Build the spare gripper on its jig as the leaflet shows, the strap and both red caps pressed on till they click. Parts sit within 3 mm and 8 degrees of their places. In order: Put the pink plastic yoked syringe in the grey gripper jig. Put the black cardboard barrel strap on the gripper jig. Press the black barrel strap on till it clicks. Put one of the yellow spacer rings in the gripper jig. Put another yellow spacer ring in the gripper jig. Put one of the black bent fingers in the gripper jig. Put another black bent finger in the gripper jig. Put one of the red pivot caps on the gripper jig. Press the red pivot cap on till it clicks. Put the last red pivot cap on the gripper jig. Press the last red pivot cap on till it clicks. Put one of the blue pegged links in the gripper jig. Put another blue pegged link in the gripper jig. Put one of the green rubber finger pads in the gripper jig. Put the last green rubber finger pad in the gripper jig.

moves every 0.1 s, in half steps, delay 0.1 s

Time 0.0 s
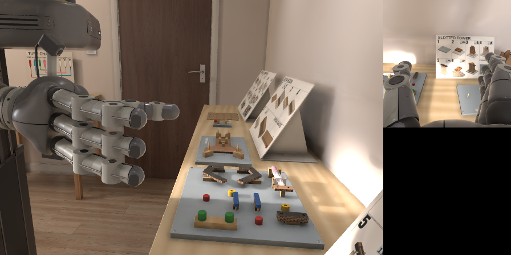C514 R485522342599507484484501401152t500408676i530590678m500590678r470590678e442430314

hold
B500500502
B500500506
B500500513
B500500520
B500500527
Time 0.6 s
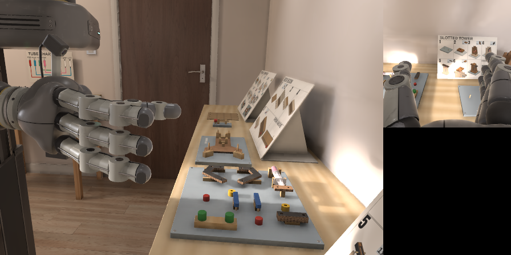C514 R487522345599507487487501401152t500408676i530590678m500590678r470590678e444430314

B500500533
B500500538
R502500502 B500500544
B500500549
B500500555
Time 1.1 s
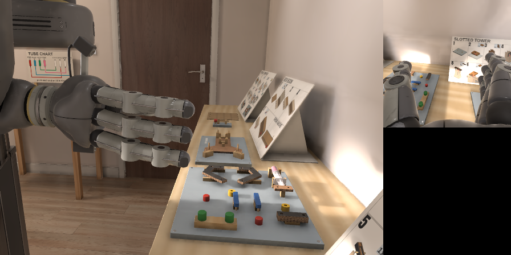C514 R495522357600507502501501400152t500408676i530590678m500590678r470590678e455430320

B500500559
B500500564
B500500568
B500500571
B500500574
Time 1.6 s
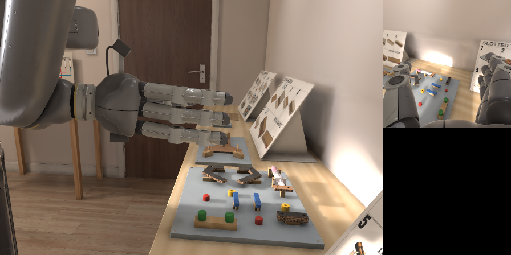C514 R503522380596507525525501403152t500408676i530590678m500590678r470590678e474430334

B500500578
B500500580
B500500581
B500500582
B500500583
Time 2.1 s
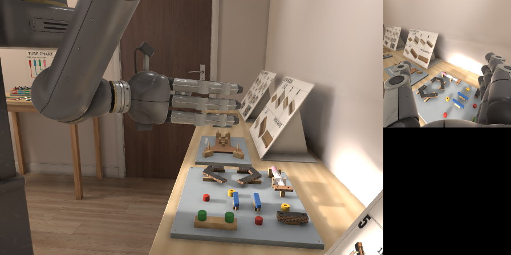C514 R506522410584507553553501415152t500408676i530590678m500590678r470590678e491430357

B500500584
B500500583
B500500582
B500500581
B500500580
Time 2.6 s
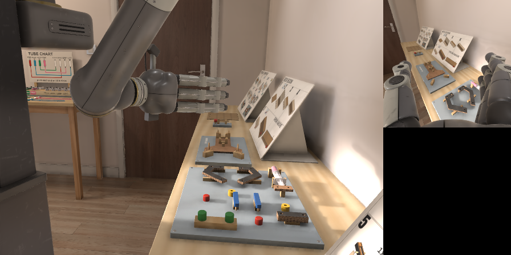C514 R499522441563507577577501436152t500408676i530590678m500590678r470590678e502430386

B500500577
B500500574
B500500570
B500500567
B500500563
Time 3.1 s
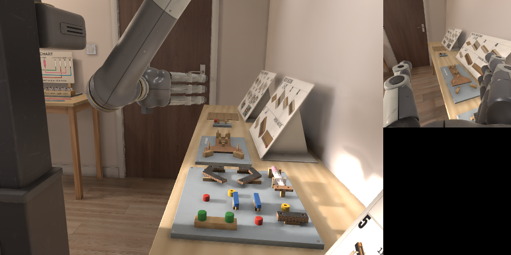C514 R485522466539507592592501461152t500408676i530590678m500590678r470590678e503430414

B500500558
B500500553
B500500548
B500500543
B500500537
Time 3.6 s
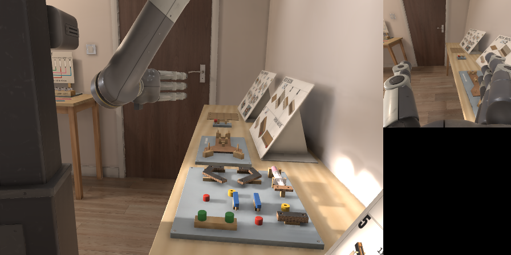C514 R470522480519507598598501481152t500408676i530590678m500590678r470590678e499430435

B500500531
B500500524
R500500498 B500500518
R502500498 B500500512
hold
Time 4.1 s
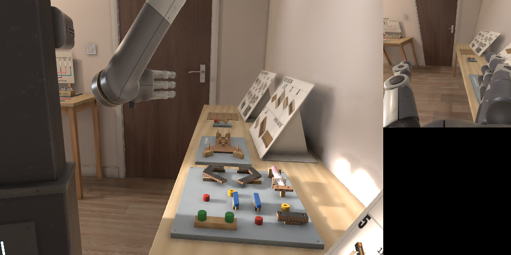C514 R462522486509507599600501491152t500408676i530590678m500590678r470590678e495430444

B505500501
B515500500
B527500500
B539500501
B549500501
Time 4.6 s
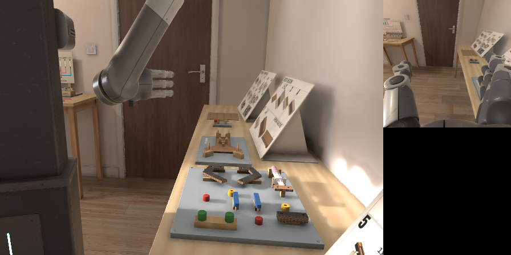C514 R460522494509507599600501491152t500408676i530590678m500590678r470590678e493430451

B556500501
B560500502
B562500502
B562500502
B559500502
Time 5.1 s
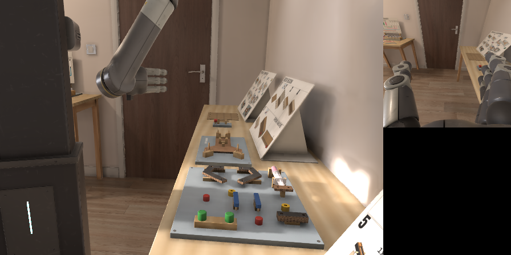C514 R452522526508507599600501492152t500408676i530590678m500590678r470590678e485430482

B554500502
B545500502
B535500501
B524500500
B512500500
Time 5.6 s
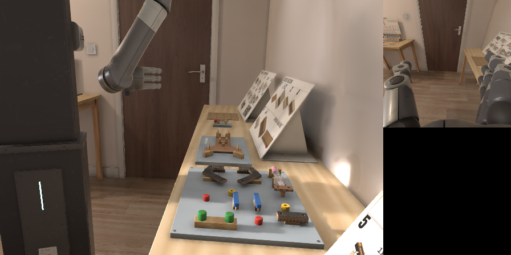C514 R446522551507507599600501492152t500408676i530590678m500590678r470590678e478430509

B503500498
B500500493
B499500487
B499500481
B500500475
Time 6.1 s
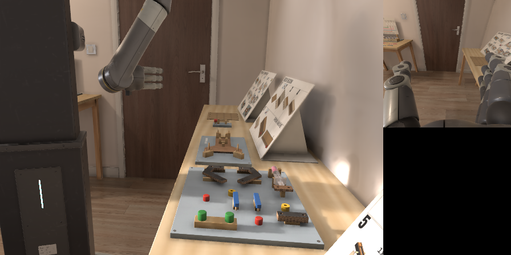C514 R447522551510507599599501490152t500408676i530590678m500590678r470590678e478430510

B500500468
B500500463
B500500458
R500500498 B500500453
B500500448
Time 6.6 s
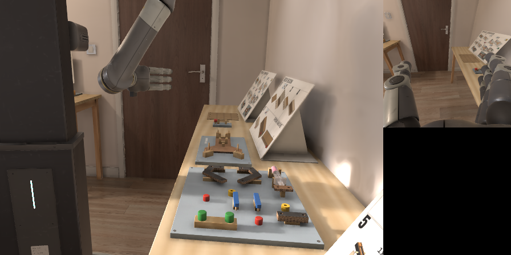C514 R458522542524507597597501476152t500408676i530590678m500590678r470590678e483430499

B500500443
B500500439
B500500435
R502498500 B500500431
B500500427
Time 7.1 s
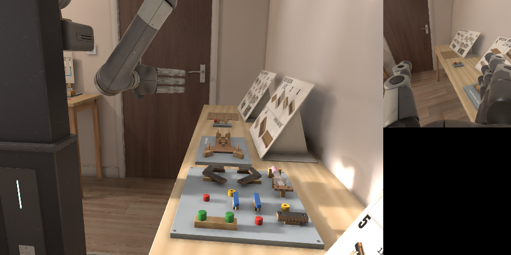C514 R473522525545507589589501455152t500408676i530590678m500590678r470590678e487430477

B500500425
B500500423
B500500420
B500500419
B500500417
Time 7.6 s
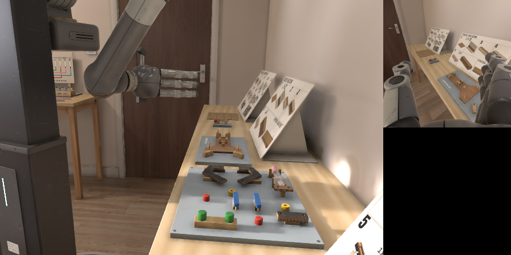C514 R486522498569507572572501430152t500408676i530590678m500590678r470590678e485429449

B500500416
B500500416
B500500417
B500500417
B500500418
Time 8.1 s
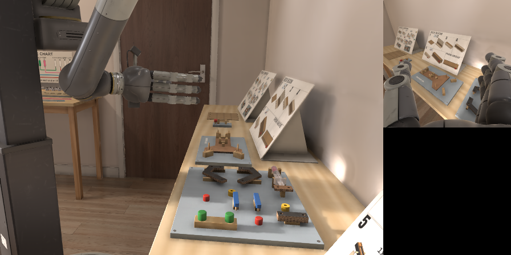C514 R490522466588507546546501411152t500408676i530590678m500590678r470590678e474430420

B500500419
B500500421
B500500423
B500500426
B500500429
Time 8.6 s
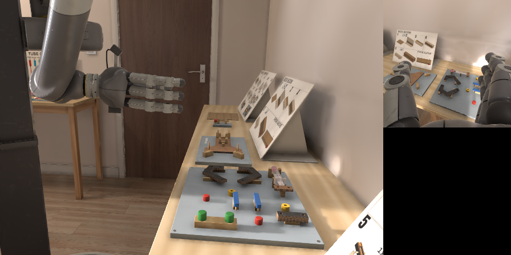C514 R485522436598507517517501401152t500408676i530590678m500590678r470590678e455430397

B500500433
B500500436
B500500441
R500500502 B500500445
B500500450
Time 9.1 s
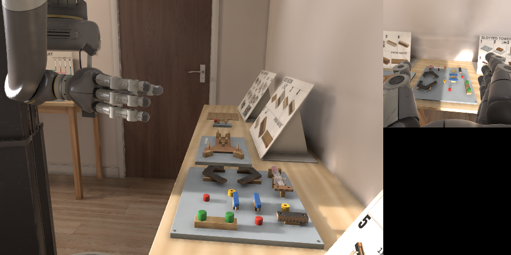C514 R474522414599507493492501400152t500408676i530590678m500590678r470590678e435430383

B500500455
B500500461
B500500466
B500500472
B500500478
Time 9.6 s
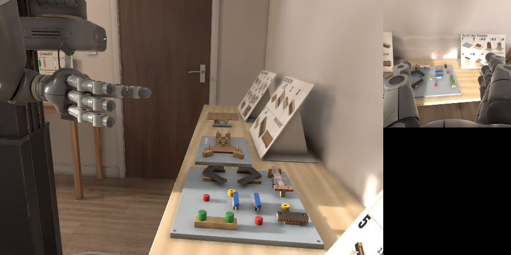C514 R464522402597507477477501403152t500408676i530590678m500590678r470590678e420430377

B500500484
R502500502 B500500489
hold
hold
hold
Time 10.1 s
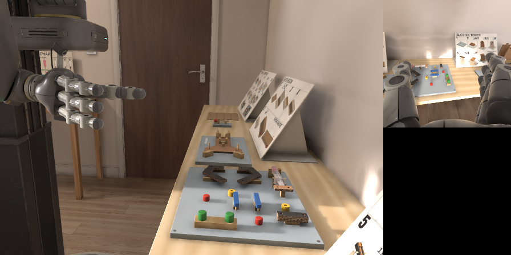C514 R461522399596507473473501404152t500408676i530590678m500590678r470590678e415430375

Ri500502499r500502499 B500500500
Ri500510495r500510495
Ri500520490r500520490
Ri500523487r500523487
Ri500524484r500524484
hold
Ri500510492r500510492
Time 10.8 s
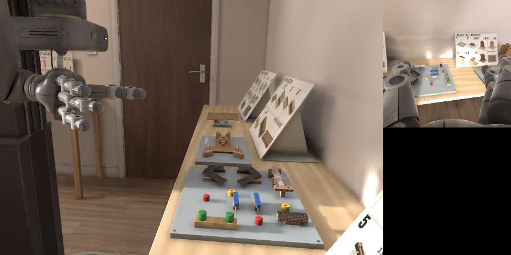C514 R461522399596507473472501404152t500407676i530615665m500590678r470615665e415430375

hold
hold
R506500501t500508500m500493500
R510498503t500512500m500488500
R506498503t500511500m500489500
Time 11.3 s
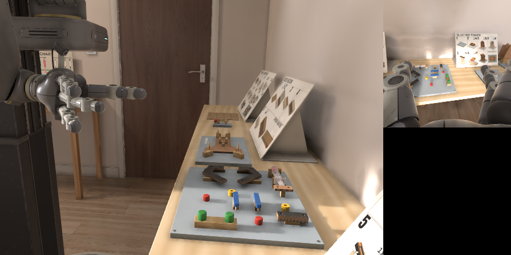C514 R462522399596507473473501404151t500412677i530625657m500586679r470625657e415430375

R502500502t500509499m500490499
Rt500507499m500489499
Rt500507500m500489500
Rt500507500m500488500
Rt500507500m500488500
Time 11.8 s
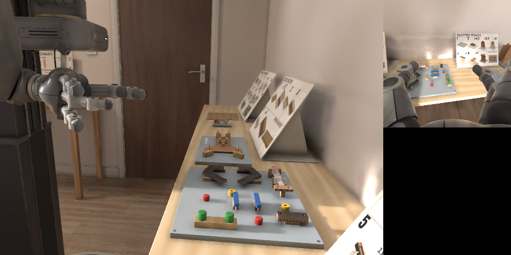C514 R463522399596507473473501404119t500425676i530625657m500568678r470625657e416430376

Rt500508500m500488500
Rt500508499m500488500
Rt500508499m500489500
R502502498t500509500m500495500
R505506491498502504500t500509500m500495500
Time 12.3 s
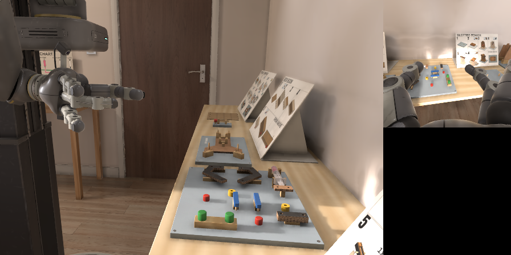C514 R463522399596507473473501404090t500436676i530625657m500550678r470625657e416430376

R509512487497504506500t500510500
R514516482497504508500t500510500m500498500
R517522474497506510500t500498500m500499500
R521524468495508513500t500504500i500498501m500490499r500498501e537492508
R524526463495508515500t500502500i500499500m500499500r500499500
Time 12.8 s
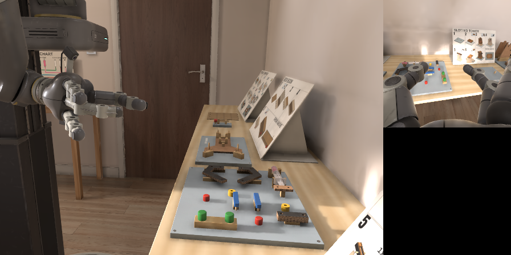C514 R466526394594513468468497405078t500445676i530625657m500547678r470625657e419429376

R528528461494510517500t500505500i500501499m500502500r500501499
R530528457494512519500t500501500i500502499m500504500r500502499
R533528452494514519500t500504500m500502500e556482520
R537528450492516521500t500503500m500501500
R539526452492518521500
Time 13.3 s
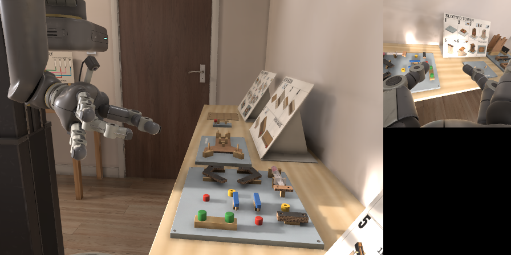C514 R474535381587526458461486409073t500449676i530625657m500546678r470625657e432425380

R539522454494520521500e560480532
R540520456496522521500e566476537
R544518459496524519500e569476541
R545514465496524519500e565476545
R543510473498526518500e562472550
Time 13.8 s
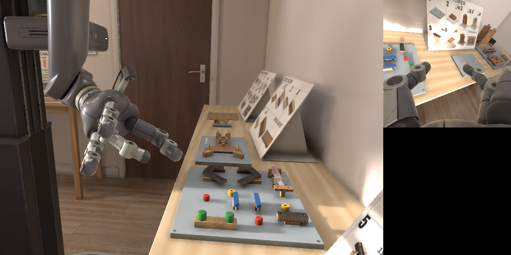C514 R485541368572537441448473419072t500451676i530624658m500546678r470624658e448420388

R542504478500526516500e558472552
R544500483499526514500e558472556
R545494487501528512500e552472557
R544492493501528510500e548472557
R540488502503528508500e542474558
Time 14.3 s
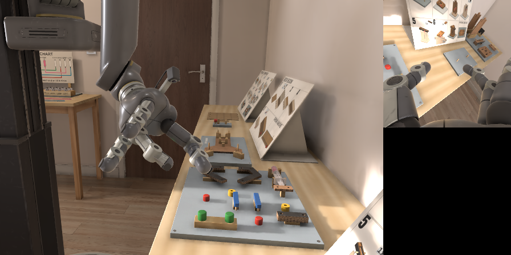C514 R497541362551545426434466433072t500451676i530624658m500546678r470624658e464413402

R541488510505528506500e538474558
R544488519506528503500e534474557
R546490531510526501500e530472557
R545492546514524499500e528474559
R544494556516524498500e524476558
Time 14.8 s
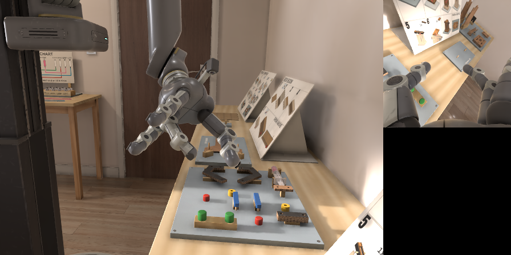C514 R508539367530551420420468449072t500451676i530624658m500546678r470624658e474406417

R547496565518522498500e520476554
R548498573520518498500e516478553
R547500582522516496500e513480551
R543500584521514494500e511480547
R543500586521512494500e509482543
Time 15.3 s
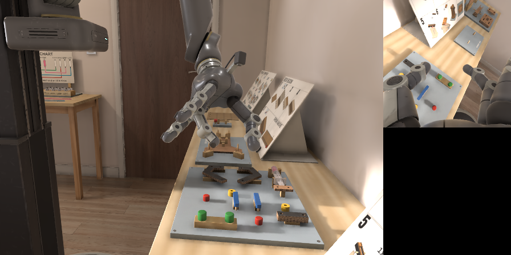C514 R521539387518565426411480460072t500451676i530624658m500546678r470624658e479400432

R541500586522512496500e506484542
R539500584522510496500e502484536
R535498583521508494500e501484532
R532496577519506494500e501486528
R527498568518504496500e501490524
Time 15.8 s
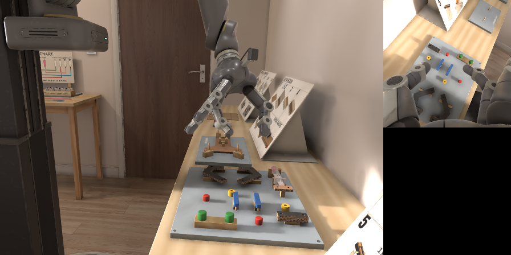C514 R532538411516577438406493466072t500451676i530624658m500546678r470624658e481396443

R522500560516504496500e498492520
R519496550512502497500e498492516
R514496539510502497500e499494512
R509498527
R506500515504500500500
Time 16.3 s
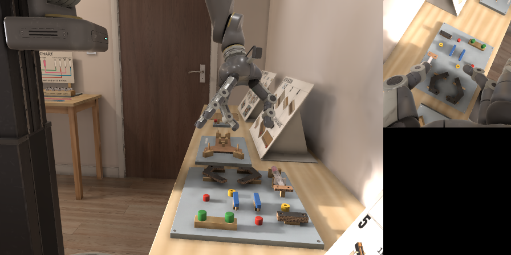C514 R537538426517583447405499469072t500451676i530624658m500546678r470624658e481393449

hold
hold
hold
hold
R510496503t500504500m500496500
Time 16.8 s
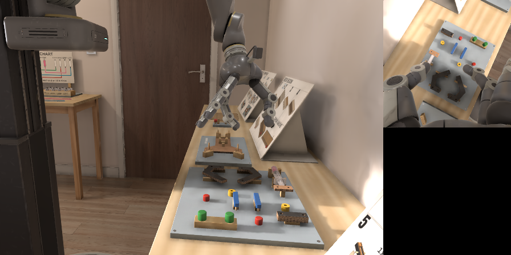C514 R538538427517584448405500469072t500451676i530624658m500546678r470624658e481393449

R527492507500504500500t500512500m500488500
R552492517500512500500t500512500
R573502523502518500500t500512500m500488500
R573528523502524500500t500504500m500498500
R562556518500528500500t500507498i500499500m500490498r500499500
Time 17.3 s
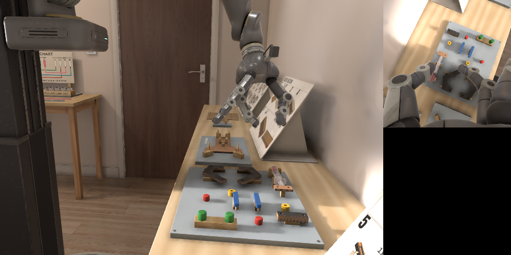C514 R550538430512584447402500479047t500463676i530624658m500533678r470624658e485398451

R543580512500530500500t500504500i500501499m500497500r500501499
R529594509502530498500t500505500m500496500
R517598504502526498500t500504500m500499501e537604506
R508590501500522498500t500509498i500501499m500486497r500501499
R504566498500514498500t500502500i500502498m500499500r500502498
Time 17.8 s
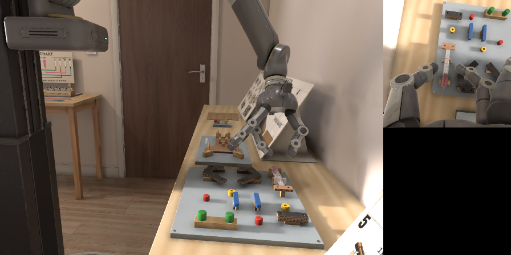C514 R559561433496585447400499507036t500469676i530622659m500528678r470622659e498425455

R502540500t500507498i500501499m500491497r500501499
R498516500t500498501i500504496m500506502r500504496
R498504500
hold
R500500500500500500500i500505496r500505496
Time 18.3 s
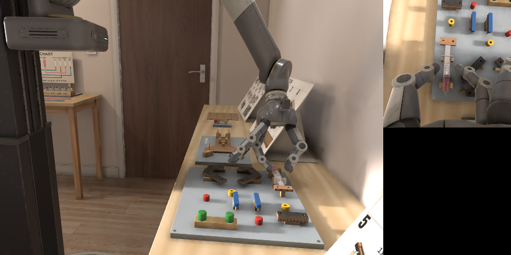C514 R559569433494585447401500511031t500472675i530621660m500526678r470621660e500435456

R500502500
R500512500i500503497r500503497
R502524500
R500530500
R498526500t500504500m500495500
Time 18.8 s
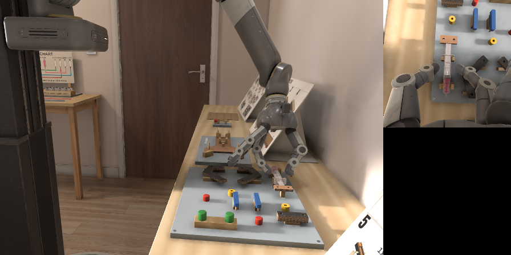C514 R559573433494585447401500511033t500471676i530625657m500527678r470625657e501438456

R500514498t500505500
R500506500m500494500
R500502500t500505500m500494500
Rt500504500m500495500
Rt500504500m500494500
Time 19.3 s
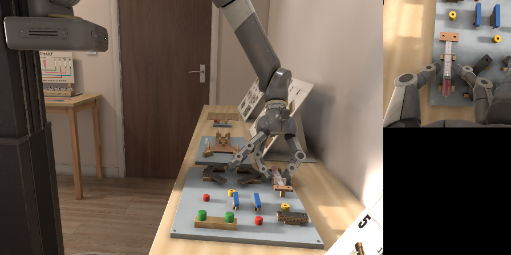C514 R559576433494585447401500511020t500477676i530625657m500520678r470625657e501441456

Rt500504500m500494500
Rt500504500m500499499
R500498500t500501500m500500499
R500490500t500503499i500498502m500491497r500498502
R500478500t500507497i500493506m500484494r500493506
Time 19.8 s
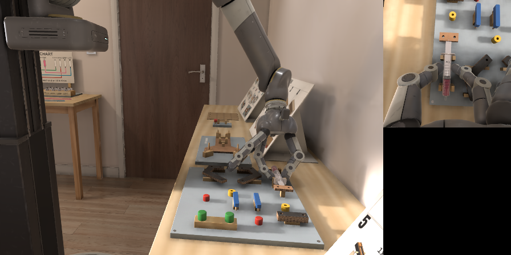C514 R559575433494585447401500511015t500480676i530625657m500518678r470625657e501441456

R500468500t500511496i500493506m500480492r500493506
R498464504i500492506r500492506
R493458525t500511495i500492506m500483493r500492506
R487452550i500492506r500492506
R480460577498502500500i500492505r500492505
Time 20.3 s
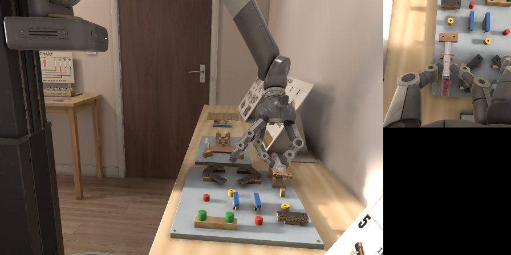C514 R558566437495585447401500511011t500480676i530614665m500515678r470614665e500433457

R474474595496502502500i500492505r500492505
R473486603494500503500t500511496i500492505r500492505
R473490603i500492505r500492505
R472494601496500500500i500492505m500484494r500492505
R472498601e498506559
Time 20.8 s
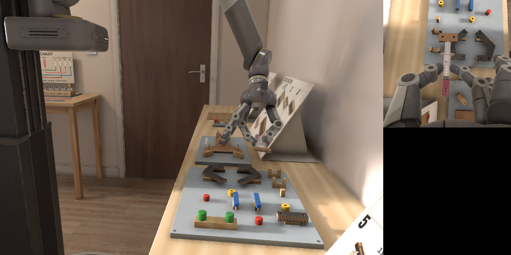C514 R551560463495583445401501511011t500480675i530602673m500515677r470602673e499425472

R471502604498502502500e498512555
R473502603
R473500603
R473500603
R473502603502500500500
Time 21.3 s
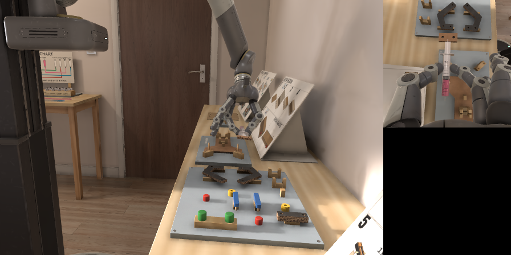C514 R544560492494582444401500512012t500480675i530598676m500515678r470598676e498428489

R473504603504500500500
R470508602504500500500e492522537
R472514599504500500500e497536528
R475524591504500500500e496544535
R479532583e497556530
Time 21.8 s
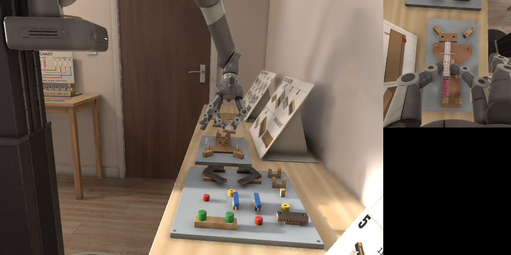C514 R536562520494584446401500512012t500480675i530598676m500515678r470598676e496434502

R486536554502500500500
R494532523
R498518504
R500504500
hold
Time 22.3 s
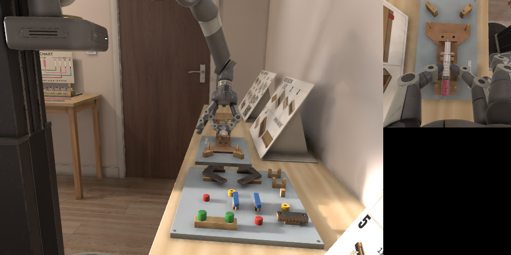C514 R534570530494585447401500512012t500480675i530598676m500515678r470598676e495445508

hold
R500508498498500500500
R498516498494500501500
R498518498
R500512500
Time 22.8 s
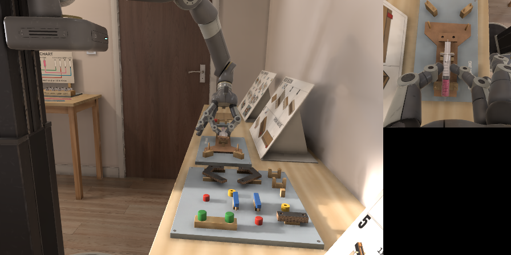C514 R533572530494583445401500512012t500480675i530598676m500515678r470598676e495447509

R500508502
R500506504
R500508504
R500510502
R500510500
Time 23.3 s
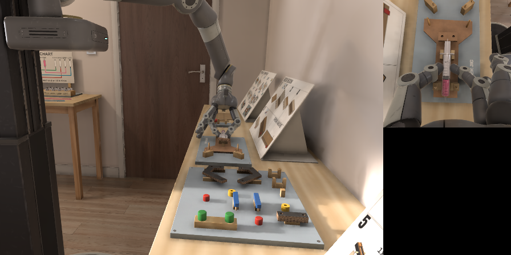C514 R534574530494583445401500512012t500480675i530598676m500515678r470598676e494450510

R500508500t500509497i500501499m500488496r500501499
R500506500t500503499i500500499m500496499r500500499
R500504500t500499500i500500501m500501500r500500501
Rt500498500i500500501m500502500r500499501
Rt500497500m500503500r500499501
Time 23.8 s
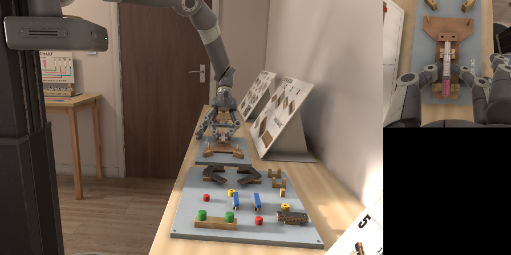C514 R534576530494583445401500512014t500479676i530600675m500517678r470600675e494452510

Rt500495500i500498500m500503500r500501499
Rt500493500i500516490m500506500r500512493
Rt500496500i500526483r500518488
Rr500522484
R498498500i500511492m500502500r500520484
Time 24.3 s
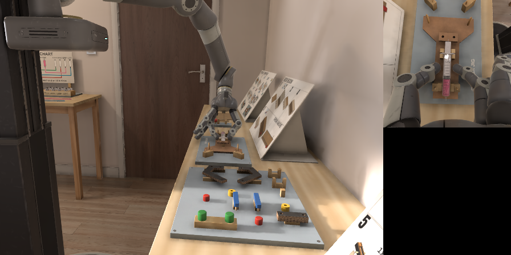C514 R534576530494583445401500512026t500473676i530612668m500523678r470607671e494452510

R498488500i500505496
R500474498i500505496r500511491
R503460488500498500500i500505496r500509492
R503454474i500505495r500505496
R508458443496494502500r500503497
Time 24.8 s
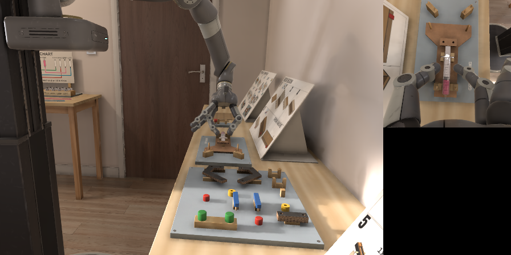C514 R534569529495583445401500510028t500473676i530622660m500524678r470623659e494446509

R511470416495488507500
R514482402493480507500e516464440
R512488400493472507500
R510494402491468509500
R510496404491466507500
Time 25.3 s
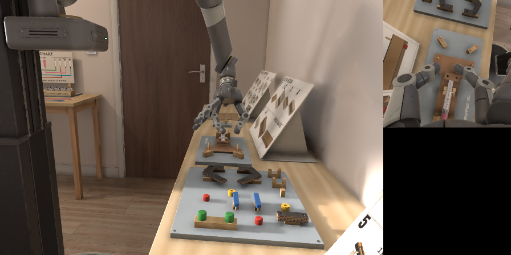C514 R537563505501580440400495492028t500473676i530624657m500524678r470625657e498434495

R510500404492466505500
R510500404496466504500e505472435
R510498402498466504500
R510498400500464504500
R510498402503464506500
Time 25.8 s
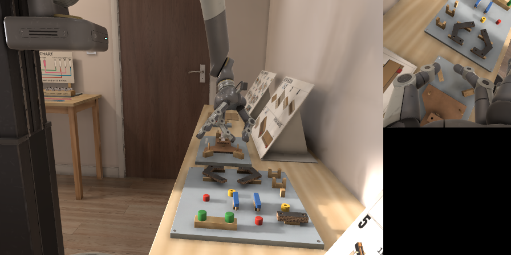C514 R540563478518578440409489460028t500473676i530624657m500524678r470625657e499426479

R510500402507466507500e490470407
R510500402509466507500e485470393
R510498402511468509500e476470390
R510496406513468511500e468470389
R512496408515470510500
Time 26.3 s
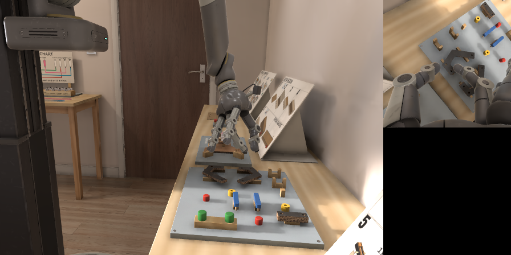C514 R543563451529584453428487432028t500473676i530624657m500524678r470625657e495417454

R512498408517470512500
R513498412516472514500
R510498427514476515500
R510498439513480513500
R510498445511482513500
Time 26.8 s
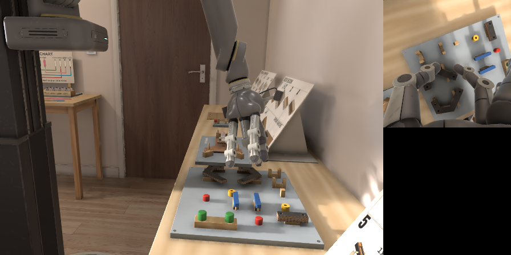C514 R546563429527592473450490414028t500473676i530624657m500524678r470625657e485412431

R510498447511484513500e474510448
R509500449509484511500e464526423
R509500449509484513500e456540410
R510500443512480517500e447562399
R513502432512476519500e443582399
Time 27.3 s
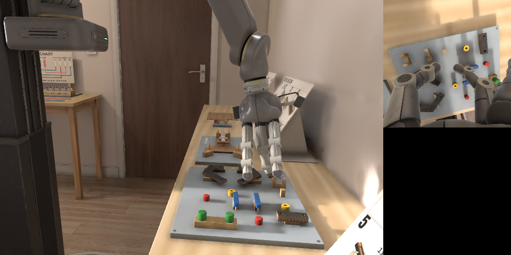C514 R548563415519597486465493407028t500473676i530624657m500524678r470625657e477416413

R514504418512476521500
R514506408512476521500
R514514408512480517500
R515522410507486513500
R509524433503492508500
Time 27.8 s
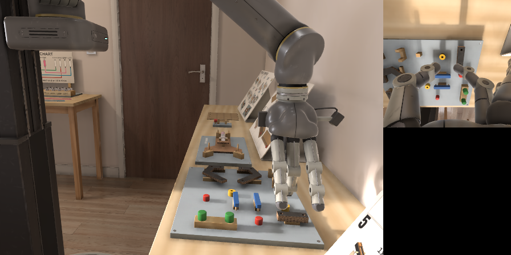C514 R552565392502600500486500401028t500473676i530624657m500524678r470625657e467439396

R506524463500496502500
R503516486
R502506496
Ri500499501
hold
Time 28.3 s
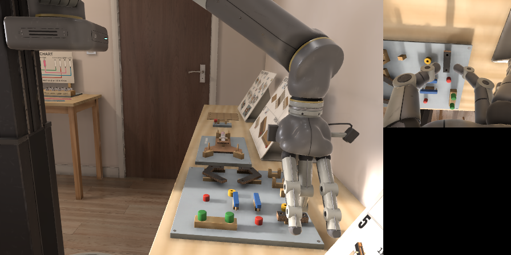C514 R552569384500600501489501401028t500473676i530624657m500524678r470625657e469450396

hold
R498510502i500499501
R498522502
R498530502i500499501
R500528500t500501500i500500501m500498499
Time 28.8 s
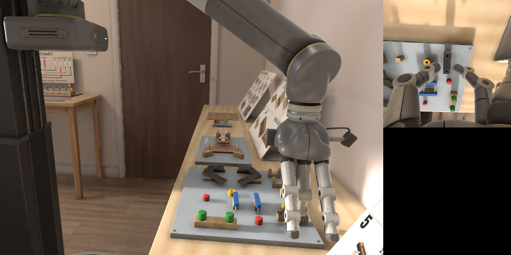C514 R552572384500600500488500401028t500473676i530624657m500524678r470625657e469451396

R502518500t500504500i500499501m500494499
R502512500m500495500
Rt500504500m500496500
Rt500504500m500496500
Rt500504500m500495500
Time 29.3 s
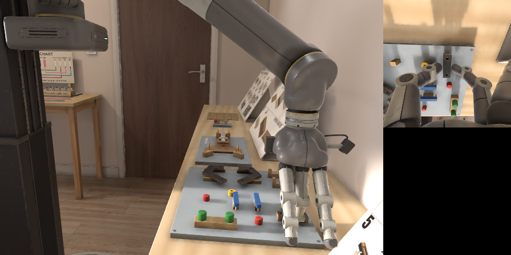C514 R552575384501600498487498401019t500477676i530626655m500519678r470625657e470453397

Rt500504500
Rt500501500m500499500
R500496500t500502499i500496503m500496498r500496504
R500486502i500494505r500493506
R499470512t500503499i500494505m500495498r500493506
R499454526504496498500i500496503r500495504
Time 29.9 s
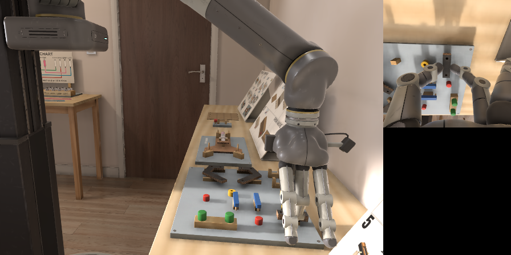C514 R552574384500600498487498401014t500479676i530622660m500516678r470622659e469452396

R494452553501498492500r500495504
R486462582499500486500i500502498r500495503
R484476596498500478500
R484484600497500470500r500497502
R484492582499500472500i500505496r500497502
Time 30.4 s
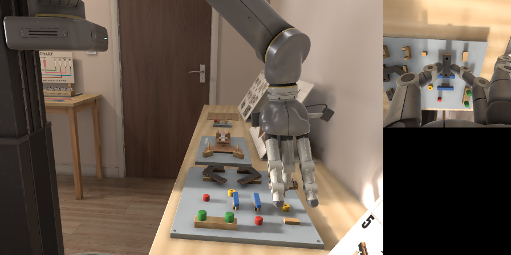C514 R550564401512599497488499401014t500479676i530612668m500516678r470613666e465434395

R488496558500500480500
R492500541501500486500
R494500537501500488500e519466532
R492500537499500486500e524466540
R490500541499500486500e515480525
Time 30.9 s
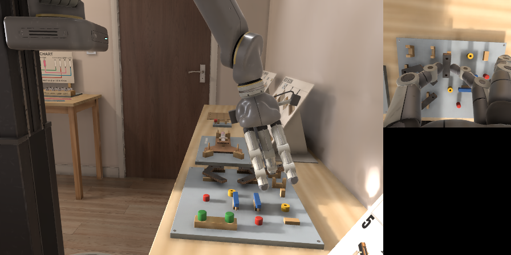C514 R548563417531595496488500401014t500479676i530612668m500516678r470611668e468419402

R489502547499500486500e495506492
R491502549499500486500e478530464
R493502551498500484500e473546455
R492500561498500482500e477554458
R491500583498500480500e486566465
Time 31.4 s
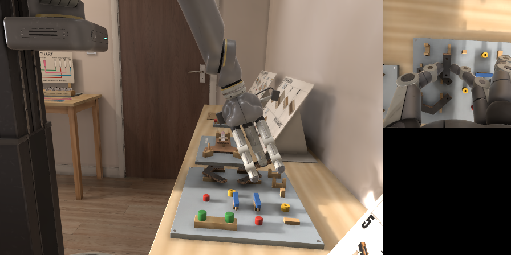C514 R546563430543590494488499401014t500479676i530612668m500516678r470610668e467422400

R488500600498500480500e500574478
R487502606500502482500
R487502608501502488500
R487502608500500496500e551540541
R487500606500500502500e556526552
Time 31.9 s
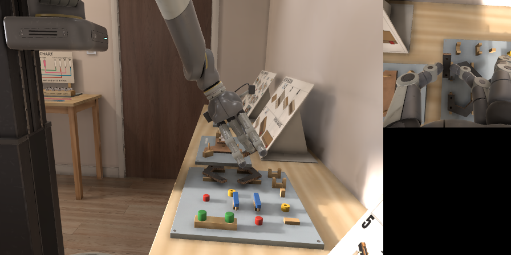C514 R543563456556582493487500401014t500479676i530612668m500516678r470610668e469438398

R487500604501500508500e559512562
R489500606502500516500e560500570
R491500606502500522500e559492580
R491498606503500526500e555486587
R493496603503500530500e549486587
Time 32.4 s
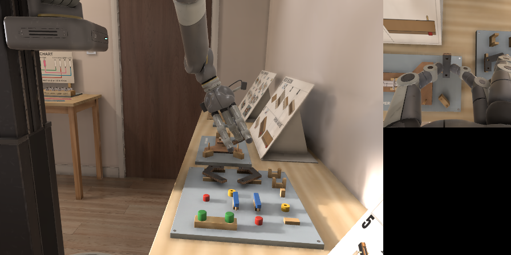C514 R540563486548588494487500401014t500479676i530612668m500516678r470610668e485441415

R495496603504500534500e541494580
R495498601504500536500e536510579
R495498601506500536500e532516577
R493500601506500534500e528526573
R491502602505500530500e524534576
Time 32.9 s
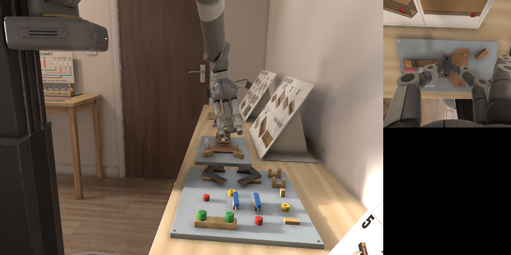C514 R538562514519598497487500401014t500479676i530612668m500516678r470610668e497441438

R490506598504500522500e520532576
R493506583501500512500e515530571
R494510557501500506500e511522547
R495510531
R501504510
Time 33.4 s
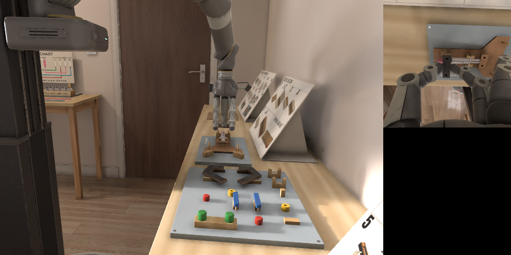C514 R535564538501600499486499401014t500479676i530612668m500516678r470610668e502449457

hold
hold
R498508498
R500516496500498498500
R500520498
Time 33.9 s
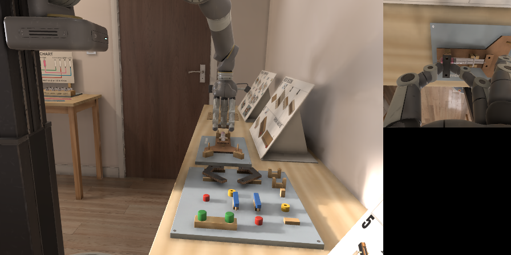C514 R535565539501600500486500401014t500479676i530612668m500516678r470610668e502450458

R500516500i500504497m500497499
R500510500t500501500i500501499m500499500
R500504498t500499500i500501500m500501500
Rt500498500m500502500
Rt500496500m500503500
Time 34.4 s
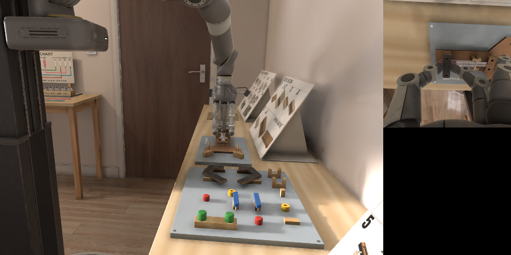C514 R535569539502600500487500401015t500479676i530611669m500517678r470610668e502452459

R500500500t500497500i500500501
Rt500499500i500504498m500503500r500505497
Ri500508494r500509494
R500492500500500502500r500510492
R500484500i500510491m500499500r500509492
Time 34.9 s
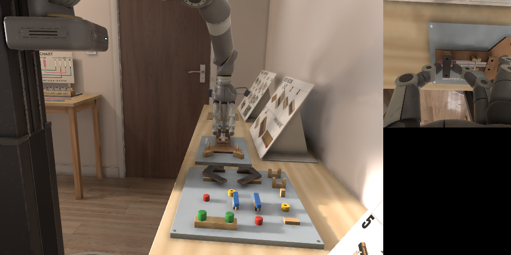C514 R535569539502600500487500401022t500476676i530615665m500521678r470615665e502452459

R500482500500500502500t500501500m500499500
R498484502500504502500
R500490502500526502500t500501500r500502499
R500498502500552500500e501490508
R500500500500572500500
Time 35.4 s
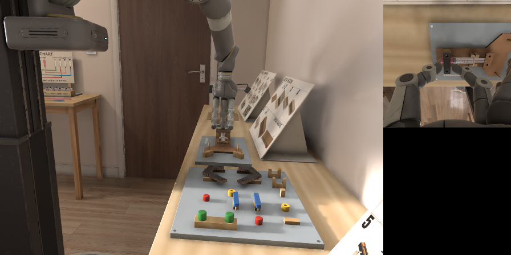C514 R535565539500600500479500402020t500477676i530624657m500520678r470625657e502449459

R500500500500586500500
R500498500500594500500e500470518
R500500500500596500500
R502500500500594500500
R500498500500590500500e498472522
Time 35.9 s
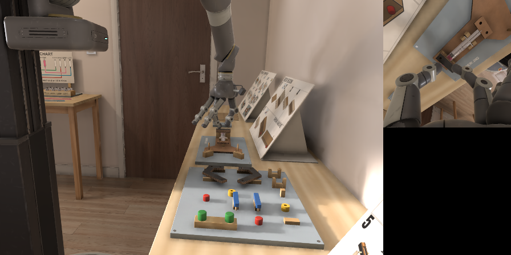C514 R535565539500600500414500449020t500477676i530625657m500520678r470625657e502442463

R500498500500578500500
R500502498500562500500
R500506500500534500500
R498510500500510500500
R500514500
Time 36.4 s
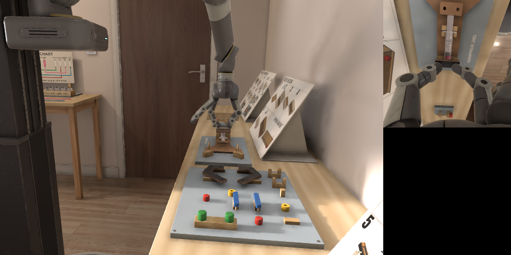C514 R535566539500600500401500511020t500477676i530625657m500520678r470625657e502436468

R500518500
R500524498
R500526498
R498528498t500501500i500499501m500497500
Rt500504499i500497503m500492498r500497503
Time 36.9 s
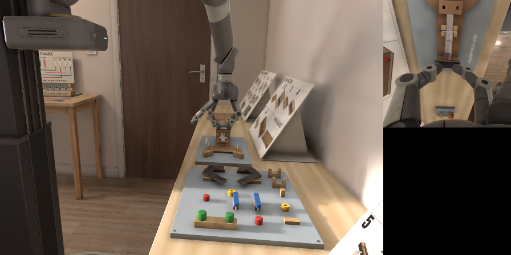C514 R535567539501600500401501512020t500478675i530625657m500521677r470625657e502437469

Rt500508498i500494505m500486496r500493506
Rt500513496i500492506m500480493r500491508
R496522498i500494505m500483494
R488512499t500504499i500499501m500496498r500498501
R486502499t500495502i500505497m500512505r500505496
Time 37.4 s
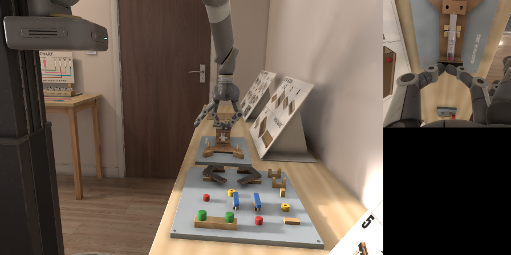C514 R537568539502600500401502512000t500483673i530617663m500505672r470617664e502437469

R490492501t500490503i500507494m500520506r500506495
R496486500t500488503i500506495m500518505e499496492
R500488500t500492502r500505496e499498490
Rm500505501r500505496
hold
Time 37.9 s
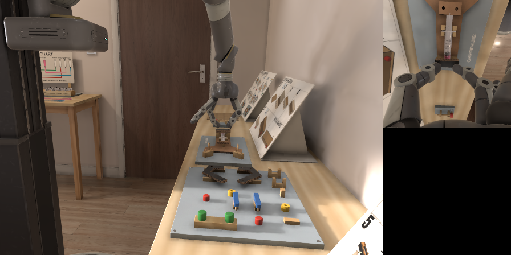C514 R535566539501600500401500511026t500474676i530624657m500523677r470618662e502436468

Rr500504496
hold
Rt500490503m500510503r500502498
Rt500469507m500531506
Rt500448504m500551503
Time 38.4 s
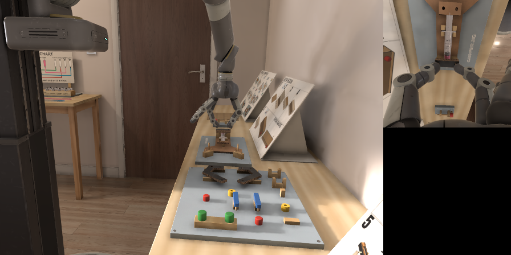C514 R535566539500600500401500511033t500471676i530625657m500527679r470624657e502436468

Rt500445497m500551497
Rt500463494m500537494
Rt500480494
Rt500489496m500507498
hold
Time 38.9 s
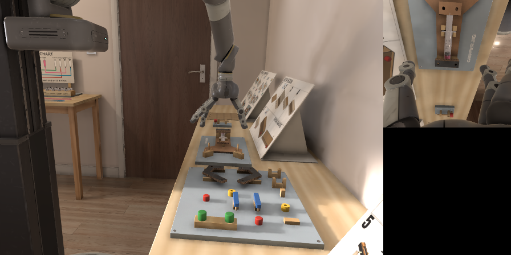C514 R535566539500600500401500511152t500413678i530625657m500589679r470625657e502436468

R500498496t500501499m500496500
R502496484t500512500m500488500
R505494467498498500500
R510494439492492501500t500510499m500490499
R511496414486486501500t500508499m500490499e496488466
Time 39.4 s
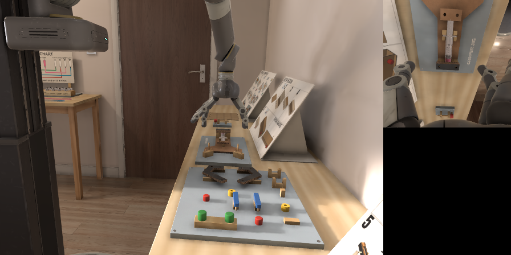C514 R535565536500600500401500511139t500417677i530625657m500579679r470625657e501435466

R513498410480480502500t500507499m500489499e497492476
R512498418474474501500t500506500m500488500e497490494
R511498429472472499500t500507500m500487500e497486508
R508500439474472497500t500507500m500487501e497486512
R508500441473472495500t500508500m500487500e497486512
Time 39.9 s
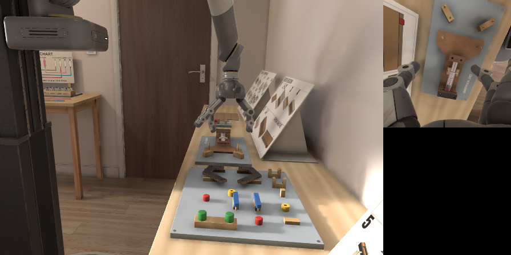C514 R538564513502598481401500490112t500427676i530625657m500563678r470625657e500431461

R508500439475470495500t500509500m500488500e499490512
R508500439477470494500t500509500m500488495e497484506
R507500437477470492500t500509500m500488489e496484500
R509498435479468490500t500510500m500487483e495484492
R509500433481468490500t500510500m500489487e494484485
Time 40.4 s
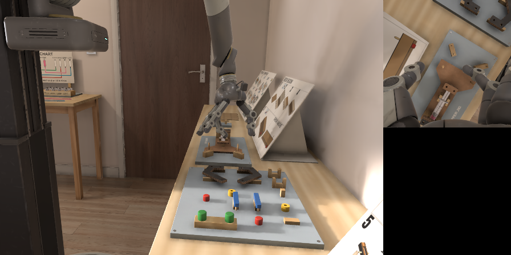C514 R541564495516591462408500462080t500439676i530625657m500542673r470625657e500428462

R509500429485468492500t500510500m500490493e493484475
R508500425487466491500t500511493m500490498e492484463
R510500423489464491500t500512489m500494500e489486451
R510500423493464493500t500511485m500495500e485490437
R510500423498464496500t500513487m500497500
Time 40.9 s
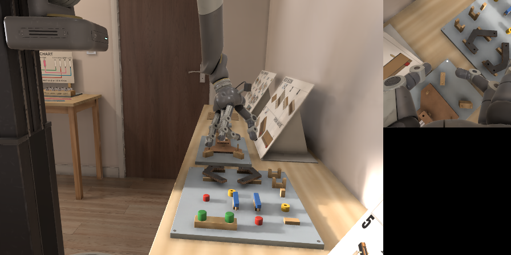C514 R544564475537583458425500434047t500455671i530625657m500526660r470625657e497424453

R510500421500462500500t500510492
R510500421502462502500t500508496
R510500421505464506500t500505499m500499500
R510500423507464509500t500505501e453480416
R508500425507464513500t500503500m500499499e454478428
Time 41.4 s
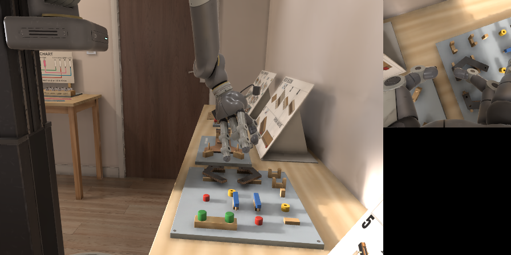C514 R547564454548583474453499412030t500470657i530625657m500523660r470625657e489419432

R508500427506466515500t500505499i500497503m500495498r500497503
R511498430506468517500t500500499i500499500m500499500r500500501
R509500435506468521500t500503499i500497502m500495498r500497503
R509500437504470522500t500501501i500501499m500503501r500501499
R510498445504474520500i500503497
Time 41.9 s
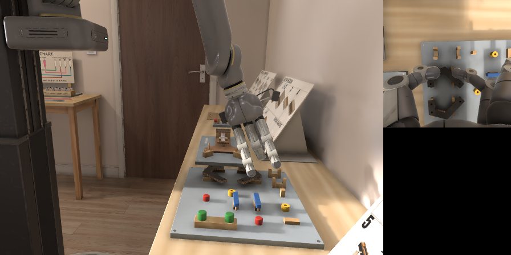C514 R549564434540591493484499401023t500474657i530621661m500520659r470623658e482412425

R509498453502478518500i500503497
R509498455500478518500i500505496r500502498
R509502449498474522500i500503497
R510506441497472526500i500503497
R509512433495474527500i500505496r500503497
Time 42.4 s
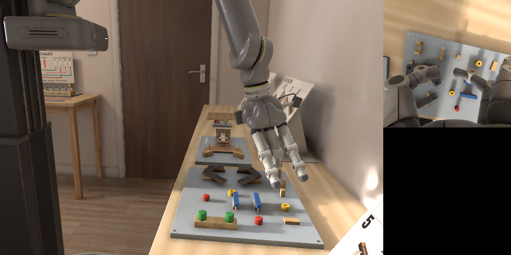C514 R551564420523597502509500400024t500475658i530620661m500523660r470623659e491413445

R510520425495476525500i500505496
R510534419494478523500i500508493
R508544425496484517500i500504496
R505544455497492508500
R502532484
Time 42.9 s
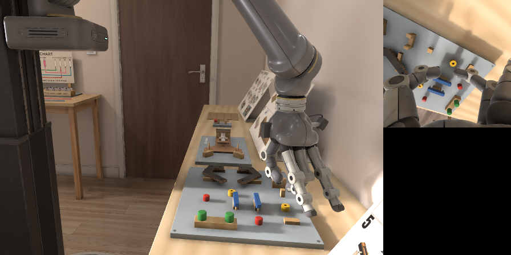C514 R553572399501600501530501405024t500475658i530625657m500523660r470622659e498434445

R500514496
R500504500
hold
hold
R500514502
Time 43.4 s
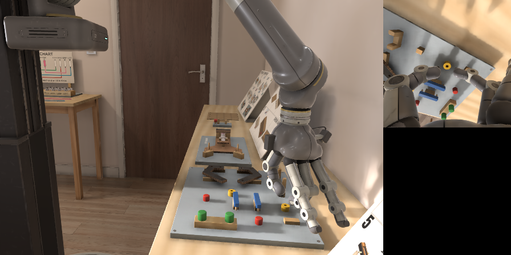C514 R553576397500600500531500405024t500475658i530625657m500523660r470622659e498439443

R500530500500498500500
R498534498
R500526500t500504500m500496500r500502498
R500514502t500505500m500495500
R500502500t500505500
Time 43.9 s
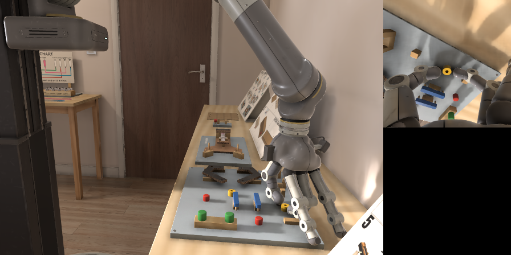C514 R553583397500600500532500405023t500476658i530625657m500522660r470622659e499445442

Rt500504500m500495500
Rm500495500
Rt500499500m500499500
Rt500499499i500496504m500498499r500501499
R498500500i500493506r500499501
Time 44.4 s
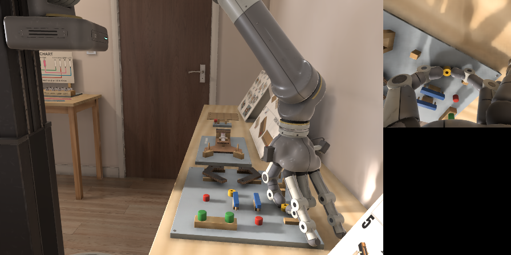C514 R553583397500600500532500405014t500480658i530625657m500517660r470621660e499445442

R498490500t500502499i500493506m500497499r500498502
R500478502i500494504r500498502
R501462510500502498500i500494504r500498502
R498452520502504496500i500494504
R497450545505508485500r500499501
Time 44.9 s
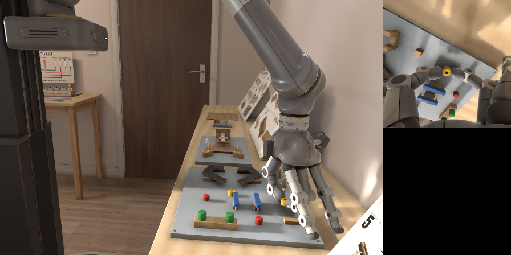C514 R553578398501600500531500405014t500480657i530615664m500516660r470618663e498440443

R491458567506514477500i500497502
R489470571507520473500
R493482565507520473500
R496492555505518475500
R495496547506516479500
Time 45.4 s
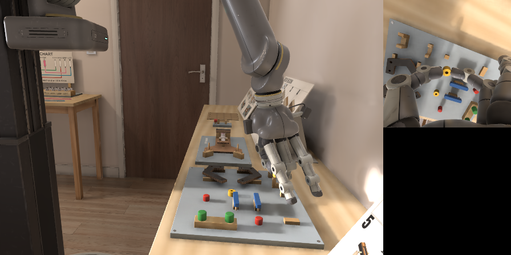C514 R552568414522598503518499402014t500480658i530611667m500516660r470617664e492418441

R493496545504516481500
R493496545502516482500
R493498547502516484500
R495498549502516484500e450534405
R497498565500522482500e466546429
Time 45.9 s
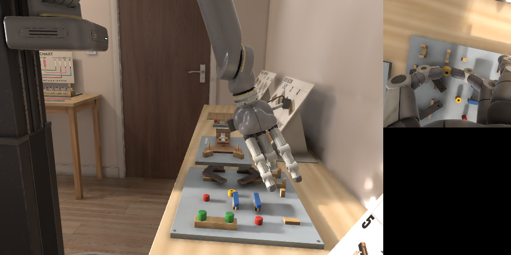C514 R550567427539592500502499400014t500480658i530611667m500516660r470617664e480415419

R495498585500530482500e487552457
R492498599501534488500e518542502
R491500604500534498500e545526548
R491502602501534508500e554506573
R490504594506532515500e551494583
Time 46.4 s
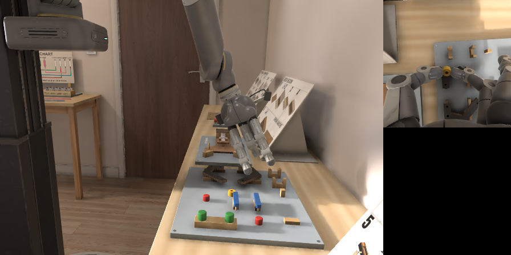C514 R549566450547588488474500403013t500480658i530611667m500516660r470617664e481425414

R490502581508528521500e543490580
R492502575511526525500e533496569
R495502571513524527500e523504548
R495502567515522527500e520518534
R495504565515520527500e516526520
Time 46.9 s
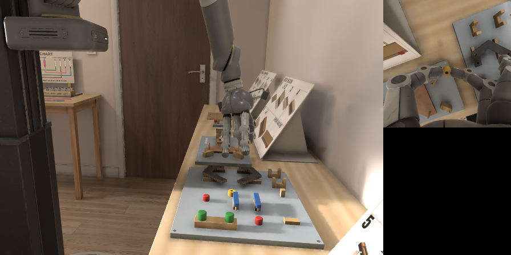C514 R546567473525596486449500414013t500480658i530611667m500516660r470617664e491424432

R495506567517518524500e515538512
R492512575518516522500
R492516579516514518500
R495518563509510511500
R498518536
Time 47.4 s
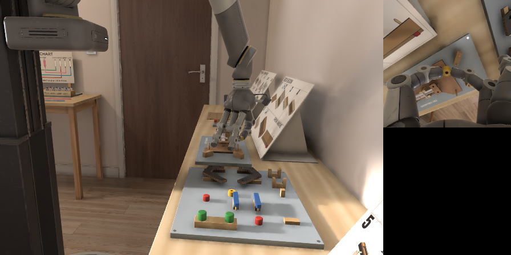C514 R544569493502600498435500424013t500480658i530611667m500516660r470617664e496434438

R497512514502500502500
R498504504
hold
hold
R502510498
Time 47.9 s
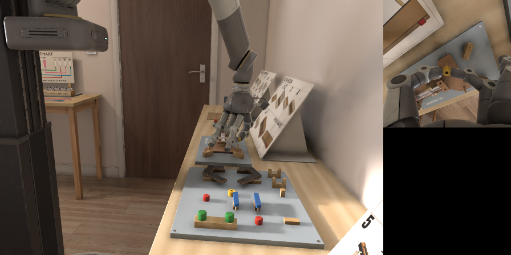C514 R543572498499600500434500425013t500480658i530611667m500516660r470617664e497437441

R502520496
R500530496
R500532498500500498500
R500526500
R500518500t500501500
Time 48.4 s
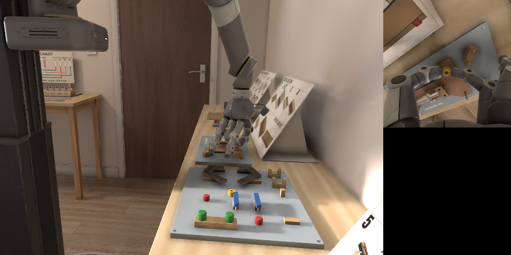C514 R543578497500600500434500425013t500480658i530611667m500516660r470617664e498441441

R500510500m500499500
R500504500t500499500m500501500
Rt500498500m500502500
Rt500497500m500503500
Rt500497500
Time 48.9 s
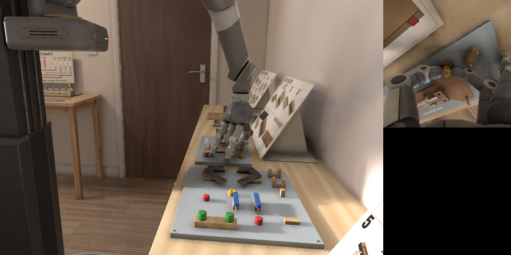C514 R543581498500600500434500425016t500479658i530611667m500518660r470617664e498443442

Rt500499500i500504498m500503500r500502498
R500498500i500508494r500505496
R500488500i500510493r500505495
R500474498i500508493r500505496e495484488
R499460494i500506495r500505496e492474485
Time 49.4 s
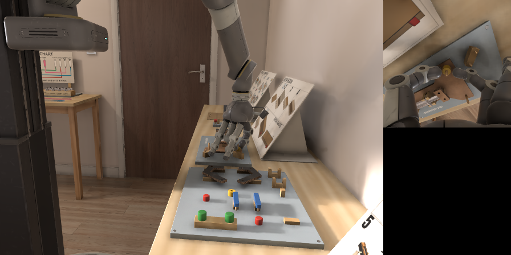C514 R543579497500600500434500425021t500477658i530621661m500521660r470619662e498442442

R497456486498500498500t500498500m500501500e490464485
R491460457493502493500r500505496
R485468429489504487500i500505496
R481478416482506482500
R481486416478508478500i500503497e487440513
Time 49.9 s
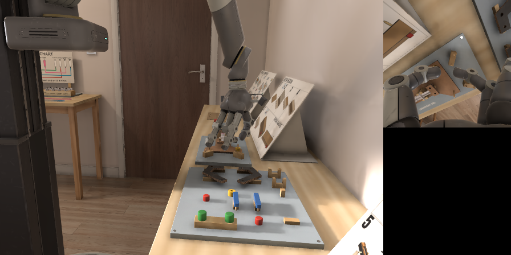C514 R541569486508599493432501427023t500475658i530623658m500522660r470624658e495430437

R481492416475510476500e489452511
R480496408478510478500
R479498400482510486500
R479500398489512491500e483486470
R479500400498512498500e474492448
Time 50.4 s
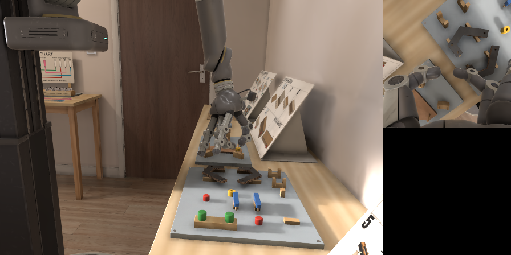C514 R536567460524594474426500433024t500475658i530625657m500522660r470625657e491417437

R479500400505510506500e465488435
R477502400513510513500e456490426
R478506402522510518500e447500413
R482508409526508519500e439520400
R485512417526508519500e437540398
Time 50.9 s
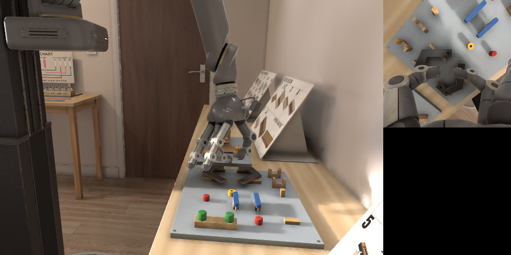C514 R529568432512598483419500441024t500475658i530625657m500522660r470625657e480415419

R486522423524508518500
R484530427522504514500
R489532449513502507500
R495528474
R499518494502500500500
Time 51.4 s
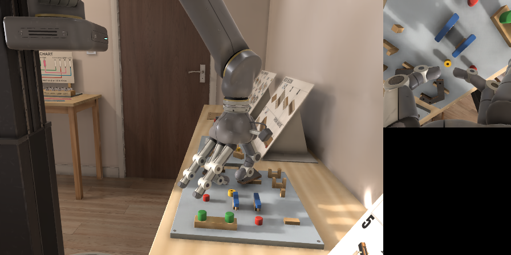C514 R525575415500600500416500445024t500475658i530625657m500522660r470625657e466428397

R500506500500500500500
hold
hold
R500516502
R498530502
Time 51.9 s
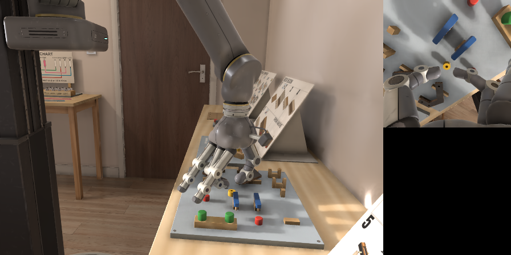C514 R526576414500600500416500445024t500475658i530625657m500522660r470625657e466430396

R498532502
R500526500t500504500m500495499
Rt500505500
Rm500495500
Rt500504500m500496500
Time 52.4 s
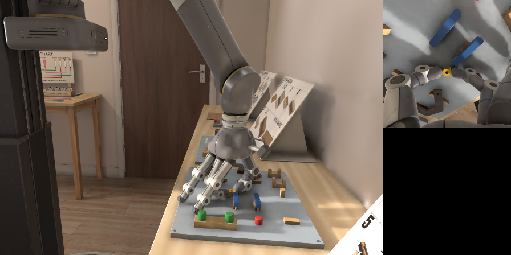C514 R525583415500600500416500445017t500478658i530625657m500518660r470625657e468435397

R500500502t500499500i500499501m500499500
Ri500495504m500498499r500496504
Rt500499499i500493506r500494505
Rt500502499i500493506m500497499r500493506
R500500500i500493506r500495504
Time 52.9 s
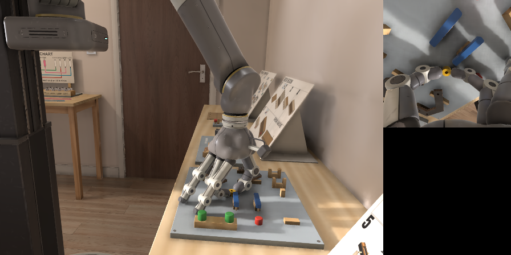C514 R525583415500600500416500445016t500478657i530620660m500517660r470621660e468435397

R500498500i500493506r500494505
Ri500495504r500495504
R502498500i500498502
R502490500m500497499r500498501
R500480502i500501499r500498501
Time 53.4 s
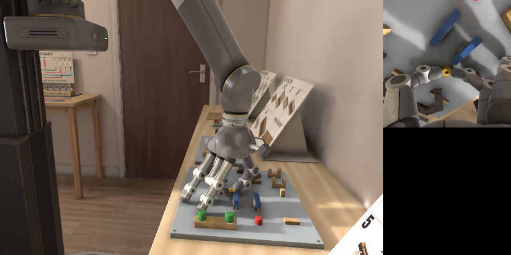C514 R525582415500600499416499445015t500479657i530616665m500517660r470616664e468435397

R499466508500498498500i500501499r500498501
R498454520496498496500r500496503
R495452547487494491500i500498501e518432540
R491458571480488486500
R492470579478484484500i500497502
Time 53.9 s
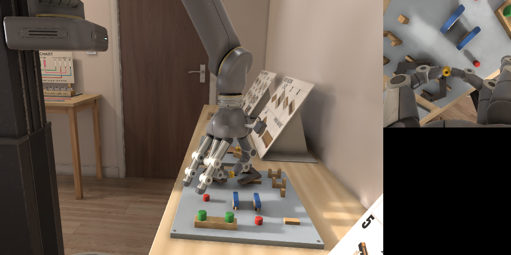C514 R525571422505600493419500442015t500479657i530615665m500517660r470612667e469423401

R492482573478484484500i500496503e544462572
R492490577478482482500e533492549
R491492587478480480500e537508546
R490494600484478484500e539516548
R493496607491476489500e540520552
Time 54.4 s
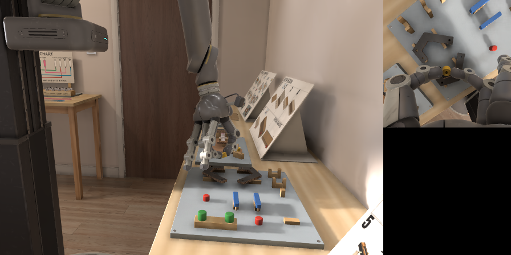C514 R523567445524594476430500428015t500479657i530611668m500517660r470611668e480415419

R491500608498476496500e535514551
R489500606505476506500e527506547
R489500602510476515500e518500540
R490502598514478523500e514496535
R493504585515480529500e513498531
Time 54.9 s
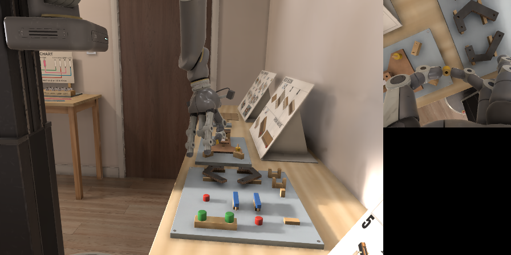C514 R520567474525596485449500414015t500479657i530610668m500517660r470611668e489417432

R494504579515482531500e512508523
R495508583515484527500e516526520
R491514587513486525500e520540520
R493518569510492517500
R496520543505496508500
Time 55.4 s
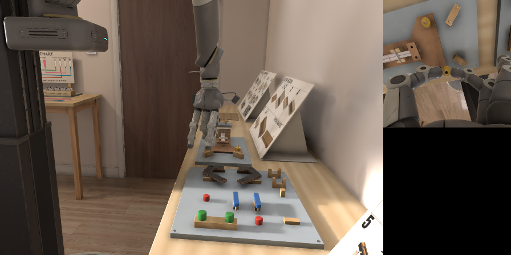C514 R518570497502600499462500407015t500479657i530610668m500517660r470611668e493422440

R500514516
R498506504
hold
hold
R502510496
R502520496
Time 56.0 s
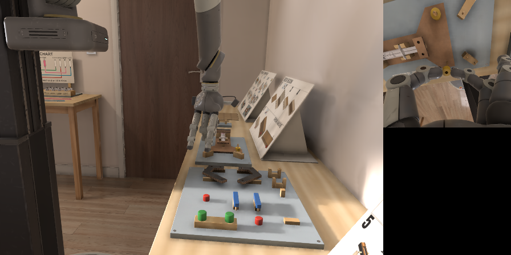C514 R517572501501600500463500407015t500479657i530610668m500517660r470611668e496426443

R502530498
R500532500
R500526500
R500518500t500501500
R500510500m500499500
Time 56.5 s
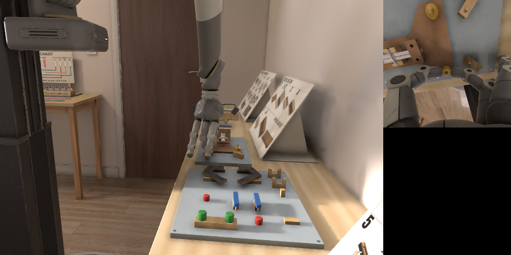C514 R517579501500600500463500407015t500479657i530610668m500517660r470611668e497432444

Rt500499500m500501500
R500502500t500498500m500502500
Rt500497500m500502500
Rm500502500
Rt500499500
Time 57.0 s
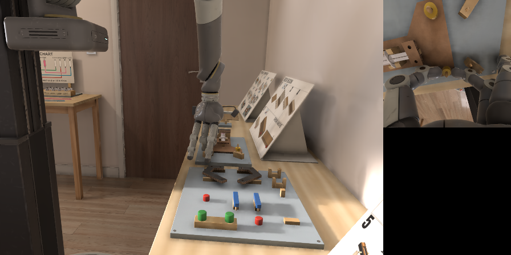C514 R517581501501600500463500407018t500477658i530611668m500518660r470611668e498433444

R500498500
R500490500t500501500e497498490
R500478500i500501499m500501500r500501499
R498464500i500507495r500507495
R500456498i500510492r500510492
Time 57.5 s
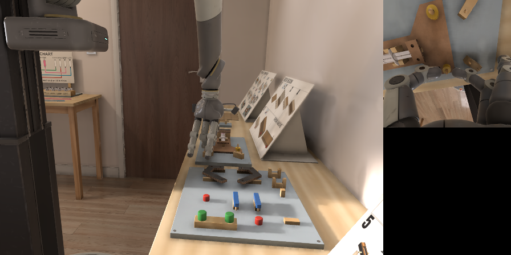C514 R517578501501600500463500407020t500477657i530611668m500520660r470611668e497431443

R500462500i500511492r500510492
R500472500i500508494r500507494
R500486500i500505496r500505496
hold
Ri500501499
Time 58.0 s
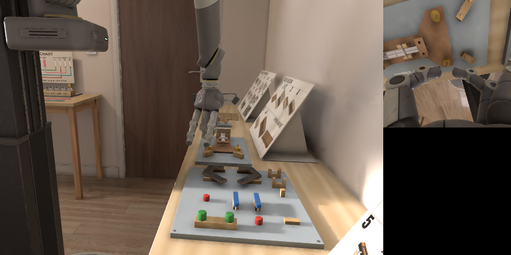C514 R517570501501600500463500407020t500477657i530624658m500521660r470624657e495424442

hold
Rt500500501m500501500
Rt500492508m500509507
Rt500473519i500502498m500530518
Rt500448520m500547519
Rt500445512m500553510
Rt500455500
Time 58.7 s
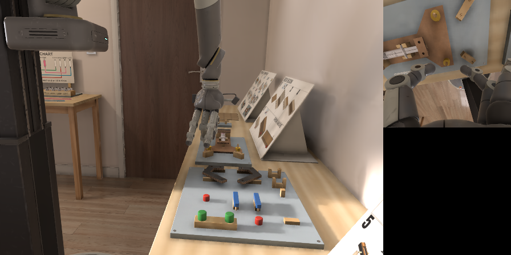C514 R517570501501600500463500407072t500453676i530623659m500549678r470625657e495424442

Rt500475496m500524497
Rt500488497
hold
R500498500t500502499i500502498m500496499
R502492498t500511500m500488500
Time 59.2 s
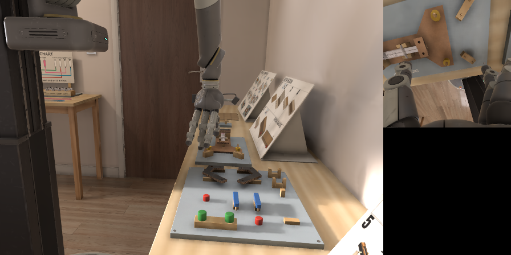C514 R517570501501600500463500407152t500408676i530623659m500590678r470625657e495424442

R503486494t500510499m500488500
R508478481500498496500t500510499m500489500
R513474467497498490500t500508499m500489500
R517478456494496485500t500507500m500489500e482464482
R519484452494492479500t500507500m500489500e484472484
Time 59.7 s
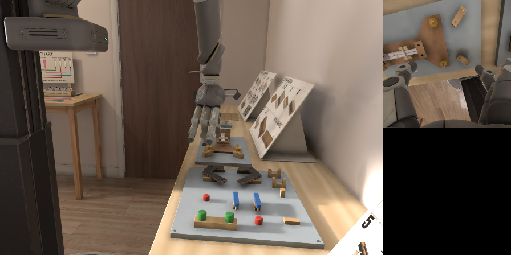C514 R519565496504600499464500407128t500422676i530622659m500573678r470625657e493419440

R521490448494492477500t500507500m500489500
R522494445494492477500t500508500m500489500
R522498441494490477500t500508500m500489500e484496465
R524498439493490475500t500508500m500489500e481508450
R525500435496490476500t500509500m500488500e478514442
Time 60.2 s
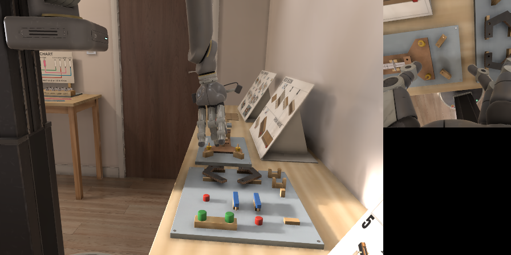C514 R526563481525597494473501404101t500432676i530622659m500556678r470625657e488414434

R527500433496490478500t500509500m500488500e475518436
R527504431496490480500t500510500m500488500
R527508431496490482500t500509500m500488500
R529514431494490485500t500509500m500488500
R527518435497490486500t500510500m500488500
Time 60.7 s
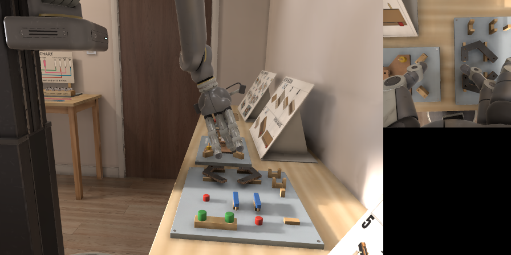C514 R533563463544590494483501402071t500444676i530622659m500539678r470625657e481419418

R522524445497492490500t500511500m500494500
R516528458497496494500t500512500m500495500
R510526479500498496500t500512500
R505520491t500513500
Rt500509499
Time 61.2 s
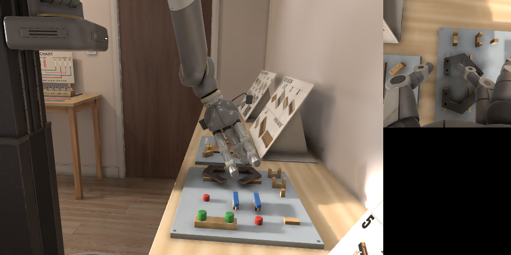C514 R539570450551586494489500401045t500459677i530622659m500527678r470625657e477427409

Rt500506498i500501499m500490497r500499501
Rt500504500i500503497m500499500r500500499
Rt500505499i500502498m500494498r500499500
R500502500t500502500i500503497m500505501r500501499
R500514500t500502500i500505496m500504501r500503497e499516494
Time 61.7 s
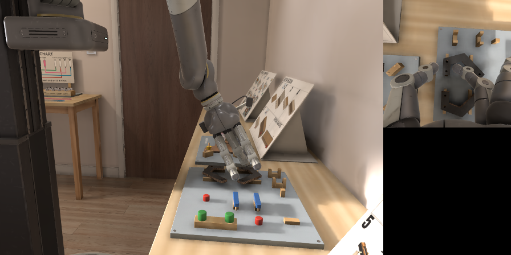C514 R539571450551586494489500401029t500469676i530621660m500522677r470622660e477428408

R500526502r500503497e503530494
R500528502i500503497r500505496e506530497
R498524502t500503500m500496500r500504496e504526498
R498516500t500504500m500495500
Rt500504500m500495500
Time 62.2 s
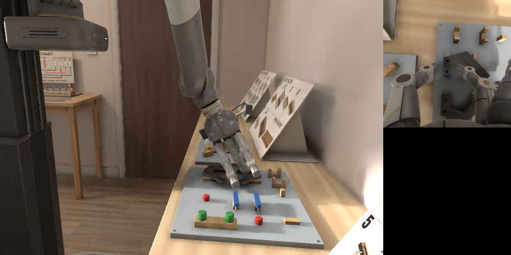C514 R539577450551586494489500401030t500472676i530625657m500525678r470622660e478434407

Rt500504500m500495500
Rt500499500m500495500
Rm500495500
Rm500495500
Rm500495500
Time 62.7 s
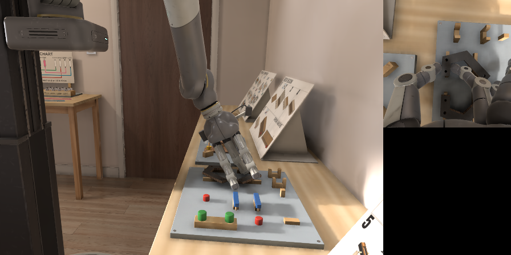C514 R539578450551586494489500401020t500474676i530625657m500517678r470620661e478435407

Rm500494500
Rm500499499
R500498500t500504499i500498502m500496498r500503497
R500496500t500506499i500493506m500494497r500499501
R500488500i500493506r500496503
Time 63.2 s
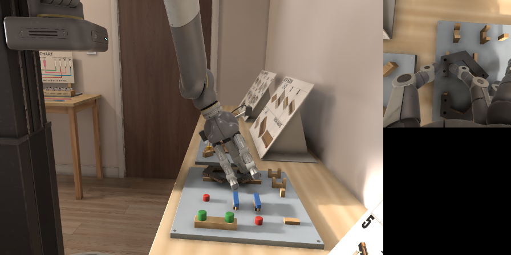C514 R539577450551586494489500401018t500472676i530624657m500514678r470620661e478435407

R500478502i500492506r500495504
R499462512i500492506m500493498r500495504
R497448530i500492506r500494504
R498448559i500492505m500493497r500497502
R497458587500502498500i500492505r500498501e529476549
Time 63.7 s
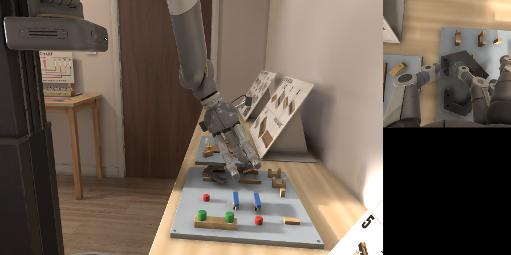C514 R539569453551586495489500401016t500474676i530613666m500514678r470613667e478427409

R497474601i500493504r500496502e538496554
R497490605i500493504e542508560
R497500605r500495503e546516570
R497506605i500496502r500494503e546520576
R496514599e542528570
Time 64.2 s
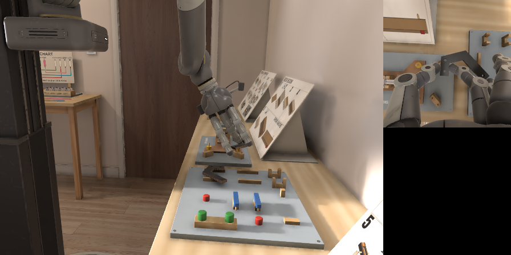C514 R538563479552585494488500401016t500474676i530602673m500513678r470607670e488425425

R497524587498498502500e535536563
R498526555r500497501
R499524526500500500500
R499514508
hold
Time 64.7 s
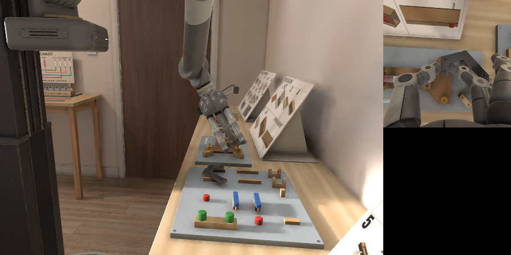C514 R538569498551586493489499401016t500474676i530600674m500513678r470600673e496434440

R500500500
hold
R500502498
R499506494
R499510490502498498500
R499518492
R498524498
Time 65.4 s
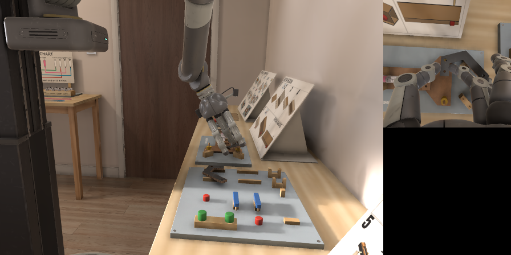C514 R537571498552585494489500401016t500474676i530600674m500513678r470599674e496435439

R500522502
R500516500t500504499m500495499
R500508500t500501500m500498500
R500502500t500499500m500501500
Rt500498500m500502499
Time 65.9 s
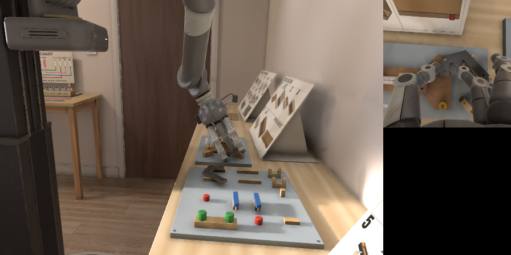C514 R537576497552585495490500401017t500474676i530600674m500514678r470599673e497440439

Rt500496500m500503499
hold
Rt500498500
R500498500t500502500
R500488500t500505500
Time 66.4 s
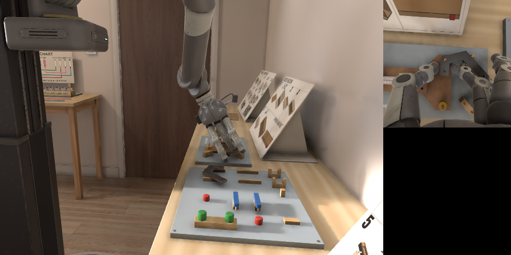C514 R537576497552585495490500401024t500470676i530600674m500517678r470600673e497440439

R500472498i500504498m500503500r500504498
R495458488t500503500i500514492m500506501r500513493e488462485
R489452475t500499500i500518489m500508501r500515491e484454478
R478458446t500497500i500516489r500515490e473454457
R469470419i500511491m500504500r500513491e461462434
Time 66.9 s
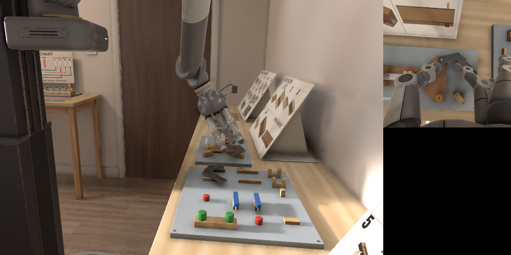C514 R536566493553585495490500401026t500474676i530615665m500523678r470612666e495432436

R464484403r500510493e454474422
R461494399500502500500i500505496r500506495e452480425
R461502401e448488425
R461508401i500505496r500502498e446492429
R464520407500502502500i500502498e451504437
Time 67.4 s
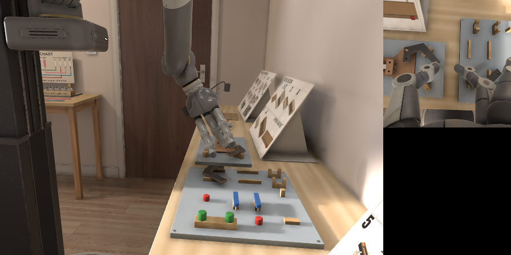C514 R525563467552585494489500401031t500472676i530623658m500526678r470622660e482424416

R470532421r500504496e458518442
R481536450500500502500i500501499e474526461
R492530477i500503497e492524483
R497516494r500504496e499516494
R500504500
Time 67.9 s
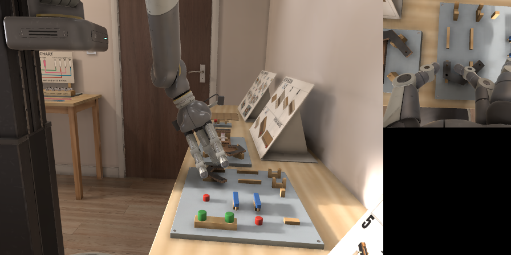C514 R519571452551586494488501401031t500472676i530623659m500526678r470622660e473428403

hold
R500500500
R500502500
R500514500
R500524500
R498528500
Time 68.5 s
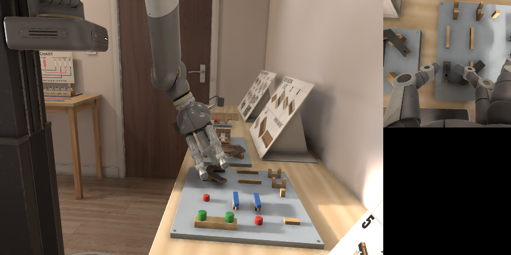C514 R519572452551586494488500401031t500472676i530622659m500526678r470622660e473430403

R500524500t500505500i500502498m500495500r500503497
R500514502
R500506500t500505500m500494500
Rt500505500m500494500
Rt500505500m500494500
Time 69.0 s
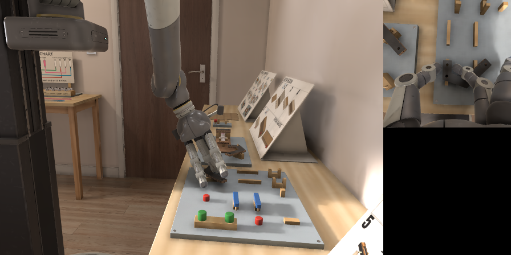C514 R519577452551586494488500401022t500476676i530621660m500521678r470621660e474436403

Rt500505500m500494500
Rt500502499m500497499
R500500500t500505498i500500499m500493497r500501499
R500490500i500496503m500492496r500497503
R500476502i500495504m500493498r500495504
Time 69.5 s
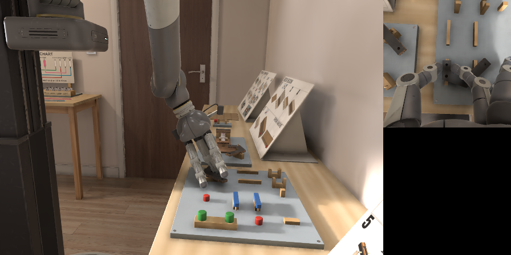C514 R519577452551586494488500401016t500478676i530619662m500518678r470620661e474436402

R501458512t500504499i500499501m500494498r500497502
R499446528
R500448558r500498501
R503458586498500498500r500496503e537486548
R504476600e551506561
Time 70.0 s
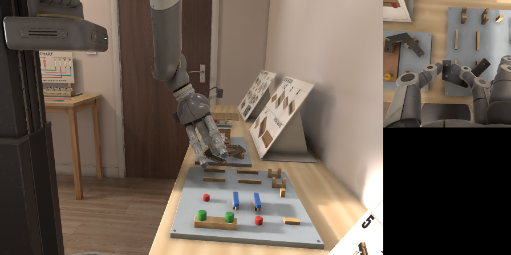C514 R519565461552586494488500401016t500478676i530616665m500518678r470615665e476425407

R503490604r500495503e555516569
R501500604t500505498i500499500m500493497r500497502
R501506604t500504499m500494498r500498501
R502514598
R501522586500500502500i500496503e537542566
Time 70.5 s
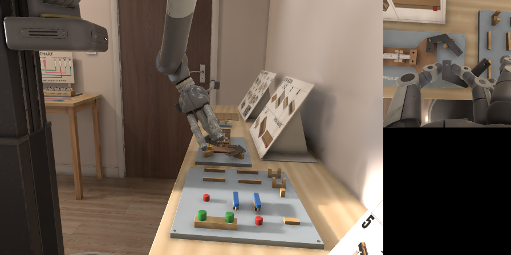C514 R520564490552585494488500401016t500478676i530614665m500518678r470610668e490430427

R502526556e524538540
R501526526
R499516508
hold
hold
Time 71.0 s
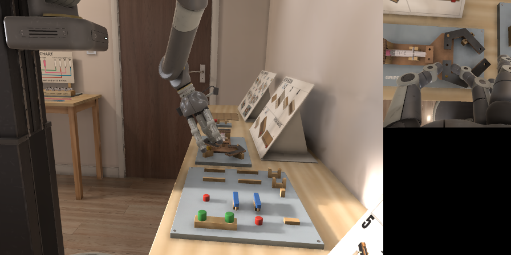C514 R520569501551586493488500401016t500478676i530611668m500518678r470609669e497439438

hold
R502512498
R502524498500502502500
R500526500
R500522500t500503499i500500499m500496499
R498514498t500501500i500500499m500498500
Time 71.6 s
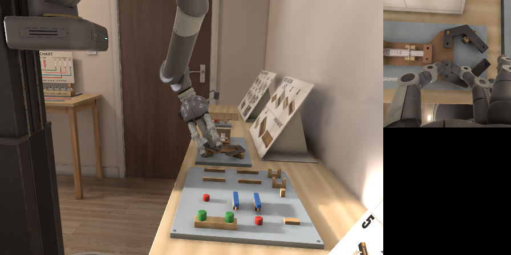C514 R521574500550586493487500401016t500478676i530611668m500518678r470609668e497442439

Rt500499500i500501500m500501500
R500500500t500498500i500501500m500502500
Rt500496500m500503500
Rt500496500m500504500
Rt500498500i500503498r500504498
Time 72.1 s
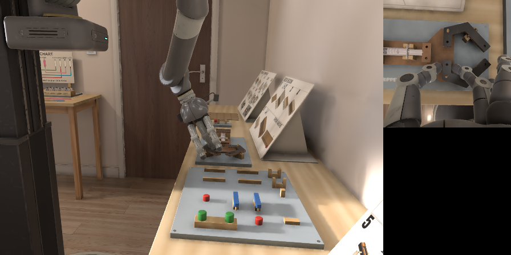C514 R521575500550586493487500401022t500476676i530611668m500521679r470609668e497443439

Ri500508494m500502499r500509494
Ri500510492r500511492
R500490500i500509492r500509493
R500482500i500507494r500506494
R500478500r500504496
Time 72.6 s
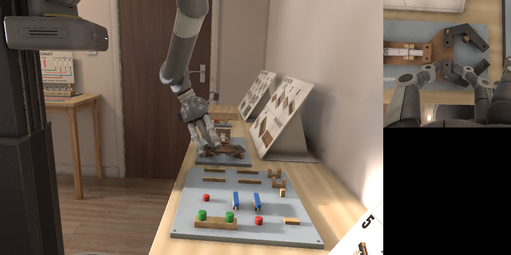C514 R521574500551586493487500401026t500474676i530621660m500523678r470621660e497442439

R500480500r500504496e495488492
R500486500r500503497e495496492
Re500494498
hold
Rr500503497
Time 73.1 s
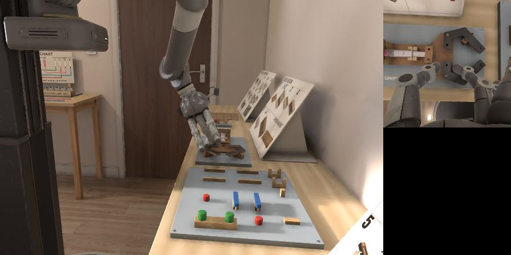C514 R521570500550586493487500401026t500474676i530624657m500523678r470619662e497439438

Rr500503497
Rr500506494
Rt500497501m500503501
Rt500481505m500519505
Rt500457506m500540505
Rt500441500m500557500
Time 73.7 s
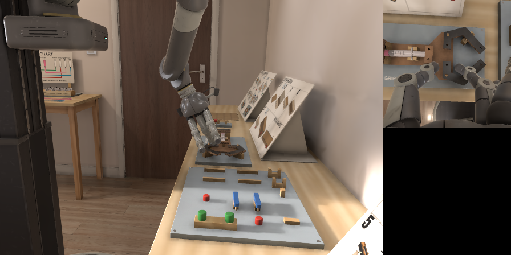C514 R521570500550586493487500401045t500465680i530624657m500534681r470619662e497439438

Rt500450495m500546496
Rm500530494
Rt500485494
Rt500494497
hold
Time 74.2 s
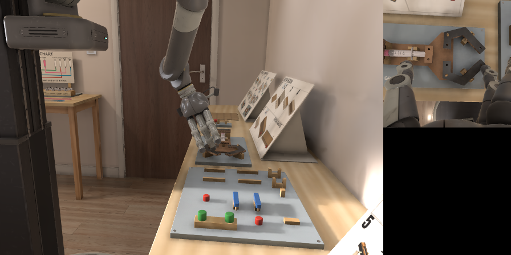C514 R521570500550586493487500401152t500409677i530624657m500589678r470619662e497439438

R499496494t500507499m500492500
R498490482t500511500m500488500
R496486460502504498500t500511500m500489500
R493486432504510496500t500509499m500490499
R490488409503518494500t500508499m500489499e467486431
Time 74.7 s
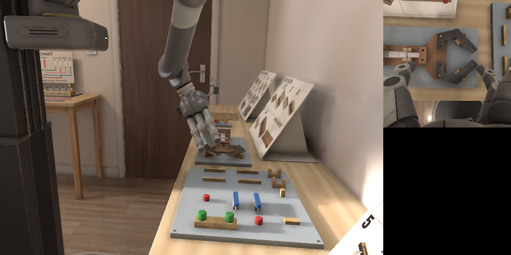C514 R520568494551586493485501401135t500419676i530624657m500578679r470619662e495437434

R489492399503526494500t500507500m500489500e460500424
R487496397503532494500t500506500m500488500
R489498395504532498500t500507500m500487500
R489500395504532502500t500508500m500488500
R489500397505532508500t500508500m500488500e452470445
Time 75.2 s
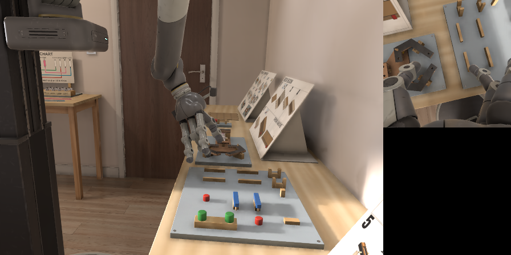C514 R517566465551584482460505409106t500430676i530624657m500559678r470619662e484434415

R490500401507532513500t500509500m500488498e448460449
R490500405510530519500t500509500m500488493e447452459
R491500410512526521500t500509500m500488488
R491500418514524523500t500510500m500487485
R492502422517522524500t500510500m500489489e469450493
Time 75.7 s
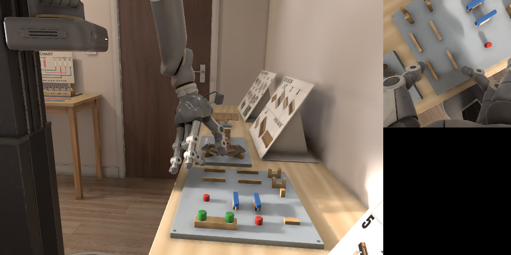C514 R513567439532592479435505424074t500441676i530624657m500539669r470619662e470423403

R492504428519522524500t500509498m500490494e478456500
R493506434519520524500t500511491m500491498e486468503
R496506440518516520500t500512487m500494500e490482501
R498508442516514518500t500512484m500495500e480506480
R495518434516514518500t500511489m500496500e463536454
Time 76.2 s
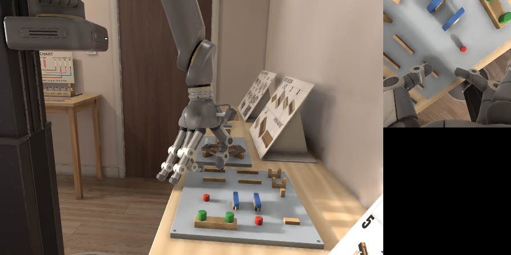C514 R511568421510599491421502438043t500459667i530624657m500525660r470619662e464413402

R493530430516512516500t500509494e456556442
R493534448511508509500t500507498
R496530476t500506500
Rt500505501
R500504500t500503500m500498499
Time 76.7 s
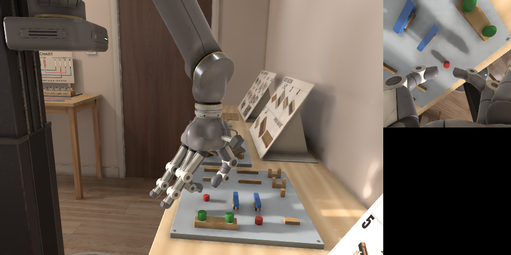C514 R509576408500600500417500445027t500471658i530624657m500522660r470619662e456424391

Rt500505498i500496504m500493497r500503497
Rt500501499i500501500m500499499r500506495
R500500502t500503499i500497503m500496498r500504497
R500508502t500501501i500502498m500504502r500505496
R500516500r500503497
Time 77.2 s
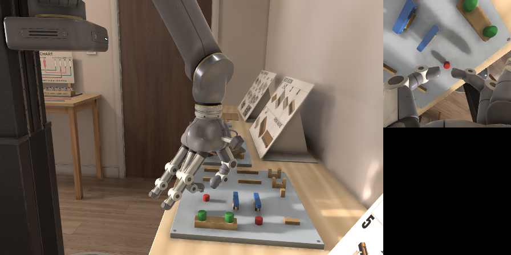C514 R509576408500600500417500445019t500475657i530622659m500518658r470622660e456425391

R500524500
R500526500i500503497r500503497
R500524500
R500516500t500505500i500502498m500496500r500503497
Rm500495500r500503497
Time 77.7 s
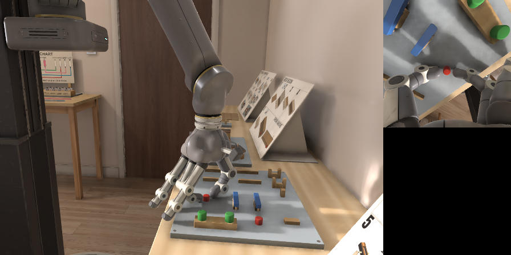C514 R509583408500600500417500445022t500476658i530622659m500521660r470622660e458430391

Rt500505500
Rt500504500m500495500
Rt500498500m500499500
Rt500499500i500502498m500497499r500502498
Rt500499499i500499501r500499500
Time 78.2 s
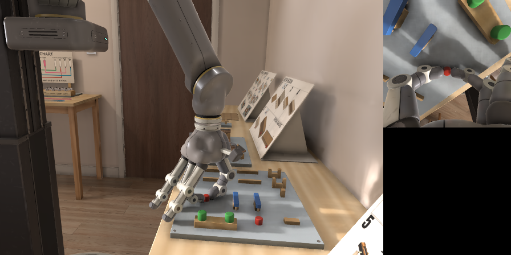C514 R509583408500600500417500445014t500480658i530621660m500517660r470621660e459430391

Rt500502499i500498502r500498501
R500500500i500498502r500499501
R500498500i500498502r500501499
hold
R500496500
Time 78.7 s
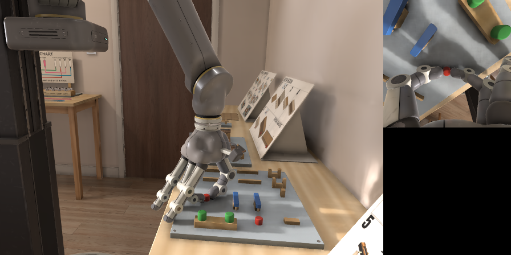C514 R509583408500600500417500445013t500480657i530618663m500516660r470616664e459430391

R500488500i500499501m500497499r500498502
R500478502r500496503
R503462510498500500500
R508452521496498498500r500499500
R519452546487492491500r500499500e531442545
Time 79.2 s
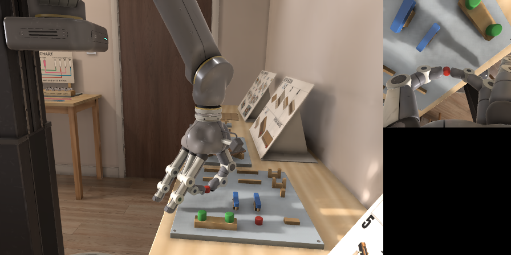C514 R510576409501600499417500445013t500480657i530617664m500516660r470613667e458425392

R525460568480488486500r500498501e556438573
R524472572476486484500e558456572
R521484564476486482500e541488546
R523490564478484480500e535510530
R528492574478482478500e542522532
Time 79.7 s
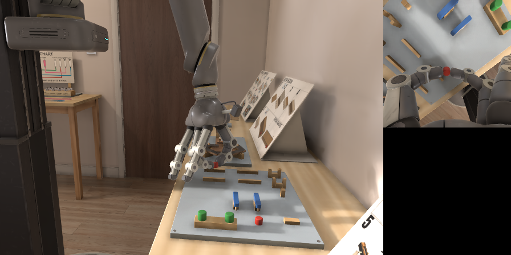C514 R516568426516597481424499435013t500480657i530617664m500516660r470611667e469414407

R533494587480478478500e549530541
R537498599482476480500e556534552
R537498603489474487500e552528555
R537500603498474496500e542518554
R539500601505474506500e534508553
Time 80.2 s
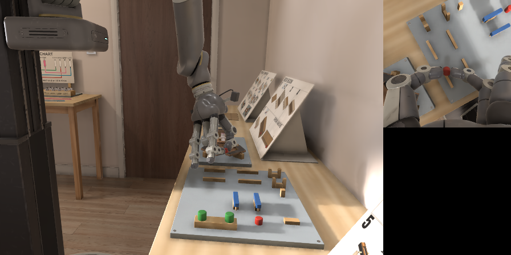C514 R526566451536589473441500419013t500480657i530617664m500516660r470611667e482420419

R537500599510476515500e525498548
R534500591512478523500e521494544
R531502583515478529500e518500540
R530502575515480531500e515508527
R528502572515482531500e516530516
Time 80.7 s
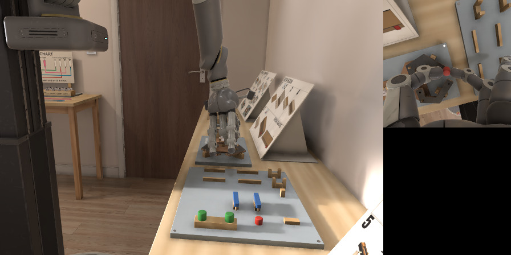C514 R536567477523597489460499408013t500480657i530617664m500516660r470611667e490421432

R528506575513484529500e519550512
R531512583511486527500e526568521
R525518570508490519500
R515522545505496510500
R506516519
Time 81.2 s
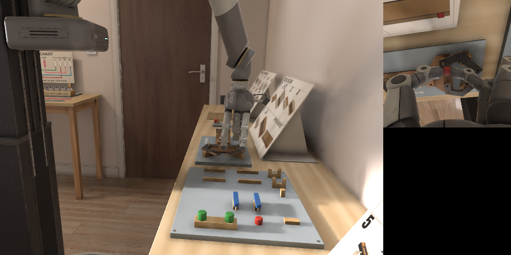C514 R543571497500600500471500404013t500480657i530617664m500516660r470611667e496434439

hold
hold
R500500498
hold
hold
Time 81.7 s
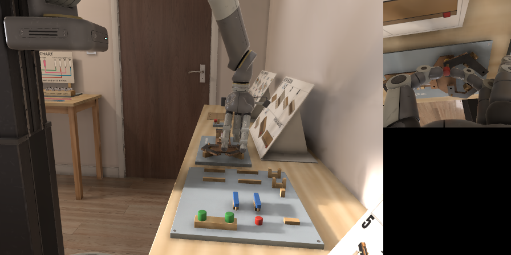C514 R543572498500600500471500404013t500480657i530617664m500516660r470611667e497437440

R500500498
hold
hold
R500500500
R502508500
R502514498
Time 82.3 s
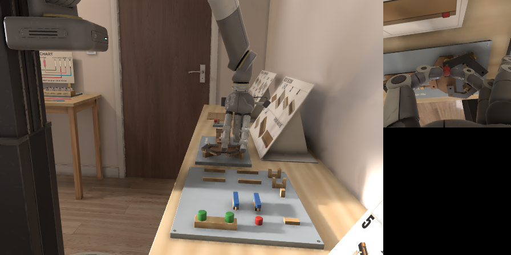C514 R543572498500600500471501404013t500480657i530617664m500516660r470611667e497437440

R500516498
R500516500m500498499
R500510500t500501500m500499500
Rt500499500m500501500
R500500500t500498500m500502500
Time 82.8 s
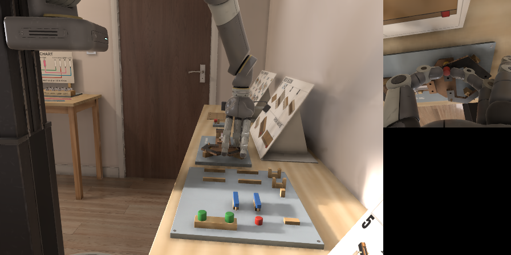C514 R543576498500600500471500404013t500480658i530617664m500516660r470611667e498440441

hold
Rt500498500
Rt500499500i500502498m500502500r500503498
Rt500501500i500505496r500508494
R500492498t500501500i500506495r500510492
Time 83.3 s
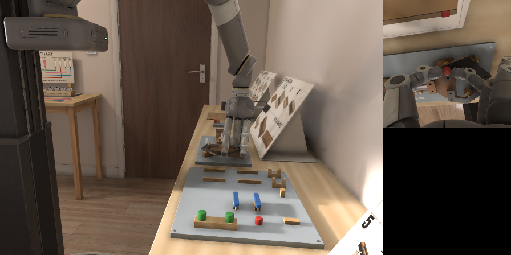C514 R543576498500600500471501404017t500478657i530616664m500518660r470612667e498440441

R500482498t500505500i500508493m500496500r500511491
R500478500t500505500m500495500
R498480500m500495500r500504497
Rt500504500m500495500
Rm500495500
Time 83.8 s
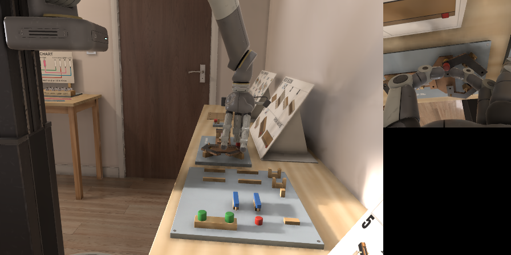C514 R543572498501600500471501404008t500483657i530622660m500514660r470625657e497436440

Rt500503500m500495500
R500502500t500504500m500495500
R500508500t500504500m500496500
R500514500t500504500
R500516500t500504500
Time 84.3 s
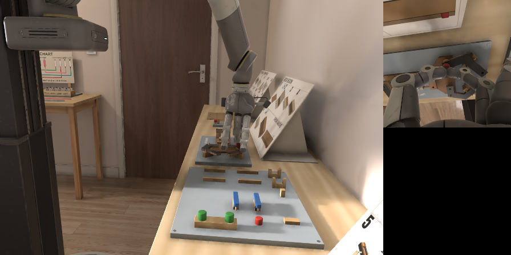C514 R543573497500600500471501404000t500487658i530622660m500508660r470625657e497437440

R500518498t500503498i500502498m500493496r500498502
R500524498t500508495i500498501m500484491r500493505
R500528498498500502500t500513492i500495504m500476485r500493506
Ri500493506m500477486r500492506
Ri500494504r500492506
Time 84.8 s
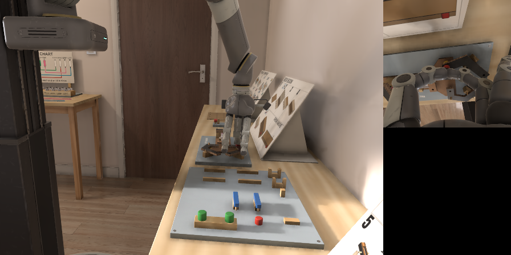C514 R543574498500600500471500404000t500490655i530615665m500507656r470619662e498438441

Ri500496503m500478488r500492506
Ri500496503r500492505
Ri500494504r500492505
R498510498i500497502r500492505
R498496498r500492505
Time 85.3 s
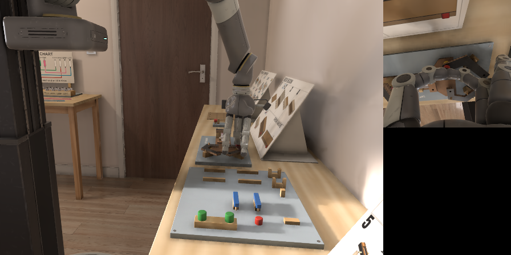C514 R543574498500600500471500404000t500490654i530607671m500506656r470606670e498439441

R498482496i500499500r500492504
R497468490t500512493i500499500
R497468468500502496500t500513492i500498501m500478485e485470471
R496480442497504490500i500497501r500498501e480468460
R496490422494506481500t500507495i500503498m500487491r500506497
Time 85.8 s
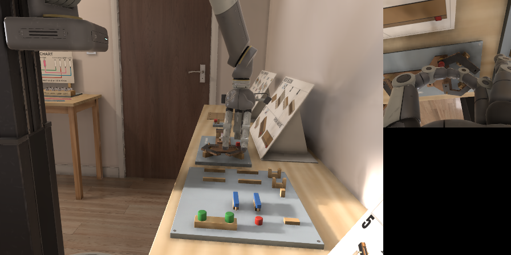C514 R543568492502600499470500404000t500489656i530605671m500506658r470597675e496433438

R493494416491508473500t500496500i500513491m500503498r500517490
R492496422489510469500t500488503i500516489m500514502r500522486e481446494
R493496430489512469500t500488503i500515489m500515502r500519487e486462497
R495500430487514469500t500491501i500510492r500513490e489482489
R494500426487514469500t500495500r500507494e489504475
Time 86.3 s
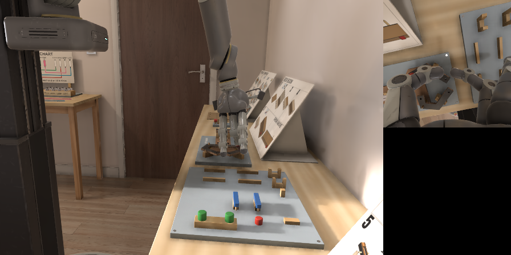C514 R542567471527595489462500408015t500479658i530621660m500518660r470620661e490420433

R495500418485514469500e486512459
R495500410485516471500e485522455
R494500404487518475500e481518452
R495500398490520483500e477514452
R493500396495520492500
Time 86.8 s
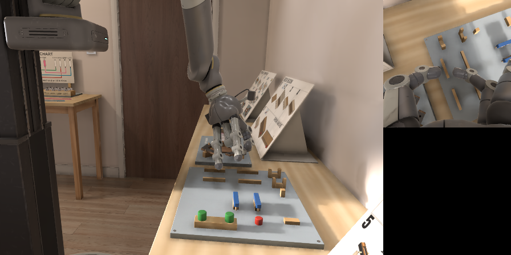C514 R540566446547584472448500415022t500476658i530624657m500521660r470624657e486423422

R493500394500520502500
R493502394507518513500
R494502400514518519500e467468473
R493500410518516522500e474468487
R494500424520514522500e493466513
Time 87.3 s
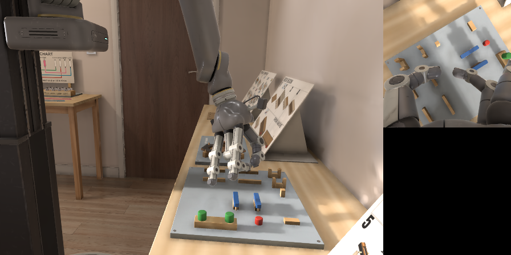C514 R538567418534589469434500425022t500476658i530625657m500521660r470625657e477419412

R498500440518512520500e499478512
R501500454516508516500e488500485
R499502456516508514500e471522453
R497504450518508516500e449548421
R496508440522508520500e436574406
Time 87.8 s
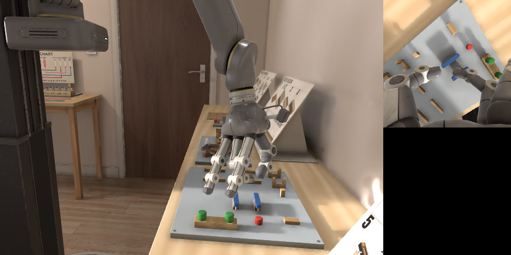C514 R537568402516597482426500432022t500476658i530625657m500521660r470625657e473417409

R495516430524510522500e443588419
R494526424522508518500e458590442
R495532434515506512500
R496532460
R498524484
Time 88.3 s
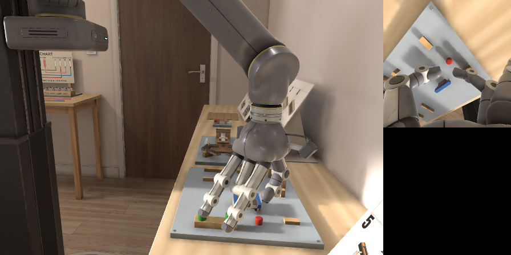C514 R535574384500600500421500438022t500476658i530625657m500521660r470625657e461439391

R500512496500500500500
hold
hold
hold
hold
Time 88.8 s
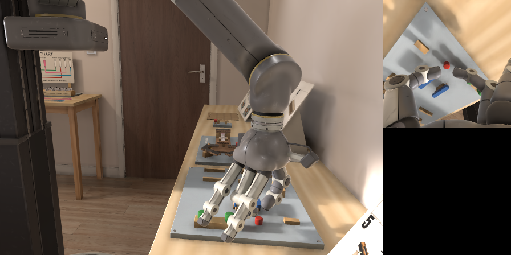C514 R535576383500600500421500438022t500476658i530625657m500521660r470625657e460442390

hold
R500500502
hold
hold
hold
R500514500
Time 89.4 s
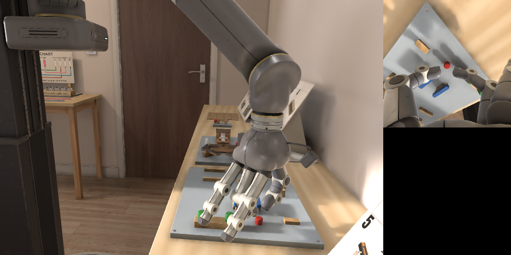C514 R535576384500600500421500438022t500476658i530625657m500521660r470625657e461442390

R500530500
R500534502
R500526502t500505500m500496500
R500512500t500506500m500495500
Rm500495500
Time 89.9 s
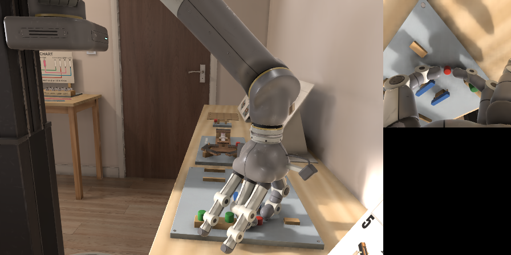C514 R535582384500600500421500438021t500477658i530625657m500521660r470625657e462447391

Rt500504500m500495500
Rt500499499m500499499
Rt500499499i500497502m500497498r500495504
Ri500495504r500493506
Rt500502499i500495504m500497499r500493506
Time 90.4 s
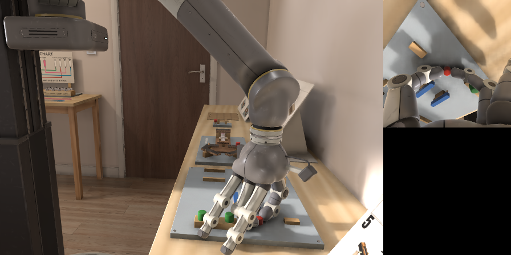C514 R535583384500600500421500438013t500480658i530624658m500517660r470624658e462447391

Ri500492506r500493505
R500498500i500492506r500493505
Ri500493505
R500498502i500496503r500495504
R500498502r500495504
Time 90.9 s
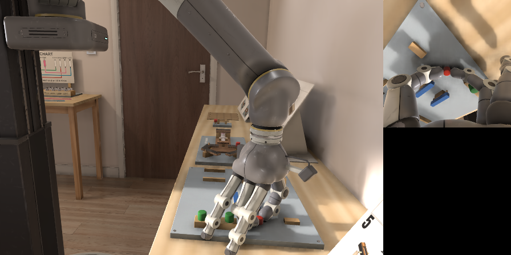C514 R535582384500600500422500438012t500480657i530613666m500516660r470616664e462447391

R500494500
R500486500
R499472506500500498500
R497456512498500498500
R496450535491500495500
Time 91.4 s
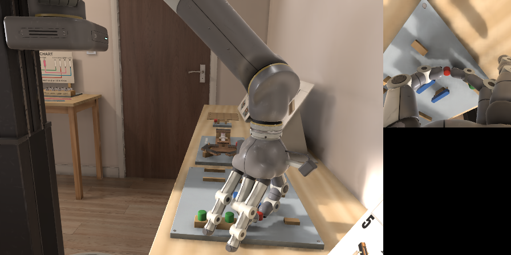C514 R535579384500600500422500438012t500480657i530611667m500516660r470611668e461444390

R493452565485498488500
R488464578480496484500
R487478568480496484500
R490490555480496484500
R491494549482496486500
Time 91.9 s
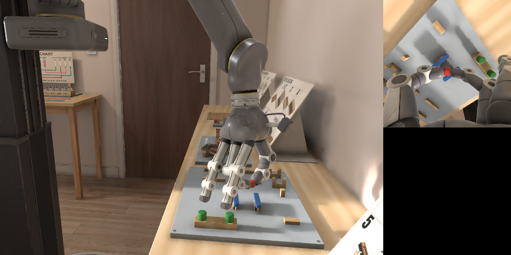C514 R533568399512598486423500436012t500480657i530611667m500516660r470611668e467420401

R491494547485496488500e529474547
R491496545485498488500e509496513
R492498543484498486500e502512496
R493498563482496484500e510522499
R489498588478494480500e533526525
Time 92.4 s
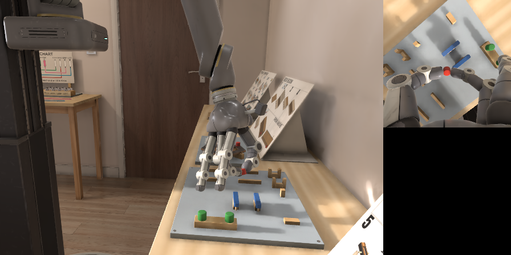C514 R531567412525593472425500433012t500480657i530611667m500516660r470611668e474415411

R489498602480492480500e549526549
R487500606484492484500e552528559
R483500604491494491500e546526559
R481502607498494498500e540518556
R483500606505492508500e529506549
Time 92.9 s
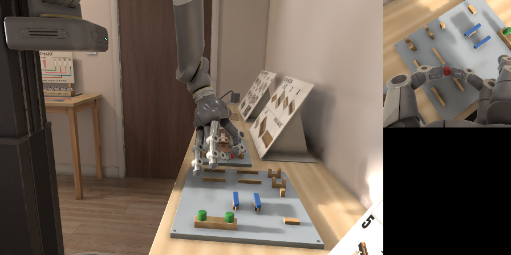C514 R528566438540583461430500428012t500481657i530611667m500516660r470611668e485421423

R483502606512492515500e518496538
R485502602518492520500
R486500596523494526500
R487500588523494530500e501488510
R488500580523494530500e500498498
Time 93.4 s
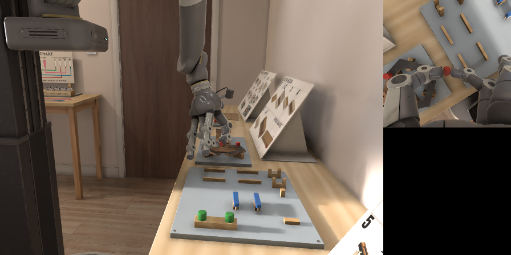C514 R523567467530592474435500424012t500481657i530611667m500516660r470611668e490420433

R490502579525494530500e502508496
R490504581525494530500e503520494
R489510586523496526500e510532501
R487516588518496520500e517540512
R491518569511498513500e518538518
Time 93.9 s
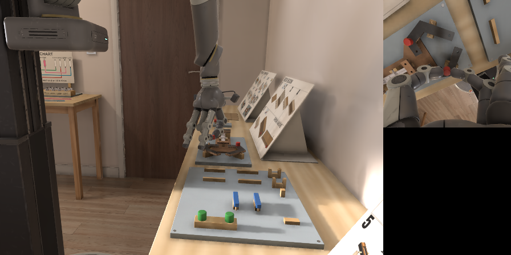C514 R519568491506600495439500421012t500481657i530611667m500516660r470611668e492424435

R494520541e514530515
R498514516e507516507
hold
hold
R500500500
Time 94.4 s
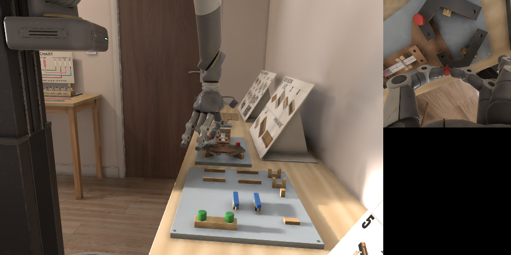C514 R517572501500600500440500420012t500481657i530611667m500516660r470611668e495430438

hold
R500506500
R498514498
R498518498
R500516500t500501500i500499500
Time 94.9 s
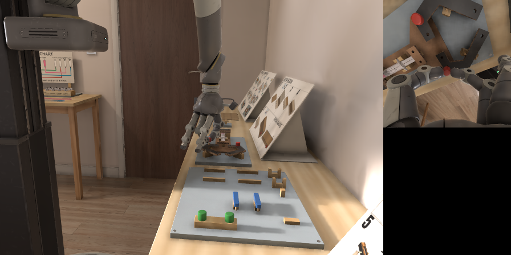C514 R517574501500600500440500420012t500481657i530611667m500516660r470611668e495431438

R500510500m500499500
R500506500t500499500i500501500m500501500
R500502500t500498500i500501500m500502500
hold
hold
hold
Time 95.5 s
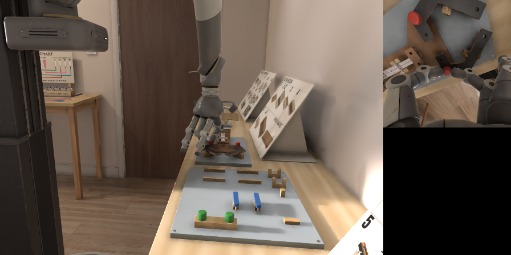C514 R517576501500600500440500420016t500479658i530611668m500518660r470611668e496433439

R500490500i500507495m500501500r500507495
R500482500t500505500i500514489m500496500r500514489
R500478498t500506500m500495500
R498478496
Rt500504500m500495500
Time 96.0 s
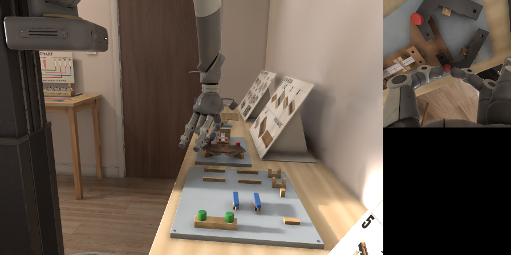C514 R517573501500600500440500420011t500482658i530622659m500516660r470622659e495430439

R500498500t500503500m500495500
Rt500503500m500495500
R500504500t500504500m500495500
R500508500t500504500
R500512500t500504500
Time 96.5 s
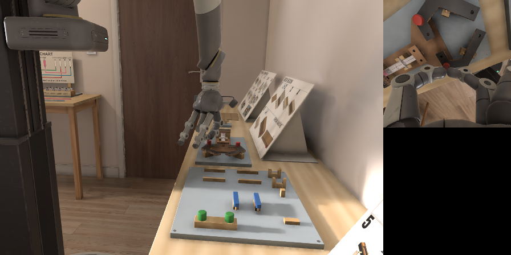C514 R517572501500600500440500420000t500486658i530624657m500509660r470624657e495429438

R500516500t500501499m500497498
R500520500t500503498i500497502m500492496r500497502e504520498
R500524500t500508494i500495504m500483490r500495504
R500526500t500513492i500493506m500476485r500493506
Rt500513493i500492506r500492506
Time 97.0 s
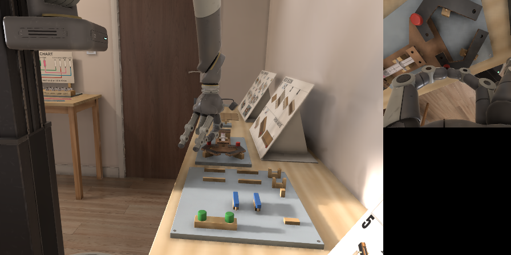C514 R517574501500600500440501420000t500489655i530621660m500508657r470621660e495431438

R498522500i500492506m500477489r500492506
R498522498t500512495i500492506m500478489r500492506
Ri500492505r500492505
R498520498t500492504i500512490m500509504r500512490
R498506498t500489504i500513490m500512505r500513490
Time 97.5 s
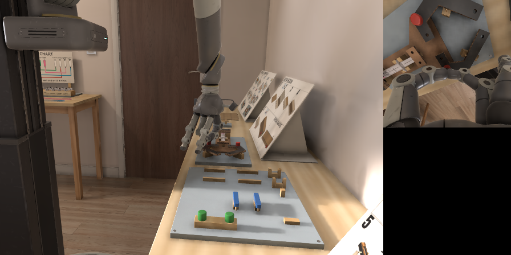C514 R517574501501600500440501420000t500490654i530610668m500507655r470610668e496432438

R498492498i500514490m500512505r500514489
R500476500t500491504m500510504
R500468500r500502498
R500478500t500498501m500501501
R500492500
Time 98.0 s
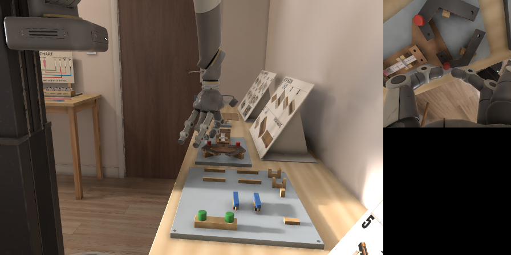C514 R517570501500600500440500420016t500479658i530624658m500519660r470624657e494428438

Ri500501499m500499500
hold
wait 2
Rt500498503i500502498m500503503
Rt500483514m500518513
Rt500459521m500544520
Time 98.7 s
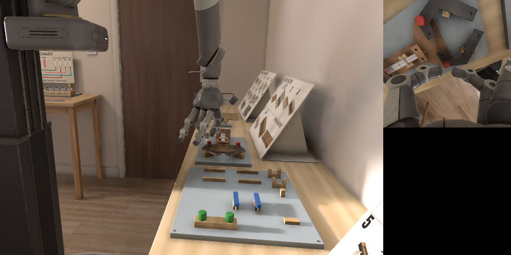C514 R517569501500600500440500420020t500477660i530623659m500520662r470624657e494427438

Rt500442516m500558515
Rt500448506m500551504
Rt500464497m500531497
Rt500482496
Rt500492497
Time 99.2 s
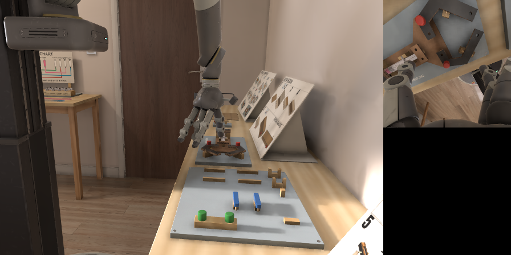C514 R517569501500600500440500420152t500413678i530623659m500588679r470624657e494427438

Rt500496499
R500494496t500506499i500502498m500492500
R501484488t500511500m500488500e493490487
R503476468496504496500t500511499m500489499e486476483
R503476437489510491500t500509499m500490499e480458484
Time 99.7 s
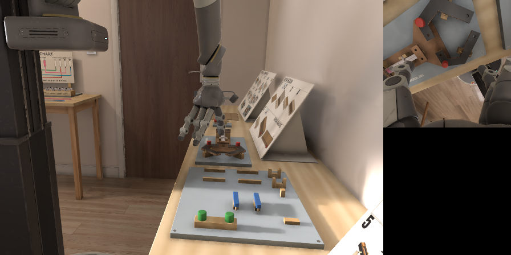C514 R517567499501600500440500420139t500417677i530622659m500580679r470624657e493425437

R504480423484514486500t500507500m500489500e482450498
R505486429480518484500t500507500m500488500e492458519
R505492435476522482500t500507500m500488500e502472536
R504498439474522483500t500507499m500488500e506480540
R503500437474522485500t500507499m500488500e508490539
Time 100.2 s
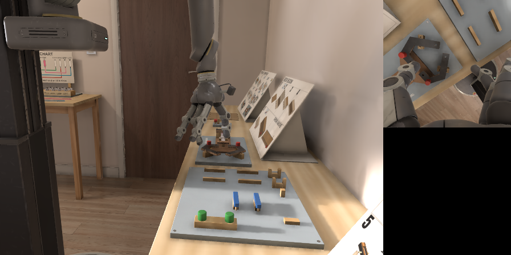C514 R519563479513597481427497432112t500428676i530622660m500563678r470624657e490415438

R505498433474524485500t500508499m500488500e510498537
R507500431474524487500t500509500m500488500e510500533
R508502427475526489500t500509500m500488500e511506529
R508502421477528488500t500510500m500488500e510510519
R509502417479530490500t500510500m500488500e507510507
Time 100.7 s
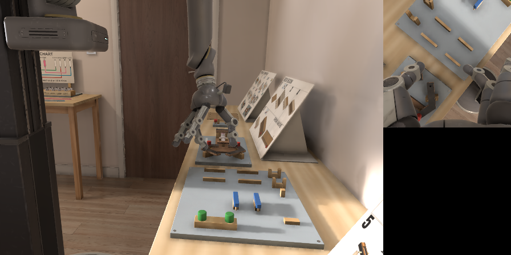C514 R520563459517588456413493452082t500439676i530622660m500545678r470624657e492414446

R510502408483532494500t500510500m500488500e503512494
R512500402489534495500t500510500m500488500e498510478
R511502398494536497500t500512500m500488500e492508463
R511502398500536496500t500512500m500489500e487508449
R511504398506536495500t500512500m500495500e479506438
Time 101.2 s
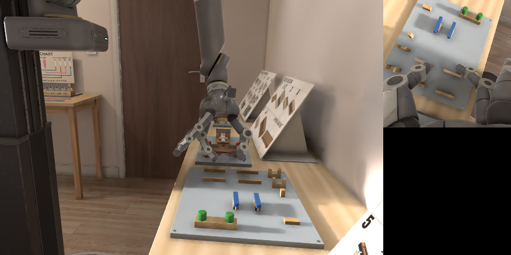C514 R523563432505582443402495483050t500454676i530622660m500527678r470624657e492416442

R511506398510534495500t500512500m500496500e475506434
R510510400510528495500t500512500e473512432
R510516404508522495500t500512500e473518434
R506522425506514495500t500501500m500498500
R504526457t500505498i500501499m500489496r500497503
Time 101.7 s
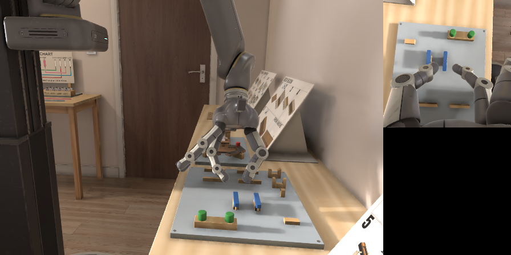C514 R525566405494586450401499511028t500470676i530622660m500521678r470624657e485420424

R502520482500500498500t500503500i500503497m500501500r500501500
Rt500504500i500503497m500503501
Rt500503501r500501499
Rt500501500i500503497m500498500
Rt500507497i500500499m500487495r500498502
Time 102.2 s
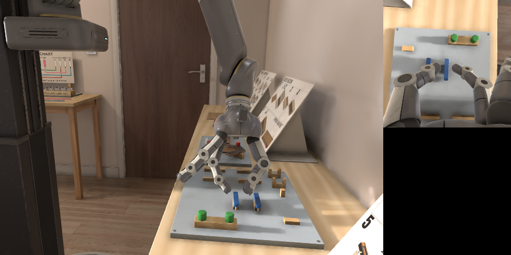C514 R526570401494587450401500512024t500474676i530621660m500521678r470624658e485423421

R500508500t500502500i500505496m500501500r500502498
R502520498i500503497
R502528498i500503497
R502528500i500505496r500503497
R498520502t500504500m500496500r500502498
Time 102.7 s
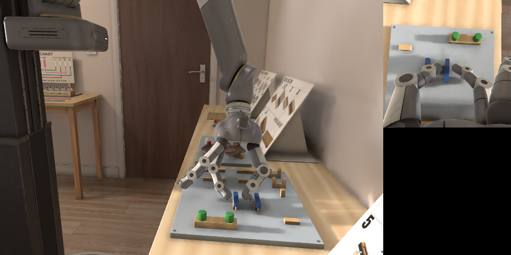C514 R526574401494586450401500512021t500476676i530619662m500521678r470622659e486426421

R500508502i500506495
R500502500t500504500m500495500
Rt500504500m500495500
Rt500504500m500495500
R500500500t500504500m500495500
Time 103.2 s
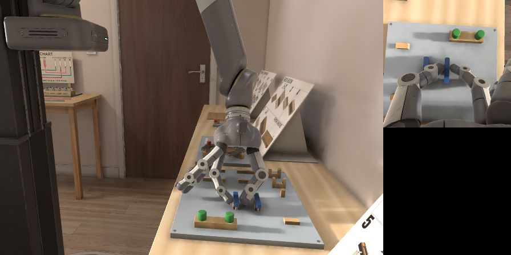C514 R526576401494587450401500512011t500481676i530624657m500515678r470622660e487429421

Rt500499500m500499500
Rt500502499i500498501m500496498r500501499
Ri500496504r500499501
R500498500t500503499i500494505m500495498r500498502
R500496500i500492506r500498502
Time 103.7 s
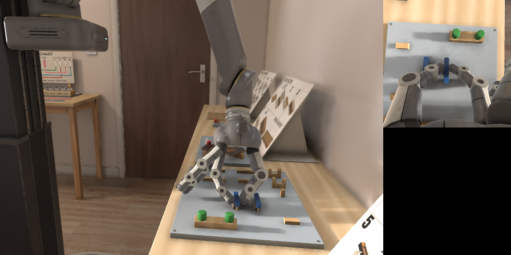C514 R526576401494587450401500512008t500482675i530622659m500513678r470620661e487429421

R500492500r500497502
R500486500i500494504
R499476506t500503499i500496503
R499462514e490470499
R500458536500502500500
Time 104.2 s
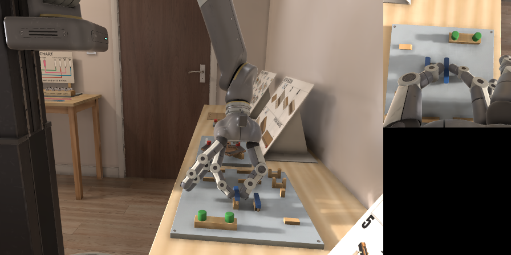C514 R526572402494587450401500511008t500482675i530612666m500513678r470612667e486425421

R501460566498504500500
R502470592494506503500
R501480602492508503500e531494569
R501490604492510503500e531504569
R501494602494510503500e530508571
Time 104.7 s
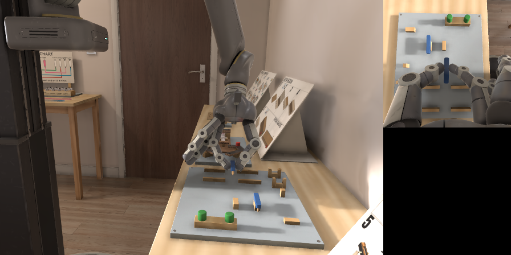C514 R526563423491585447401500516008t500482675i530611667m500513678r470612668e489418433

R501498604494508503500e528512572
R501500604496508500500e525518570
R499500603498510500500e521516568
R501500602500510500500e517516565
R501500602500510502500e514518561
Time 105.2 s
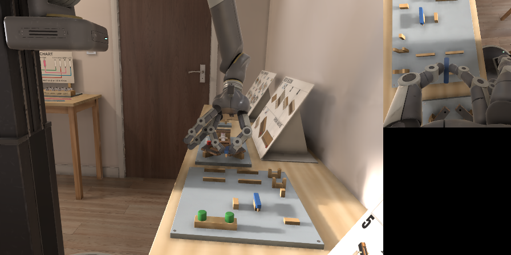C514 R526562452486583445403500525008t500482675i530611667m500513678r470612668e497421452

R501500602502508500500e512518557
R501500602504508500500
R499502603506510499500
R501504600506510497500
R501504600506508497500e503518546
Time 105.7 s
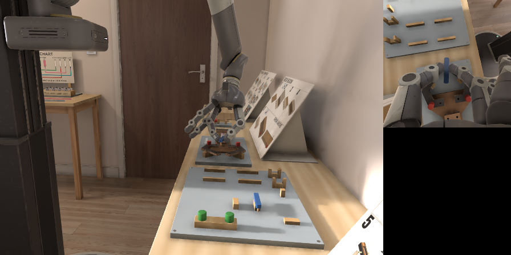C514 R526563481482584449406500534008t500482675i530611667m500513678r470612668e500426468

R500508599506506499500
R500514593506504499500
R500518572504502498500
R499522544502502498500
R500516520
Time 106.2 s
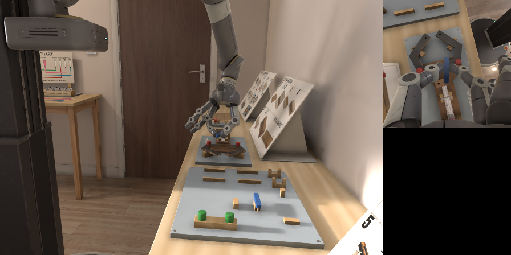C514 R526566505481586453408500538008t500482675i530611667m500513678r470612668e500433482

hold
hold
hold
R498510498
R496522498
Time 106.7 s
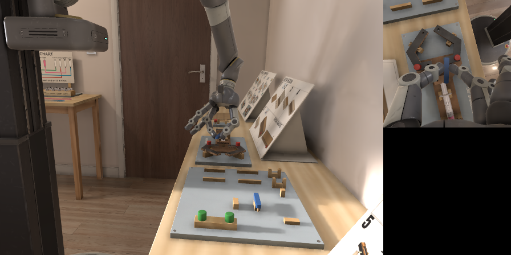C514 R526568506481587454408500538008t500482675i530611667m500513678r470612668e500435484

R496524498
R500518500i500499500m500497499r500504497
R500512500t500501500i500499500m500499500r500501499
Rt500499500i500501500m500501500r500501500
Rt500498500i500501500m500502500
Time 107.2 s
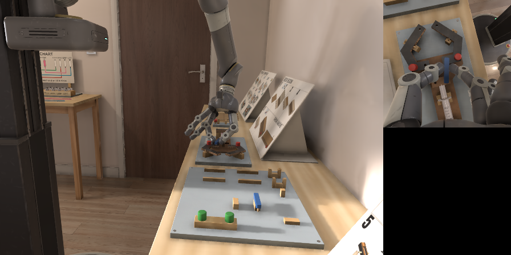C514 R526573506481587454408500538008t500482676i530610668m500513678r470611668e501439485

hold
Rr500500501
Ri500504497m500502500r500503498
Ri500508494m500502500r500508494
R500498500i500510492m500502500r500507495
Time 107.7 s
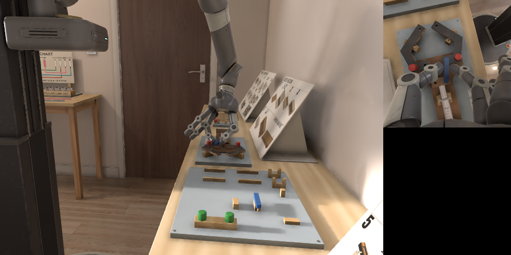C514 R526573506481587454408500538012t500480676i530613666m500516678r470613667e501439485

R500486500i500509493
R502474498i500506495r500506494e501486488
R503466490r500506495e500478482
R501466474t500496500i500501499m500504500
R506470445498500502500i500503497
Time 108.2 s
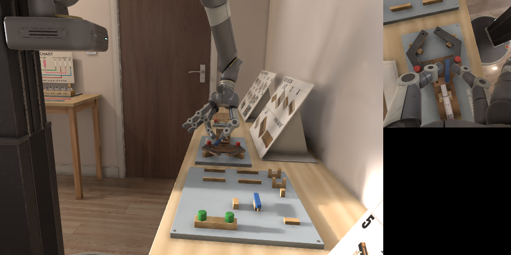C514 R526567504481587454408500538014t500480676i530622659m500517678r470624658e501435483

R509478417496498502500
R512488402494494503500m500502500
R511494398494492503500e499486448
R511496398494492503500e498490446
R511498396494490503500e497490448
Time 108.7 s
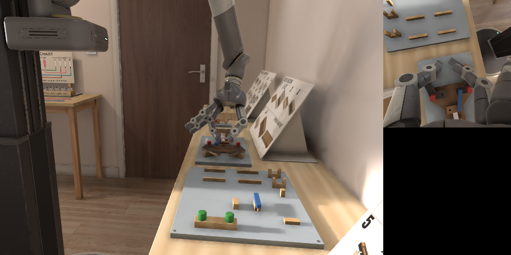C514 R529563480482585450406500534022t500476676i530622659m500521678r470624657e500428471

R513498396494490501500e497494448
R511500396496490500500
R511500396498490500500
R511500396498492500500
R511500396500492500500e483490431
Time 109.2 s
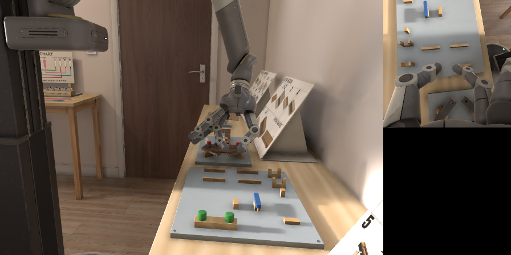C514 R532563451486582445403500525022t500476676i530622659m500522678r470624657e498425455

R511500396504490498500
R511500394506490497500
R511500394506490497500
R511504396506490499500e472500427
R511508396506492499500e470508427
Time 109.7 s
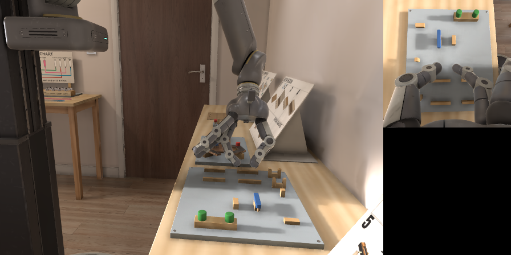C514 R535563422491585447401500516022t500476676i530622659m500522678r470624657e492422437

R512516400506494497500e473514436
R511520414504496498500e478520448
R506524445502498498500
R503524472
R501514490
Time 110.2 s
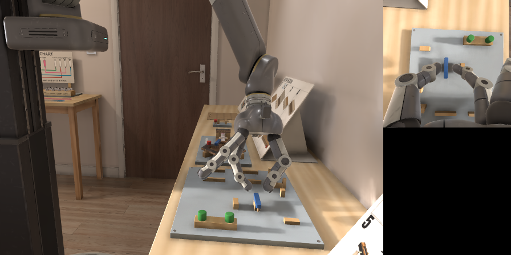C514 R537569400494587451401500512022t500476676i530622659m500522678r470624657e486427421

hold
hold
hold
R502514502
R502526502
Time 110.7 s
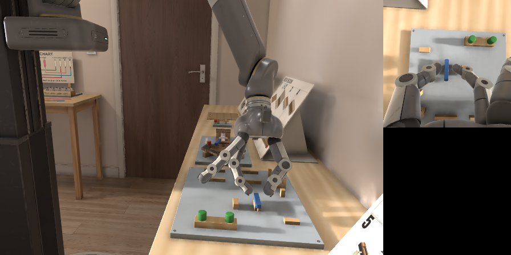C514 R538570399494587450401500512022t500476676i530622659m500522678r470624657e486429421

R500530500
R500524500t500503500i500502498m500496500
R500514500t500504500m500495500
R500506502t500504500m500495500
Rt500504500i500503497m500495500
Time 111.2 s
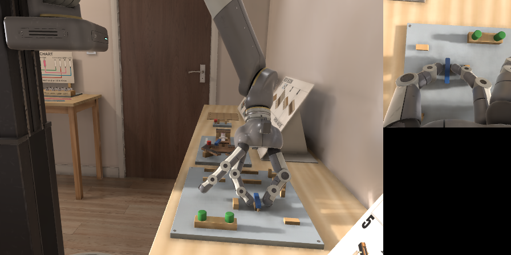C514 R538576400494587450401500512016t500479676i530622660m500518678r470624657e488434421

Rt500504500m500495500
Rt500504500m500495500
Rt500504500m500498500
Rt500501499i500503497m500496498
Rt500501499i500500499m500495497r500497503
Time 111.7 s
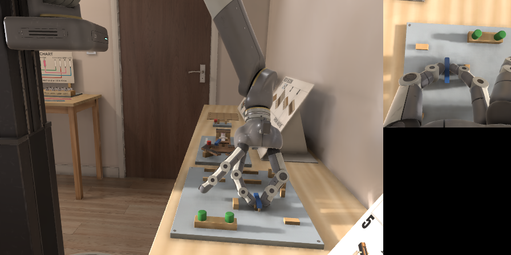C514 R538576400494587450401500512008t500483676i530621660m500514679r470624657e488434422

R500498500t500502499i500499501m500493497r500495504
Rt500503499i500499501m500494498r500494505
R500496500i500499500m500495499r500495504
R500490500r500494504
R500480500
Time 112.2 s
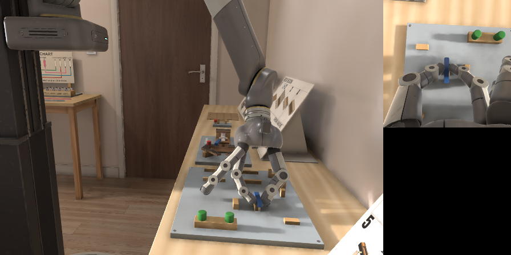C514 R538575400494587450401500512007t500482675i530617664m500513678r470618663e488434422

R499468508i500495504r500495503
R498458522500498500500i500494504r500496502
R500458554498496500500e503462524
R499464583496496502500e515470545
R498474599494494503500e522478558
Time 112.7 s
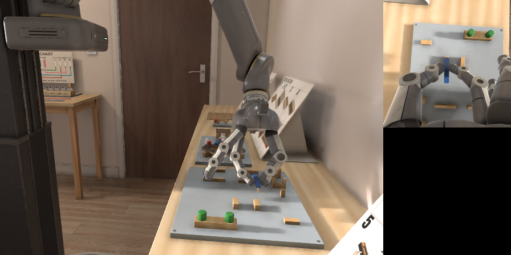C514 R538566408496586450400501510007t500482675i530610668m500513678r470610667e487425424

R499484603492492501500e525486566
R497492603492492501500e527498570
R497498605494492501500e525502570
R497500605496492500500e523506568
R497500603496492502500e519506566
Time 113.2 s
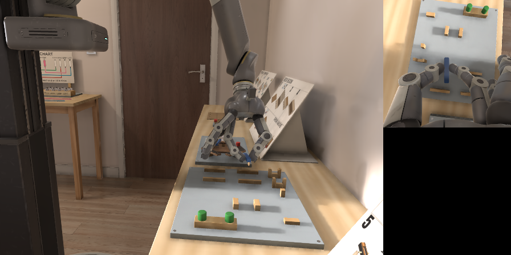C514 R537563437499583445400501502007t500482675i530610668m500513678r470610667e494422442

R497500603498492502500e517508567
R497500603500492500500e512506561
R497500603502492500500e510506557
R497500603504490500500e508506553
R497500603504490502500e505506552
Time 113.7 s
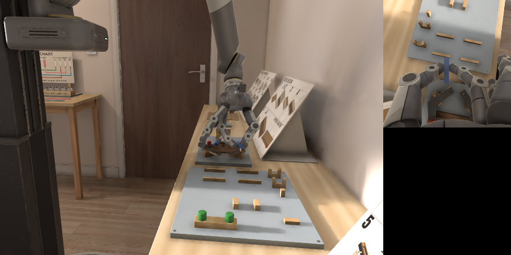C514 R537563465503583444400500494007t500482675i530610668m500513678r470610667e498424459

R497502601506492501500e505510550
R499504601506492501500e505516548
R499506601506492501500e503518548
R498510597506494499500e503522550
R497516587506496499500
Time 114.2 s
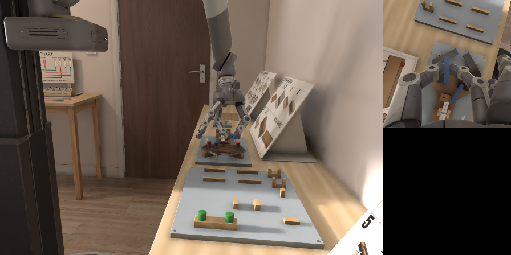C514 R536564494507586449401500486007t500482675i530610668m500513678r470610667e500427474

R498520559
R499520528
R501512510
R500504502
hold
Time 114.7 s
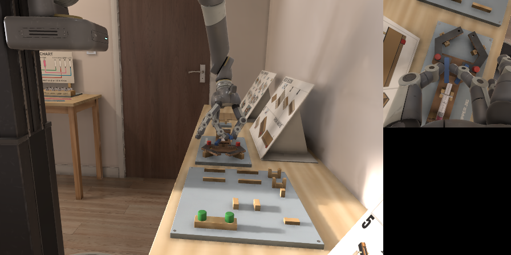C514 R536568505507587451401500485007t500482675i530610668m500513678r470610667e500433482

hold
R500508498500502500500
R498518498500504500500
R498522500500504500500
R500520500m500496499
R500514500t500501500m500499500
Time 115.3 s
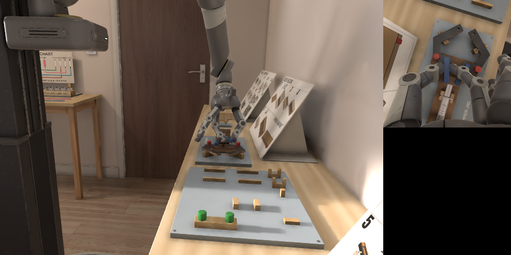C514 R536571505506587450401500487007t500482675i530610668m500513678r470610667e501436483

R500506500t500499500m500501500
Rt500497500m500502500
hold
hold
Rt500501500i500505497m500503500r500505497
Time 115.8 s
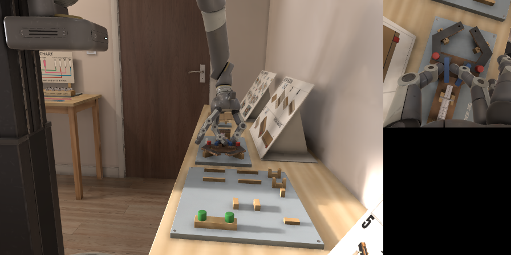C514 R536573505506587451401500487011t500480676i530610668m500515679r470610667e501437484

R500498500t500501500i500510493r500509494
R500488500i500511492r500511492
R500474498i500508493r500508494
R499466488i500505496r500506495
R495464474500498500500t500496500i500503497m500503499e497468474
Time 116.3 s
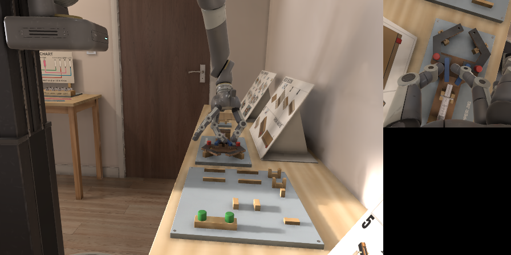C514 R536570505506587451401500487014t500481676i530621660m500518679r470621660e501435483

R492470447498494500500t500492500i500502498m500507499e497466456
R489478419496488500500i500501499r500501499
R486488403496478498500m500505500
R483494399496470498500r500501500e490462439
R482496401494468499500e489470435
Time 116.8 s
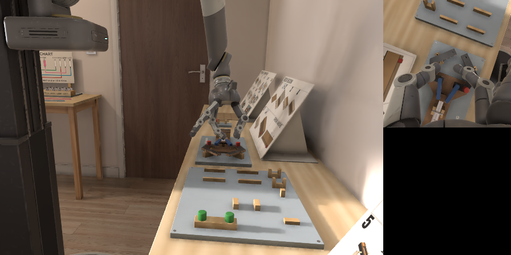C514 R534563488512586450403501477027t500474676i530624657m500524678r470624657e499424471

R484498401494466499500
R484500401494464499500
R484500401496464496500e483480431
R484498401498464496500e478482420
R484500401498466498500e473484414
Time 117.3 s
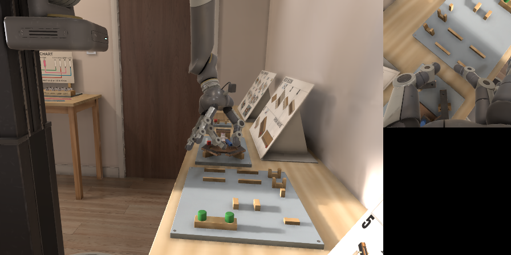C514 R529563460530583453416500446029t500473676i530624657m500525678r470625657e495416453

R483500399498466500500e466488407
R485500399500464500500
R486500401502464500500
R485500399502464500500
R485500399502464500500
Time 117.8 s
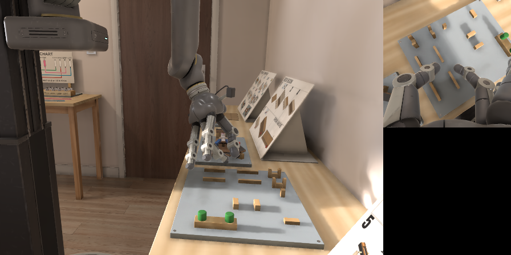C514 R525563433545582465438500421029t500473676i530624657m500525678r470625657e484412428

R487498399502464502500
R487500399502464504500
R489502397502464504500
R489502395502464504500
R487506393502468504500
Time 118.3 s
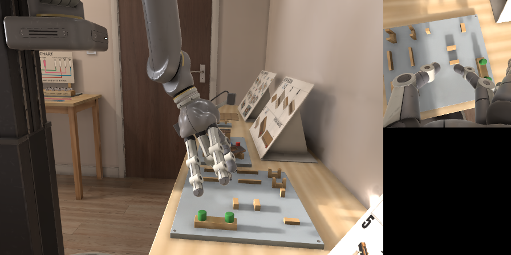C514 R521563406551584483469500405029t500473676i530624657m500525678r470625657e465410405

R487512399502476504500
R490518409502484502500
R496520438500492500500
R497520468500498500500
R501512488
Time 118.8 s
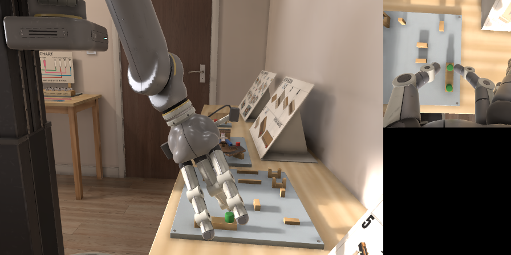C514 R518567382551586494489500401029t500473676i530624657m500525678r470625657e444417387

hold
hold
hold
R502512502
R502526502
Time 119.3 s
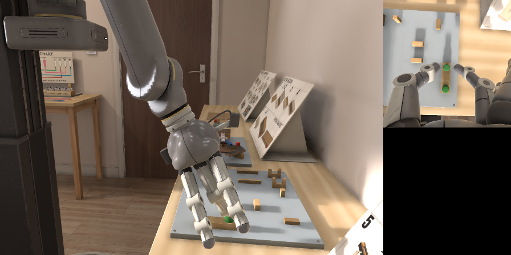C514 R518569380551586494488500401029t500473676i530624657m500525678r470625657e443419386

R502530502
R502524500t500503500m500496500
R500514500t500504500
R500506500t500504500m500496500
Rt500504500m500495500
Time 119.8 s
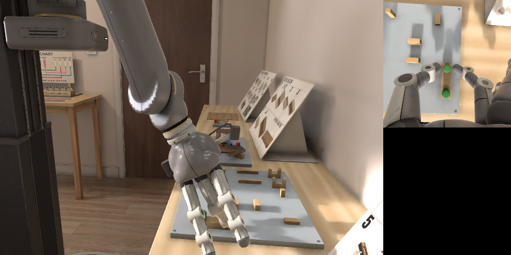C514 R518575380551586494489500401023t500475676i530624657m500522678r470625657e445424385

Rt500504500
Rt500504500m500495500
Rt500504500m500495500
Rt500499500m500499500
R500498500t500502499i500497503m500496498r500498501
Ri500494505r500496504
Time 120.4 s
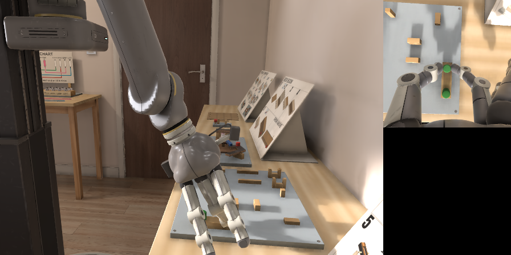C514 R518575381551586494488500401015t500479676i530624657m500518679r470625657e445425385

R500498500t500504499i500493506m500495498r500493505
R500496500i500492506m500496499r500492506
R500488500i500492506r500493506
R500480502r500494504
R501468510
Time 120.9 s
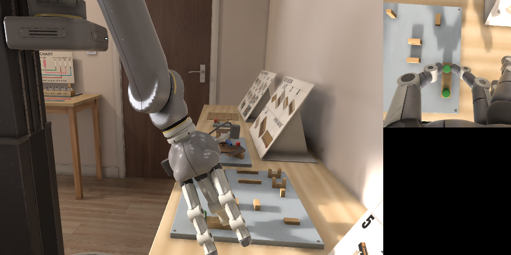C514 R518574381551586494488500401014t500480675i530615665m500517678r470616664e445423385

R502460522500498500500i500498502r500499501
R508462553500496498500r500499501
R511468583500494498500
R514478599500490496500i500501499r500500499
R517486603499486494500i500502498r500500499
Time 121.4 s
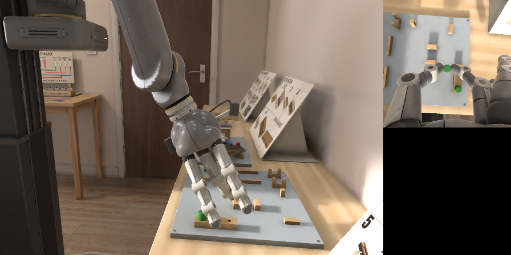C514 R519565392552585495491500400014t500480675i530611668m500517678r470611668e448413391

R515494605500486496500r500499500
R515498605502486496500i500499500r500499501e550496537
R515500607502486496500e550500537
R515500605500484498500e548502539
R515500605500484500500
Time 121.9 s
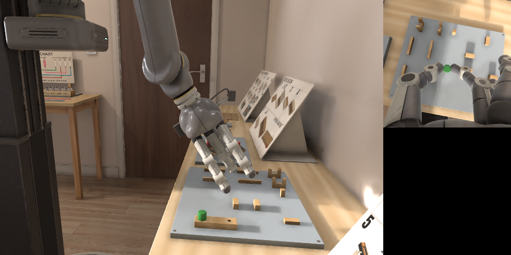C514 R524563421556583502504500400014t500480675i530611667m500517678r470611667e461411401

R515500607500486502500
R515500605500486504500
R515500605500486504500
R517502605498486504500
R517506605498486504500
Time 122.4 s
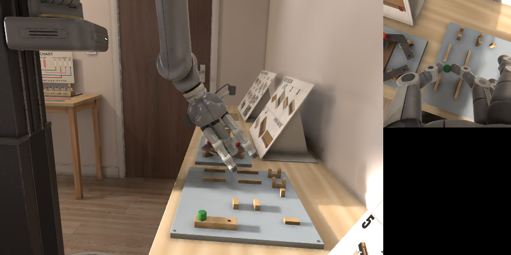C514 R528563450554584510518500402014t500480675i530611667m500517678r470610668e476411416

R515510601498490504500
R511516589500494504500
R509518563500496502500
R506518534
R501512514
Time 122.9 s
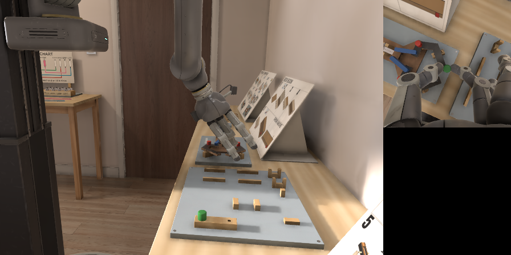C514 R532566475550586514526500403014t500480675i530611667m500517678r470610668e488414434

hold
hold
hold
R498510500
R496520500
R498522498
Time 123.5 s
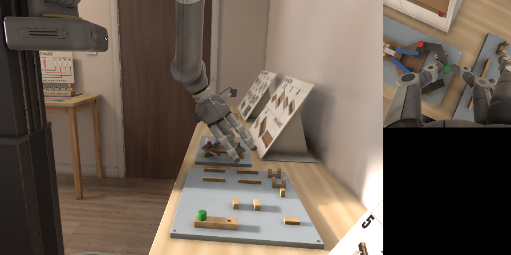C514 R532569477550586514526500404014t500480675i530611667m500517678r470610668e490416435

R502516498t500502500m500496499
R502510498t500501500m500499500
Rt500499500m500501500
R500502500t500498500m500502500
Rt500496500m500503500
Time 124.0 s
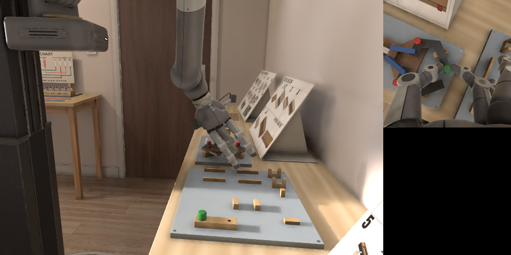C514 R532573477550586514526500404015t500480676i530611667m500518678r470610668e491420434

Rt500496500m500504500
Ri500504497r500505497
Ri500509494r500509493
R500496500i500510493r500510492
R500484500i500509493r500508493
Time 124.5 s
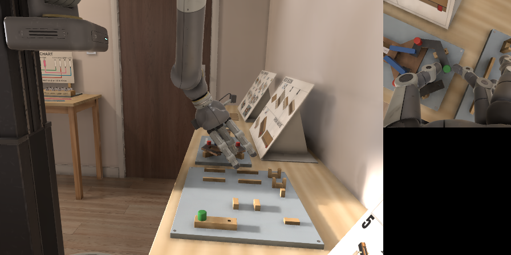C514 R532573477550586514526500404024t500475676i530615665m500522678r470615665e491420435

R498472498r500506495
R495468488i500503497
R493466475t500498500i500502498m500502500r500502498
R484474445500502500500
R475482416502506498500t500498500r500501499
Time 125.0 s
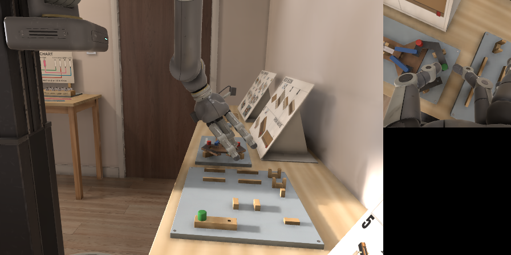C514 R531566474550586514526500404025t500475676i530624658m500523678r470624658e487413433

R469488401502510496500e451492421
R469494397501514494500e450498423
R469498399501514494500
R469500399502514496500
R469500397502514498500
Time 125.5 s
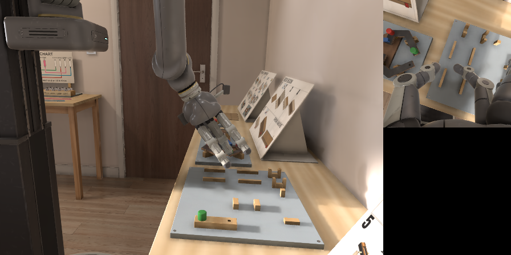C514 R524563448554583509517500401028t500473676i530624657m500524678r470625657e474411413

R469502397500514498500
R471500398500514500500
R471500398500514502500
R471500396500514502500
R469502397500514504500
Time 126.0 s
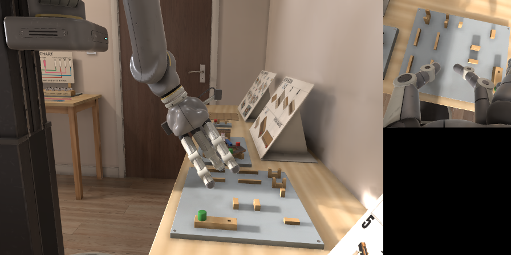C514 R515563419556583502503500400028t500473676i530624657m500524678r470625657e456411397

R471504396498516504500e453496475
R471506398499514506500e455500477
R472512402501510506500e451510471
R475518412500508504500
R482522440
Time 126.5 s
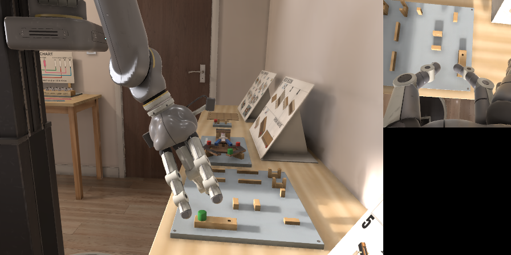C514 R507564391552585495491500400028t500473676i530624657m500524678r470625657e441411389

R493520469
R497514488
hold
hold
hold
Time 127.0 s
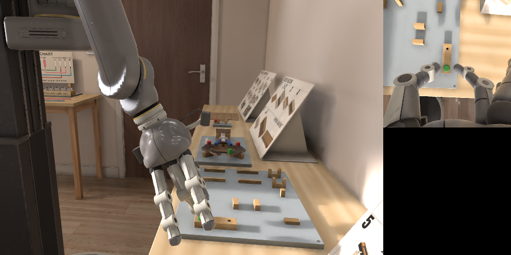C514 R504569382551586495489500401028t500473676i530624657m500524678r470625657e436416384

R500514502
R500526502
R500530502
R500524500t500504500m500495500
R500514502t500505500m500494500
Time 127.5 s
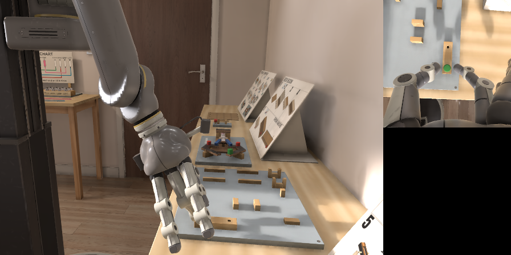C514 R504573382551586494489500401028t500473676i530624657m500524678r470625657e438420383

R500506502t500505500m500494500
Rt500505500m500494500
R500500500t500505500m500494500
Rt500505500m500499499
Rt500501499m500496498r500500501
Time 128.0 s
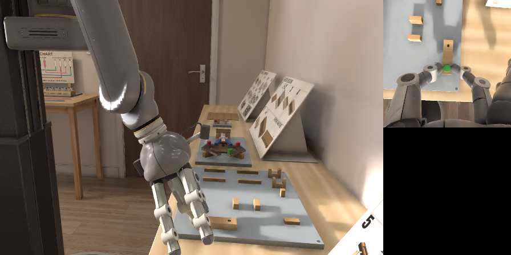C514 R504575382551586494489500401015t500479676i530624657m500518679r470625657e438422383

R502498502t500502498i500495504m500493497r500496503
R500488500t500502499i500494505r500494505
R500476502i500494505r500493506
R501466510500502500500i500494505r500495504
R504460524i500494505m500495499r500494505
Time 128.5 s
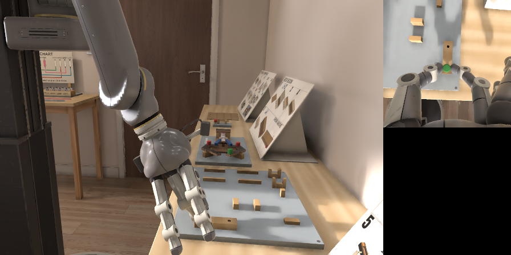C514 R504573382551586494489500401014t500479676i530619661m500516678r470620661e438420384

R510462553500504498500i500494505r500493505
R515468583500510496500
R519478603500514496500
R517488607500518496500
R517494607498520496500e584502556
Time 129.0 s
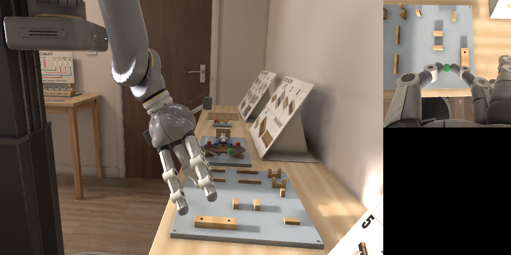C514 R508563400553585491482500402014t500479676i530612667m500516679r470612667e449410393

R517496607498520496500e584510558
R517500609500518496500e580518558
R519502609500518498500e579522564
R517502609498520500500e580522574
R519500609498520502500e573520579
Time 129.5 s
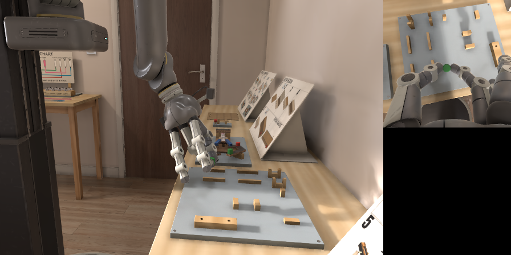C514 R512563429553583480464501407014t500479676i530612667m500516679r470611667e471413409

R520500611500520504500
R519500609502520504500
R519502607502518504500
R519506607502518504500e547518588
R519512603502514504500e541524582
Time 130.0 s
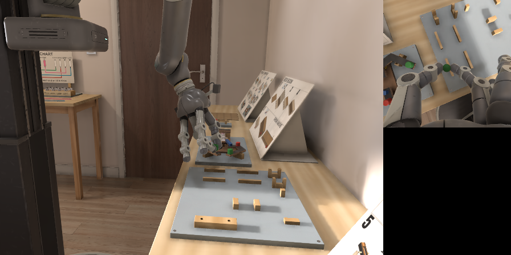C514 R518563458546584472447500415014t500479676i530612667m500516679r470611667e488417432

R518516591502510504500e532526573
R511520563e521526550
R506518536e513524527
R501512512500500500500
hold
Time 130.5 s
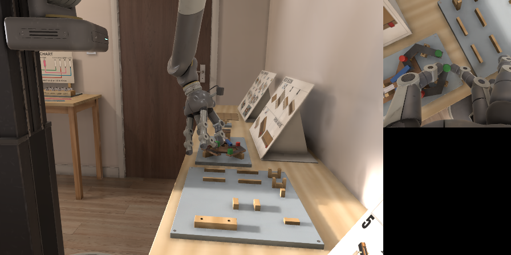C514 R521567479541586469440500420014t500479676i530612667m500516679r470611667e496424449

hold
hold
R500510498
R500520498
R500520498
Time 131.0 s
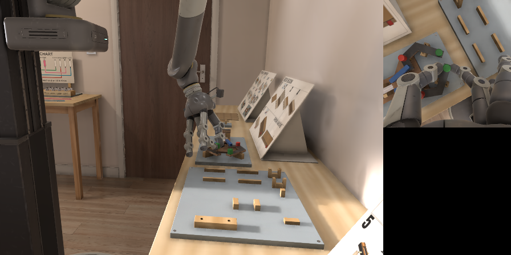C514 R521569479541586469440500420014t500479676i530612667m500516679r470611667e497425449

R500514498m500496499
R500510500t500501500m500499500
Rt500499500m500501500
Rt500498500m500502500
Rt500496500m500503500
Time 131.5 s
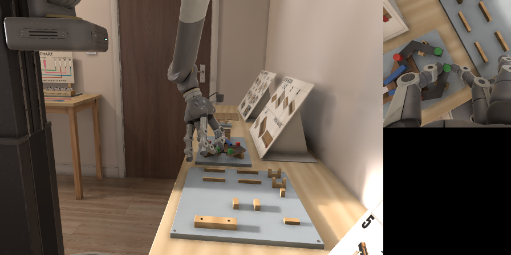C514 R521572479541586469440500420016t500479676i530612667m500518679r470611667e498428450

Rt500495500m500504500
Ri500506495m500505500r500506496
Rt500499500i500509493m500504499r500510493
R500498500i500510492m500502499r500510492
R500488500i500507494r500507494
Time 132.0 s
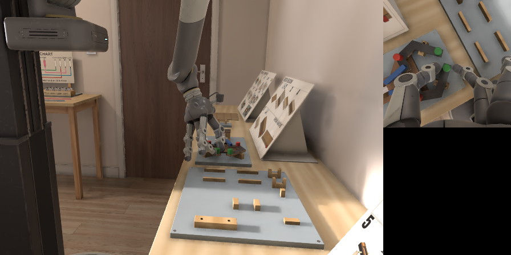C514 R521572479541586469440500420026t500474676i530618662m500523678r470619662e498428449

R498472500t500497500i500505496m500503500r500504496
R498454500500498500500t500488500m500512500e487458491
R499438506500496498500t500483500m500517500e481444492
R492424521498488496500r500501499e478434504
R484418540498482496500
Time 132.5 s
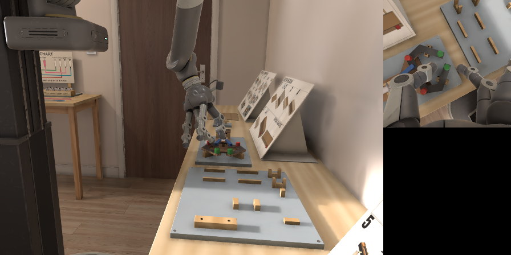C514 R521561480543585471443501418049t500463677i530625657m500536678r470624657e495419448

R476424559496480496500
R471434571495478494500e483448550
R472442575497480494500e485460548
R473450569498482496500e485464546
R479464550498490498500e488474537
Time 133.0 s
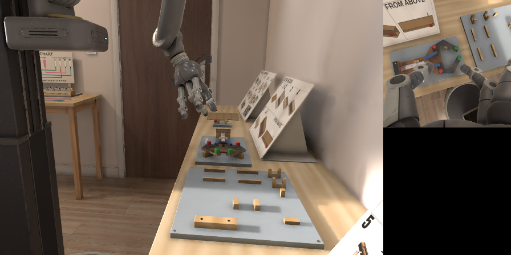C514 R514541498552583478460500408060t500457676i530625657m500541678r470624657e489403458

R489478531500496498500
R495492515
R498498504
R500500500
hold
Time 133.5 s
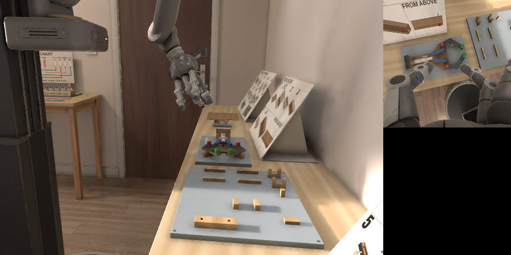C514 R512537504554582479463500407060t500457676i530625657m500541678r470624657e487399464

hold
hold
hold
hold
hold
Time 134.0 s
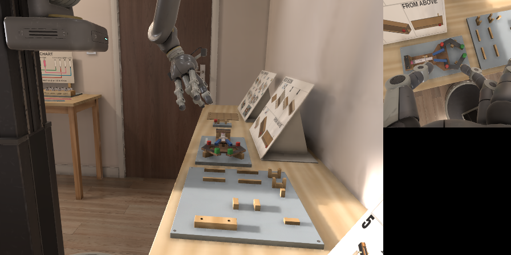C514 R512537504554582479463500407060t500457676i530625657m500541678r470624657e487399464

hold
hold
hold
hold
hold
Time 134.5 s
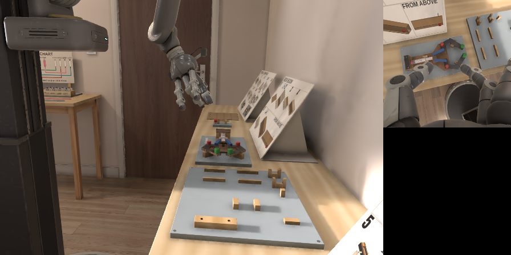C514 R512537504554582479463500407060t500457676i530625657m500541678r470624657e487399464

done
